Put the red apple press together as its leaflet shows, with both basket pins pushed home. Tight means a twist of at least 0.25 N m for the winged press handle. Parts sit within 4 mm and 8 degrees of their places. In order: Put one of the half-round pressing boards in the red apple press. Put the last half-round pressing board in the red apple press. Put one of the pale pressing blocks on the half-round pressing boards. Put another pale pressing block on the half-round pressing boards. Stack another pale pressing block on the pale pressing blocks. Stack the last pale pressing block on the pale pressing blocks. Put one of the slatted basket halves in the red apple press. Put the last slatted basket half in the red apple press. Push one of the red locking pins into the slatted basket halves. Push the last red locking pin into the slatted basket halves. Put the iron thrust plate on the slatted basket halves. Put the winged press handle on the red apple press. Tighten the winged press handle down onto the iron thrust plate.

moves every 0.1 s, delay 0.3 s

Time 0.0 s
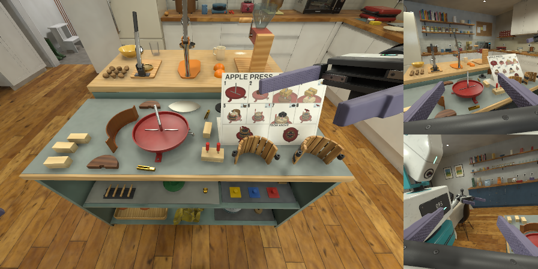C546 R532533293405508471475530592128e613583263 L414562275548507588588486454128e426598170 E496547

hold
R501502502499502499500
R503504506499505497500
R506509512497510494500
R509514519495516490500
R513518525494520487500
R515520527494522485500
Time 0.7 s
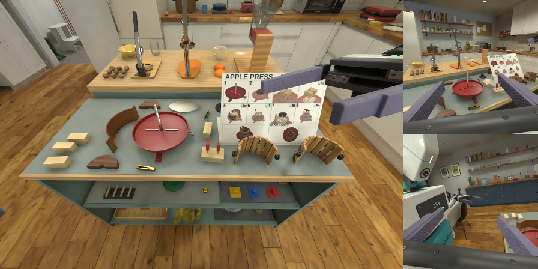C546 R533535295403512479484534593128e616581260 L414562275548507588588486454128e426598169 E496547

R516521528494522484500
R517522527495522483500
R518522527495521482500
R519522526495521481500
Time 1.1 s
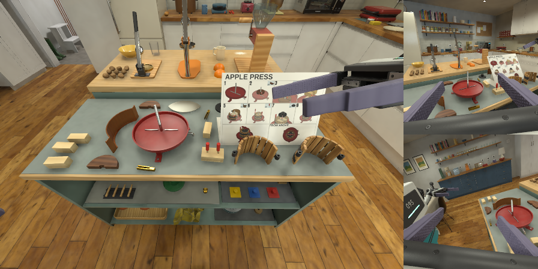C546 R538543305405530505517541589128e624575253 L414562275548507588588486454128e426598170 E496547

R519522526496520480500e511467499
R520522525496519480500e504474509
R521521525496518479500e496485522
R522521525496517478500
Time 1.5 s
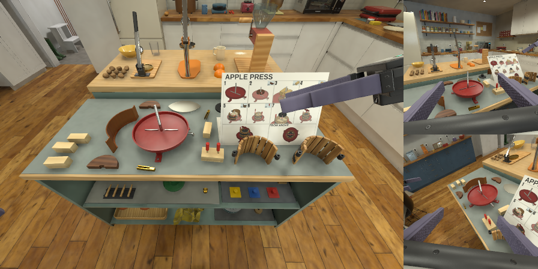C546 R548554319426559532560536572128e633558248 L414562275547507588588486454128e426598170 E496547

R522520523496516478500
R521519521496515479500
R516514516497511483500
R511509511498507488500
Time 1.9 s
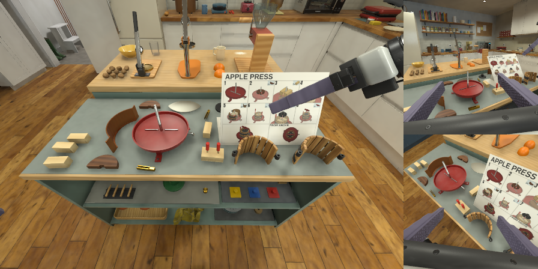C546 R556562328455579542583519553128e631554256 L414562275547507588588486454128e426598169 E496547

R506505505499504494500
R502502502500501498500
R500500500
hold
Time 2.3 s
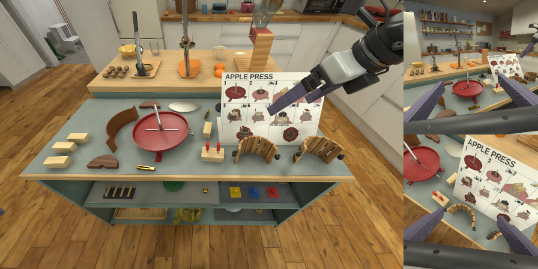C546 R563568334481588543592501540128e624553268 L414562275547507588588486454128e426598169 E496547

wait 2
B500500502
B502500513
B506500530
R499501501 B509500545
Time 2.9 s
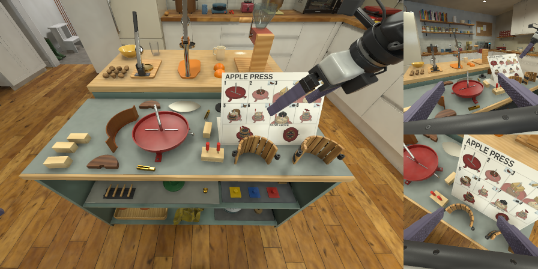C546 R563568335481588543592500539128e624553269 L414562275548507588588486454128e426598170 E496547

L499501500 B510501551
R499500500 B509501546
B506500531
B502500514
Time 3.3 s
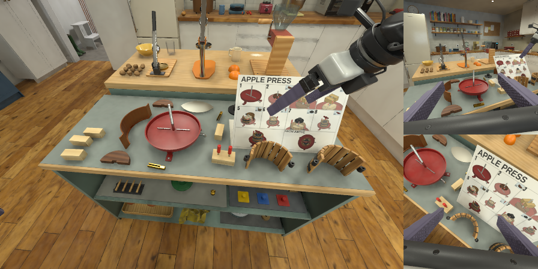C546 R563568335481588543592500539128e625553266 L414562274547507588588486454128e425598170 E496547

R503500499 L502499501 B504500509
B510500519
R499501502 L499500501 B518500535
B525501549
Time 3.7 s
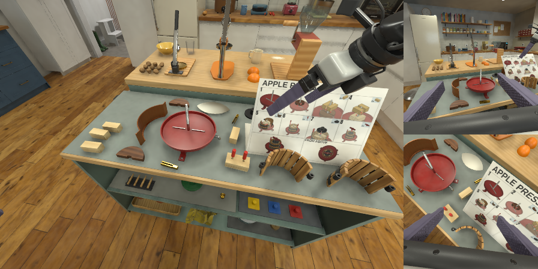C546 R563568335481588543592500539128e623553270 L414562275547507588588486454128e426598170 E496547

R498500501 L499501500 B530502559
B534502566
B536502570
R500500501 B536502571
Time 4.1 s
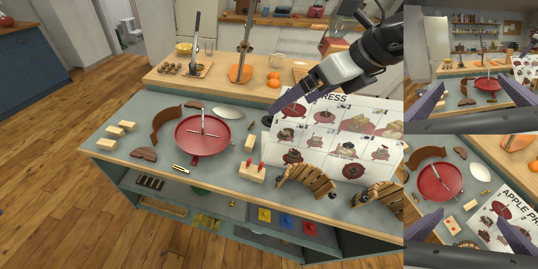C546 R563568335481588543592500539128e625553265 L413562274547507588588487454128e425598170 E496547

B535502569
B532502565
B528502557
B523502546
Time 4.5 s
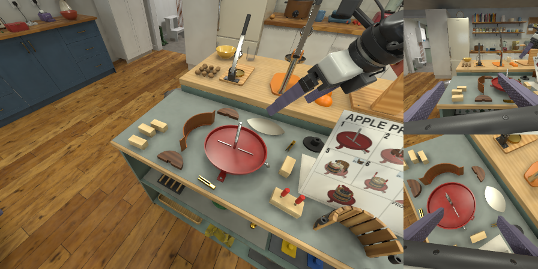C546 R562568335481588543592500539128e625553264 L413562274547507588588486454128e425598169 E496547

B517501534
R501500499 B510500520
L501499500
R502499498
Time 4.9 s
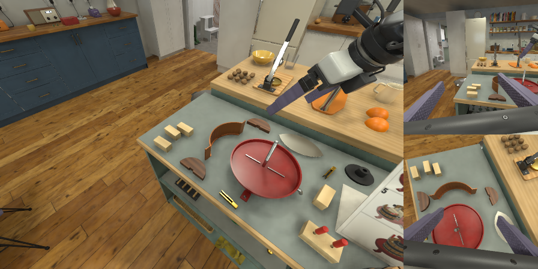C546 R563568335481588543592500539128e623553269 L414562274547507588588486454128e426597169 E496547

hold
hold
hold
R501504504500503500500
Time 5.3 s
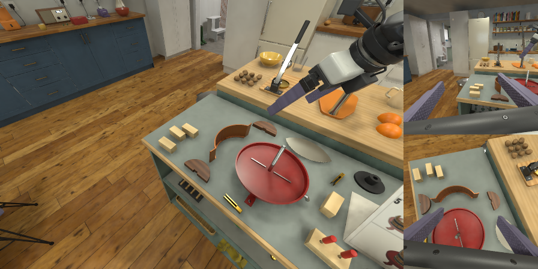C546 R563568335481588543592500539128e623553270 L414562275548507588588486454128e425598170 E496547

R503508509500506500500
R506516517499511500500
R508523525499517500500
R510530532499522500500
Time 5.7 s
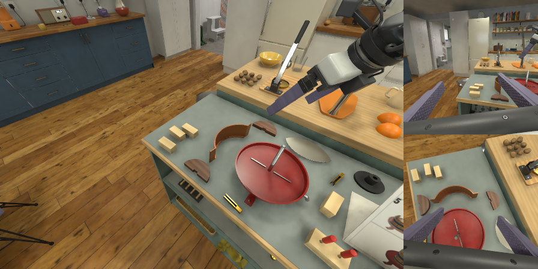C546 R563569336483588544593500537128e624553269 L414562275548507588588486454128e426598170 E496547

R511535537499525499500
R512537538500526499500
R513537538500527500500
R513537538500527500500
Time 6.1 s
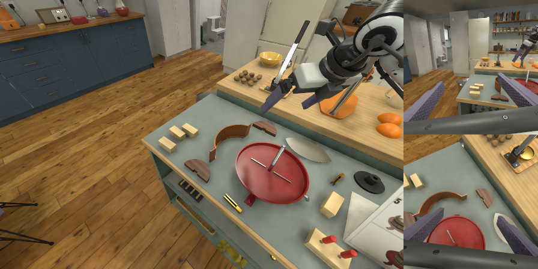C546 R567580348495589545600501509128e620557273 L414562275547507588588486454128e426598170 E496547

R512537538500526500500
R512537537500526500500
R512536536500526500500
R510533530500522500500
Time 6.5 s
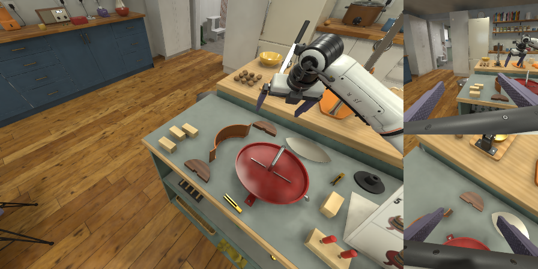C546 R573597365513590541595500469128e610563281 L414562275547507588588486454128e425598169 E496547

R507529521501516500500
R504521512501508500500
R501514504
R500507501501500500500
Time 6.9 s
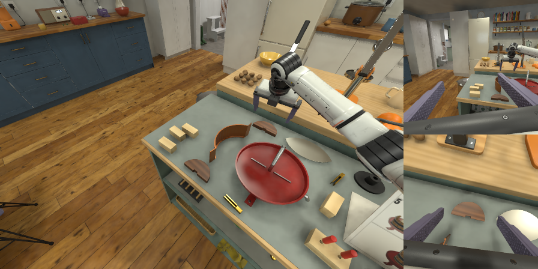C546 R578613378526591532578499438128e595565290 L414562275547507588588486454128e426598169 E496547

hold
hold
hold
R500505500
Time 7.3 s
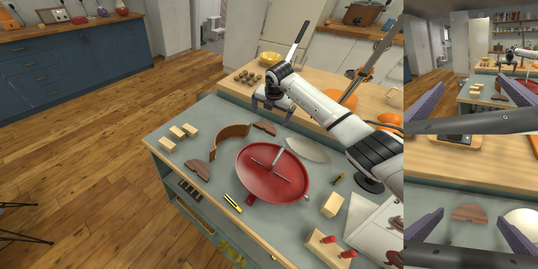C546 R578618380528591532575500434128e591567291 L414562275547507588588486454128e426598169 E496547

R500511499
R499521499
R499528499
R499528499
R500524499500501500500
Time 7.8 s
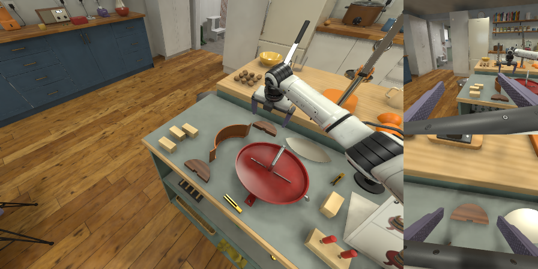C546 R578620380527591532576500434128e591568291 L414562275548507588588486454128e426598170 E496547

R500517500
R500512500500500500476
R500507500
R500503500
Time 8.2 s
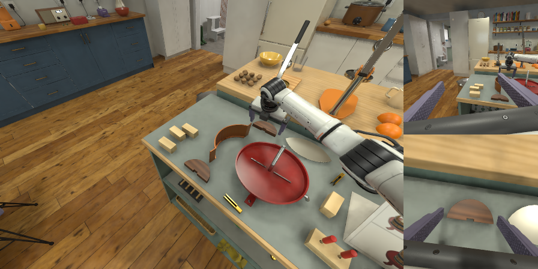C546 R578633380528591531575500434128e589572290 L414562275548507588588486454128e425598169 E496547

hold
hold
hold
hold
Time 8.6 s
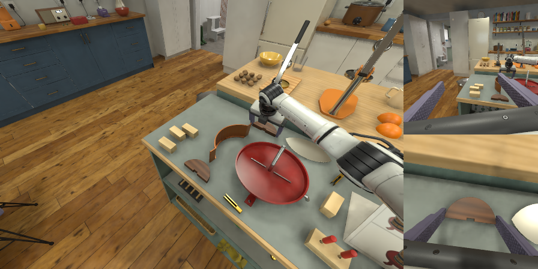C546 R578635380528591531575500434118e589573289 L414562275548507588588486454128e426598170 E496547

R500495500
R500488499
R500476494
R499468486
R498465474
R498464464
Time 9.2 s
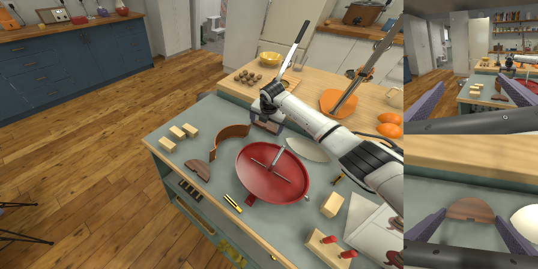C546 R578630379528591532575500434118e591572289 L414562275548507588588486454128e426598169 E496547

R497466458e529489487
R496469455e529481489
R494473452499501500500e527479489
R492479450e526477488
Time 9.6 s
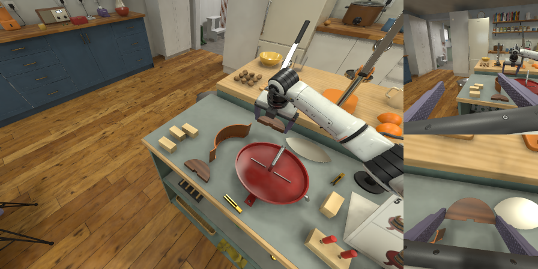C546 R577616367528590533575501434118e599570285 L414562275548507588588486454128e425598170 E496547

R491488448e522480488
R490497449e517484489
R490504457e512492491
R491509466e506496495
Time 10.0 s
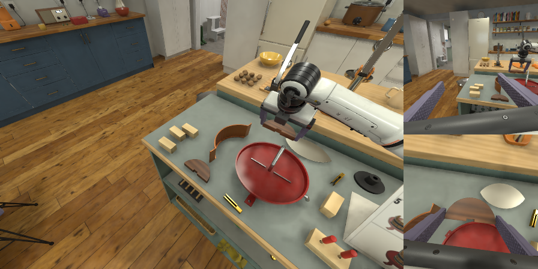C546 R574605346528590533575501434118e612561279 L414562275548507588588486454128e426598170 E496547

R491515474e504497497
R491519481
R493517488
R495513493
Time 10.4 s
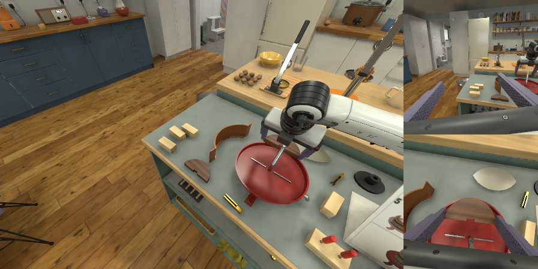C546 R569608327528590532575500434118e618557275 L414562275548507588588486454128e425598170 E496547

R498507497
hold
hold
hold
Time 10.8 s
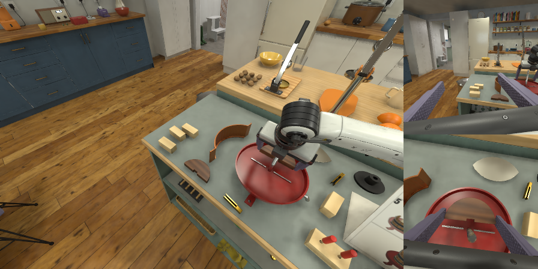C546 R567614323528591532575500433118e618559275 L414562275548507588588486454128e426598169 E496547

R499504499500501500500
R497510497
R495515495500501500500
R495518493500501500500
R496514494
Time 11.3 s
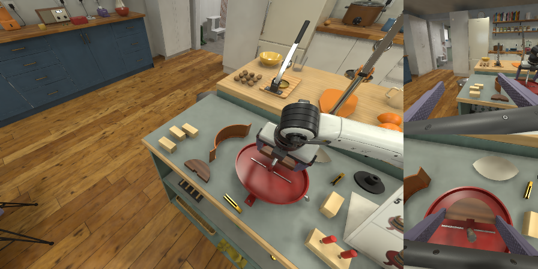C546 R566616323528591531574500433118e617560275 L414562275548507588588486454128e426598170 E496547

R496509495500500500510
R498504498
hold
R500500500
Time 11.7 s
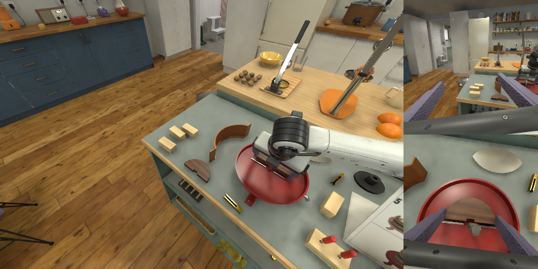C546 R565622321529591531573500432118e616563274 L414562275548507588588486454128e426598169 E496547

hold
hold
hold
hold
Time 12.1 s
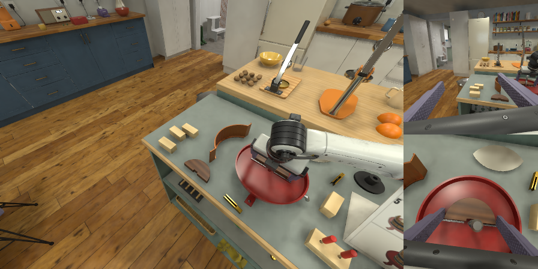C546 R564623320529591531573500432128e616564275 L414562275548507588588486454128e426598170 E496547

R498495498
R496488496500499500500
R492480495500493500500
R489476497499485500500
R489482501499478500500
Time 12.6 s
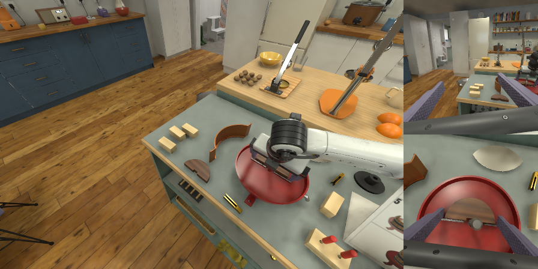C546 R563621320528591531574500432128e616563275 L414562275548507588588486454128e425598169 E496547

R489489506499472501500
R490492507499470501500
R490492506499470500500
R490492506500470500500e514487486
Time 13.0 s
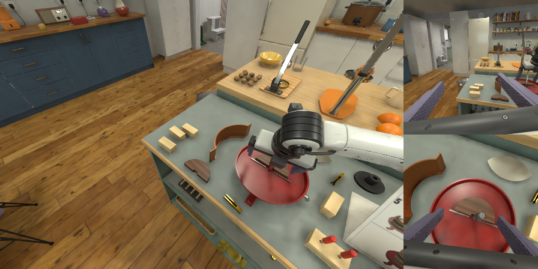C546 R559613319519591537589500454128e617560275 L414562275548507588588486454128e426598170 E496547

R490492506500469500500e513487486
R490492505499469500500e512489487
R490493504499470500500
R490492504499470500500
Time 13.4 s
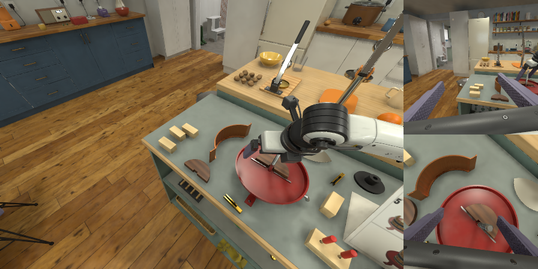C546 R554609323498591541600499506128e625553267 L414562275548507588588486454128e426598170 E496547

R490492504499469500500
R489493504499469500500
R488495503500470500500
R485496502500470499500
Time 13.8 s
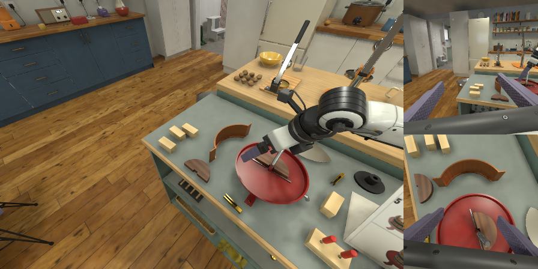C546 R550606324483592535589500545128e627550264 L414562275548507588588486454128e425598170 E496547

R482497501500469499500
R479499500500469499500
R477501500500470499500
R474502499500470499500e480502524
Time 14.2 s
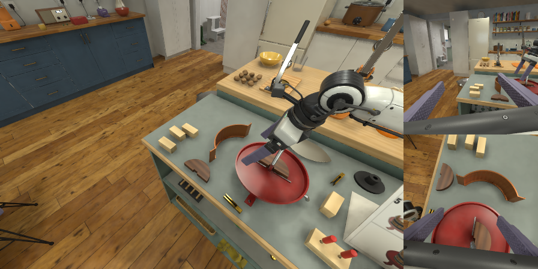C546 R543603326468593520554500584128e625550268 L414562275548507588588486454128e425598170 E496547

R472503498500469499500
R469505498500469499500
R466507498500470499500
R463508498500470499500
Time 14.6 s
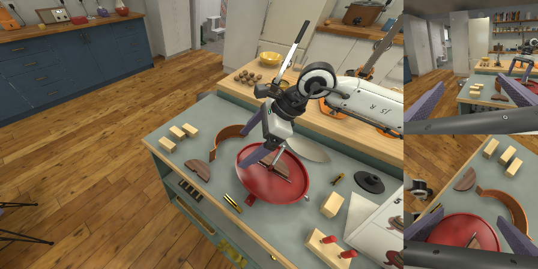C546 R533604325464593506515500599128e619552276 L414562275547507588588486454128e426598169 E496547

R461510497501470499500
R459512496501470499500
R457513496501471500500
R459515497501473500500
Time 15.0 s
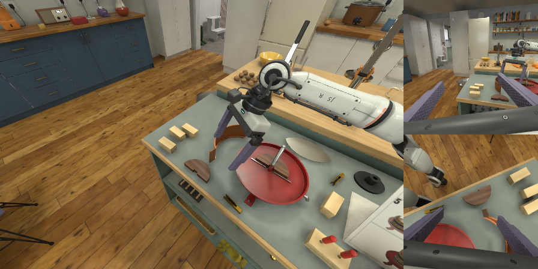C546 R515608324467594486463501593128e599555291 L414562275547507588588486454128e426598169 E496547

R466517498501477500500
R480516499501487500500
R494514500501496500500
R500509500
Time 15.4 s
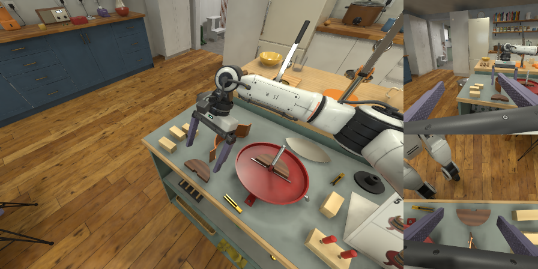C546 R498615323476594474428501570128e577557299 L414562275547507588588486454128e426598169 E496547

hold
hold
hold
R500505501
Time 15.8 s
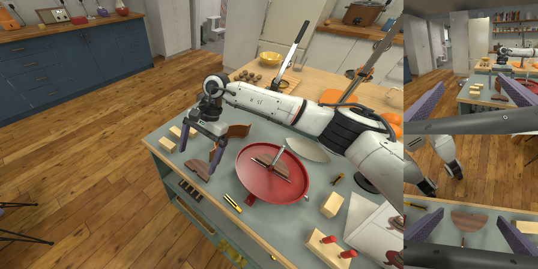C546 R496619323477594474426500567128e575558299 L414562275547507588588486454128e426598169 E496547

R500511500
R500520500500499500500
R500527500
R500527500
R500524500
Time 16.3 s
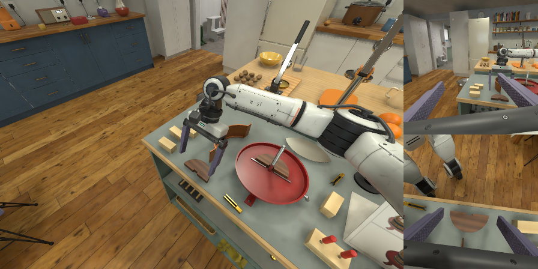C546 R496621323477594474426500567128e575559299 L414562275548507588588486454128e426598170 E496547

R500518500
R500512500501500500476
R500506500
R500503500
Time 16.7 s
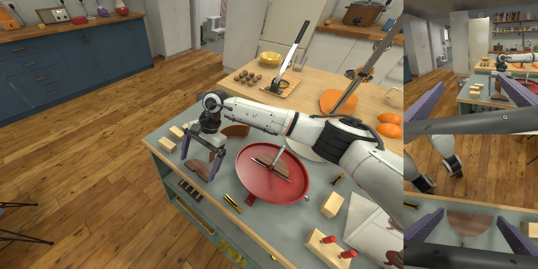C546 R496632323477594474425500567128e573564298 L414562275548507588588486454128e426598170 E496547

hold
hold
hold
hold
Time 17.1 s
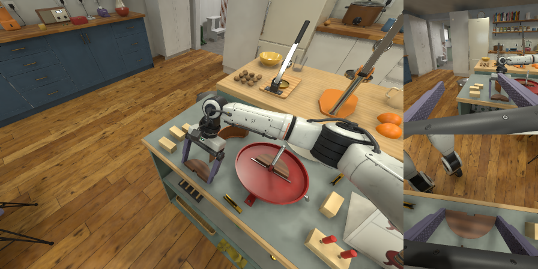C546 R496636323477594475425500567118e573566297 L414562275548507588588486454128e426598170 E496547

R500494500
R500487499500502500500
R501479496500508500500
R503474491499516500500
R504476487499523500500
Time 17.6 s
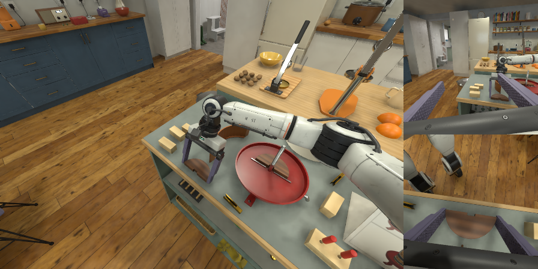C546 R496634323477594475426500567118e574566297 L414562275548507588588486454128e426598169 E496547

R505482485499528500500
R506485484499530500500
R507486484499530500500
R507486485500530500500
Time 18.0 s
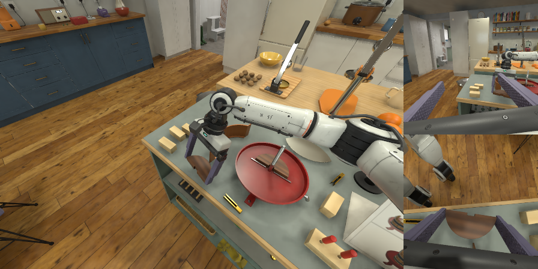C546 R497624318471594482447500585118e582563296 L414562275548507588588486454128e426598170 E496547

R509487487500530500500
R511488489499530500500
R513489490499530501500
R515490492499530500500
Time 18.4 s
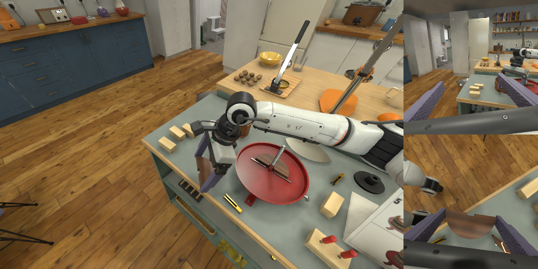C546 R500618312466594498491499600118e594562292 L414562275548507588588486454128e426598170 E496547

R516491494499531500500
R518493495499531500500
R520494497500530500500
R522494498500530500500
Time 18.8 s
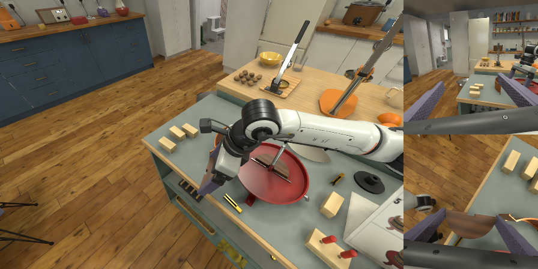C546 R507613307469594515543500590118e602561288 L414562275548507588588486454128e426598170 E496547

R523495500499530500500
R525496501499530499500e504496499
R527497502500530499500
R528498504500530500500
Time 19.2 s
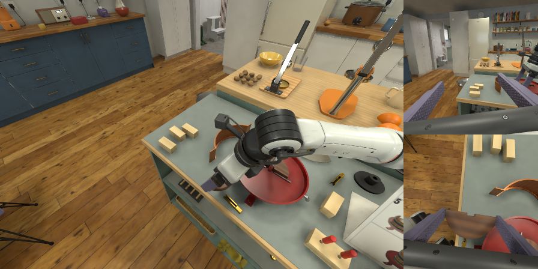C546 R516610306477594526575500566118e605561286 L414562275548507588588486454128e426598170 E496547

R529499504499530500500
R530500504499531499500
R529499505500531499500
R529499504500530500500e505487499
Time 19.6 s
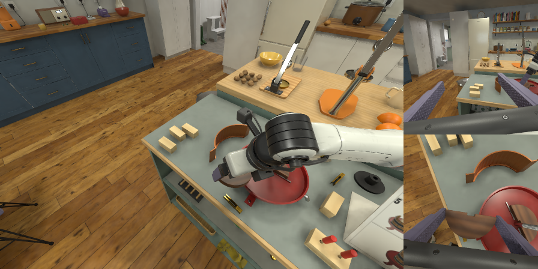C546 R528609307491594533597501525118e608560284 L414562275548507588588486454128e425598170 E496547

R530500503500530500500e508476500
R530499504500530500500e508478499
R529500504500529500500e507486497
R528505505500527500500e506494495
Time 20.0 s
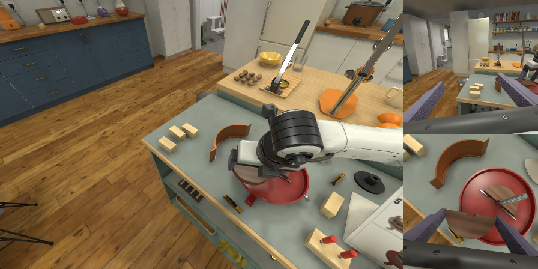C546 R543609309509594533596500472118e611555283 L414562275548507588588486454128e425598170 E496547

R525511506500522500500
R517513506500512500500
R508512505500504499500
R503507502
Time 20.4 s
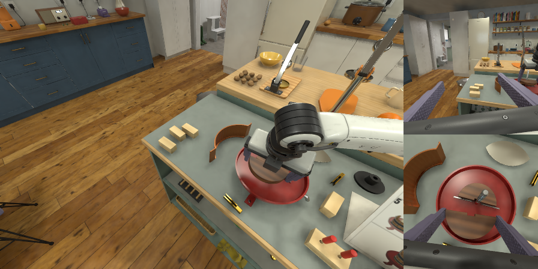C546 R555611311521594527577500437118e615552280 L414562275548507588588486454128e425598170 E496547

R500502501
hold
hold
R500505501
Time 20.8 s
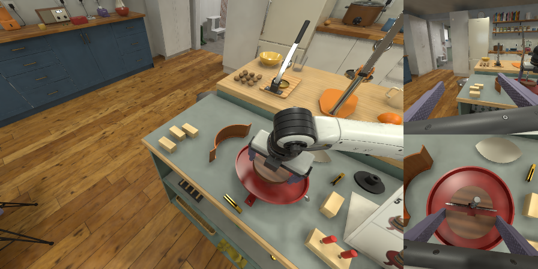C546 R557615313523594526575500434118e615553279 L414562275548507588588486454128e425598169 E496547

R502510502
R504515505
R505518506
R505514505
R503509504500499501510
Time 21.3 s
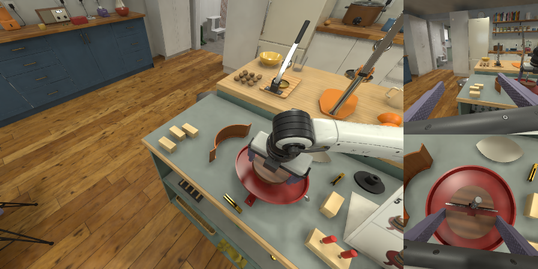C546 R558618314523594526575500434118e616555278 L414562275548507588588486454128e425598169 E496547

R502504503
R501501501500500500500
hold
hold
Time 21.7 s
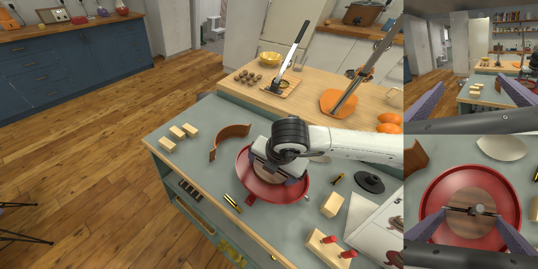C546 R560623316522594526575500434118e617556277 L414562275548507588588486454128e425598170 E496547

hold
hold
hold
R498494498
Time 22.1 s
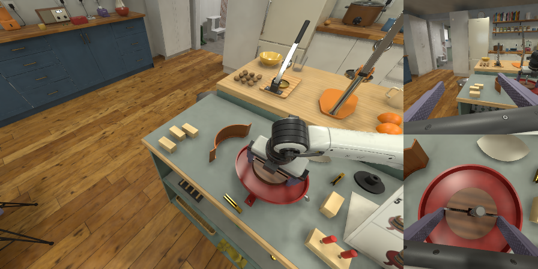C546 R560623316523594526575500434128e617556277 L414562275548507588588486454128e425598170 E496547

R496487496500500500460
R490480495500498500460
R483477495500495500460
R475482498500491499500
R469490501501488499460
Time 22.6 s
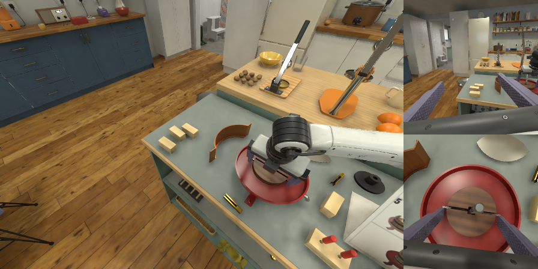C546 R558619315522594526576500435128e616555278 L414562275548507588588486454128e425598170 E496547

R459492505501483500472e473495522
R450492508501477500500
R444493512501474499500
R442494515501473500500
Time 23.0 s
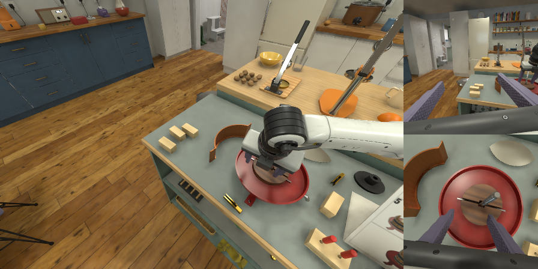C546 R548613314519594529583500445071e610554284 L414562275547507588588486454128e425598169 E496547

R443496520502472501500
R444499523502471501500
R445501526502470501500
R446503528502470501500
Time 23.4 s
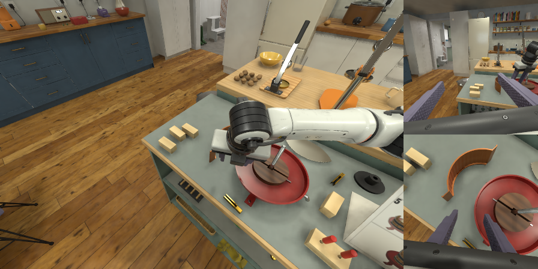C546 R525610319508593536598499479062e594552294 L414562275547507588588486454128e426598169 E496547

R448505530502470501500
R450506532502470502500
R451506533502471502500
R452507532502471502500
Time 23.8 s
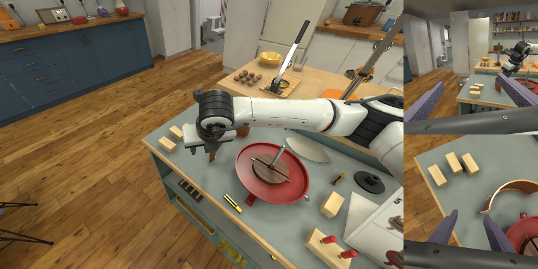C546 R500610331491592537597499524062e581552299 L414562275547507588588486454128e426598169 E496547

R458509528502475502500
R467512523502480502500
R481514514501488502500
R494514505
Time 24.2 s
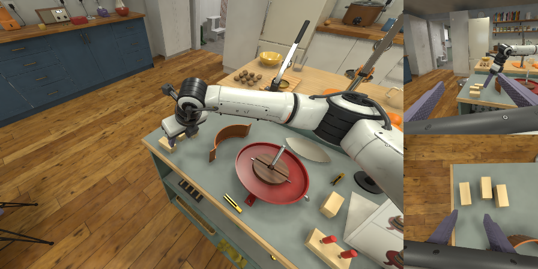C546 R476614346473592530573499568062e564553302 L414562275547507588588486454128e426598169 E496547

hold
R501503501
hold
hold
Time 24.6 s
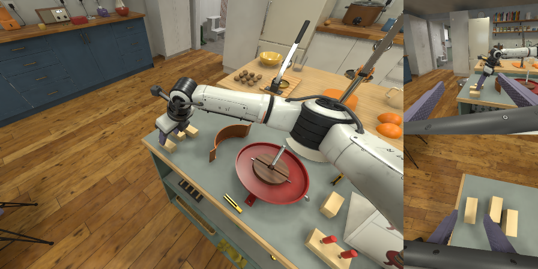C546 R469619351468591526562500578062e559555301 L414562275547507588588486454128e426598169 E496547

hold
hold
R500504500
R500510499
R501518499500499500500
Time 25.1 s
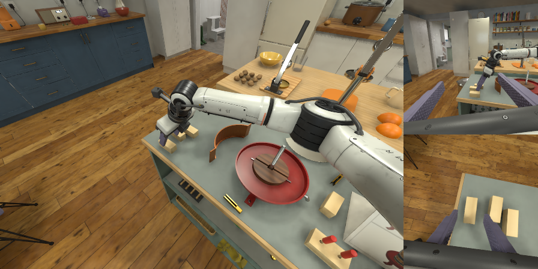C546 R469619351467591527563500578062e559555301 L414562275548507588588486454128e425598170 E496547

R501523500
R500523500
R500519500
R500515499
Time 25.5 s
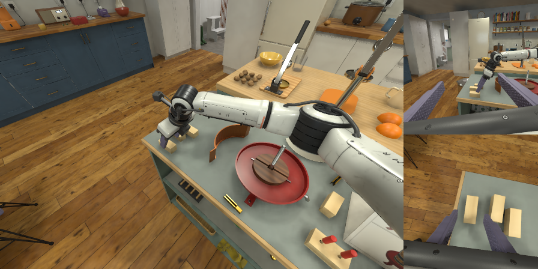C546 R469624351467591526562500578062e559558301 L414562275548507588588486454128e426598170 E496547

R500511499500500500460
R500506500500500500460
R500503501500500500460
hold
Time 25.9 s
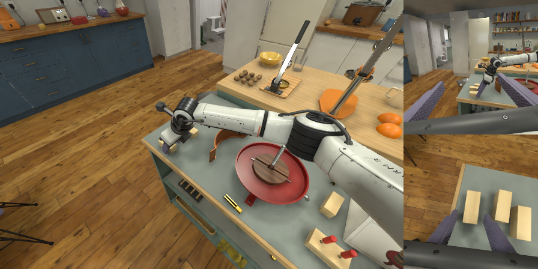C546 R469632351467591526562500578062e558562300 L414562275548507588588486454128e426598170 E496547

R500500500500500500476
hold
hold
hold
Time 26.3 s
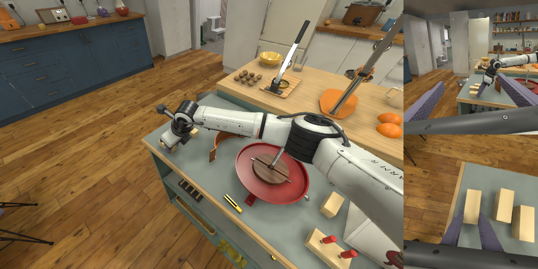C546 R469634351467591526562500578034e558563299 L414562275548507588588486454128e425598170 E496547

hold
R500494500
R502486499500501500500
R509475496500506500500
R518468493500512500500
R530465489500520500500
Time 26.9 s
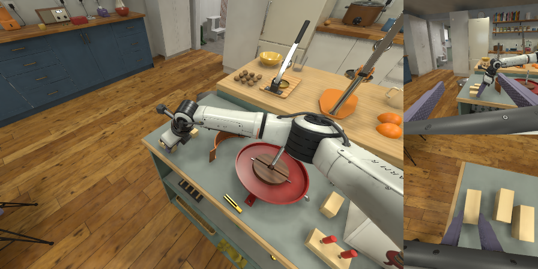C546 R469633351467591526562500578033e558562299 L414562275548507588588486454128e426598169 E496547

R540466485500527500500
R546469483499530500500e530483500
R548473482499531500500e526483499
R549477482499531499500e525489497
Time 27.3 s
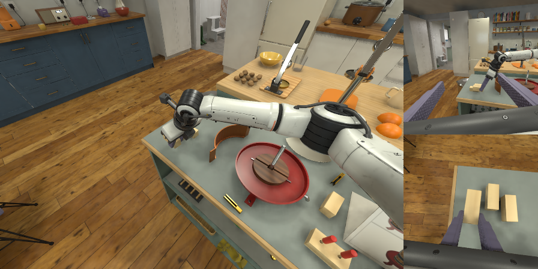C546 R479618347474590534579500561033e571555301 L414562275548507588588486454128e426598170 E496547

R551481482499530499500e521493496
R552485482499531499500e522494495
R554489481499531499500
R555493481499531499500
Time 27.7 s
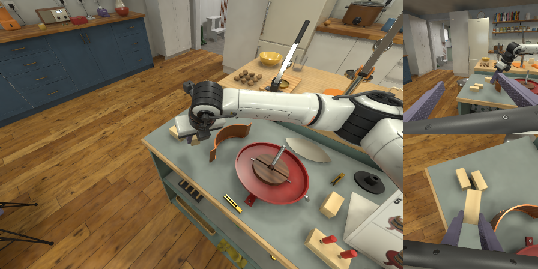C546 R500607339491590542598501519033e582550299 L414562275548507588588486454128e426598170 E496547

R556498481499531499500e526491491
R557502481499531499500e528479490
R557505481500530499500e528478488
R549512482499524499500e526487486 Le499500500
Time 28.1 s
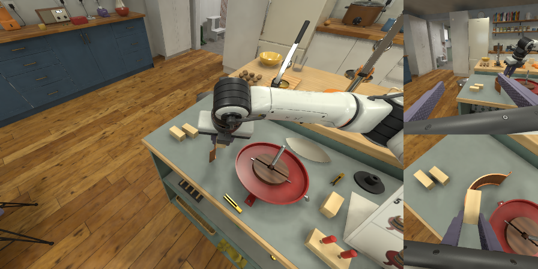C546 R521603331508591542598501479033e590549297 L414562275548507588588486454128e426598170 E496547

R538517484499518500500e520499487
R523517489499510500500e513504491
R511514494
R503507498
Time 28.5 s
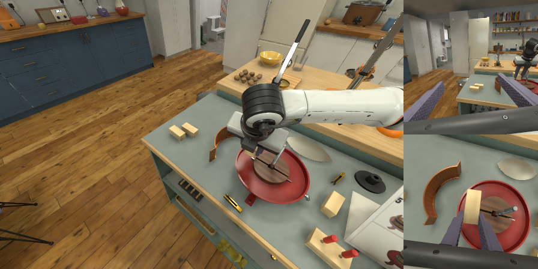C546 R545605323525590535581501441033e603541291 L414561275548507588588486454128e425597170 E496547

hold
R500500500
hold
R500501500
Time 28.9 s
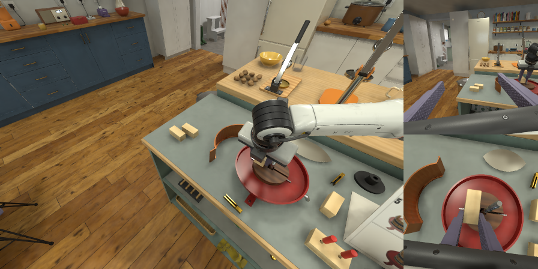C546 R551611320528591531575500434033e607543288 L414562275548507588588486454128e425598169 E496547

R502503499
R503506497500501500500
R504510496
R505512496
R504511497
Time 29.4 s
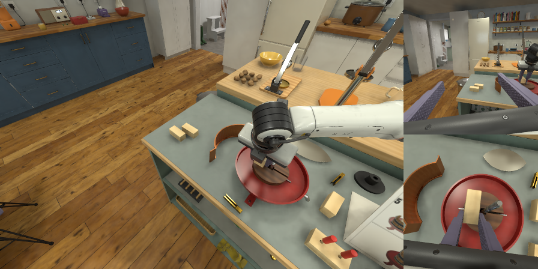C546 R552612319528591531575500434033e607543288 L414562275548507588588486454128e425598169 E496547

R502508498500500500513
R501503499
hold
hold
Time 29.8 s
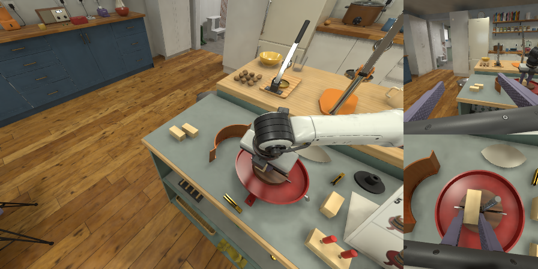C546 R553617318528591531574500433033e608546287 L414562275548507588588486454128e425598169 E496547

hold
hold
hold
hold
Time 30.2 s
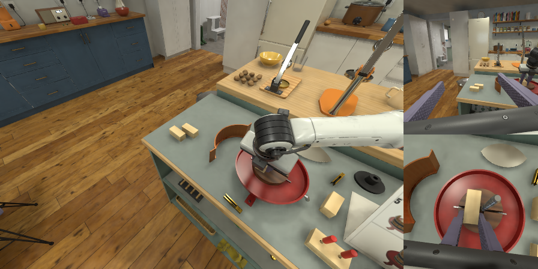C546 R553617318528591531575500433043e609546286 L414562275548507588588486454128e425598169 E496547

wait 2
R498494498 L503503505499500499478
R496486495 L508506512497501499500
R493474493e493487505 L514510522494502499500
R491463491 L520516532492503498500
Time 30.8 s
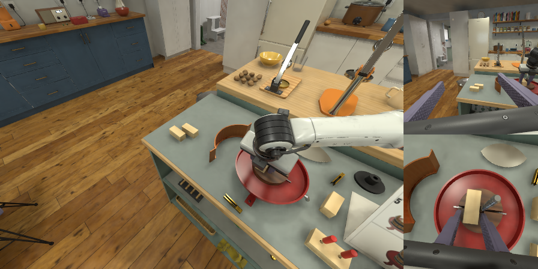C546 R553617317528591531574500433046e609546286 L414562275547507588588486454128e425598170 E496547

R493453493e494453503 L525521539490503498500
R497447497e495440498 L528523544488504499500
R499447499e498447492 L529523545487504501500
R500454499e499459490 L528524546487504502500
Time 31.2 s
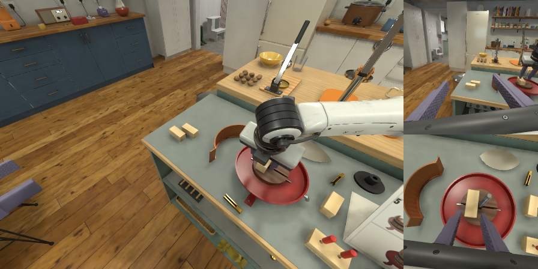C546 R550600314528591532575500434046e606534288 L423569289552516584585478452106e415597173 E496547

R501467500e499474492 L529525545487504503500
R500480501e500483494 L529525544487505505500
R500492500 L526522541488505506500
R500498500 L521520537490504507500
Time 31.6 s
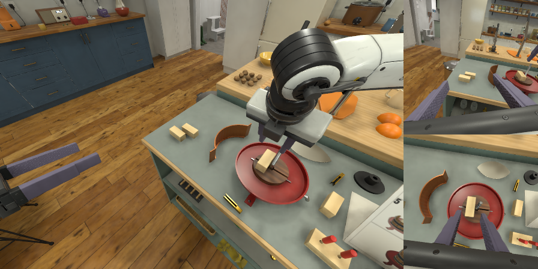C546 R550582314528591532575500433046e606518286 L434579307557531576582471451106e397594186 E496547

L519519534491503508500e487489560
L519519534492504508500e507507561
L520518534492505508500e519514560
L523520537492505509500e524509563
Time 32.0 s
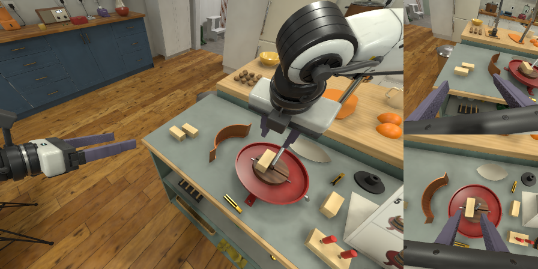C546 R550578314528591531575500433046e606514284 L446588324558548566581471450106e378585213 E496547

L526522542492506512500e525497567
L527524545493508514500e529491567
L527523545494509515500
L527523545495509515500
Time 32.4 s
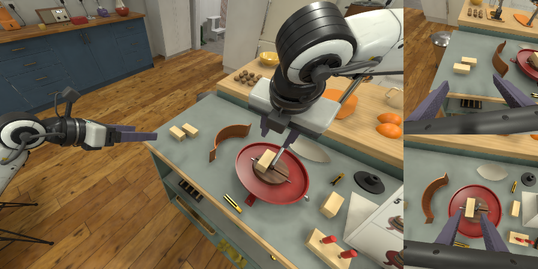C546 R550578314528591531574500433046e605514284 L456597340555563554581475447106e385588240 E496547

L526522546496509516500
L524523541498508516500
L520523534499507514500
L512520523500505509500
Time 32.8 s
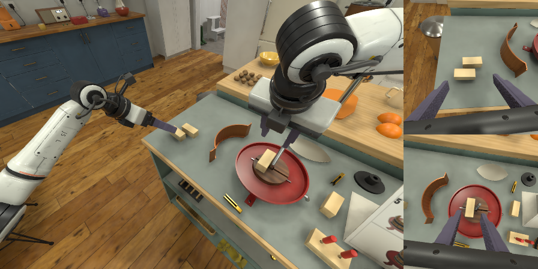C546 R550578314528591531574500433046e605514284 L469609362544581539576490436106e406580274 E496547

L505516510
L502511502
hold
hold
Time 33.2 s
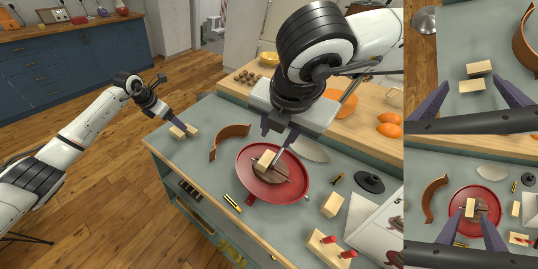C546 R550578314528591531574500433046e605514284 L474618372535587535572500430106e418575283 E496547

L500500500
hold
L500503500
L500508500
L500515500
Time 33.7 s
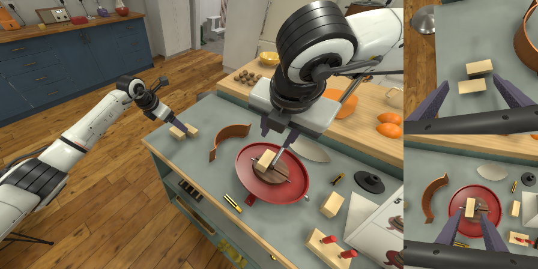C546 R550578314528591531574500433046e605514284 L475619372535587536572500430106e418576283 E496547

L500522501
L500524501
L500520500
L500515500500499500500
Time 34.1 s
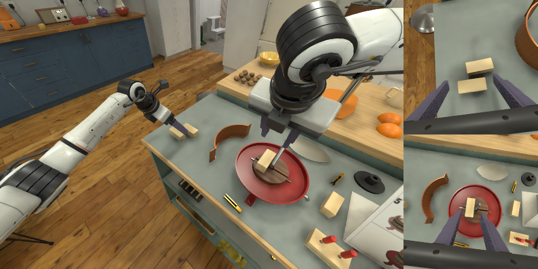C546 R550578314528591531574500433046e605514284 L475623372535587536572500430106e418577282 E496547

L500512500500499500460
L500508500500500500460
L500504500500500500460
hold
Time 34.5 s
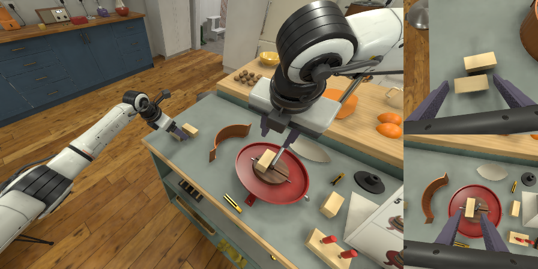C546 R550578314528591531574500433046e606514284 L475632373535587536572500431106e419580281 E496547

hold
L500500500500500500476
hold
hold
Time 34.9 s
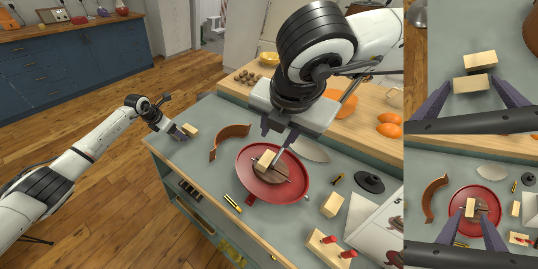C546 R550578314528591531574500433046e605514284 L475634373535587536572500431088e420580280 E496547

hold
L500494499
L500486499
L500473500
L500462501e498489506
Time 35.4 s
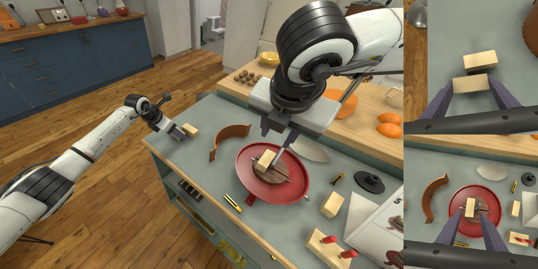C546 R550578314528591531574500433046e605514284 L475634372535587536572500431077e420580280 E496547

L500451501
L501447500
L500449500
L500457500
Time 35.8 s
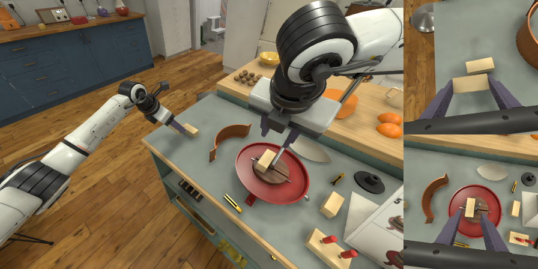C546 R550578314528591531574500433046e606514284 L475620373535587536572500431077e418577282 E496547

L500471500
L500483500
L500492500
hold
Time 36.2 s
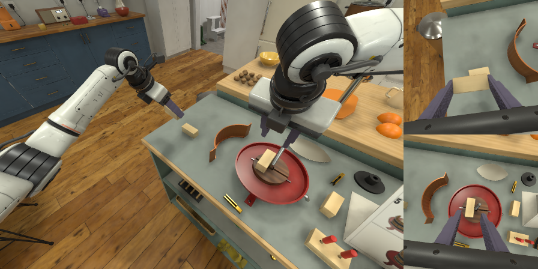C546 R550578314528591531574500433046e605514284 L475599373534587536572500431077e417567287 E496547

hold
B500500499
B500500492
B500500480
R501500500 L501500500 B500500465
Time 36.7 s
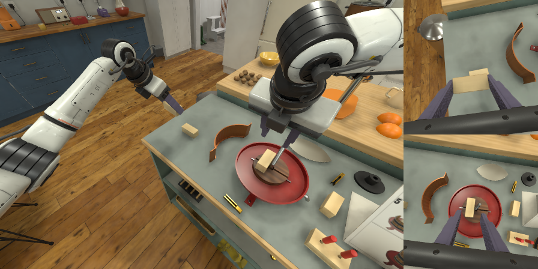C546 R550578314528591531574500433046e605514284 L475596373535587536572500431077e417566287 E496547

L502500500 B500500453
R502500499 L502499500 B500500443
L501499500 B500500435
R501500500500501500500 L501500500 B500500430
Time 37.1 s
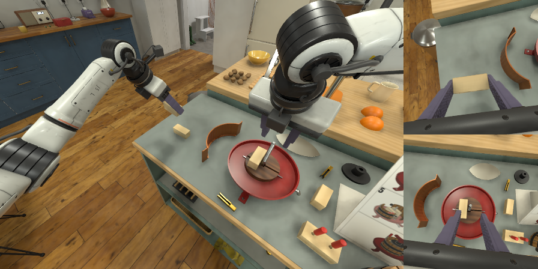C546 R550578314528591531574500433046e606514284 L475597372535587536572499431077e418566287 E496547

L501500500 B500500429
B500500430
B500500435
B500500443
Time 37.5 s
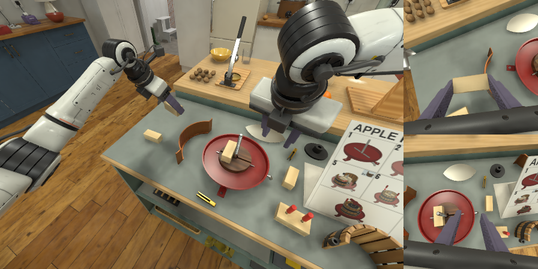C546 R550578314528591531574500433046e606514284 L476597373535587536572500431077e418565287 E496547

R499500500 B500500453
L499500500 B500500464
L498500500 B500500478
R499500500
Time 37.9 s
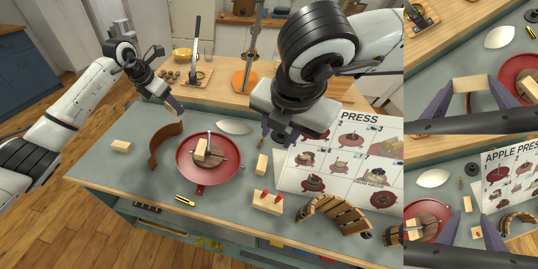C546 R550578314528591531574500433046e604514286 L475597373534587536572500431077e416565286 E496547

L498500499
hold
hold
R500500500
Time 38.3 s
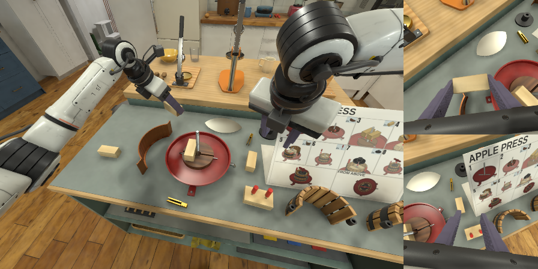C546 R550578314528591531574500433046e606514284 L475597372535587536572500431077e418566287 E496547

hold
hold
R500501500 L501500500
R500505502500499500500 L505499498500502500500
R500510504500497500500 L512499494500505500500
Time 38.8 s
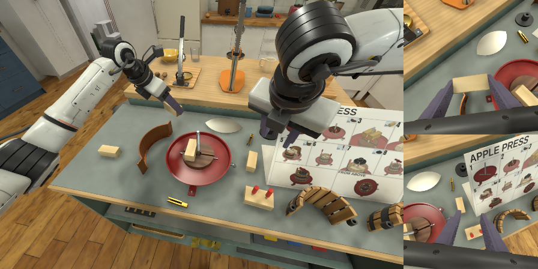C546 R550578314528591531574500433046e605514284 L475597372535587536572500431077e417566287 E496547

R500520507500494500500 L523498490500509500500
R500529511500491500500 L533498485500513500500
R500538515500488500500 L543497481500516500500
R499545518501486500500 L549496478500519500500
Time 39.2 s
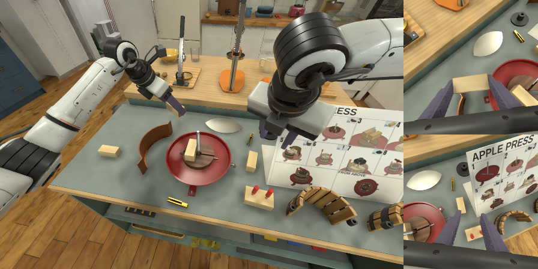C546 R550582315527591532576500435046e606515284 L479596371536587534569500427077e418566287 E496547

R499547518501485500500e508522500 L551496475500521500500
R499546517500485501500e508520498 L550497472500522499500
R499541514501488501500e505519499 L546501468500524500500
R499534510501492500516 L539505464500526500500
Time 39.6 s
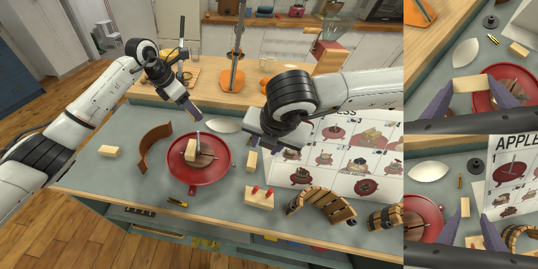C546 R550600322522591536587499450046e608524286 L498595362544587523547500412077e425565290 E496547

R499523505500496500500 L525510458500527499500
R500514501500498501500 L510516456499526499500
R500507500 L495516463499520500500e492517492
L486516473499513500500
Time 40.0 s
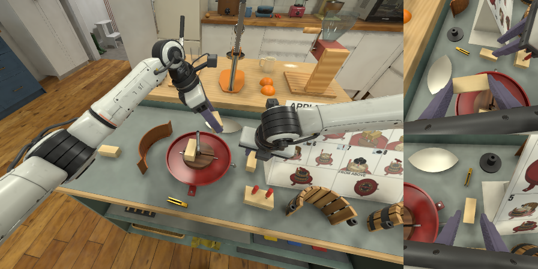C546 R549617327515591539594499465046e609533286 L517597344550587503505501400077e435566291 E496547

L483518483499508500500
L484521490500505500500
L488518496500503500500
L493512500
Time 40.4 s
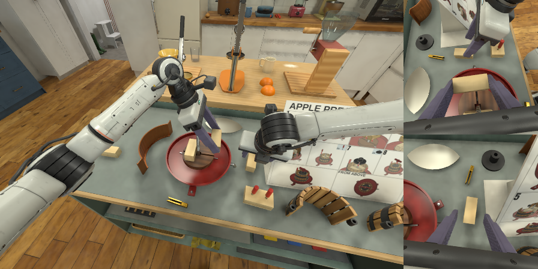C546 R549619327514591539594500466062e610535286 L514604332550586492484500401077e432571288 E496547

L497506501
hold
L499500500
hold
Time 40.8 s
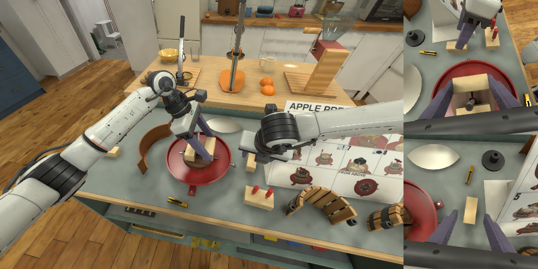C546 R549619327514591539594500466062e610535286 L510610330549586490480500402077e427575285 E496547

L499501500
R500504499 L498503501
R500510499 L496506502
R500518499 L494509503
R499524498 L493512503
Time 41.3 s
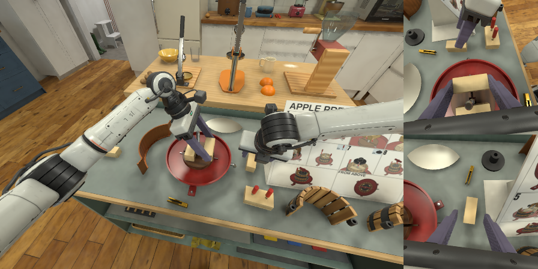C546 R549619327514591540594500465062e610535286 L509611330549586490480500402077e427576285 E496547

R499523499 L495511502
R500519500 L498508501500500500515
R500514500e495504503 L499504500
R500511499500500500460e497503502
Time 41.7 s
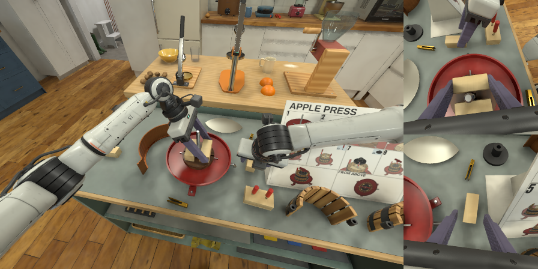C546 R549628327515591539594500465062e609539287 L507615331549586490480500402077e426577284 E496547

R500506500500500500460
R500503500500500500460
hold
hold
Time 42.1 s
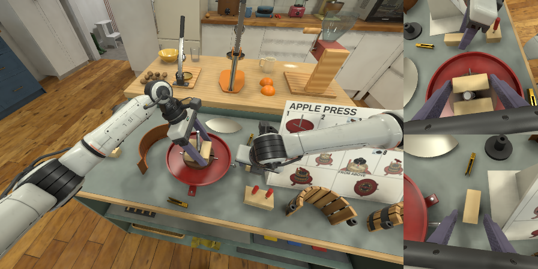C546 R549634327515591539594500465062e607542288 L506617331549586490480500402092e425578284 E496547

R500500500500500500478
hold
hold
hold
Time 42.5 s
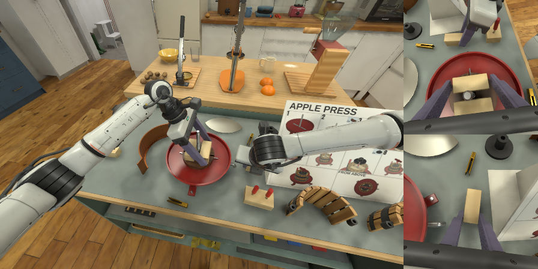C546 R549634327515591540594500465033e607542288 L506617332549586490480500402092e425578284 E496547

R500494500 L497494501500500500514
R499486499500499500500 L492487502500499500500
R494476497500494500500 L483478503500497500500
R489469493500487500500 L473472504500494501500
R482467489500479500500e508479493 L459476505500485501500e470498490
R476468486500473500500e506479493 L447486506500476501500
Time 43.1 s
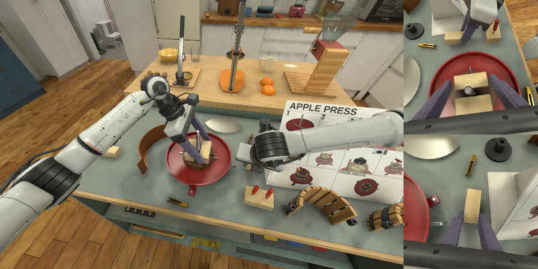C546 R548628326513591540595500469033e608539287 L502611332549586491482500402102e422575284 E496547

R474470485500471499500e506482493 L440494506499471501500
R474470484500470500500e506484491 L439496507499469502500
R474471485500470500500e507484491 L438499508499469502500
R474472486500471500500e505486493 L438501509499470502500
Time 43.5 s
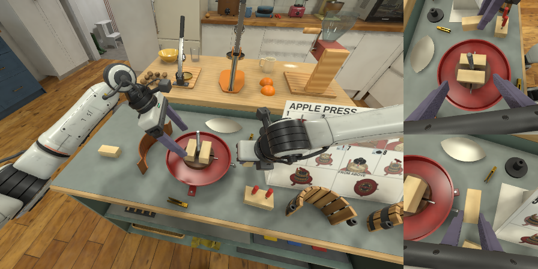C546 R538614321498591542600499507033e612531284 L481604335548587508515500401106e406576277 E496547

R473475488500471500500e503487495 L438504509499470502500
R472477490500470501500e499490497 L438507509499470501500
R472480493499470501500e496491500 L438509510499471501500
R472483497500470500500 L438511510498471501500
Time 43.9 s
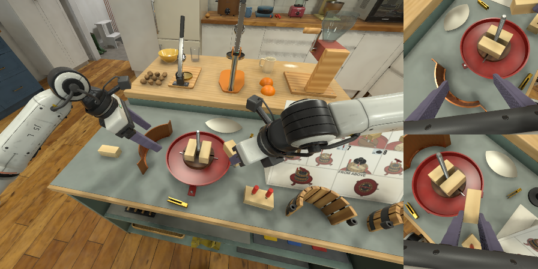C546 R528603315481591538589499545033e614526281 L456604339539589525554500416106e394576267 E496547

R471487502500470500500 L438514510498471501500
R469492506500471500500 L440516510498472501500
R471500512500474500500 L446517509499476501500
R474506517501477501500 L456518507499480501500
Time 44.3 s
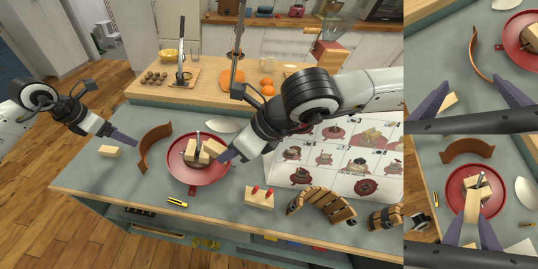C546 R516594313467591525560500580033e612521281 L429608343523590538586499449106e383575256 E496547

R482513518501484501500 L475518504499488501500
R491518516501491500500 L491515501500496501500
R497517512501496500500 L499509499
R500513507
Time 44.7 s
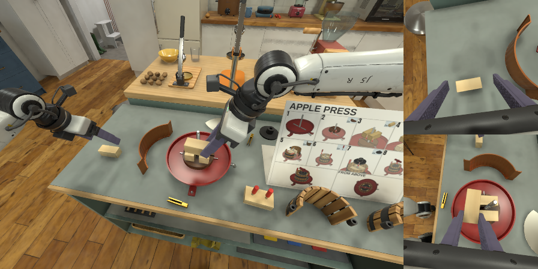C546 R504595318459591511526500597033e604524289 L407616347509591541598499480106e380575250 E496547

R501507503
L500500500
R500500501500500500500
R500500500
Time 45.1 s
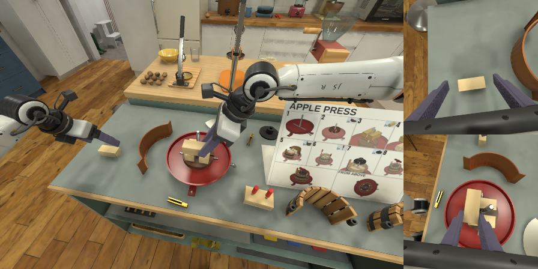C546 R502602323459591509520500598033e600529292 L406619347508591541598500482106e380576249 E496547

R500500500 L500501500
R501503501 L500505500
R502506503 L500510500
R503510505 L500517501
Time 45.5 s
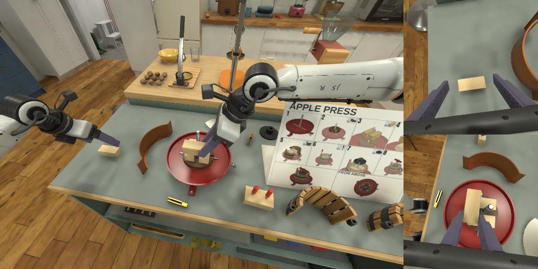C546 R502602323459591509520500598033e600529292 L406619347508591541598500482106e380576249 E496547

R503512506e499504501 L500523501
R502511504e498501501 L501523500
R500507502500500500513e499503501 L500519500
R500503501e501503500 L500514500
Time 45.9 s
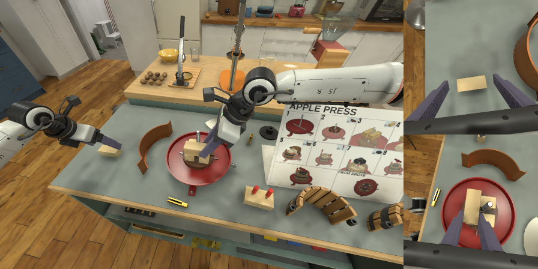C546 R503606325459591508520500598033e600530292 L406625347508591541598500482106e380577249 E496547

L500511500500500500460
L500507499500500500460
L500503500500500500460
hold
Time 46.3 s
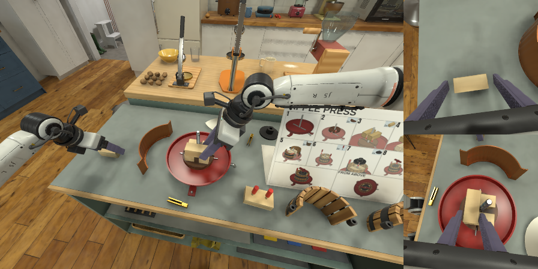C546 R503609326459591508520500598047e599532293 L406633347508591541598500482106e381580247 E496547

L500500500500500500468
hold
hold
hold
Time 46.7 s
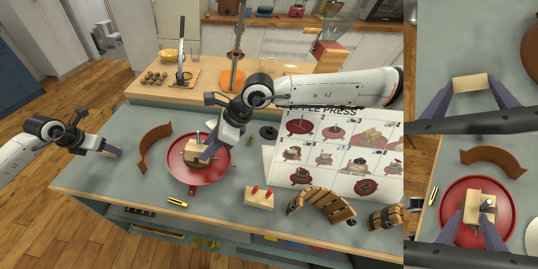C546 R503608326459591509520500598046e600532293 L406634347508591541598500482078e382580247 E496547

hold
R502495500 L500493500
R505489499 L500484500
R511479498500501500500 L500470500
R517472498500504500500 L500459500e497490507
R525473500500513500500 L500453500
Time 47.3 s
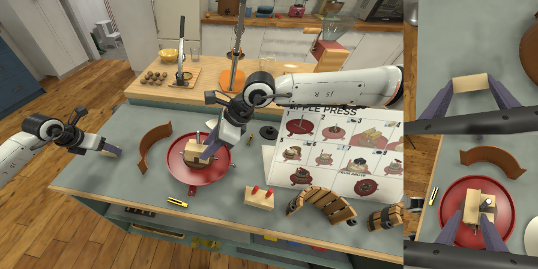C546 R504606325459591509520500598046e601531292 L406631347508591541598500482077e381579247 E496547

R533477503500521500500 L501456500
R537482505500526500500 L500467500
R537485506500527500500e522489477 L500480500
R535487505499526500500 L499491500
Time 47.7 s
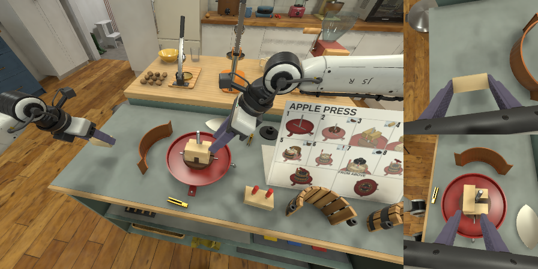C546 R515595326461591517538500592046e610525284 L406612347508591541598500482077e380574251 E496547

R531488504499524500500
R523492503500518500500 L500500500
R514495502500511499500
R507498501500505499500
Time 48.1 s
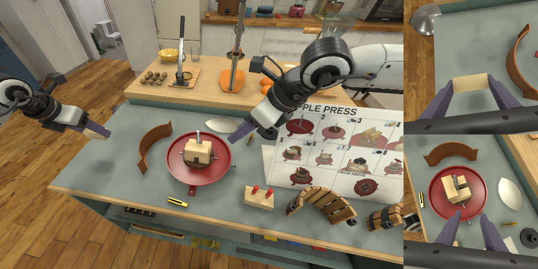C546 R531588328470590530571500570046e619522275 L406606347508591541598500482077e379572252 E496547

hold
hold
hold
B500500497
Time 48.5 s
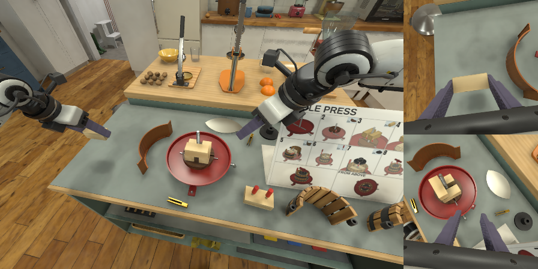C546 R535587328474590534578500562046e620522273 L406606347508591541598500482077e379572252 E496547

B500500487
B500500473
R501500500 L501500501 B500500459
R502500500 L502500501 B500500447
B500500438
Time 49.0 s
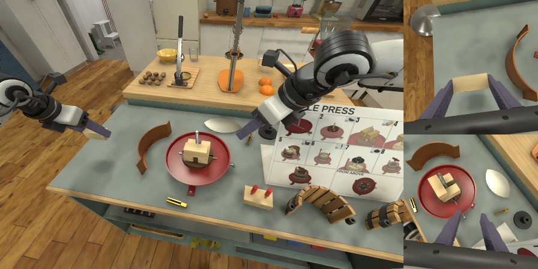C546 R535587328474591533578500562046e620522273 L406606347508591541598499482077e380572252 E496547

L501499500 B500500432
B500500429
B500500430
B500500433
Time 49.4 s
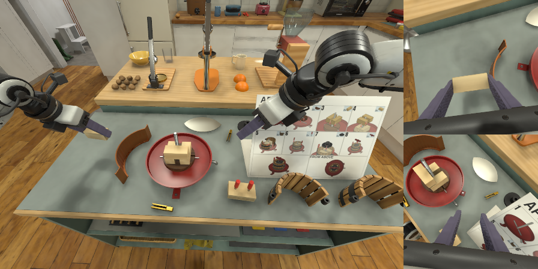C546 R535587328474591533578500562046e620522272 L407607347508591541598499482077e380572253 E496547

L500499500501500500500 B500500439
B500500448
B500500460
L499500499 B500500473
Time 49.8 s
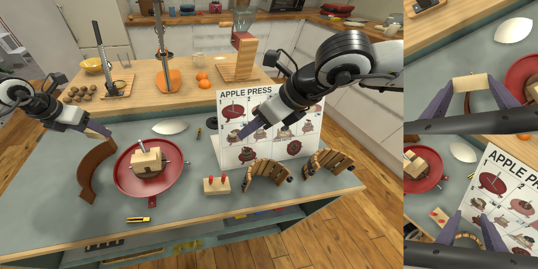C546 R535587328474590533578500562046e620522272 L407607348508591541598500482077e380572253 E496547

R499500500 B500500487
R498500500 L498500499
hold
hold
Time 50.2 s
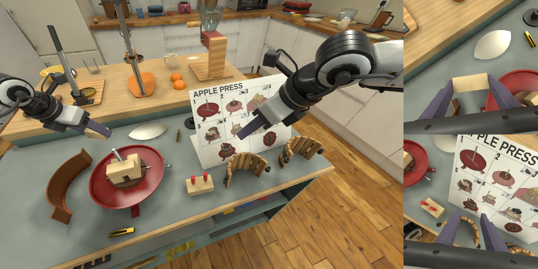C546 R535587328473590533578500562046e620522272 L407606347508591542598500482077e379572253 E496547

hold
R505501502500504500494 L504498497500498500500
R510502505500510500500 L508497494500496500500
R518504508501518501500 L515494489500492500500
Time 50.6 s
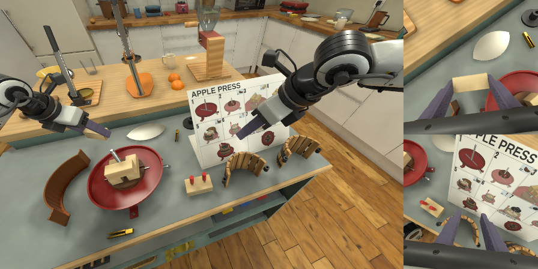C546 R535587328474591533578500562046e620522273 L406606347508590542598500482077e379572252 E496547

R525505511501524501500 L523491484500488500500
R529506512501528500500 L531489479499484500500
R531507513501530500500 L535487475499482500500
R532507513502531500500e498498501 L537486474500481500500e512497520
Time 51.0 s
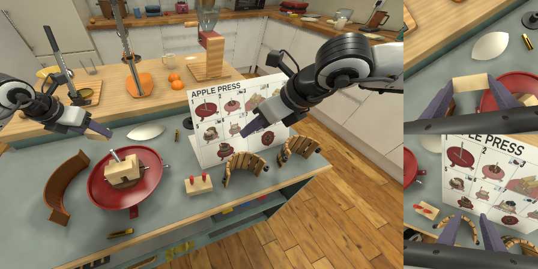C546 R539588330479590538587500550040e621522272 L410605344505590543599500489077e379573252 E496547

R533507512502531500500 L537487474499481500500e509488524
R532506512501530500500 L530497476499485500500e505486519
R532507512501530499500 L521507480499490499500e501489509
R532507511501531499500 L511511487e497493501
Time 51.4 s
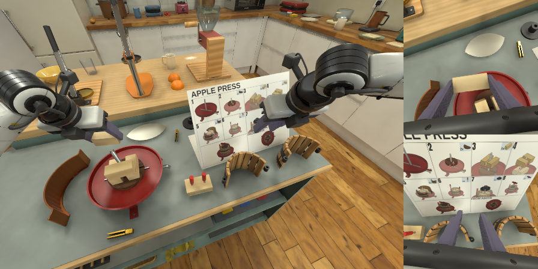C546 R555591336500589545600500501040e621522272 L427599332492590542598500519077e384572260 E496547

R532507510501531499500 L504510493e496496497
R531507510502530499500 L501506497500500500500e498498498
R531506509502530499500 L501502499500500500500
R531506508501531499500
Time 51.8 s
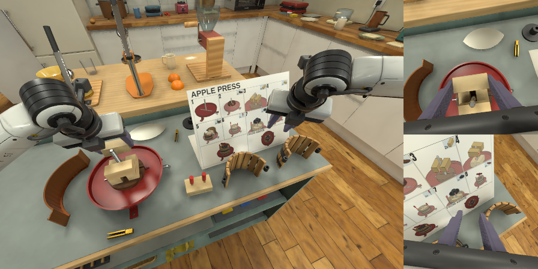C546 R567594341518589543592500460040e619523274 L434601325487590540595500531077e384569262 E496547

R531507508501530499500
R529510508501528498500
R524513506500525499500
R514514504500515499500
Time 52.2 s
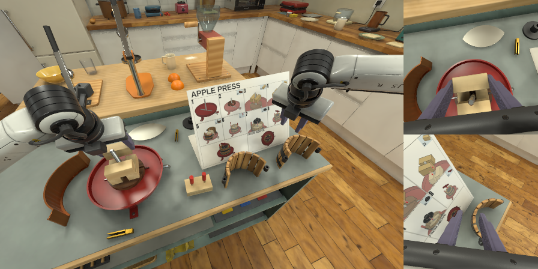C546 R581597345537588531564500423040e615524279 L434602324487591540595500532077e383569261 E496547

R505513502500505499500
R501508500
hold
hold
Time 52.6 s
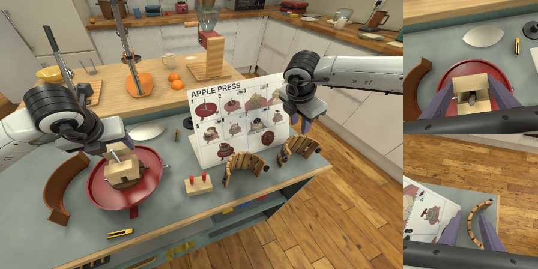C546 R591602347547587516533500406040e611527284 L434602324487591540595500531077e383569261 E496547

hold
R500504500 L500503498
R500510500 L501506496e496496497
R499518499 L501510495e494493496
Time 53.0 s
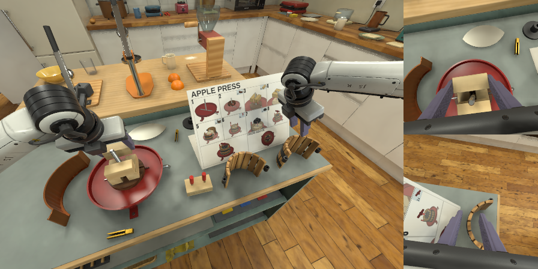C546 R592604347548587516532499405040e611528284 L434602324487591540595500531077e383569261 E496547

R499523499e497506503 L501512495e495497495
R500522499 L501511496
R500519500 L501507497500499500515
R500515500 L500503499
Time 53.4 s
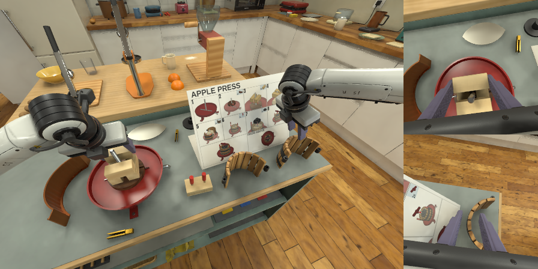C546 R592610347548587516532499405040e610529285 L435606323487591540595500531077e382567260 E496547

R500511500501500500460 L500501500
R500507500
hold
R500501500
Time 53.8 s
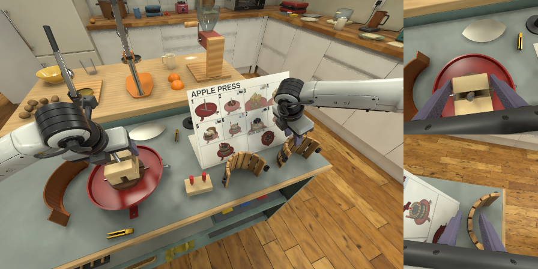C546 R592618347548586516532500405040e609533286 L435608322486591540595500532092e381568259 E496547

hold
hold
hold
hold
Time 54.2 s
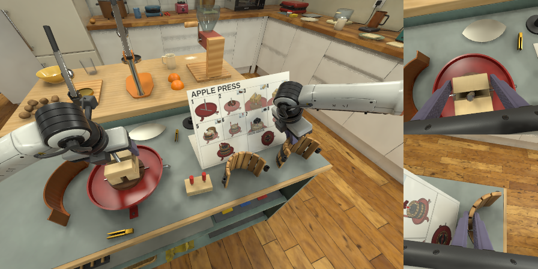C546 R592619347548586517532500405012e609533286 L435608322486591540595500532092e381568259 E496547

R500494500 L501494497
R499486500 L502486494
R493474499500495500500 L501476492500501500500e496483505
R485465496500488500500 L498470492500502500500e492472504
R474460493500479500500 L489476501500503500500e488473496
R466460491499473500500 L479488511500504500460e485480486
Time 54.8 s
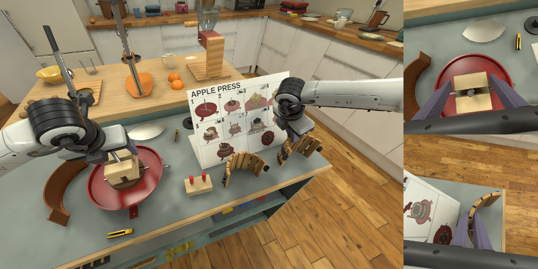C546 R591615347547586517534500406012e609532286 L436604320487591540595500532092e381567260 E496547

R463461490499471499500 L465495518501507500460
R462461490500470500500 L454498520502509500460
R462463489500470500500 L447503514502511500500
R461466488500471500500e503485491 L445509505502513501466
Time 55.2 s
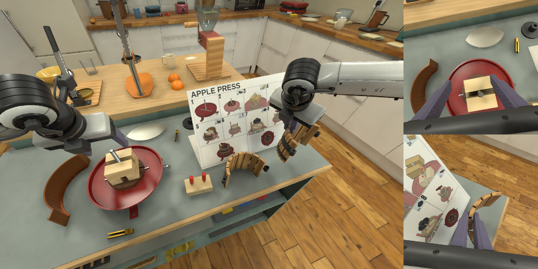C546 R579598344539587532564500423012e613525281 L429596322489590541596500526092e376557258 E496547

R459470486499471500500e503486492 L450512498503512501500
R458474484499470500500e501489494 L458514493503510500500
R457479482500470500500e500492496 L471511492502508500500
R456483480500470500500e499494498 L483507494501505500500
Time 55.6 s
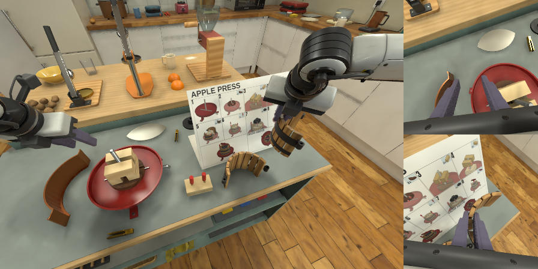C546 R561582339520586546591500459012e616518277 L406598327496589545600500509049e367550239 E496547

R455487478500470500500e497495501 L493504497
R454491477500471500500e495496504
R453497475500471501500e493496505 L500500500
R451501472500470501500 L500500500
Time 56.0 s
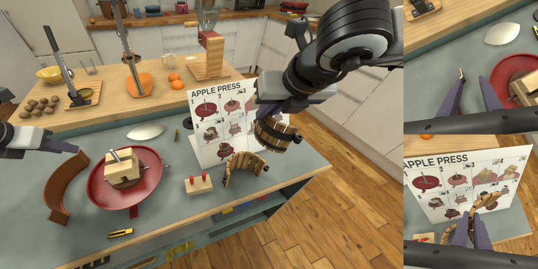C546 R542574330498587550600500505012e616514275 L394602324501588547600500499040e363544224 E496547

R450504470500470500500
R450509469500470500500
R450511468500470500500
R451511467499470500500e476502519
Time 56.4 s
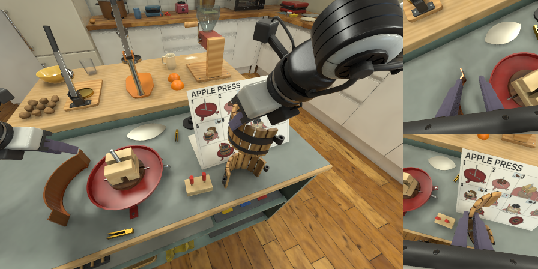C546 R520573319476586544587500548012e612512277 L394602324501588547600500499040e363543224 E496547

R451511467499470501500e473503519
R451511467500470501500
R451511467500470501500
R451512468500471500500
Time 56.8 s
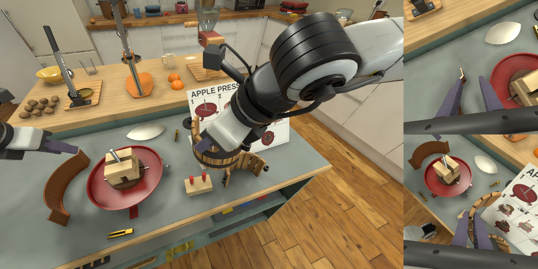C546 R496578303457587525551500586012e600514288 L394602324501588547600500499040e363543224 E496547

R450513470500471500500
R449514473500472501500
R448516481500474501500e448518513
R449518489500476501500
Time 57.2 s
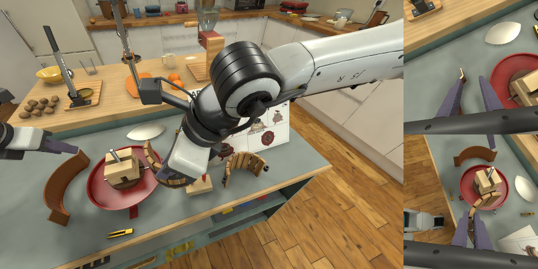C546 R473584289451587504508500600012e581519298 L394602324501588547600500499040e363543224 E496547

R455518500500482501500
R464516511500490501500
R475516517501496500500
R484517518501499500500
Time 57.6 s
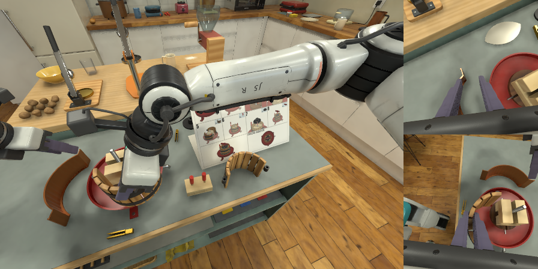C546 R452591283452586485472501596012e559529302 L394602324501588547600500499040e363543224 E496547

R492515515
R497511512
R499506507
R500502502
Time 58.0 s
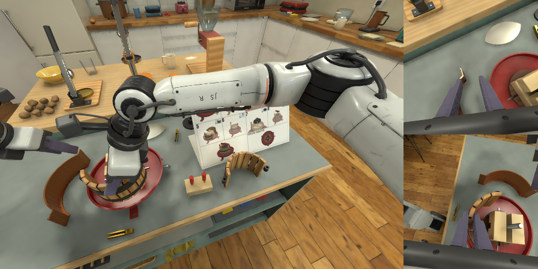C546 R444598289453586483467501594012e551534302 L394602324501588547600500499040e363543224 E496547

hold
hold
R500503503
R499507506
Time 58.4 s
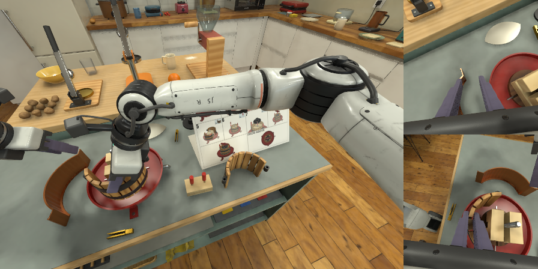C546 R443600291453586483468501595012e550536302 L394602324501588547600500499040e363543224 E496547

R497511508500499500500
R496512510
R497510511
R497507510501499501500
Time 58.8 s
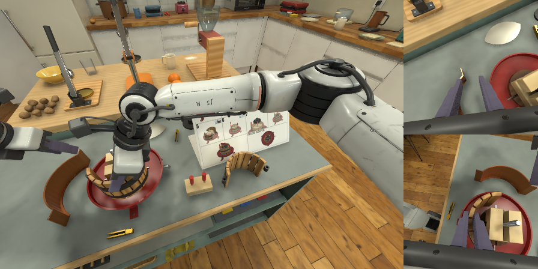C546 R443602293453586483468501595012e550537302 L394602324501588547600500499040e363543224 E496547

R497503508
R498501506500500500510
R499500504500500500508
R500500501500500500500
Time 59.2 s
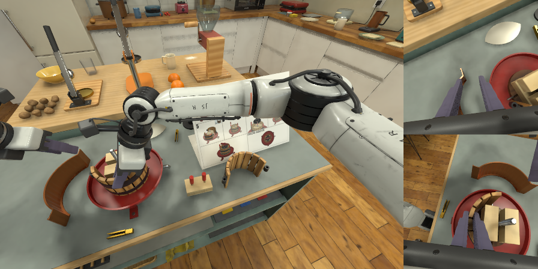C546 R441607298452586483466500594012e548541302 L394602324501588547600500499040e363543224 E496547

R500500501
hold
hold
hold
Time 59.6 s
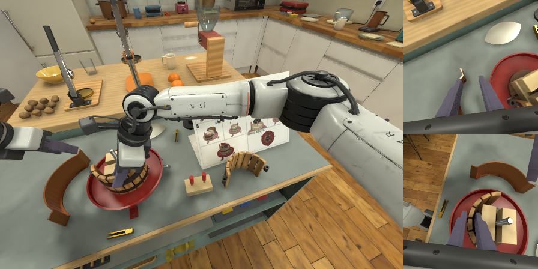C546 R441607299453586482466501594020e547542302 L394602324501588547600500499040e363543224 E496547

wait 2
R503495501 L506498503500503500500
R507488503 L514495506499507500500
R513477505 L526490510499513500500
R520471506500501500500 L537487514499519500500
R533476509500506500500 L547485516499522501500
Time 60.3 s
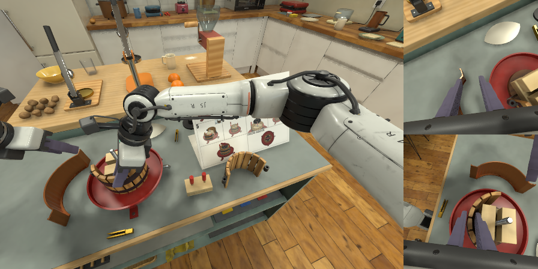C546 R441606299453586483466500594020e548541302 L395602325502588547600500497040e363544225 E496547

R546485511500510500500 L555485516499523501500
R554492512500513499500 L559487514499523500500
R557497512500515499500e557488492 L560490511500521500500e517507541
R557500511499515499500e557490487 L560494507500518500500e520505540
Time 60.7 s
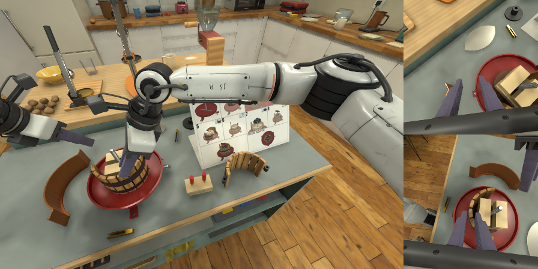C546 R454595303451586486472500596020e565534303 L414596331515589543594500467040e368551241 E496547

R558500511499516499500 L560497504500517500500
R558501511499517499500 L560500501500515500500
R558502510500518499500 L560502498500512500500
R559504509500520499500 L559503497500511500500
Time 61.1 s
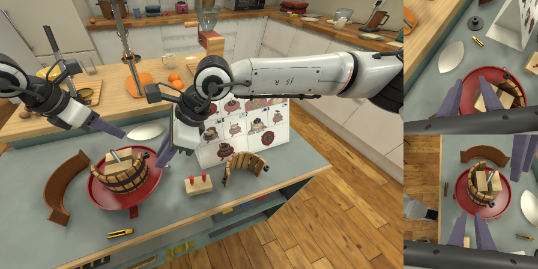C546 R475593307450586496492500600020e584530299 L438592335526589536582500442040e374554255 E496547

R560504509499522499500 L559504496500511500500
R560506508499523498500e541501463 L559505496499510500500
R560507506499524498500e537501460 L559505495499510500500
R560507505499525499500 L559505495500510500500
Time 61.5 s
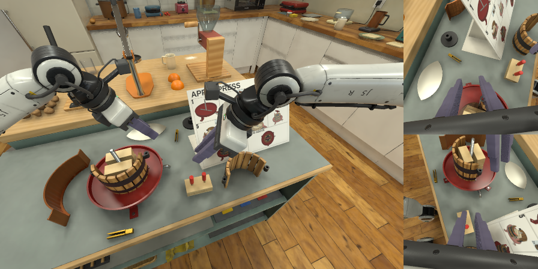C546 R501594311451586511520500598020e608530287 L464593334532590530568500427040e386557271 E496547

R560508505499527499500 L559505495501510500500
R560510503499529498500 L559505495501510500500
R559511502499529498500 L559505496500510500500
R555510501499527499500 L559505496500510500500
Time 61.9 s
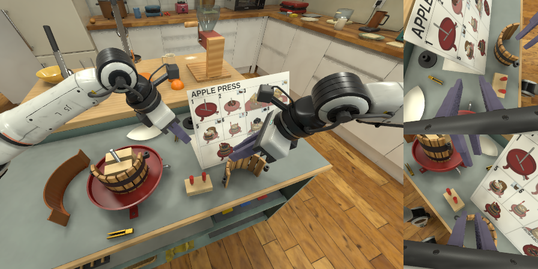C546 R528596314459587527555500584020e626532268 L491595332536590523555500417040e404559283 E496547

R548509501500523499500 L558505495500509500500
R533506501500516499500 L551507496500508499500
R519504500499510499500 L541510497501507499500
R509501500 L523513499501504499500
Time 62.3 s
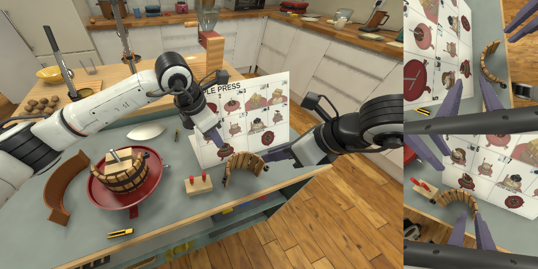C546 R554600315474588540585501553020e635537248 L517598330538591517542500409040e425558292 E496547

R503500500 L508513500
L501508500
R499500501500500500500 L499503500500500500500
hold
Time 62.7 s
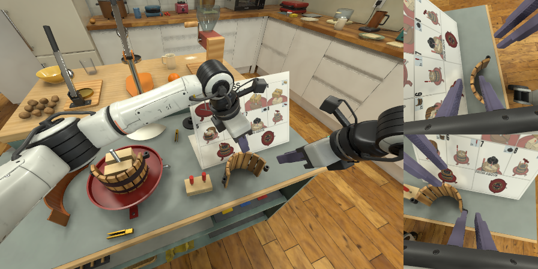C546 R564602314482588543593500537020e637538241 L535602328540591514532500405040e440558293 E496547

R500500500
hold
hold
L500505500
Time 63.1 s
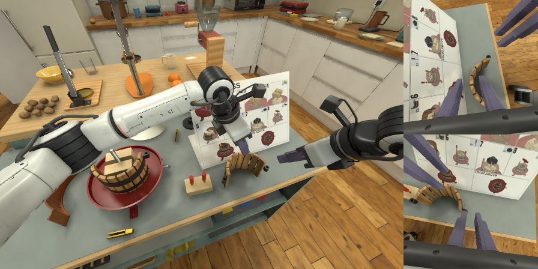C546 R564602315482588543593500537020e637538241 L535604328540591514532500405040e440560293 E496547

L500511500
L499518501
L500522501
L500522500
L500518500
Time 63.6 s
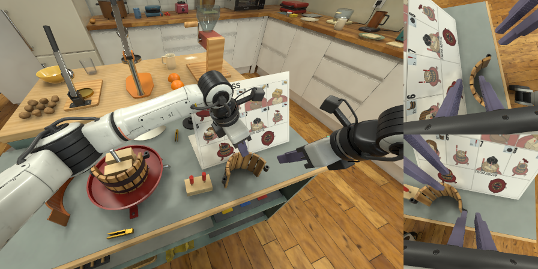C546 R564602315482588543593500537020e637538241 L535609328540591514532500405040e439562292 E496547

L499515500
L500511500500500500460
L500507499
L500503499
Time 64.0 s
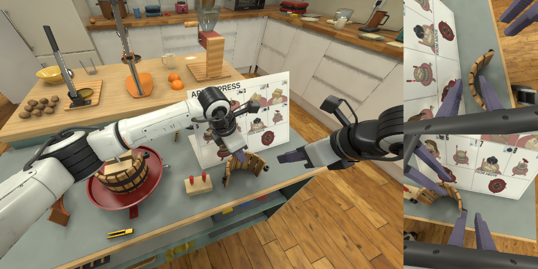C546 R564602315482588543593500537020e637538241 L535616328540591514532500405040e439565291 E496547

L500501500
hold
hold
hold
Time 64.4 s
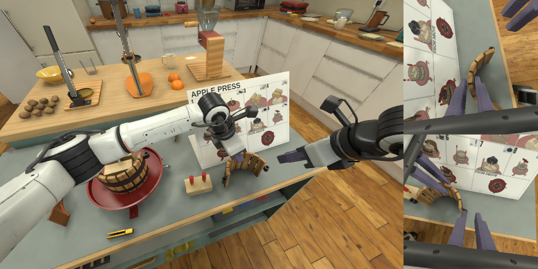C546 R564602315482588543593500537020e637538241 L535619328540591514532500405012e439567291 E496547

hold
L500494501
L499486501
L494474500
L486464501
L476457503
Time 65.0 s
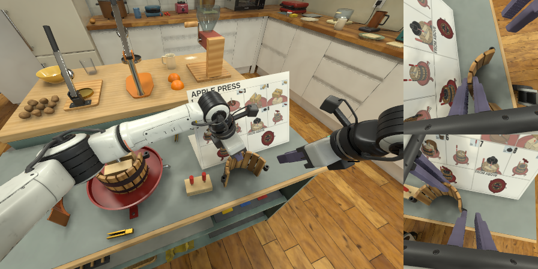C546 R564602315482588543593500537020e637538241 L535616328540591514532500405011e439565291 E496547

L468455504
L464456505
L462457505
L460459506e475485497
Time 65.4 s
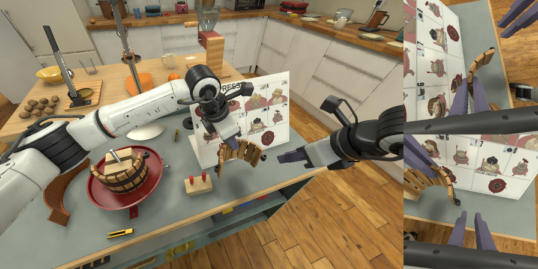C546 R564602315482588543593500537020e637538241 L527601329540591514532500405011e434560293 E496547

L457462508
L454467510
L451472511
L449478513
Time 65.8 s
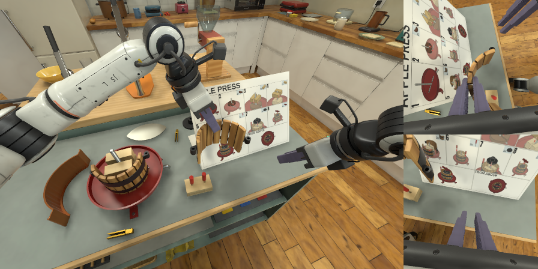C546 R564602315482588543593500537020e637538241 L510583332540591514532500405011e422552292 E496547

L448484514
L449490515
L452495515
L460499512
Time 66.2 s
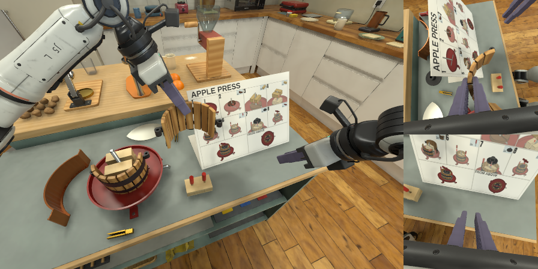C546 R564603315482588543593500537020e637538241 L488572337540591514532500405011e409546289 E496547

L468502510
L466505510
L458508511
L452513510
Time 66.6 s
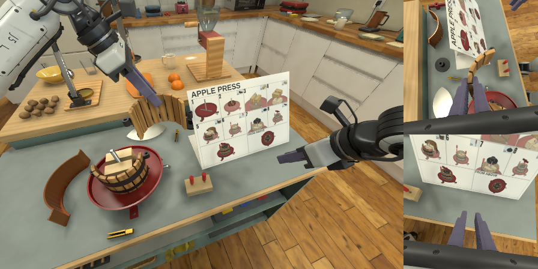C546 R564602315482588543593500537020e637538241 L468570343540591513532500405011e400545284 E496547

L449519507
L452527500
L458533493
L469534488
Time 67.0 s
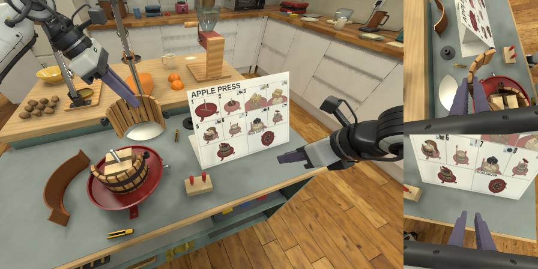C546 R564602315482588543593500537020e637538241 L449575348540591513532500405011e393546279 E496547

L481532485
L491528484
L497524484
L500518487
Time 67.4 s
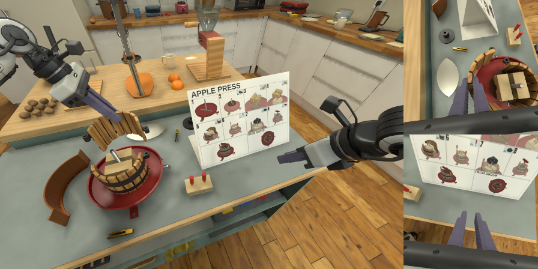C546 R564602315482588543593500537020e637538241 L433589345540591514532500405011e384552269 E496547

L502512491
L502505495
hold
hold
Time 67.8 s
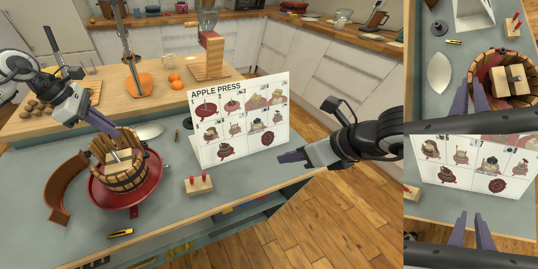C546 R564602315482588543593500537020e637538241 L431599339540591514532500405011e379557262 E496547

L500505500
L500510499500499500500
L500514496
L501514494500499500500
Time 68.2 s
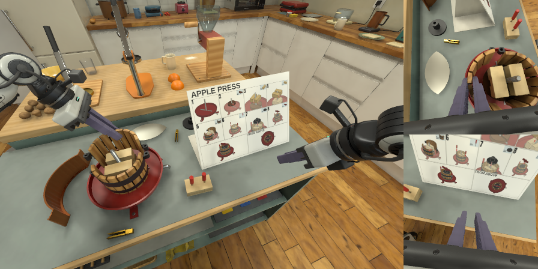C546 R564602315482588543593500537020e637538241 L432601338540591514532500405011e378558261 E496547

L502510492
L503503489
L504500489
L503500491
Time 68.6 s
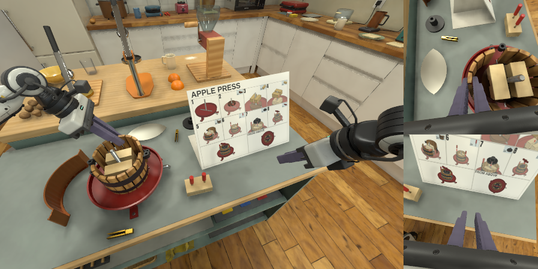C546 R564602315482588543593500537020e637538241 L432607336539591515534500406011e377559258 E496547

L503500493
L502501494500499500510
L501501496500500500508
hold
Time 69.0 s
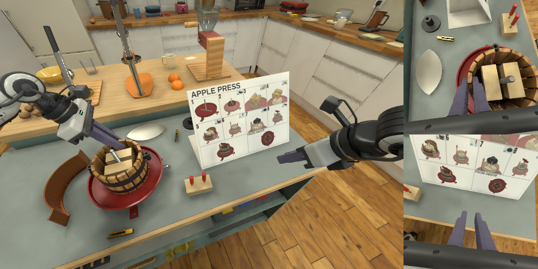C546 R564603315482588543593500537020e637538241 L433607332540591514534500406011e375559255 E496547

L500501500499500500500
hold
hold
hold
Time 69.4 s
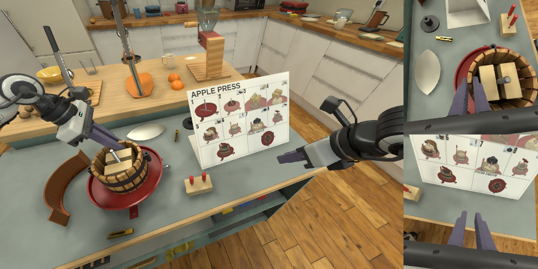C546 R564603315482588543593500537020e637538241 L434607331539591514534500406020e375559254 E496547

hold
E509502
E532506
E564511
E589515
E597517
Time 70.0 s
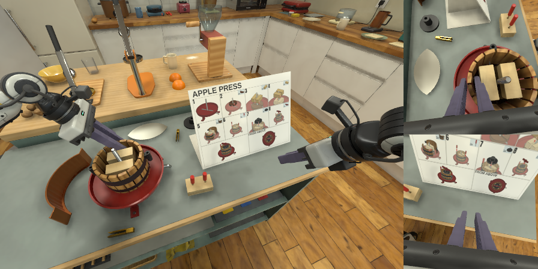C547 R566602313483588544594500535020e637538238 L436607332540591513532500405019e376559257 E497547

E584515
E554510
hold
hold
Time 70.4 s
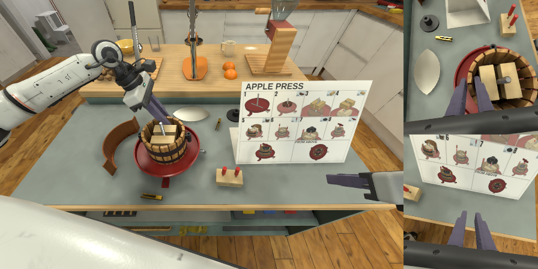C551 R595601281502588547600500495020e631537184 L483605350542591496492500400019e398558305 E520551

hold
hold
hold
hold
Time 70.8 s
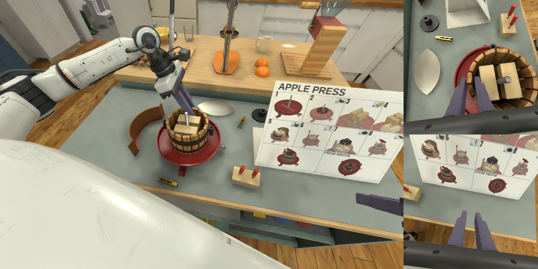C552 R600600272506588546599500486020e626536172 L494605351541591493483500401019e406557314 E526552

R494500503500498500516 L498495500
R487500506500495500500 L495489500
R475501512499491500500 L490479502
R463501517499487500500e507492537 L488470502
R454501522499483500500e507488547 L488462502
R449500525499481500500e503490557 L491457501
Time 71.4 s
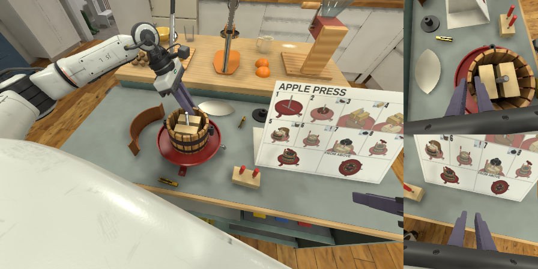C552 R596600274504588546600500491021e628536178 L493601351541591493483500401019e405555314 E526552

R447501525499480500500e499493559 L495458501
R446501525499480500500e495494558 L499464500
R446501525499480500500e488494560 L501474500
R447501524499480500500e484495556 L500484500
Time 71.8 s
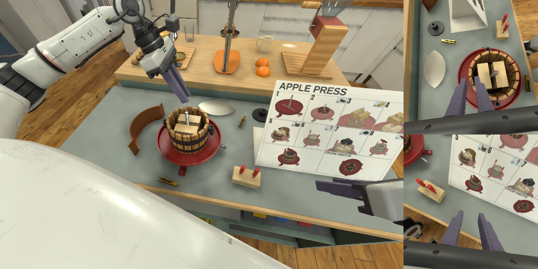C552 R578600283494589545599500514036e630532195 L489586352541591493483500401019e404550315 E526552

R454504521499482500500 L500493500
R463508516500486500500
R479511509500492500500
R494512503
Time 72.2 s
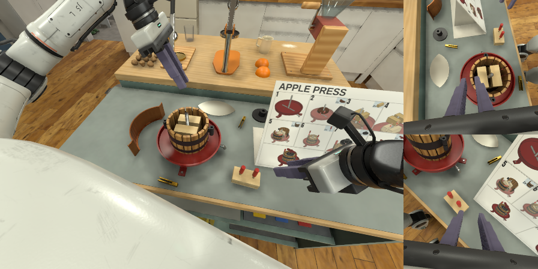C552 R552601295481591538589500547036e623529227 L488573352541591493483500401019e407546317 E526552

R500508500
R501502500501500501500
hold
R500500500
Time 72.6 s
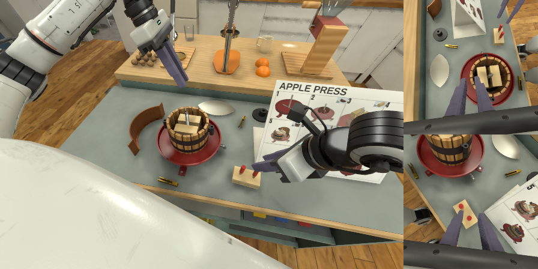C552 R544606299477591535583500555036e620531233 L488573352541591493483500402019e407546318 E526552

R500501500
R500506500
R500512499
R500517499
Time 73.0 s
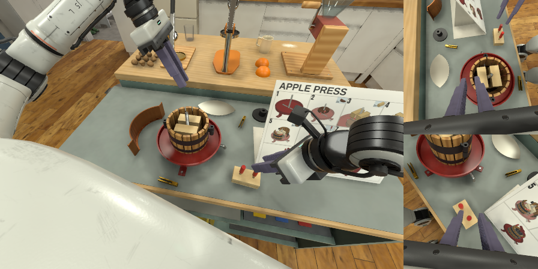C552 R544606299477590535583500555036e621531233 L488573352541591493483500402019e407546318 E526552

R500520499
R500518500e499508503
R500514500500500500464e498504503
R500508500
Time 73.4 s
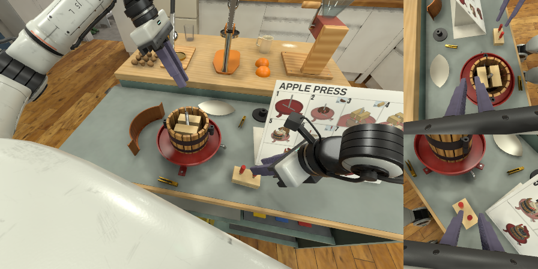C552 R544612299477591535583500555036e621536233 L488573352541591493483500402019e407546318 E526552

hold
R500500500
R500500500
hold
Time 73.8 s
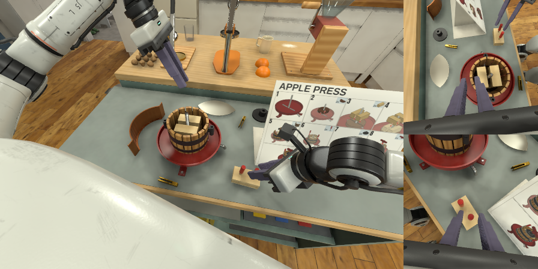C552 R544617298476591535583500556036e620537234 L488574352541591493483500402019e407546317 E526552

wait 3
R500495500
R500488500
R500476500
R498467502
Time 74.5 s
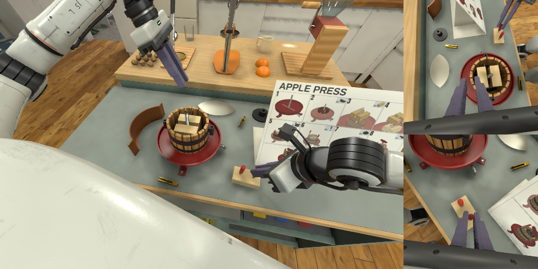C552 R544617298477591535583500555013e620537234 L488573352541591493483500402019e407546317 E526552

R491464510500502500500
R483464519500504500500e485478521
R476466527499506500500e477477530
R472469532500508500500
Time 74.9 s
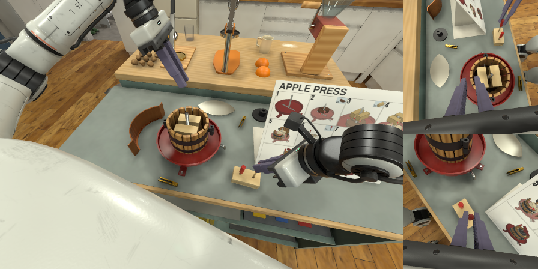C552 R544608299477590536583500555013e621532233 L488573352541591493483500402019e407546318 E526552

R470471534501508500500
R470470535501508500500
R470469535501508500500
R471472533501508500500
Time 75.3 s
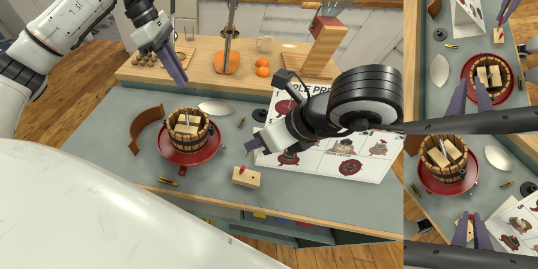C552 R534593310480591537588500548013e611523245 L488574352541591493483500402019e407546317 E526552

R474482529501506500500
R478493523501505501500
R487503513
R495509504
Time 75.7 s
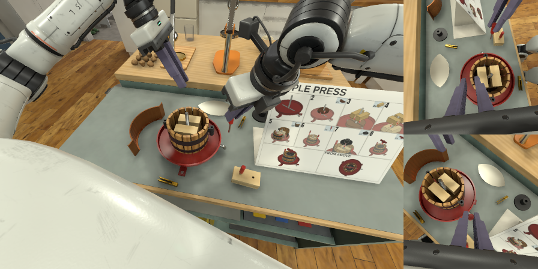C552 R519579327486591539594500535013e591516261 L488574352541591493483500402019e407546317 E526552

R499508500
R500503500500500500500
hold
hold
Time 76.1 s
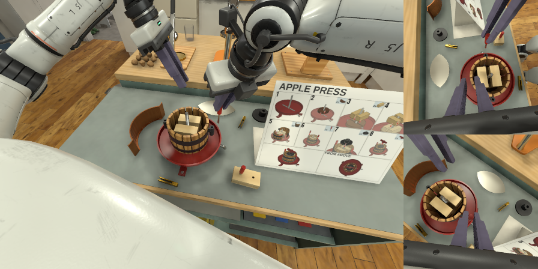C552 R515580332486591540595500532013e587517263 L488574352541591493483500402019e407546317 E526552

R496502500
R491504501501500500500
R490506501
R491508500501500501500
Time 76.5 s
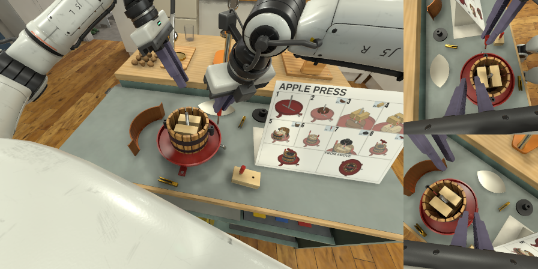C552 R514581332486591540595500532013e586518264 L488574352541591493483500402019e407546317 E526552

R496509500e498500501
R499508500501500500500e498500501
R500505500
R500505500
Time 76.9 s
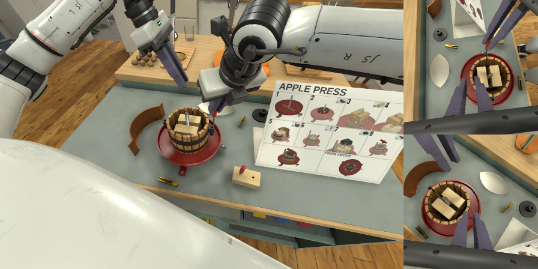C552 R510584332486590541595500532013e584518265 L488574352541591493483500402019e407546317 E526552

hold
hold
hold
R500505500
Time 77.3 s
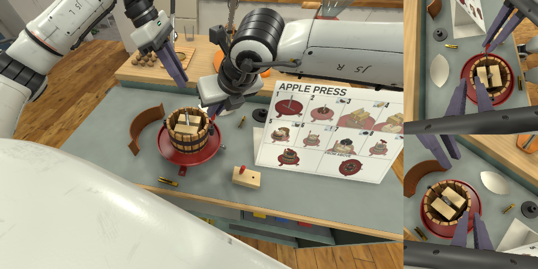C552 R510586332486590542595500532013e584519265 L488574352541591493483500402019e407546317 E526552

R500510500
R500513500
R500514499
R500514499
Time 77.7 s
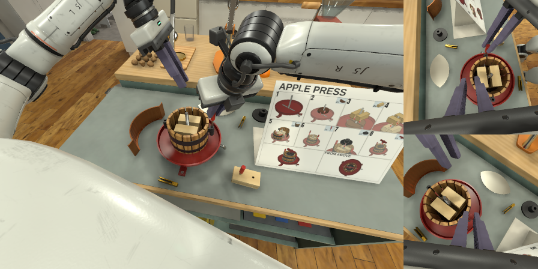C552 R510588332486590542595500532013e584520265 L488574352541591493483500402019e407546317 E526552

R500513500
R500510500
R500507500500500500516
R500504500
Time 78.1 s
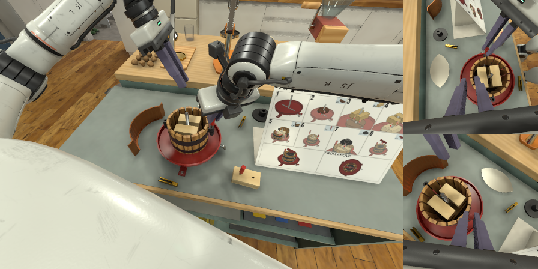C552 R510593332486590542595500532013e584522266 L488574352541591493483500402019e407546317 E526552

hold
hold
hold
hold
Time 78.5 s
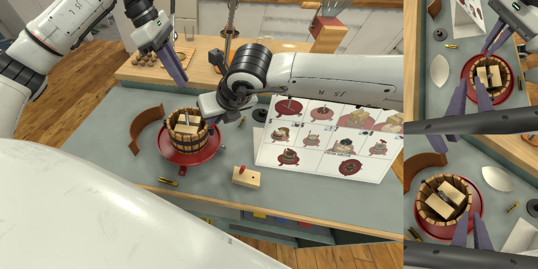C552 R510596332486589542595500532013e584524266 L488574352541591493483500402019e407546318 E526552

hold
hold
R501494497
R503487493 L500500499500500500517
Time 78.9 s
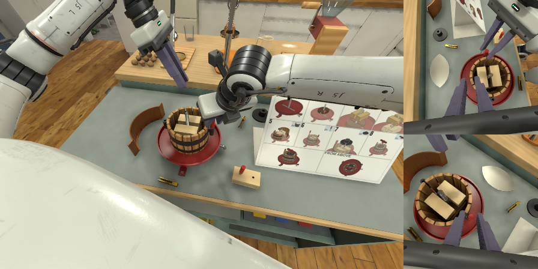C552 R510597332486590542595500532029e584524266 L488574352541591493483500402019e407546317 E526552

R507476487 L503501495500499500500
R512469481 L508502490500497500500
R525473473499500500500 L516505481500495501500
R537480467 L523508472500493502500
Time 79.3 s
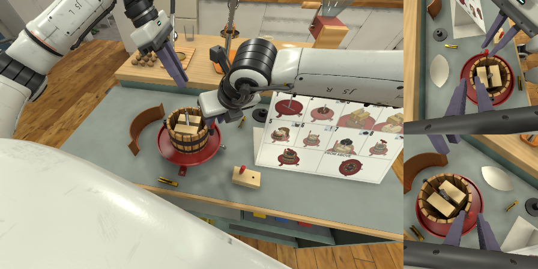C552 R511593330486590542595500532029e585523265 L489574352541591493483500401019e407546317 E526552

R544483465499501500500e541488465 L530509464500491502500
R545484464e540490460 L533510460500489501500
R545486463e539496456 L534513459500489501500
R546486463498500499500e536498452 L535515459500489502500
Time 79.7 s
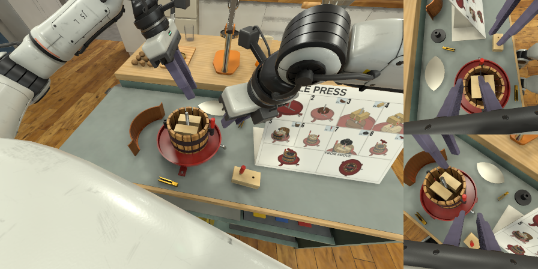C552 R526580315486590542595500531029e602515252 L498577340540592498494500400036e408548318 E526552

R546485464498501499500 L535517460499489502500
R545486464 L534520461499489501500
R541487467 L535523463499489501500
R535489472 L535525466499490501500
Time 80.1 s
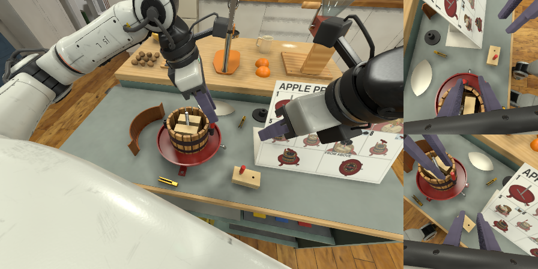C552 R543574301487590542595500531029e615513236 L512582323537593504509501400036e416550321 E526552

R525492480 L531527471499491501500
R515495488 L526527476500492501500
R507498495 L519525484500495501500
L513522490499497500500
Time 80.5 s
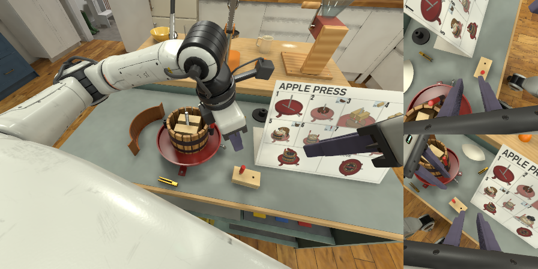C552 R560569287487590542595500530029e625517213 L527593308534594509525500403036e435555325 E526552

R500500500499501500500 L507519495
L502515498
L500508500
hold
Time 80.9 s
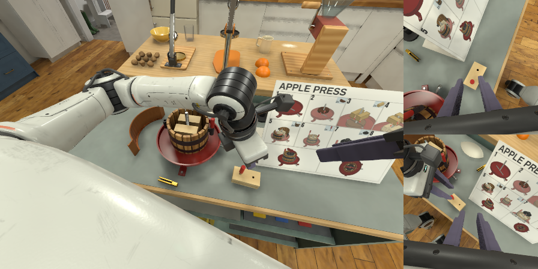C552 R563568285487591541595500530029e627518208 L535605301532594511532500405036e447562323 E526552

hold
hold
L499505500
L499512500
L500518500
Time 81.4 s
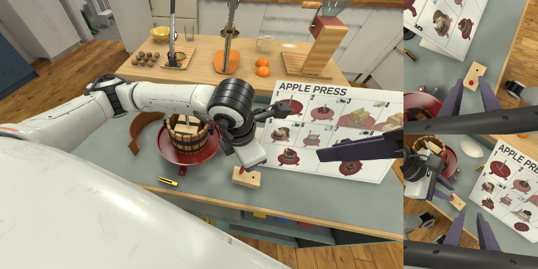C552 R563568285487591540596500529029e627518208 L535607301533594511532500405036e447563323 E526552

L500520500
L500518499
L500513500500500500464
L500508500
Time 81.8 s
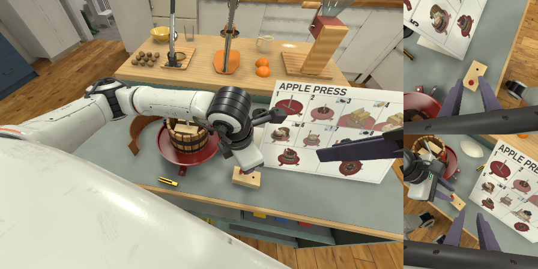C552 R563568285487591540596500529029e627518208 L535613301532594510532500405036e445567322 E526552

L500504500
hold
hold
L500500500
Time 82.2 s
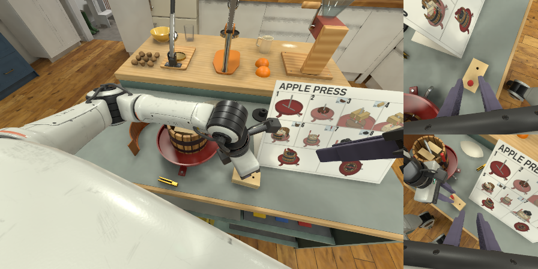C552 R563568285487591540596500529029e627518208 L535617301532594511532500405031e444568321 E526552

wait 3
L500494500
L500486500
L500475500
L497466501500498500500
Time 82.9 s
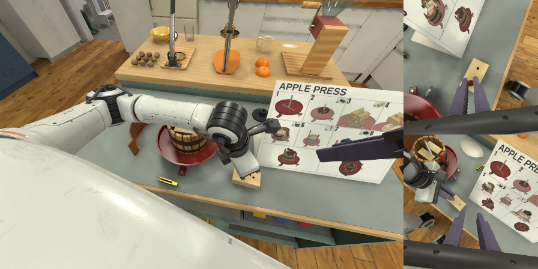C552 R563568285487591540596500529029e627518208 L535617301532594511532500405013e444568321 E526552

L487461506500493500500
L475460511500487500500
L465462515500483501500e480474507
L460464518500480501500e471463507
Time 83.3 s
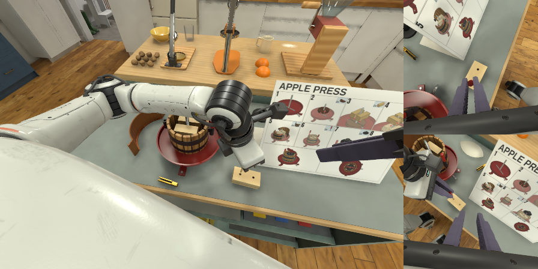C552 R563568285487591540596500529029e627518208 L533605301533594511534500406013e446564323 E526552

L457467521500478501500e464458504
L454470522500476501500e460459499
Re500497499 L453474524500475501500e459467494
Re500496499 L452477526499474501500e460478489
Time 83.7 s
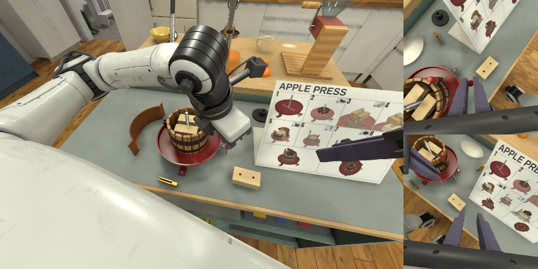C552 R563568285487591540596500529029e627518208 L518588309529594520558500419013e437552326 E526552

Re500499500 L450482528499473501500e458480485
L449486529500473501500e460484482
L450491531500473501500e464492481
L451496531500473500500
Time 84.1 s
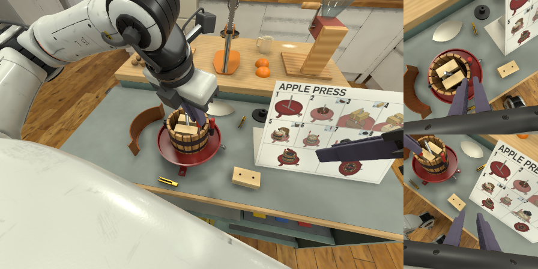C552 R563568285487591540596500530029e627517208 L497577320519594529585499447013e419538324 E526552

L457499528501476500500
L465502523501480501500
L474509518500485501500
L482515513500489501500
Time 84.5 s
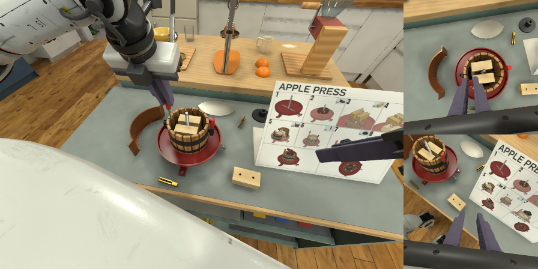C552 R563568285487591540596500529029e627517208 L475574333506594533599499485013e402534315 E526552

L492515507501494500500
L500513502
L502508500
hold
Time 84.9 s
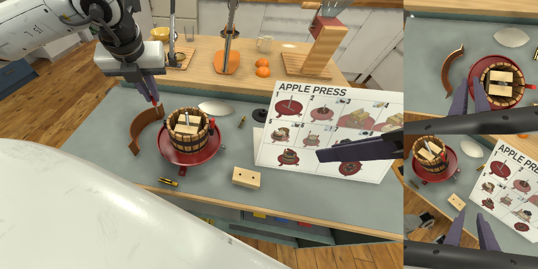C552 R563568285487591540596500529029e627517208 L465579340498594534600500506013e395536310 E526552

hold
hold
L504501499499500500500
L508503499
L510507499
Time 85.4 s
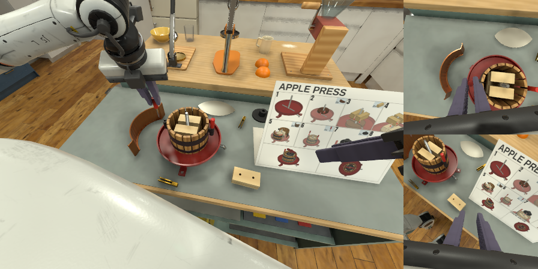C552 R563568285487591540596500529029e627517208 L466581341498594534600500506013e394537310 E526552

L509509500499500500500
L505508500
L502507500
L500506500
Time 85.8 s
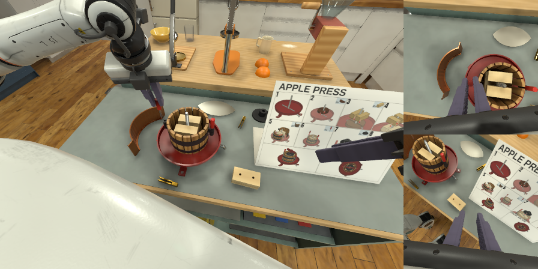C552 R563568285487591540596500529029e627517208 L468583340498594533600500506013e397538312 E526552

L499505500
L500503500
hold
hold
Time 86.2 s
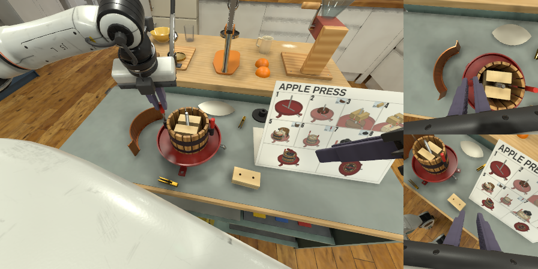C552 R563568285487591540596500529029e627517208 L470586340498595533600500506013e398539312 E526552

hold
L500504500
L500509500
L499513500
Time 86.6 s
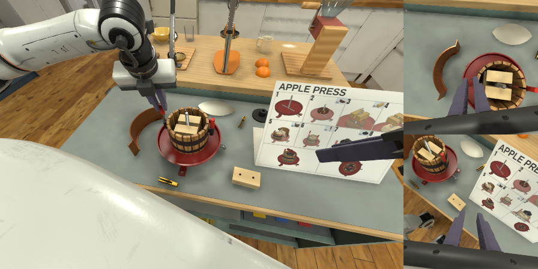C552 R563568285487591540596500529029e627517208 L470587340498595533600500506013e398539312 E526552

L499515500
L500514500
L500512499
L500510500
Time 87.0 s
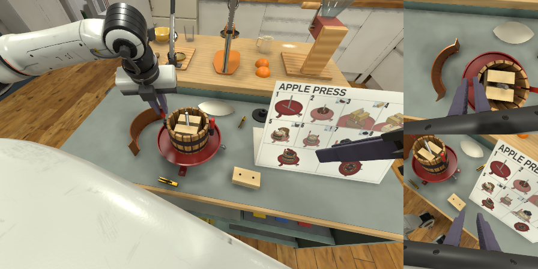C552 R563568285487591540596500529029e627517208 L470591340498595533600500506013e397540312 E526552

L500508500500500500515
hold
hold
hold
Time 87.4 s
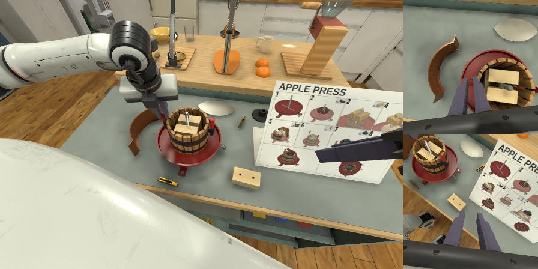C552 R563568285487591540596500529029e627517208 L470596340498594533600500506013e397542311 E526552

hold
hold
hold
L500495498
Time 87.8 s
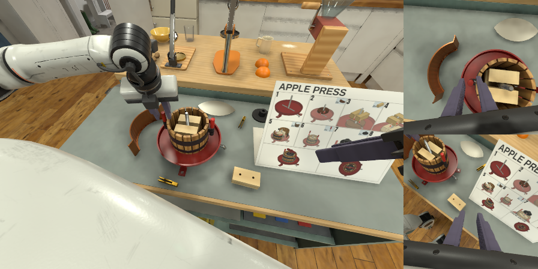C552 R563568285487591540596500529029e627517208 L470597340498594533600500506027e397542311 E526552

L500488497
L501478500501503500500
L502474507501507500500e498488500
L502489527502514500500
L502508548504520500500
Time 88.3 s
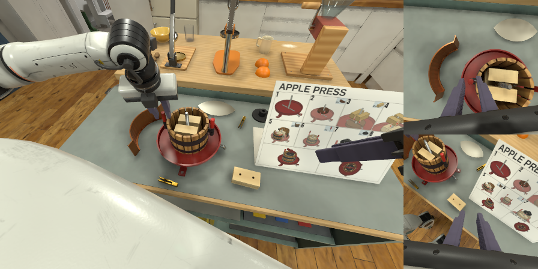C552 R563568285487591540596500529029e627517208 L470594339498594533600500506028e397541311 E526552

R500500501 L502518556504522499500
L504520557504523499500
L506522556505525498500
L508524554506526498500
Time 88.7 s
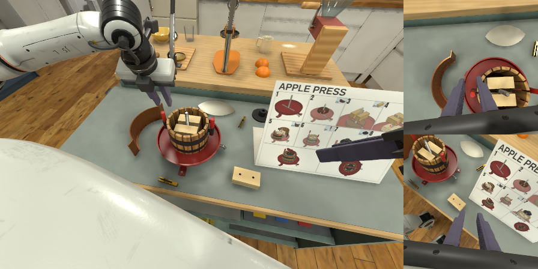C552 R563568285487591540596500529029e627517208 L471591354507593536598500482028e395540310 E526552

L510528551506526497500
L514530548505527497500
L516530541505526497500
L516529532504522496500
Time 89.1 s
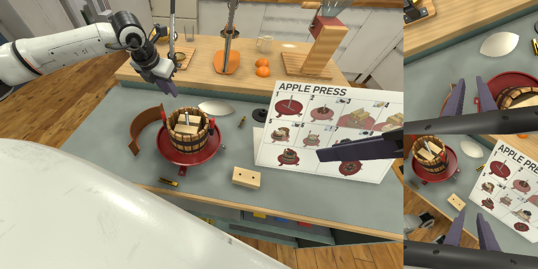C552 R563568285487591540596500529029e627517208 L474599375520591536587500451028e396543311 E526552

L512522521503516497500
L508514511503510498500
L505507504
L502502501501501500500
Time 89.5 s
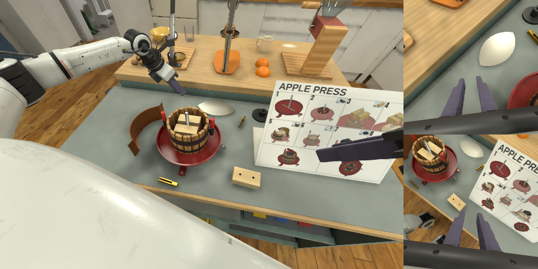C552 R563568285488591540596500529029e627517208 L481613394539588529561499420028e408551317 E526552

L501500500500500500500
hold
hold
B500500493
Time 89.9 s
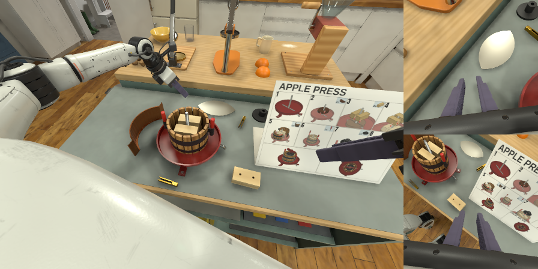C552 R563568285487591540596500529029e627517208 L482616396542587528555500417028e409552318 E526552

B500500480
L501500500 B500500465
L502500500 B500500452
R501500499 B500500442
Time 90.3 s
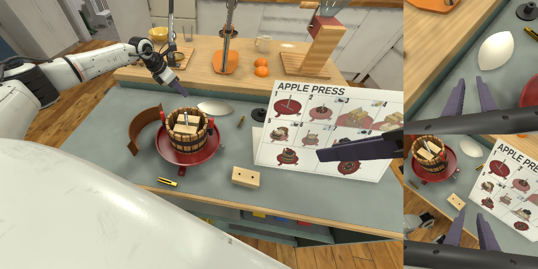C552 R563568285488591540596500529029e627517208 L482616396542586528555500417028e409552317 E526552

L501500500 B500500435
B500500430
B500500428
B500500430
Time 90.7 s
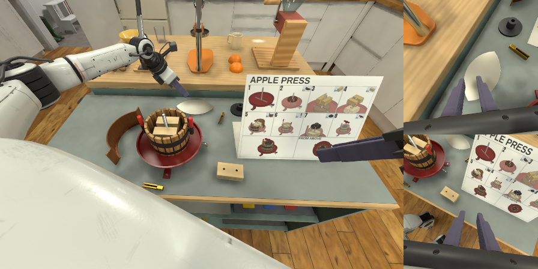C552 R563568285487591540596500529029e627517211 L483616396542587528555500417028e406552315 E526552

B500500436
B500500444
B500500453
B500500465
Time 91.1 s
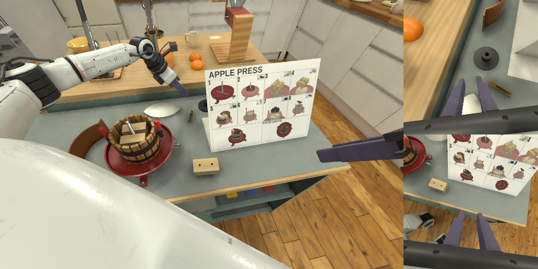C552 R563568285487591540596500529029e627517211 L483616396542587528555500417028e407552316 E526552

L499500500 B500500480
R499500501 L498500500
hold
L499500500
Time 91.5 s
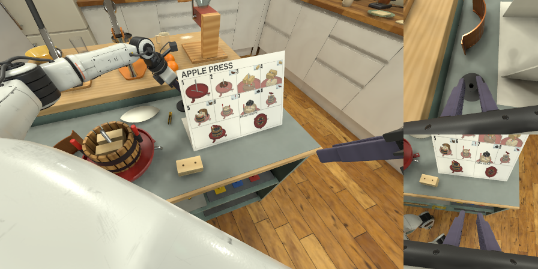C552 R563568285487591540596500530029e626518208 L483616396541587528555500417028e409552318 E526552

hold
hold
hold
L498494500500500500532
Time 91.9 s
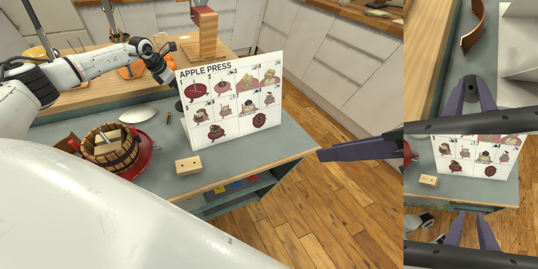C552 R563568285487591540596500529029e627517208 L482616396542587528555500417028e409552318 E526552

L496489500
L496497500
L497508500
L499509500
L500503500
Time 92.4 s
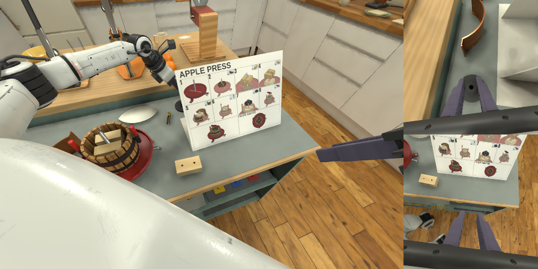C552 R563568285487591540596500529029e627517208 L482614396542587528555500417028e408551317 E526552

hold
hold
hold
hold
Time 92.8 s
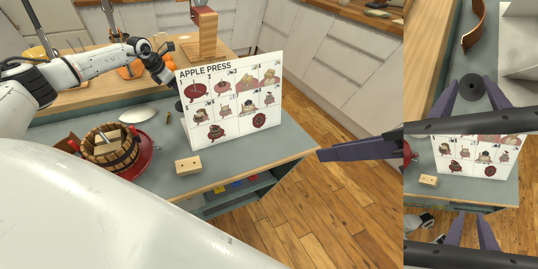C552 R563568285487591540596500529029e627517208 L481616396542586528555500417060e408552317 E526552

L500505500
L500510501
L500518501
L499524501
L499523500
L500519500
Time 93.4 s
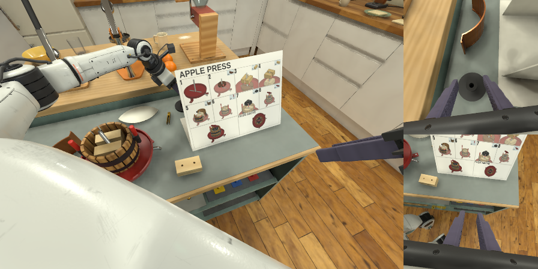C552 R563568285487591540596500529029e627517208 L481618396542587528555500417060e408553317 E526552

L500514500
L500511500500500500460
L500506501500500500460
L500503500500500500460
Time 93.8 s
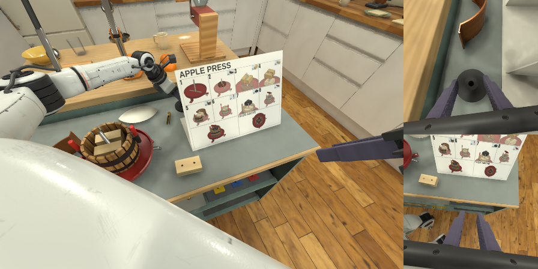C552 R563568285487591540596500529029e627517208 L481628396542587528555500417060e410556317 E526552

hold
L500500500500500500470
hold
hold
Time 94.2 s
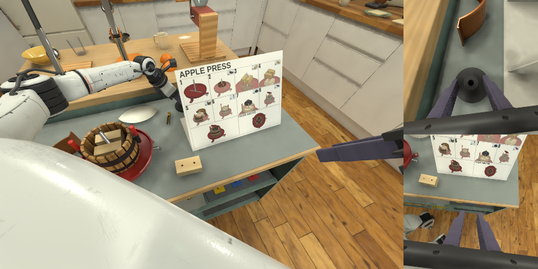C552 R563568285487591540596500529029e627517208 L481631396542587528555500417037e411558317 E526552

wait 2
L500493500
L500485501
L502470506
L502457511
L504449517
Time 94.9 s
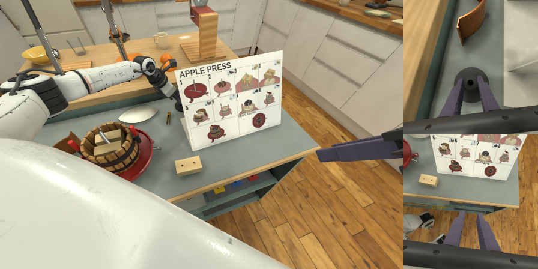C552 R563568285487591540596500529029e627517208 L480631396542587527555500417032e410557317 E526552

L507446520
L510443517
L512441511
L515442503
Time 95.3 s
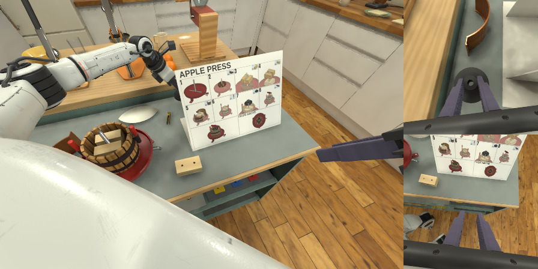C552 R563568285487591540596500529029e627517208 L481614401542587527555500417032e413552319 E526552

L519444496
L523447487
L525450478
L526455471
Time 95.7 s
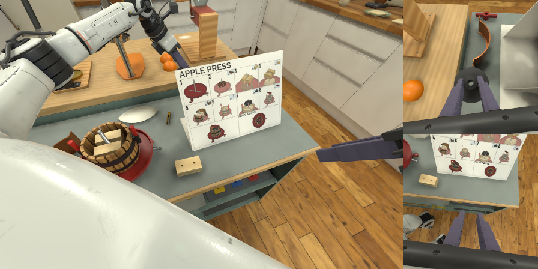C552 R563568285488591540596500529029e627517208 L487589406542587527555499417032e420542324 E526552

L526459467
L524465468
L521471471e502485499
L516480479
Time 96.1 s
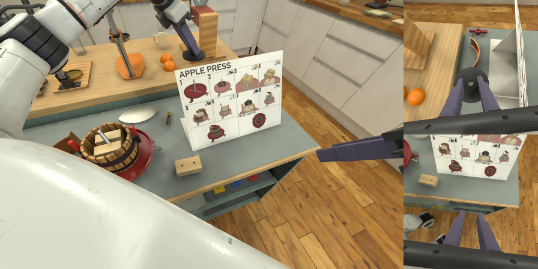C552 R563568285487591540596500529029e627517208 L497567397541587528556500417032e423534325 E526552

L509487487
L504494494
hold
hold
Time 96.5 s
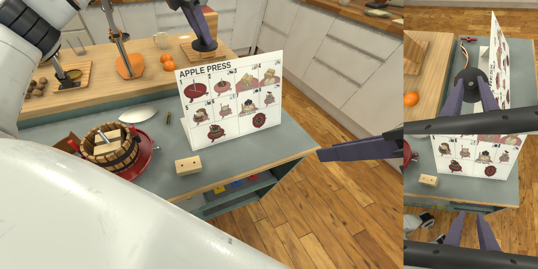C552 R563568285487591540596500529029e626517208 L507554384541587528556500417032e424527325 E526552

hold
B500500494
B500500484
B500500472
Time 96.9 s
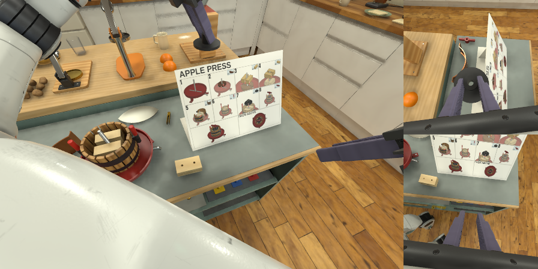C552 R563568285487591540596500529029e627517208 L507553383542587527555500417032e424527324 E526552

R501500499 L502498499 B500500461
R501500499 L502498499 B500500451
B500500443
L501499499 B500500436
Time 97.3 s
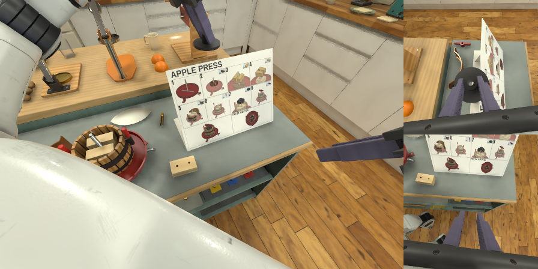C552 R563568285488591540596500529029e627517210 L507553383542587527555500417032e423527323 E526552

B500500431
R501500499 B500500427
L500498500 B500500424
B500500424
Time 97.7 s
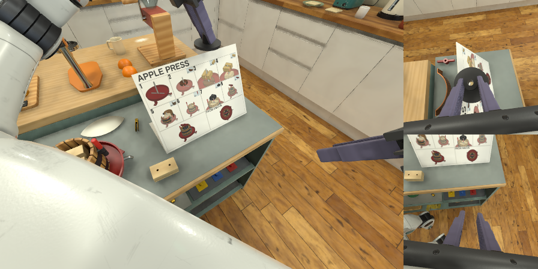C552 R563568285487591540596500529029e627517211 L508553383542587527555500417032e422527323 E526552

B500500425
B500500428
B500500433
B500500440
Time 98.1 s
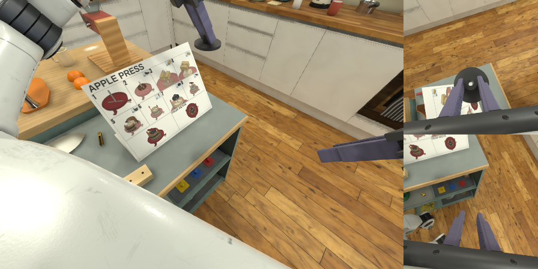C552 R563568285487591540596500529029e627517207 L508553383542587527555500417032e425527325 E526552

B500500448
R499500500 B500500458
L498498499 B500500468
B500500478
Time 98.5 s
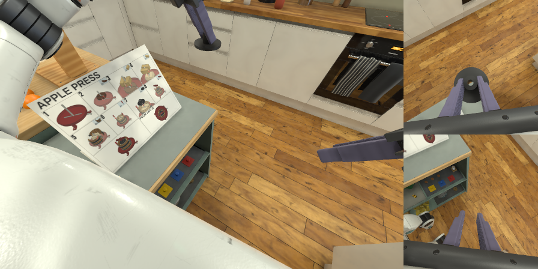C552 R563568285487591540596500529029e627518207 L508553383541587527555500417032e425527325 E526552

B500500489
R499500500 L498499500 B504500498
B513500501
B524500500
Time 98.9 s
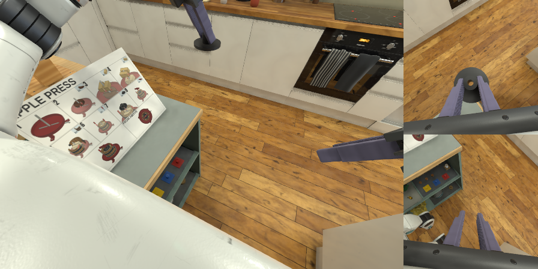C552 R563568285487591540596500529029e627517208 L508553383542587527555500417032e424527325 E526552

B535500500
L502500501 B545500500
R500500501 B553500500
B558500499
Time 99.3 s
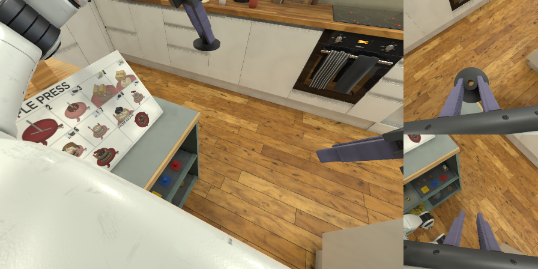C552 R563568285488591541596500529029e627517208 L507553383542587528555500417032e424527325 E526552

B562500499
B564500500
B563500500
B561500500
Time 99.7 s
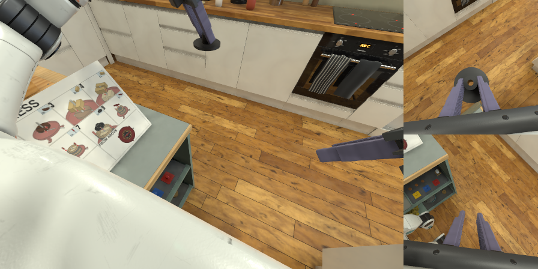C552 R563568285488591540596500529029e625517205 L507553383542587527555500417032e423527321 E526552

B556500500
B550500500
B541500500
B532500500
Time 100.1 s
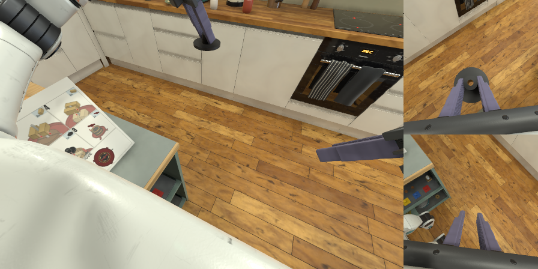C552 R563568285487591540596500529029e626517208 L507553383542587527555500417032e424527324 E526552

B521500500
B510500500
B502500502
B499500506
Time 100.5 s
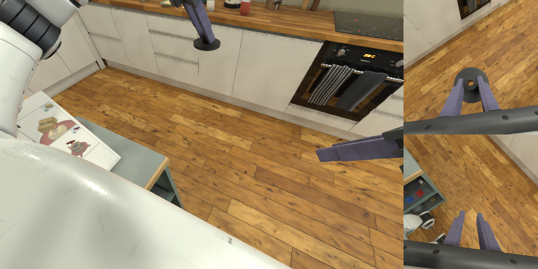C552 R563568285487591540596500529029e626517206 L507554383542587527555500417032e424527323 E526552

B499500511
B500500516
B501500522
B501500527
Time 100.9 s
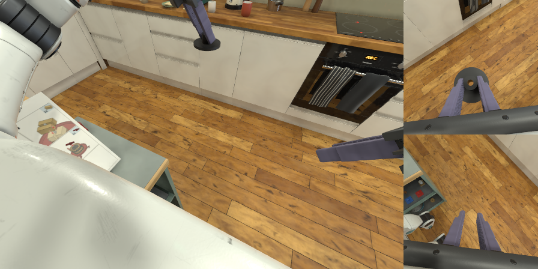C552 R563568285487591540596500529029e627517208 L507553383542587528555500417032e425527325 E526552

L499499500 B501500532
B500500536
L499498499 B500500541
L499498499 B500500546
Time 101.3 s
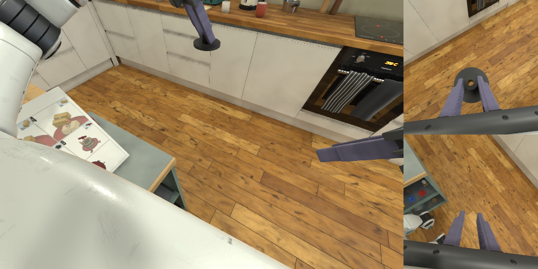C552 R563568285487591540596500529029e626517206 L507553383542587527555500417032e426527325 E526552

R499500500 B500500551
L499499500 B500500555
B500500558
R500499500 B500500562
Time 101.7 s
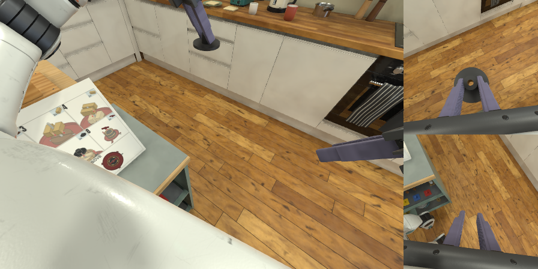C552 R562568285487591540596500529029e626517208 L507553383542587528555500417032e424527324 E526552

B500500565
B500500569
L499498499 B500500572
B500500574
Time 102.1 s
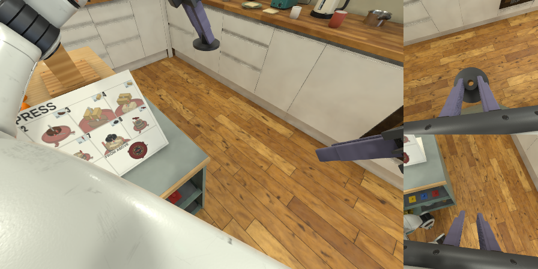C552 R562568285487591540596500529029e626517208 L507553383542587527555500417032e424527324 E526552

B500500576
B500500579
B500500581
R499500500 B500500582
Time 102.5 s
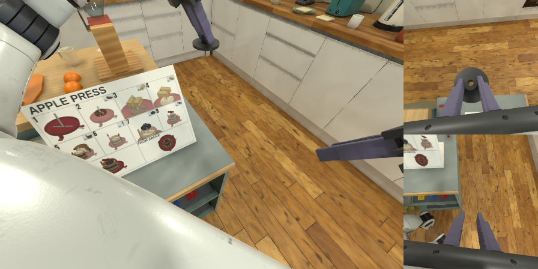C552 R562568285487591540596500529029e626517204 L507553383542587527555500417032e427527326 E526552

B500500583
B500500583
B500500584
B500500584
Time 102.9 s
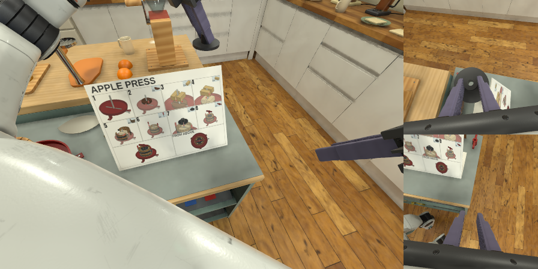C552 R562568285487591540596500530029e626517204 L507553383542587527555500417032e427527326 E526552

B500500584
B500500583
B500500582
B500500581
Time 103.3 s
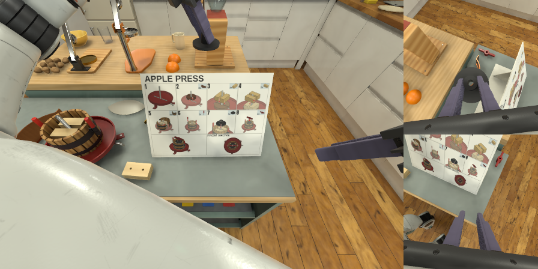C552 R562568285487591540596500529029e626517204 L507553383542587527555500417032e427527326 E526552

B500500580
B500500578
B500500575
B500500573
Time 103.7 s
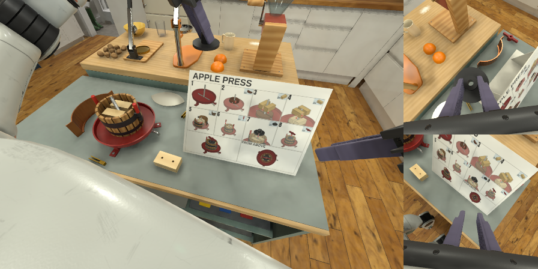C552 R562568285487591540596500529029e626517208 L507553383542587527555500417032e424527324 E526552

B500500570
B500500567
B500500564
R501500499 B500500560
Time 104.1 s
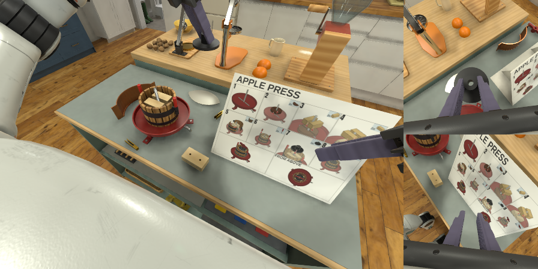C552 R562568285487591540596500529029e626517205 L507553383542587527555500417032e427527326 E526552

B500500556
B500500552
L501499500 B500500548
B500500543
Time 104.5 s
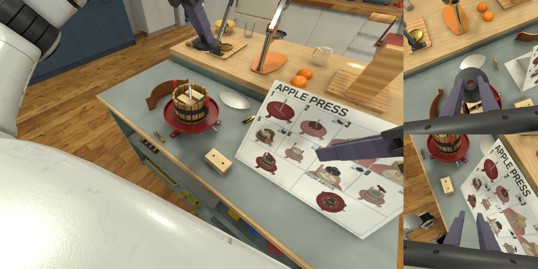C552 R563568285487591540596500529029e626517205 L507553383542587527555500417032e426527326 E526552

B500500539
B500500534
L500498499 B500500529
B500500524
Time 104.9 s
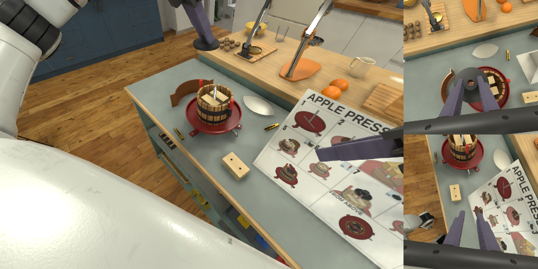C552 R563568285487591540596500529029e626517206 L507553383542587527555500417032e426527325 E526552

L501498499 B500500519
B500500514
R501500499 B500500508
L501499500
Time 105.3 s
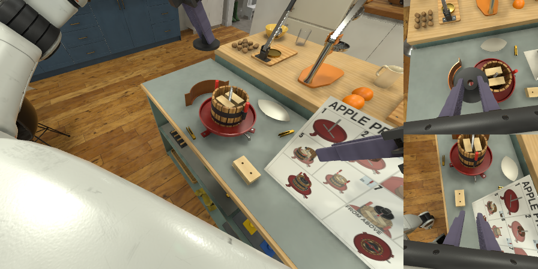C552 R563568285487591540596500529029e626517207 L507553383542587527555500417032e425527325 E526552

hold
hold
hold
L499498499
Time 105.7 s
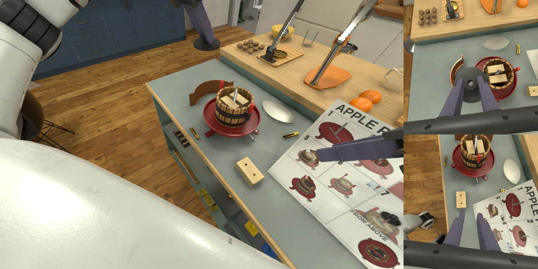C552 R563568285487591540596500529029e627517208 L508553383542587527555500417032e424527324 E526552

hold
hold
hold
R506499499499503500532 L503502497500499500500
R514497498498507499500 L508506495500498500500
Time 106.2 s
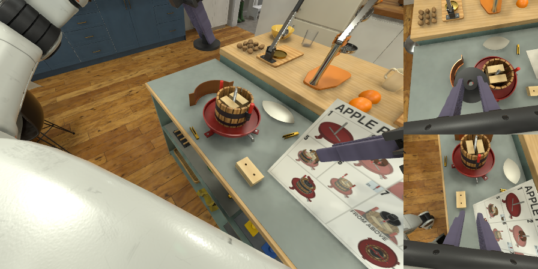C552 R563568285487591540596500529029e627517208 L507553383542587527555500417032e424527324 E526552

R527494496496513499500 L516512491500496500500
R539492494494518499500 L522517487500494500500
R550491492492523499500 L529522482500493500500
R556489491491527500500 L534526480500491500500
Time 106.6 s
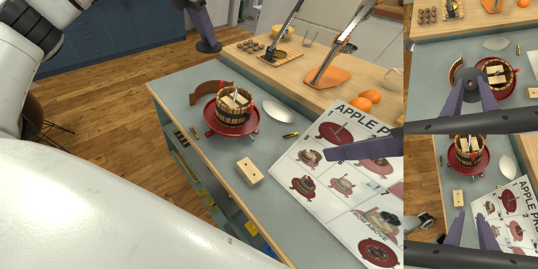C552 R569566284493592538598500519049e627517206 L511557381541587529558500419032e425528325 E526552

R557488490491528501500e500496488 L536528479500491500500
R557488490491528501500 L534528479500491499500
R557489490491528502500 L527527483500493499500
R556490489491527503500 L520524488500495500500
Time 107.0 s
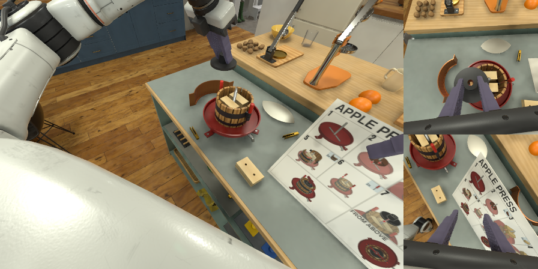C552 R589562281503596528599501485061e627517201 L523567374537587533567500426032e430531326 E526552

R556494489492526503500 L510519493500497500500
R556499488493525503500 L503511497
R555506486494523503500 L499505500
R553513485495520503500e501504496
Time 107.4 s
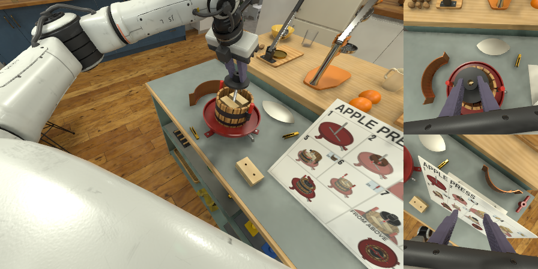C552 R617558275506599511582501442061e627517199 L534580367533587537574500433032e439535327 E526552

R551521485496516503500e501505493
R547527485498512502500
R543534484499509501500
R540538484499506500500
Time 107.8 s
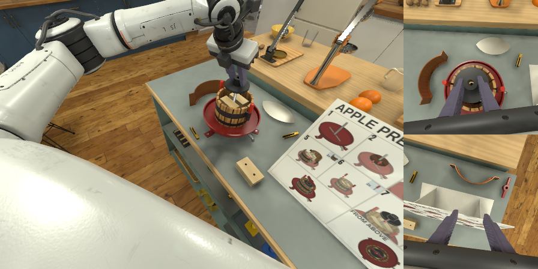C552 R638561270502600502562500422061e628518197 L534581367533587537574500433032e439536327 E526552

R536542484
R533544484
R532545483500500499500
R531545483
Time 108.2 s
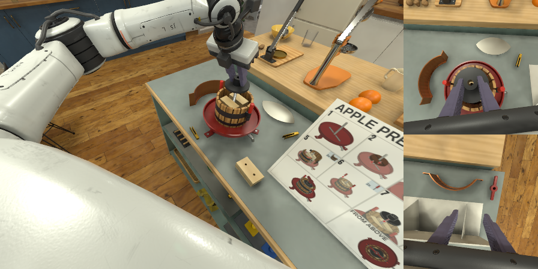C552 R656577262499600500552500415061e629524194 L534581367533587537574500433032e439536328 E526552

R531545483
R530543484
R525540487
R519535491
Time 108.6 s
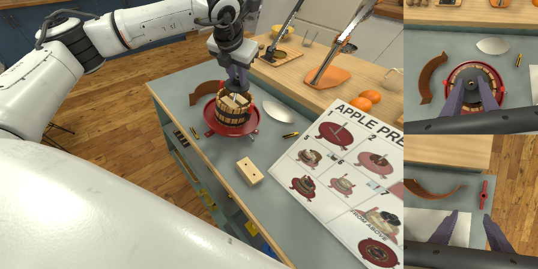C552 R670597255499600500552500415061e629530192 L534581367533587537574500433032e439536328 E526552

R511526495
R504516498
R500507500
hold
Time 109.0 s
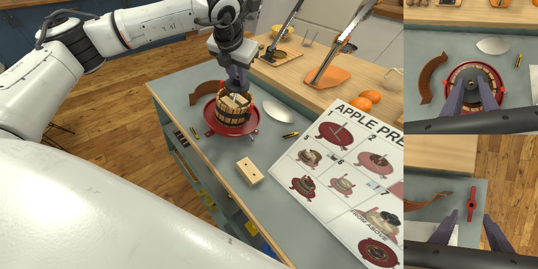C552 R680615249500600500552500415061e630536195 L534581367533587537574500433032e439536327 E526552

hold
hold
R501504501 L500503500
R501509502 L499507500
R502517503500499500500 L499509500
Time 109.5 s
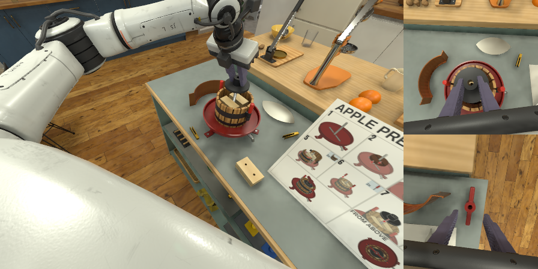C552 R680617249500600500552500415061e630537195 L534581367533587537574500433032e439536328 E526552

R503523503e500504512 L500510499
R502524503500499500500e499507511 L500514499
R502519502e499507508 L499518500
R501515500 L500519500
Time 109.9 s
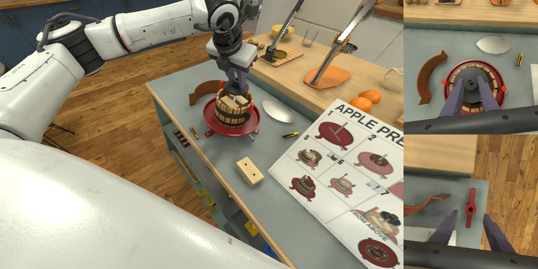C552 R681621250500600500553500415061e630538197 L534584367533587537575500433032e439538327 E526552

R500510500500500500460 L500518499
R500506500500500500460 L500514499
R500502500500500500460 L500509500500500500516
L500504500
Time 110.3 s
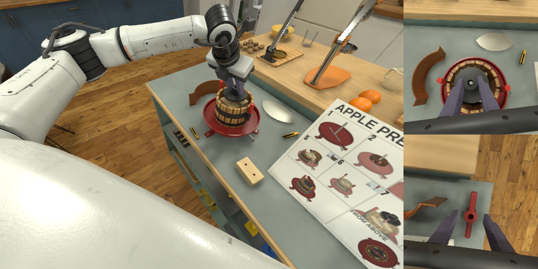C552 R682631251500600500553500415061e630542202 L534593367533587537574500433032e438542327 E526552

hold
R500500500500500500478
hold
hold
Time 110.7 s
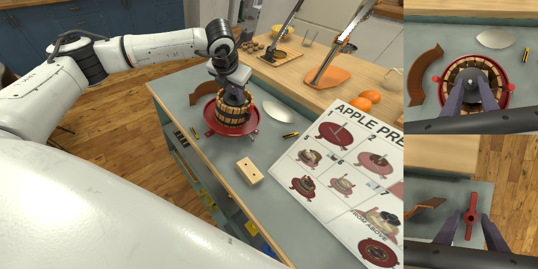C552 R682632251500600500553500416032e630542202 L534597367533587537575500433032e438544327 E526552

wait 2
R500495500 L498496498
R500488500500499500500 L495489495
R498477502501496500500 L492479492
R495469505501493500500 L490471490
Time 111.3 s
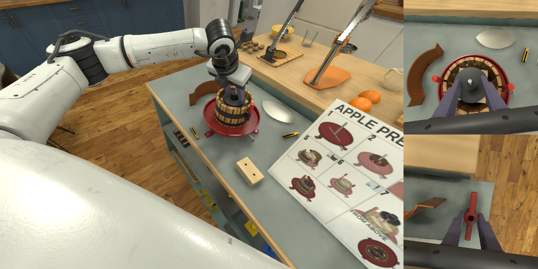C552 R682632251500600499554500416032e630542202 L534597367533587537574500433048e438544327 E526552

R492469507500488500500 L492466491
R489470511500483500500 L496465495
R486467515500477500500 L498474498
R482462519500473500500 L499484499
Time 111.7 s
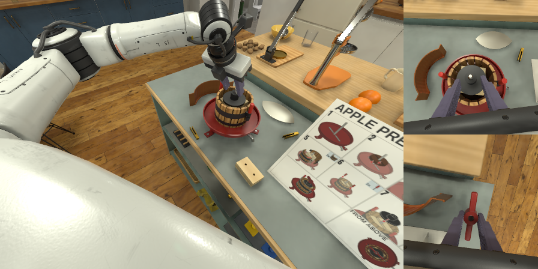C552 R680620253500600500563500422032e630537198 L531584363534586537574500433048e435538327 E526552

R479459523500471500500 L499493500
R477459524499471500500
R476461526499471501500 L500500500
R476463527500472501500
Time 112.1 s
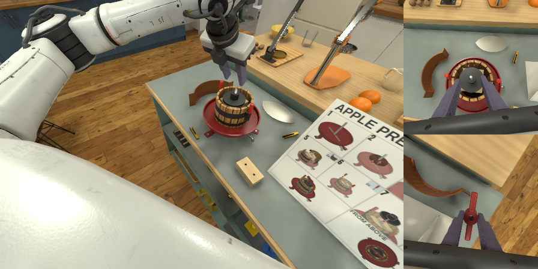C552 R674606260501600500585500448032e630534198 L530576362534587537574500433048e435535327 E526552

R477467526500475500500
R479472523500479500500e496486516
R485481517500485500500
R492489510500491500500
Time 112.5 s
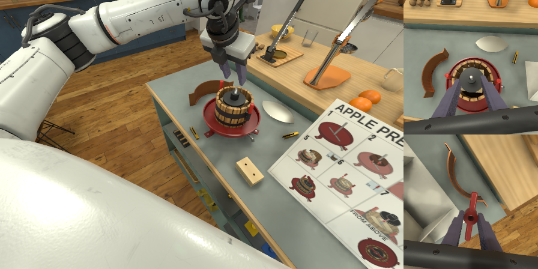C552 R662588273500600500600500494032e629527205 L530576362533587537574500433048e435535327 E526552

R496495504501496501500
hold
R500499500500500500500
hold
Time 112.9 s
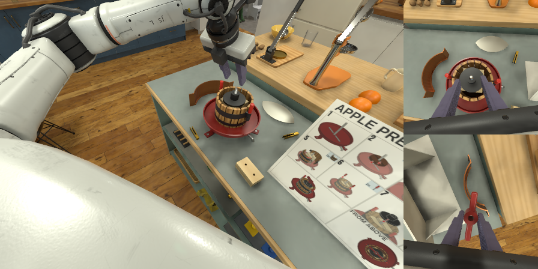C552 R658583278500600500600500510032e628524209 L530576362533587537574500433048e435535327 E526552

hold
B500500506
B500500516
B500500527
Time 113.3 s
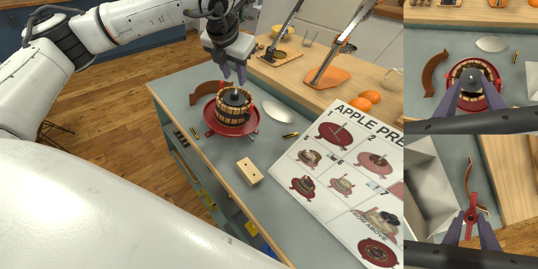C552 R658582278500600500600500510032e628524209 L530576362533587537574500433048e435535327 E526552

L499500501 B500500537
R499499501 L499500501 B500500547
R499499501 B500500555
L498500500 B500500562
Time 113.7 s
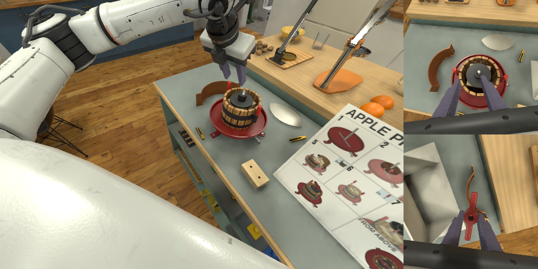C552 R658583278500600500600500510032e628524209 L530576362533587537574500433048e435535327 E526552

R499498501 B500500568
B500500573
B500500576
B500500577
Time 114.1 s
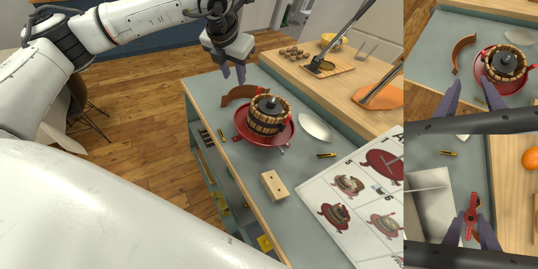C552 R657583278500600500600500510032e628524210 L529576362533587537574500433048e434535327 E526552

R500499500 B500500576
B500500574
B500500571
B500500566
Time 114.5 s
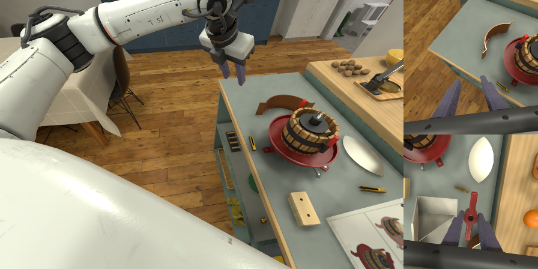C552 R657582278500600500600500510032e628524210 L530576362534587537574500433048e434535327 E526552

B500500559
B500500551
B500500542
R500499499 L501500500 B500500533
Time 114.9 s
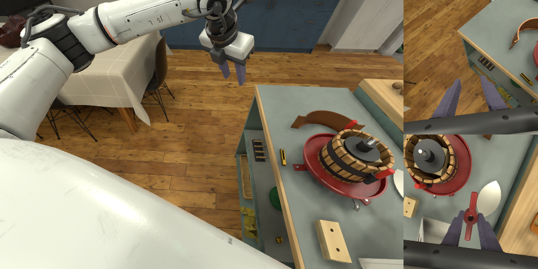C552 R657582278500600499600500510032e628524207 L530576362534587537574500433048e437535328 E526552

B500500522
R501499499 B500500511
R501499498 L501500499
hold
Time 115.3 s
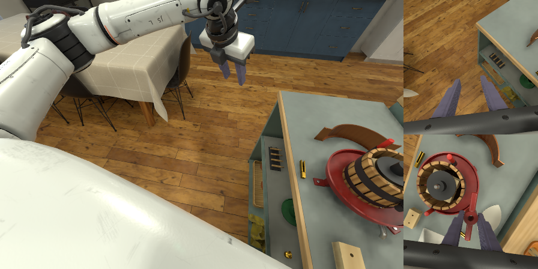C552 R657582278500600500600500510032e628524209 L530576362534587537574500433048e436535328 E526552

hold
hold
hold
E491500
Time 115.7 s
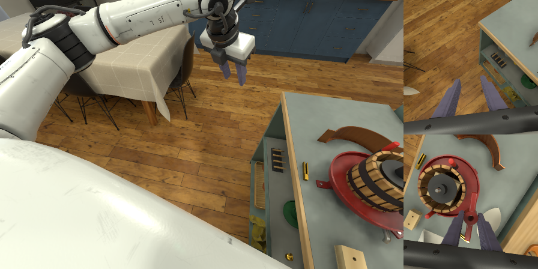C552 R658582278500600500600500510032e628524209 L530576362533587537574500433048e435535327 E526552

E467500
E434500
E401500
E378500
E367500
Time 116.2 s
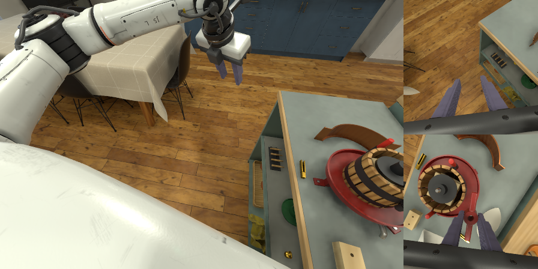C552 R655582285500600500599500514032e628524215 L524576363532587539577500437048e431535324 E523552

E372500
E392500
E424500
hold
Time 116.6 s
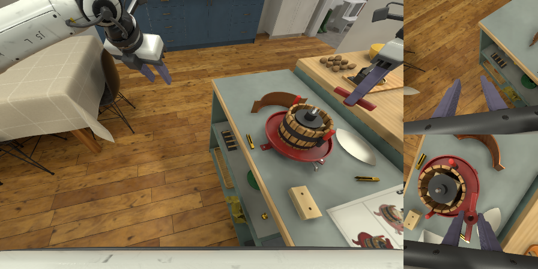C552 R611582350500600500581500558032e620524276 L458576359510587549598500480048e394535281 E496552

hold
hold
hold
hold
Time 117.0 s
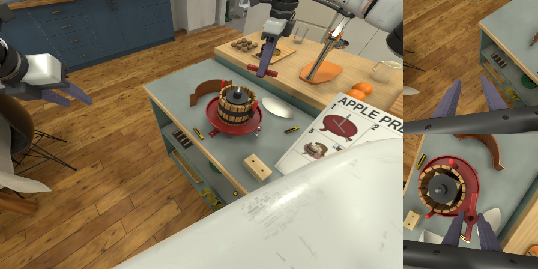C552 R556582383500600500553500585032e593524317 L412576333491587549598500518048e382535236 E473552

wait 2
R496498497
R491497494
R483495489
R476493484
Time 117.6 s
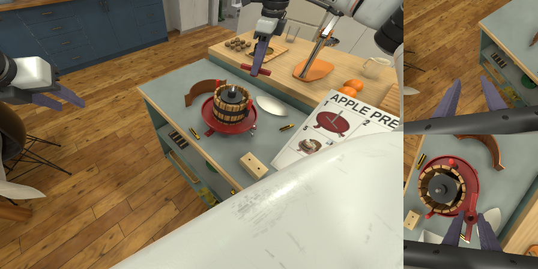C552 R553582384500600500551500586032e591524319 L410576331490587549598500520048e382535234 E472552

R468491479
R464491476
R468497478
R476504483
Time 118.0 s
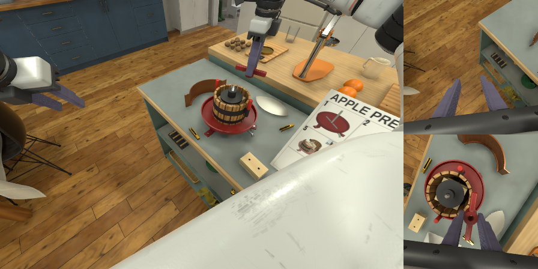C552 R544580378500600500551500586032e590523319 L410576331490587549598500520048e382535234 E472552

R487508491
R496508497
R499505499
R500501500
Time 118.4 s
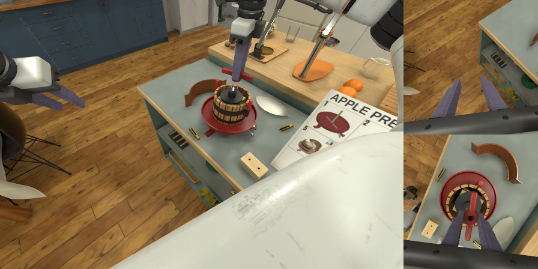C552 R533580370501600500551499586032e588522320 L410576331490587549598500520048e382535234 E472552

hold
hold
R501502500
R501505499500499500500
R501507499
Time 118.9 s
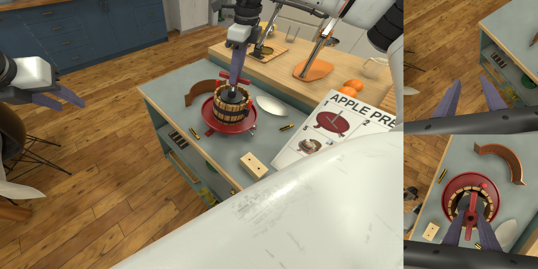C552 R531582370500600500551500586032e588523321 L410576331490587549598500520048e382535234 E472552

R501507499
R501505499
R500503500500501500500
R499502499500507501500
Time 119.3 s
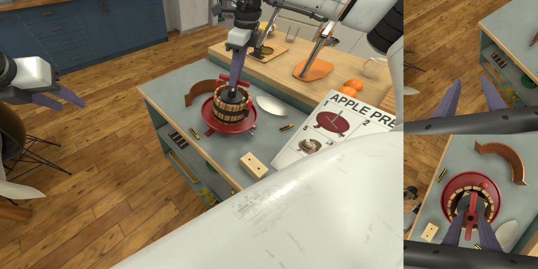C552 R532585369500600500550500586032e588524321 L410576331490587549598500520048e382535234 E472552

R500502499500516501500
R500502499499529500500e499497500
R500502499499540500500
R500502499499546500500
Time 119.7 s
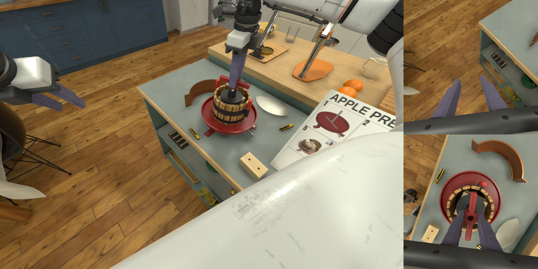C552 R532586369500600501560500580032e589525320 L410576331490587549598500520048e382535234 E472552

R500502500500548500500
R500502500500548500500
R500502500500548500500e499497500
R501502500500549501500
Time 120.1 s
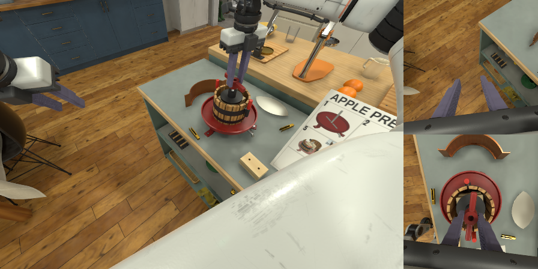C552 R532586369500600500597500525032e589524320 L410576331490587549598500520048e382535234 E472552

R501501500500549501500
R501501500499548500500
R502501500499548500500
R502501500500547500500e501497499
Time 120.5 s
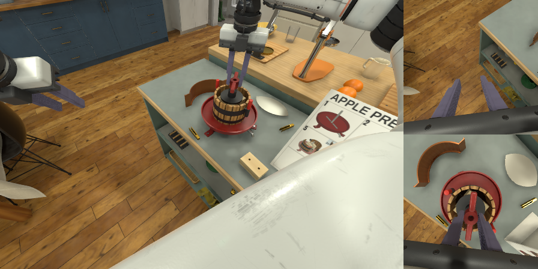C552 R532586369500600500592500462032e589523320 L410576331490587549598500520048e382535234 E472552

R502501499500544500500
R502501499500534500500
R502501499500522500500
R503501499500510500500
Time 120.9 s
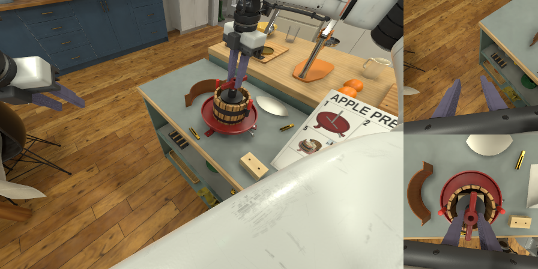C552 R531586369500600500544500410032e589522320 L410576331490587549598500520048e382535234 E472552

R503501499500503500500
hold
hold
R501499500500500500500
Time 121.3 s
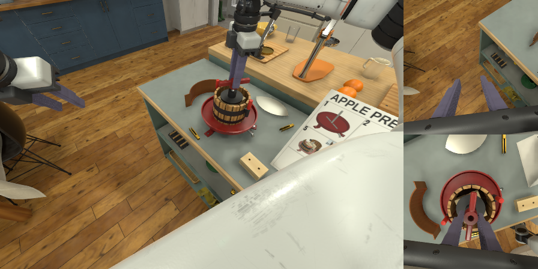C552 R531586370499600500517500401032e589522320 L410576331490587549598500520048e382535234 E472552

hold
hold
hold
R500499500
hold
hold
hold
R500500500500500500511
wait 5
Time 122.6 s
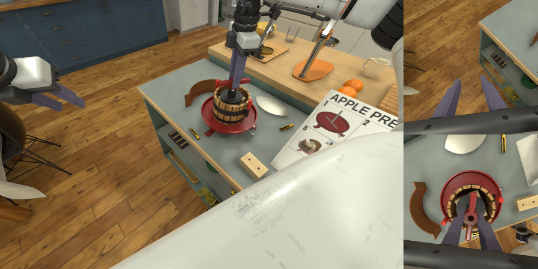C552 R531586370499600500516500401032e588522320 L410576331490587549598500520048e382535234 E472552

R500499500
R502496499
R502491498500499499500
R500485495500497499500
R497482490500494500460
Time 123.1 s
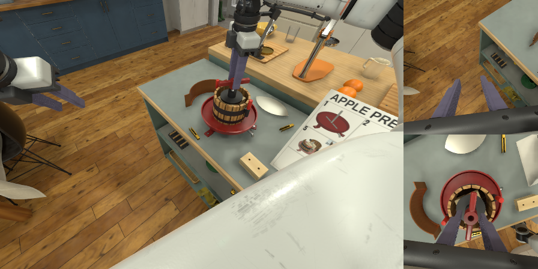C552 R531586370499600500516500401043e588522320 L410576331490587549598500520048e382535234 E472552

R494489483500490500460
R492498479500487500460
R493502482499489500500
R495501488499493500460
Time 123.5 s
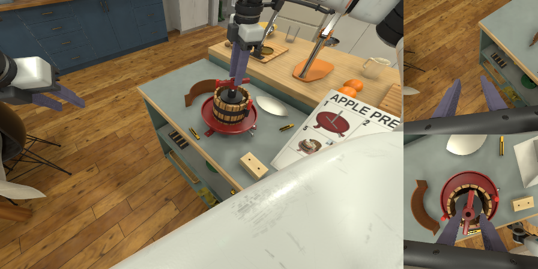C552 R531580367500600500521500402043e589520319 L410576331490587549598500520048e382535234 E472552

R498501494
hold
hold
hold
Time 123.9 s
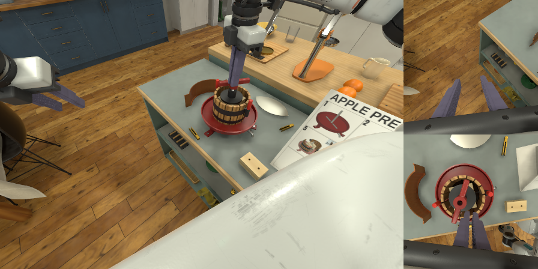C552 R528580359500600500537500407000e591520319 L410576331490587549598500520048e382535234 E472552

hold
R499506501
R498512501
R498515501
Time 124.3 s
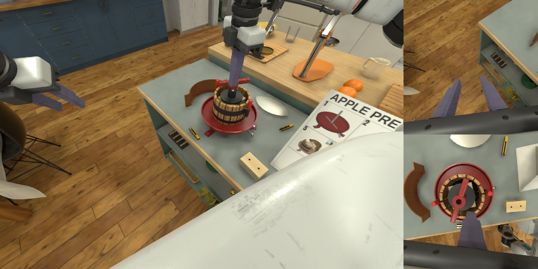C552 R528580359500600500537500407000e591520319 L410576331490587549598500520048e382535234 E472552

R496514502500499500500
R490509507500498500500
R484503516500497500500
R485500527500496500500
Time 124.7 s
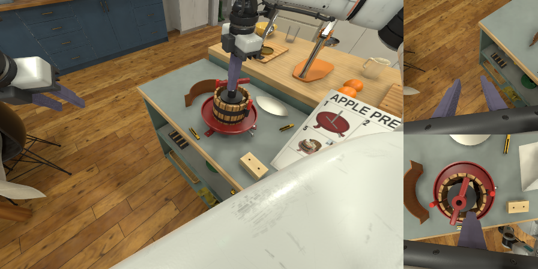C552 R527586360500600500537500407000e590522319 L410576331490587549598500520048e382535234 E472552

R492500535501495500500
R506500536501494501500
R521501531501494501500
R532500519501495500500
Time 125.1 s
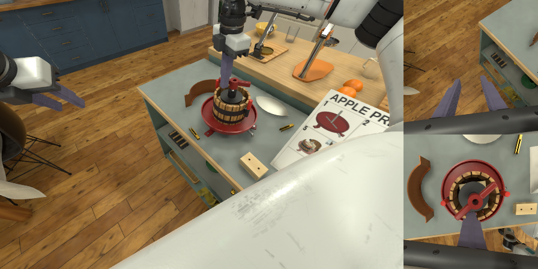C552 R522587371500600499543499410000e580523324 L410576331490587549598500521048e382535234 E472552

R538500506501495500500
R536500489501495500500e534498487
R528500475500495500500
R515500466500495499500
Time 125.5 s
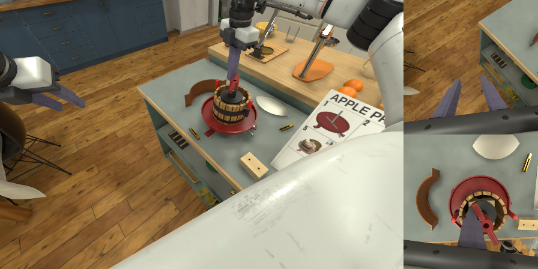C552 R534587379500600500550500414000e584524322 L410576331490587549598500520048e382535234 E472552

R500501462500494499500
R483501466499494500500
R471500475499495500500
R464500490499495500500
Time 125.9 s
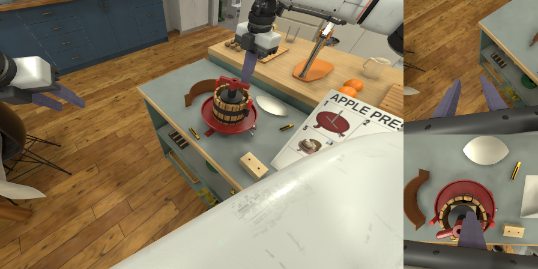C552 R541587366500600501558501418000e597524316 L410576331490587549598500520048e381535234 E472552

R462500505499494500500
R469501521499494500500
R479501532500495501500
R495501536501495501500
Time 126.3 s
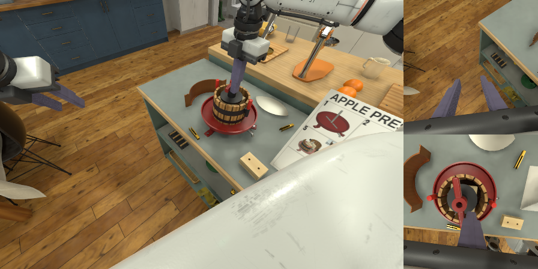C552 R527587361501600500564500423000e589523320 L410576331490587549598500521048e382535234 E472552

R511500536501494500500
R525500528501494500500
R534501516501495500500
R538501500501495500500
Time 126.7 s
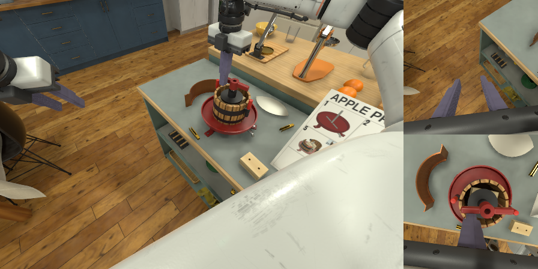C552 R523587374500600499570499428000e580523324 L410576331490587549598500521048e382535234 E472552

R535500485500495500500e535498486
R525500472500495500500e537500483
R511500464500494500500e531502484
R494500464500494500500
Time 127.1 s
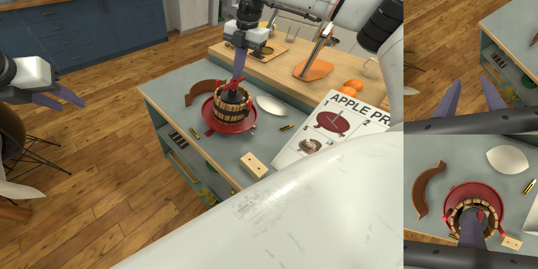C552 R539588376500600500576500435000e589524320 L410576331490587549598500520048e382535234 E472552

R480500468499495500500
R468500479499495500500
R462501494499494500500
R464501511499494500500
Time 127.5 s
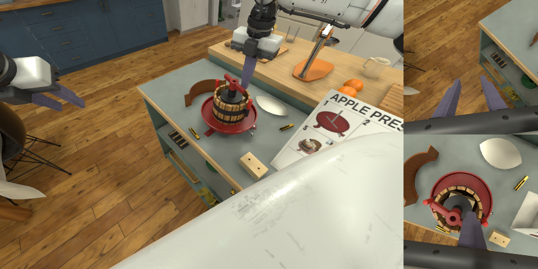C552 R539587363500600501581501441000e597525316 L410576331490587549598500520048e381535234 E472552

R471501523499494500500
R485500533500495500500
R499500537501495500500
R515501534501494501500
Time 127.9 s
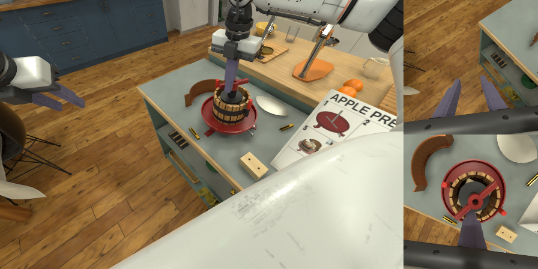C552 R523588365500600499586499449000e584523322 L410576331490587549598500521048e382535234 E472552

R528501526501494501500
R536501511501495500500
R538500496501495500500
R532500481501495500500
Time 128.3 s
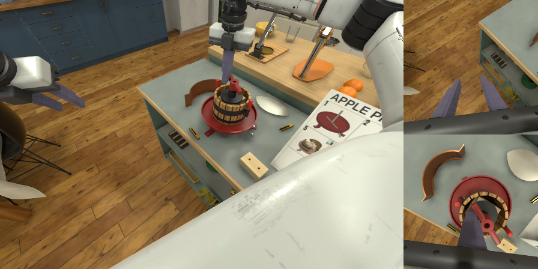C552 R528588379500600499590500457000e580524324 L410576331490587549598500520048e382535234 E472552

R521500469500495500500e535500483
R506500463499495499500
R491500463499494499500
R476501472499494500500
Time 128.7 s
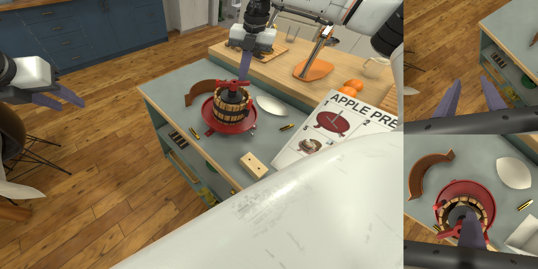C552 R540588374499600501593501463000e591525320 L410576331490587549598500520048e381535234 E472552

R466501484499495500500
R462501499499495500500
R464500513500494500500
R475500527500494500500
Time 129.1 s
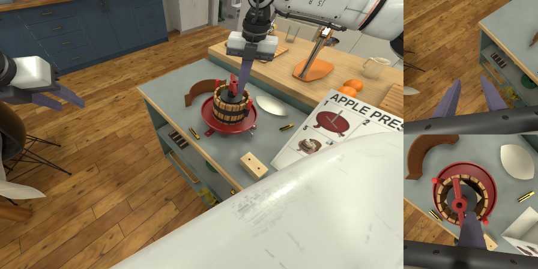C552 R534588360500600500596500471000e597525316 L410576331490587549598500520048e381535234 E472552

R488501535500495501500
R505501537500495501500
R519501533501494500500
R531500521502494500500e511500497
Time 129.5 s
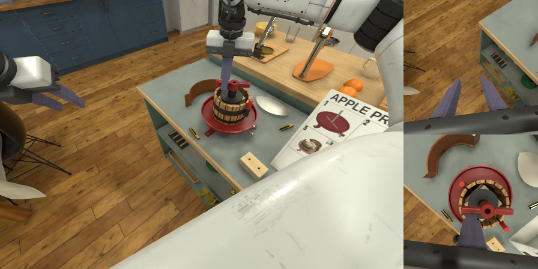C552 R522588368501600499598499479000e583524323 L410576331490587549598500521048e382535234 E472552

R537500507501495500500e524499492
R537500491501495500500e534499487
R530500477500494500500e537501484
R516501467500495500500
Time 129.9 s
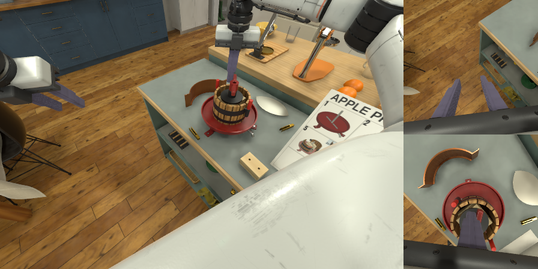C552 R531589379500600500599500488000e580525324 L410576331490587549598500520048e382535234 E472552

R504500464500495500500
R500500476
R499500492
hold
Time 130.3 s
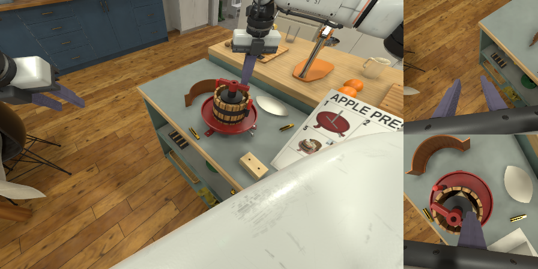C552 R541589367500600501600500497000e598526316 L410576331490587549598500520048e382535234 E472552

hold
hold
hold
R486500489500497500500
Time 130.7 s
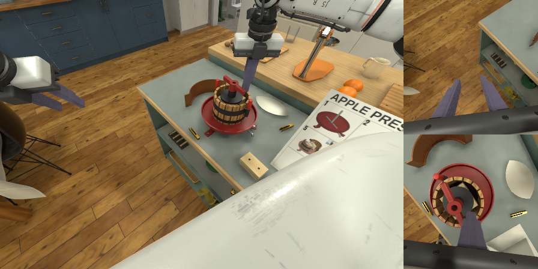C552 R541589364500600500600500498000e598526315 L410576331490587549598500520048e382535234 E472552

R472500481500495500500
R464500488500495500500
R462500502499495500500
R468501519499494500500
R478501530500494500500
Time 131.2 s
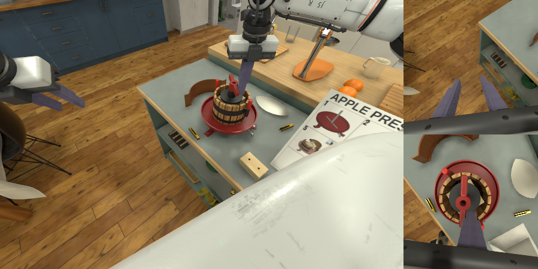C552 R533589360500600500600500502000e594525318 L410576331490587549598500520048e382535234 E472552

R493500536501495501500
R509500536501495501500
R524501529501494500500
R533501518501494500500
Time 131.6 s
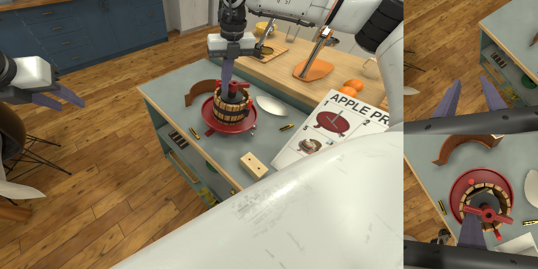C552 R521589369500600499599500511000e580525324 L410576331490587549598500521048e382535234 E472552

R537501502501495500500
R536500489501495500500e534499487
R526500482500496500500
R514500481500497500500
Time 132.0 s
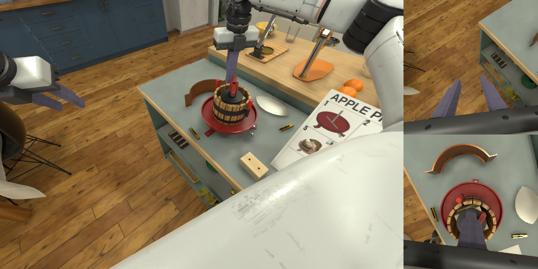C552 R530589379500600500598500519000e581526324 L410576331490587549598500520048e382535234 E472552

R506501488
R502500495
hold
hold
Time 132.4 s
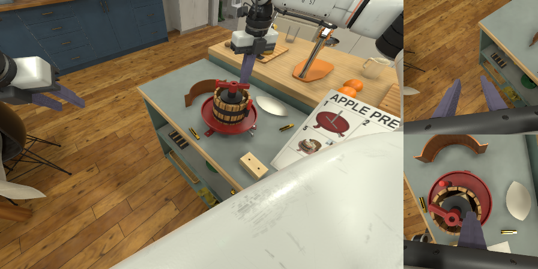C552 R542590372500600501597500525000e595526318 L410576331490587549598500520048e382535234 E472552

hold
R500500498
R500500495
R501500494
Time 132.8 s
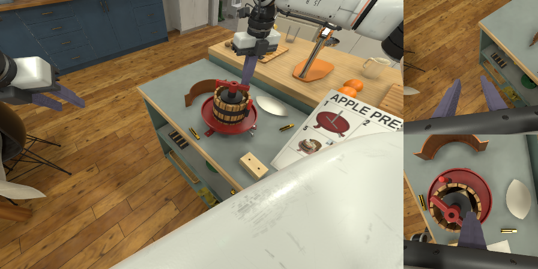C552 R542590372500600500597500525000e595526317 L410576331490587549598500520048e382535234 E472552

R501500494
R499500494
R499500494
R499500494
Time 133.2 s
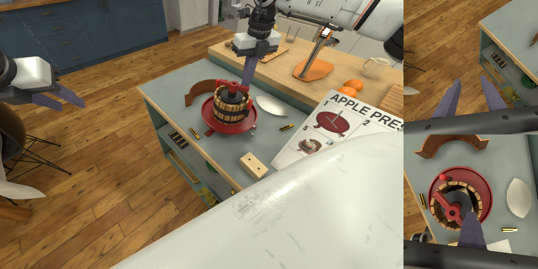C552 R542590370500600500597500525000e596526317 L410576331490587549598500520048e382535234 E472552

R499500493
R499500492
R500499500500500500500
R501500501499500500500
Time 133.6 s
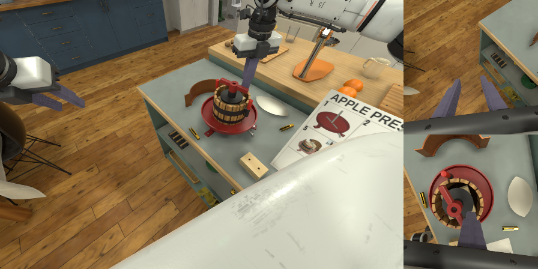C552 R542590368500600501597500525000e597527316 L410576331490587549598500520048e382535234 E472552

hold
hold
R500500500
hold
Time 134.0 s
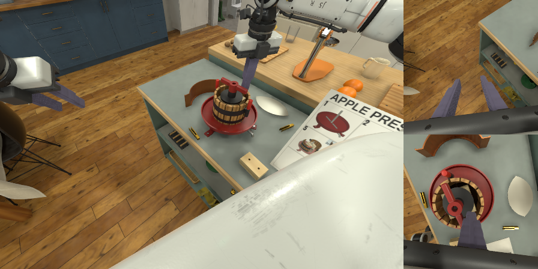C552 R542590368500600501597500524000e597527316 L410576331490587549598500520048e382535234 E472552

hold
R500500498499499499500
R500500494
R499500492
R497500490
R498500490
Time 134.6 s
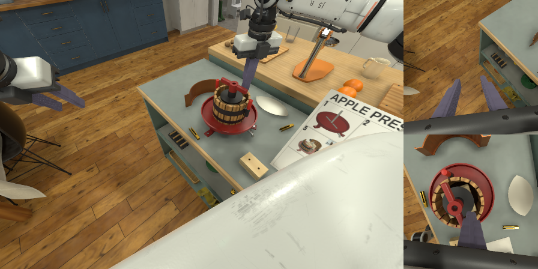C552 R542590367500600500597500525000e597527316 L410576331490587549598500520048e382535234 E472552

hold
R499500492
hold
hold
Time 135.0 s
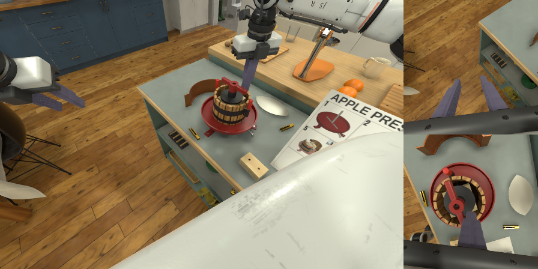C552 R541590366500600501597499525000e598527315 L410576331490587549598500520048e382535233 E472552

R501500497
R502498502
R502489505
R502477505499500500540
R502467497502498501540
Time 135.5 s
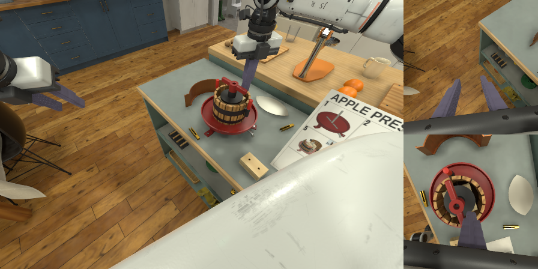C552 R542590366500600500597499525000e597527316 L410576331490587549598500520048e382535234 E472552

R502460487506494502540
R503459474511489504540
R503461464515486506540
R503465463515485507540
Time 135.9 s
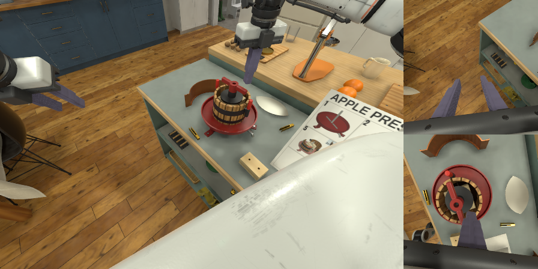C552 R542581367500600501596500527000e598524315 L410576331490587549598500520048e382535234 E472552

R503470467512487506523
R501480476508491505500
R500488486504494503500
R500494494501497501500
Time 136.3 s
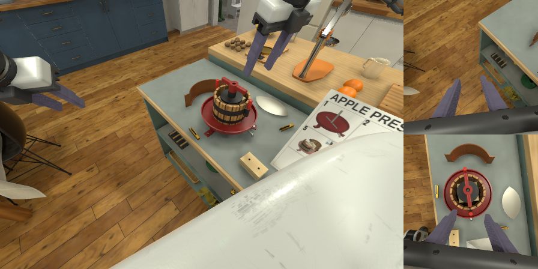C552 R544561352488596523588500547080e614526302 L410576331490587549598500520048e381535234 E472552

R500499498500499501500
hold
hold
hold
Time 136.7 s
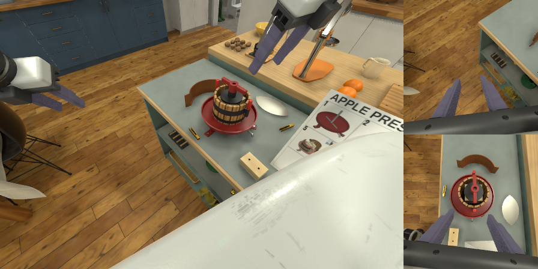C552 R544557346483594529585499553080e617528299 L410576331490587549598500520048e382535234 E472552

hold
hold
hold
hold
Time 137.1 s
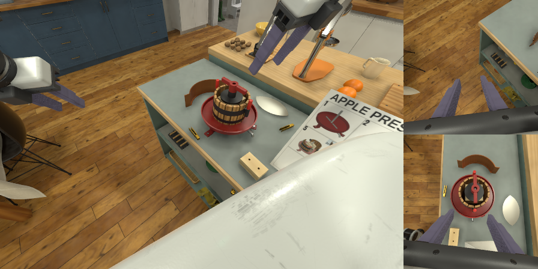C552 R544557346482594529584500553080e617528299 L410576331490587549598500520048e382535234 E472552

hold
hold
hold
hold
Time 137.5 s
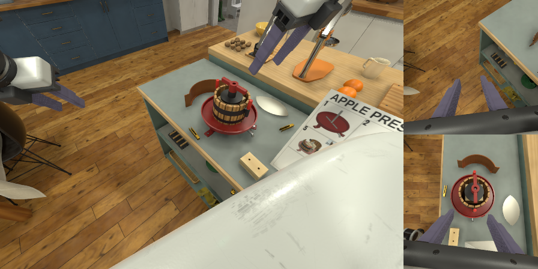C552 R544557346482594528585500553080e617528299 L410576331490587549598500520048e382535234 E472552

hold
hold
hold
hold
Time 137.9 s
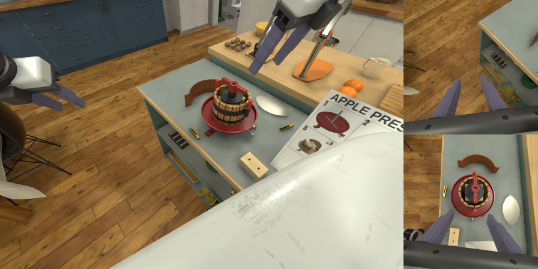C552 R544557346482594528585500553080e617528299 L410576331490587549598500520048e382535234 E472552

done
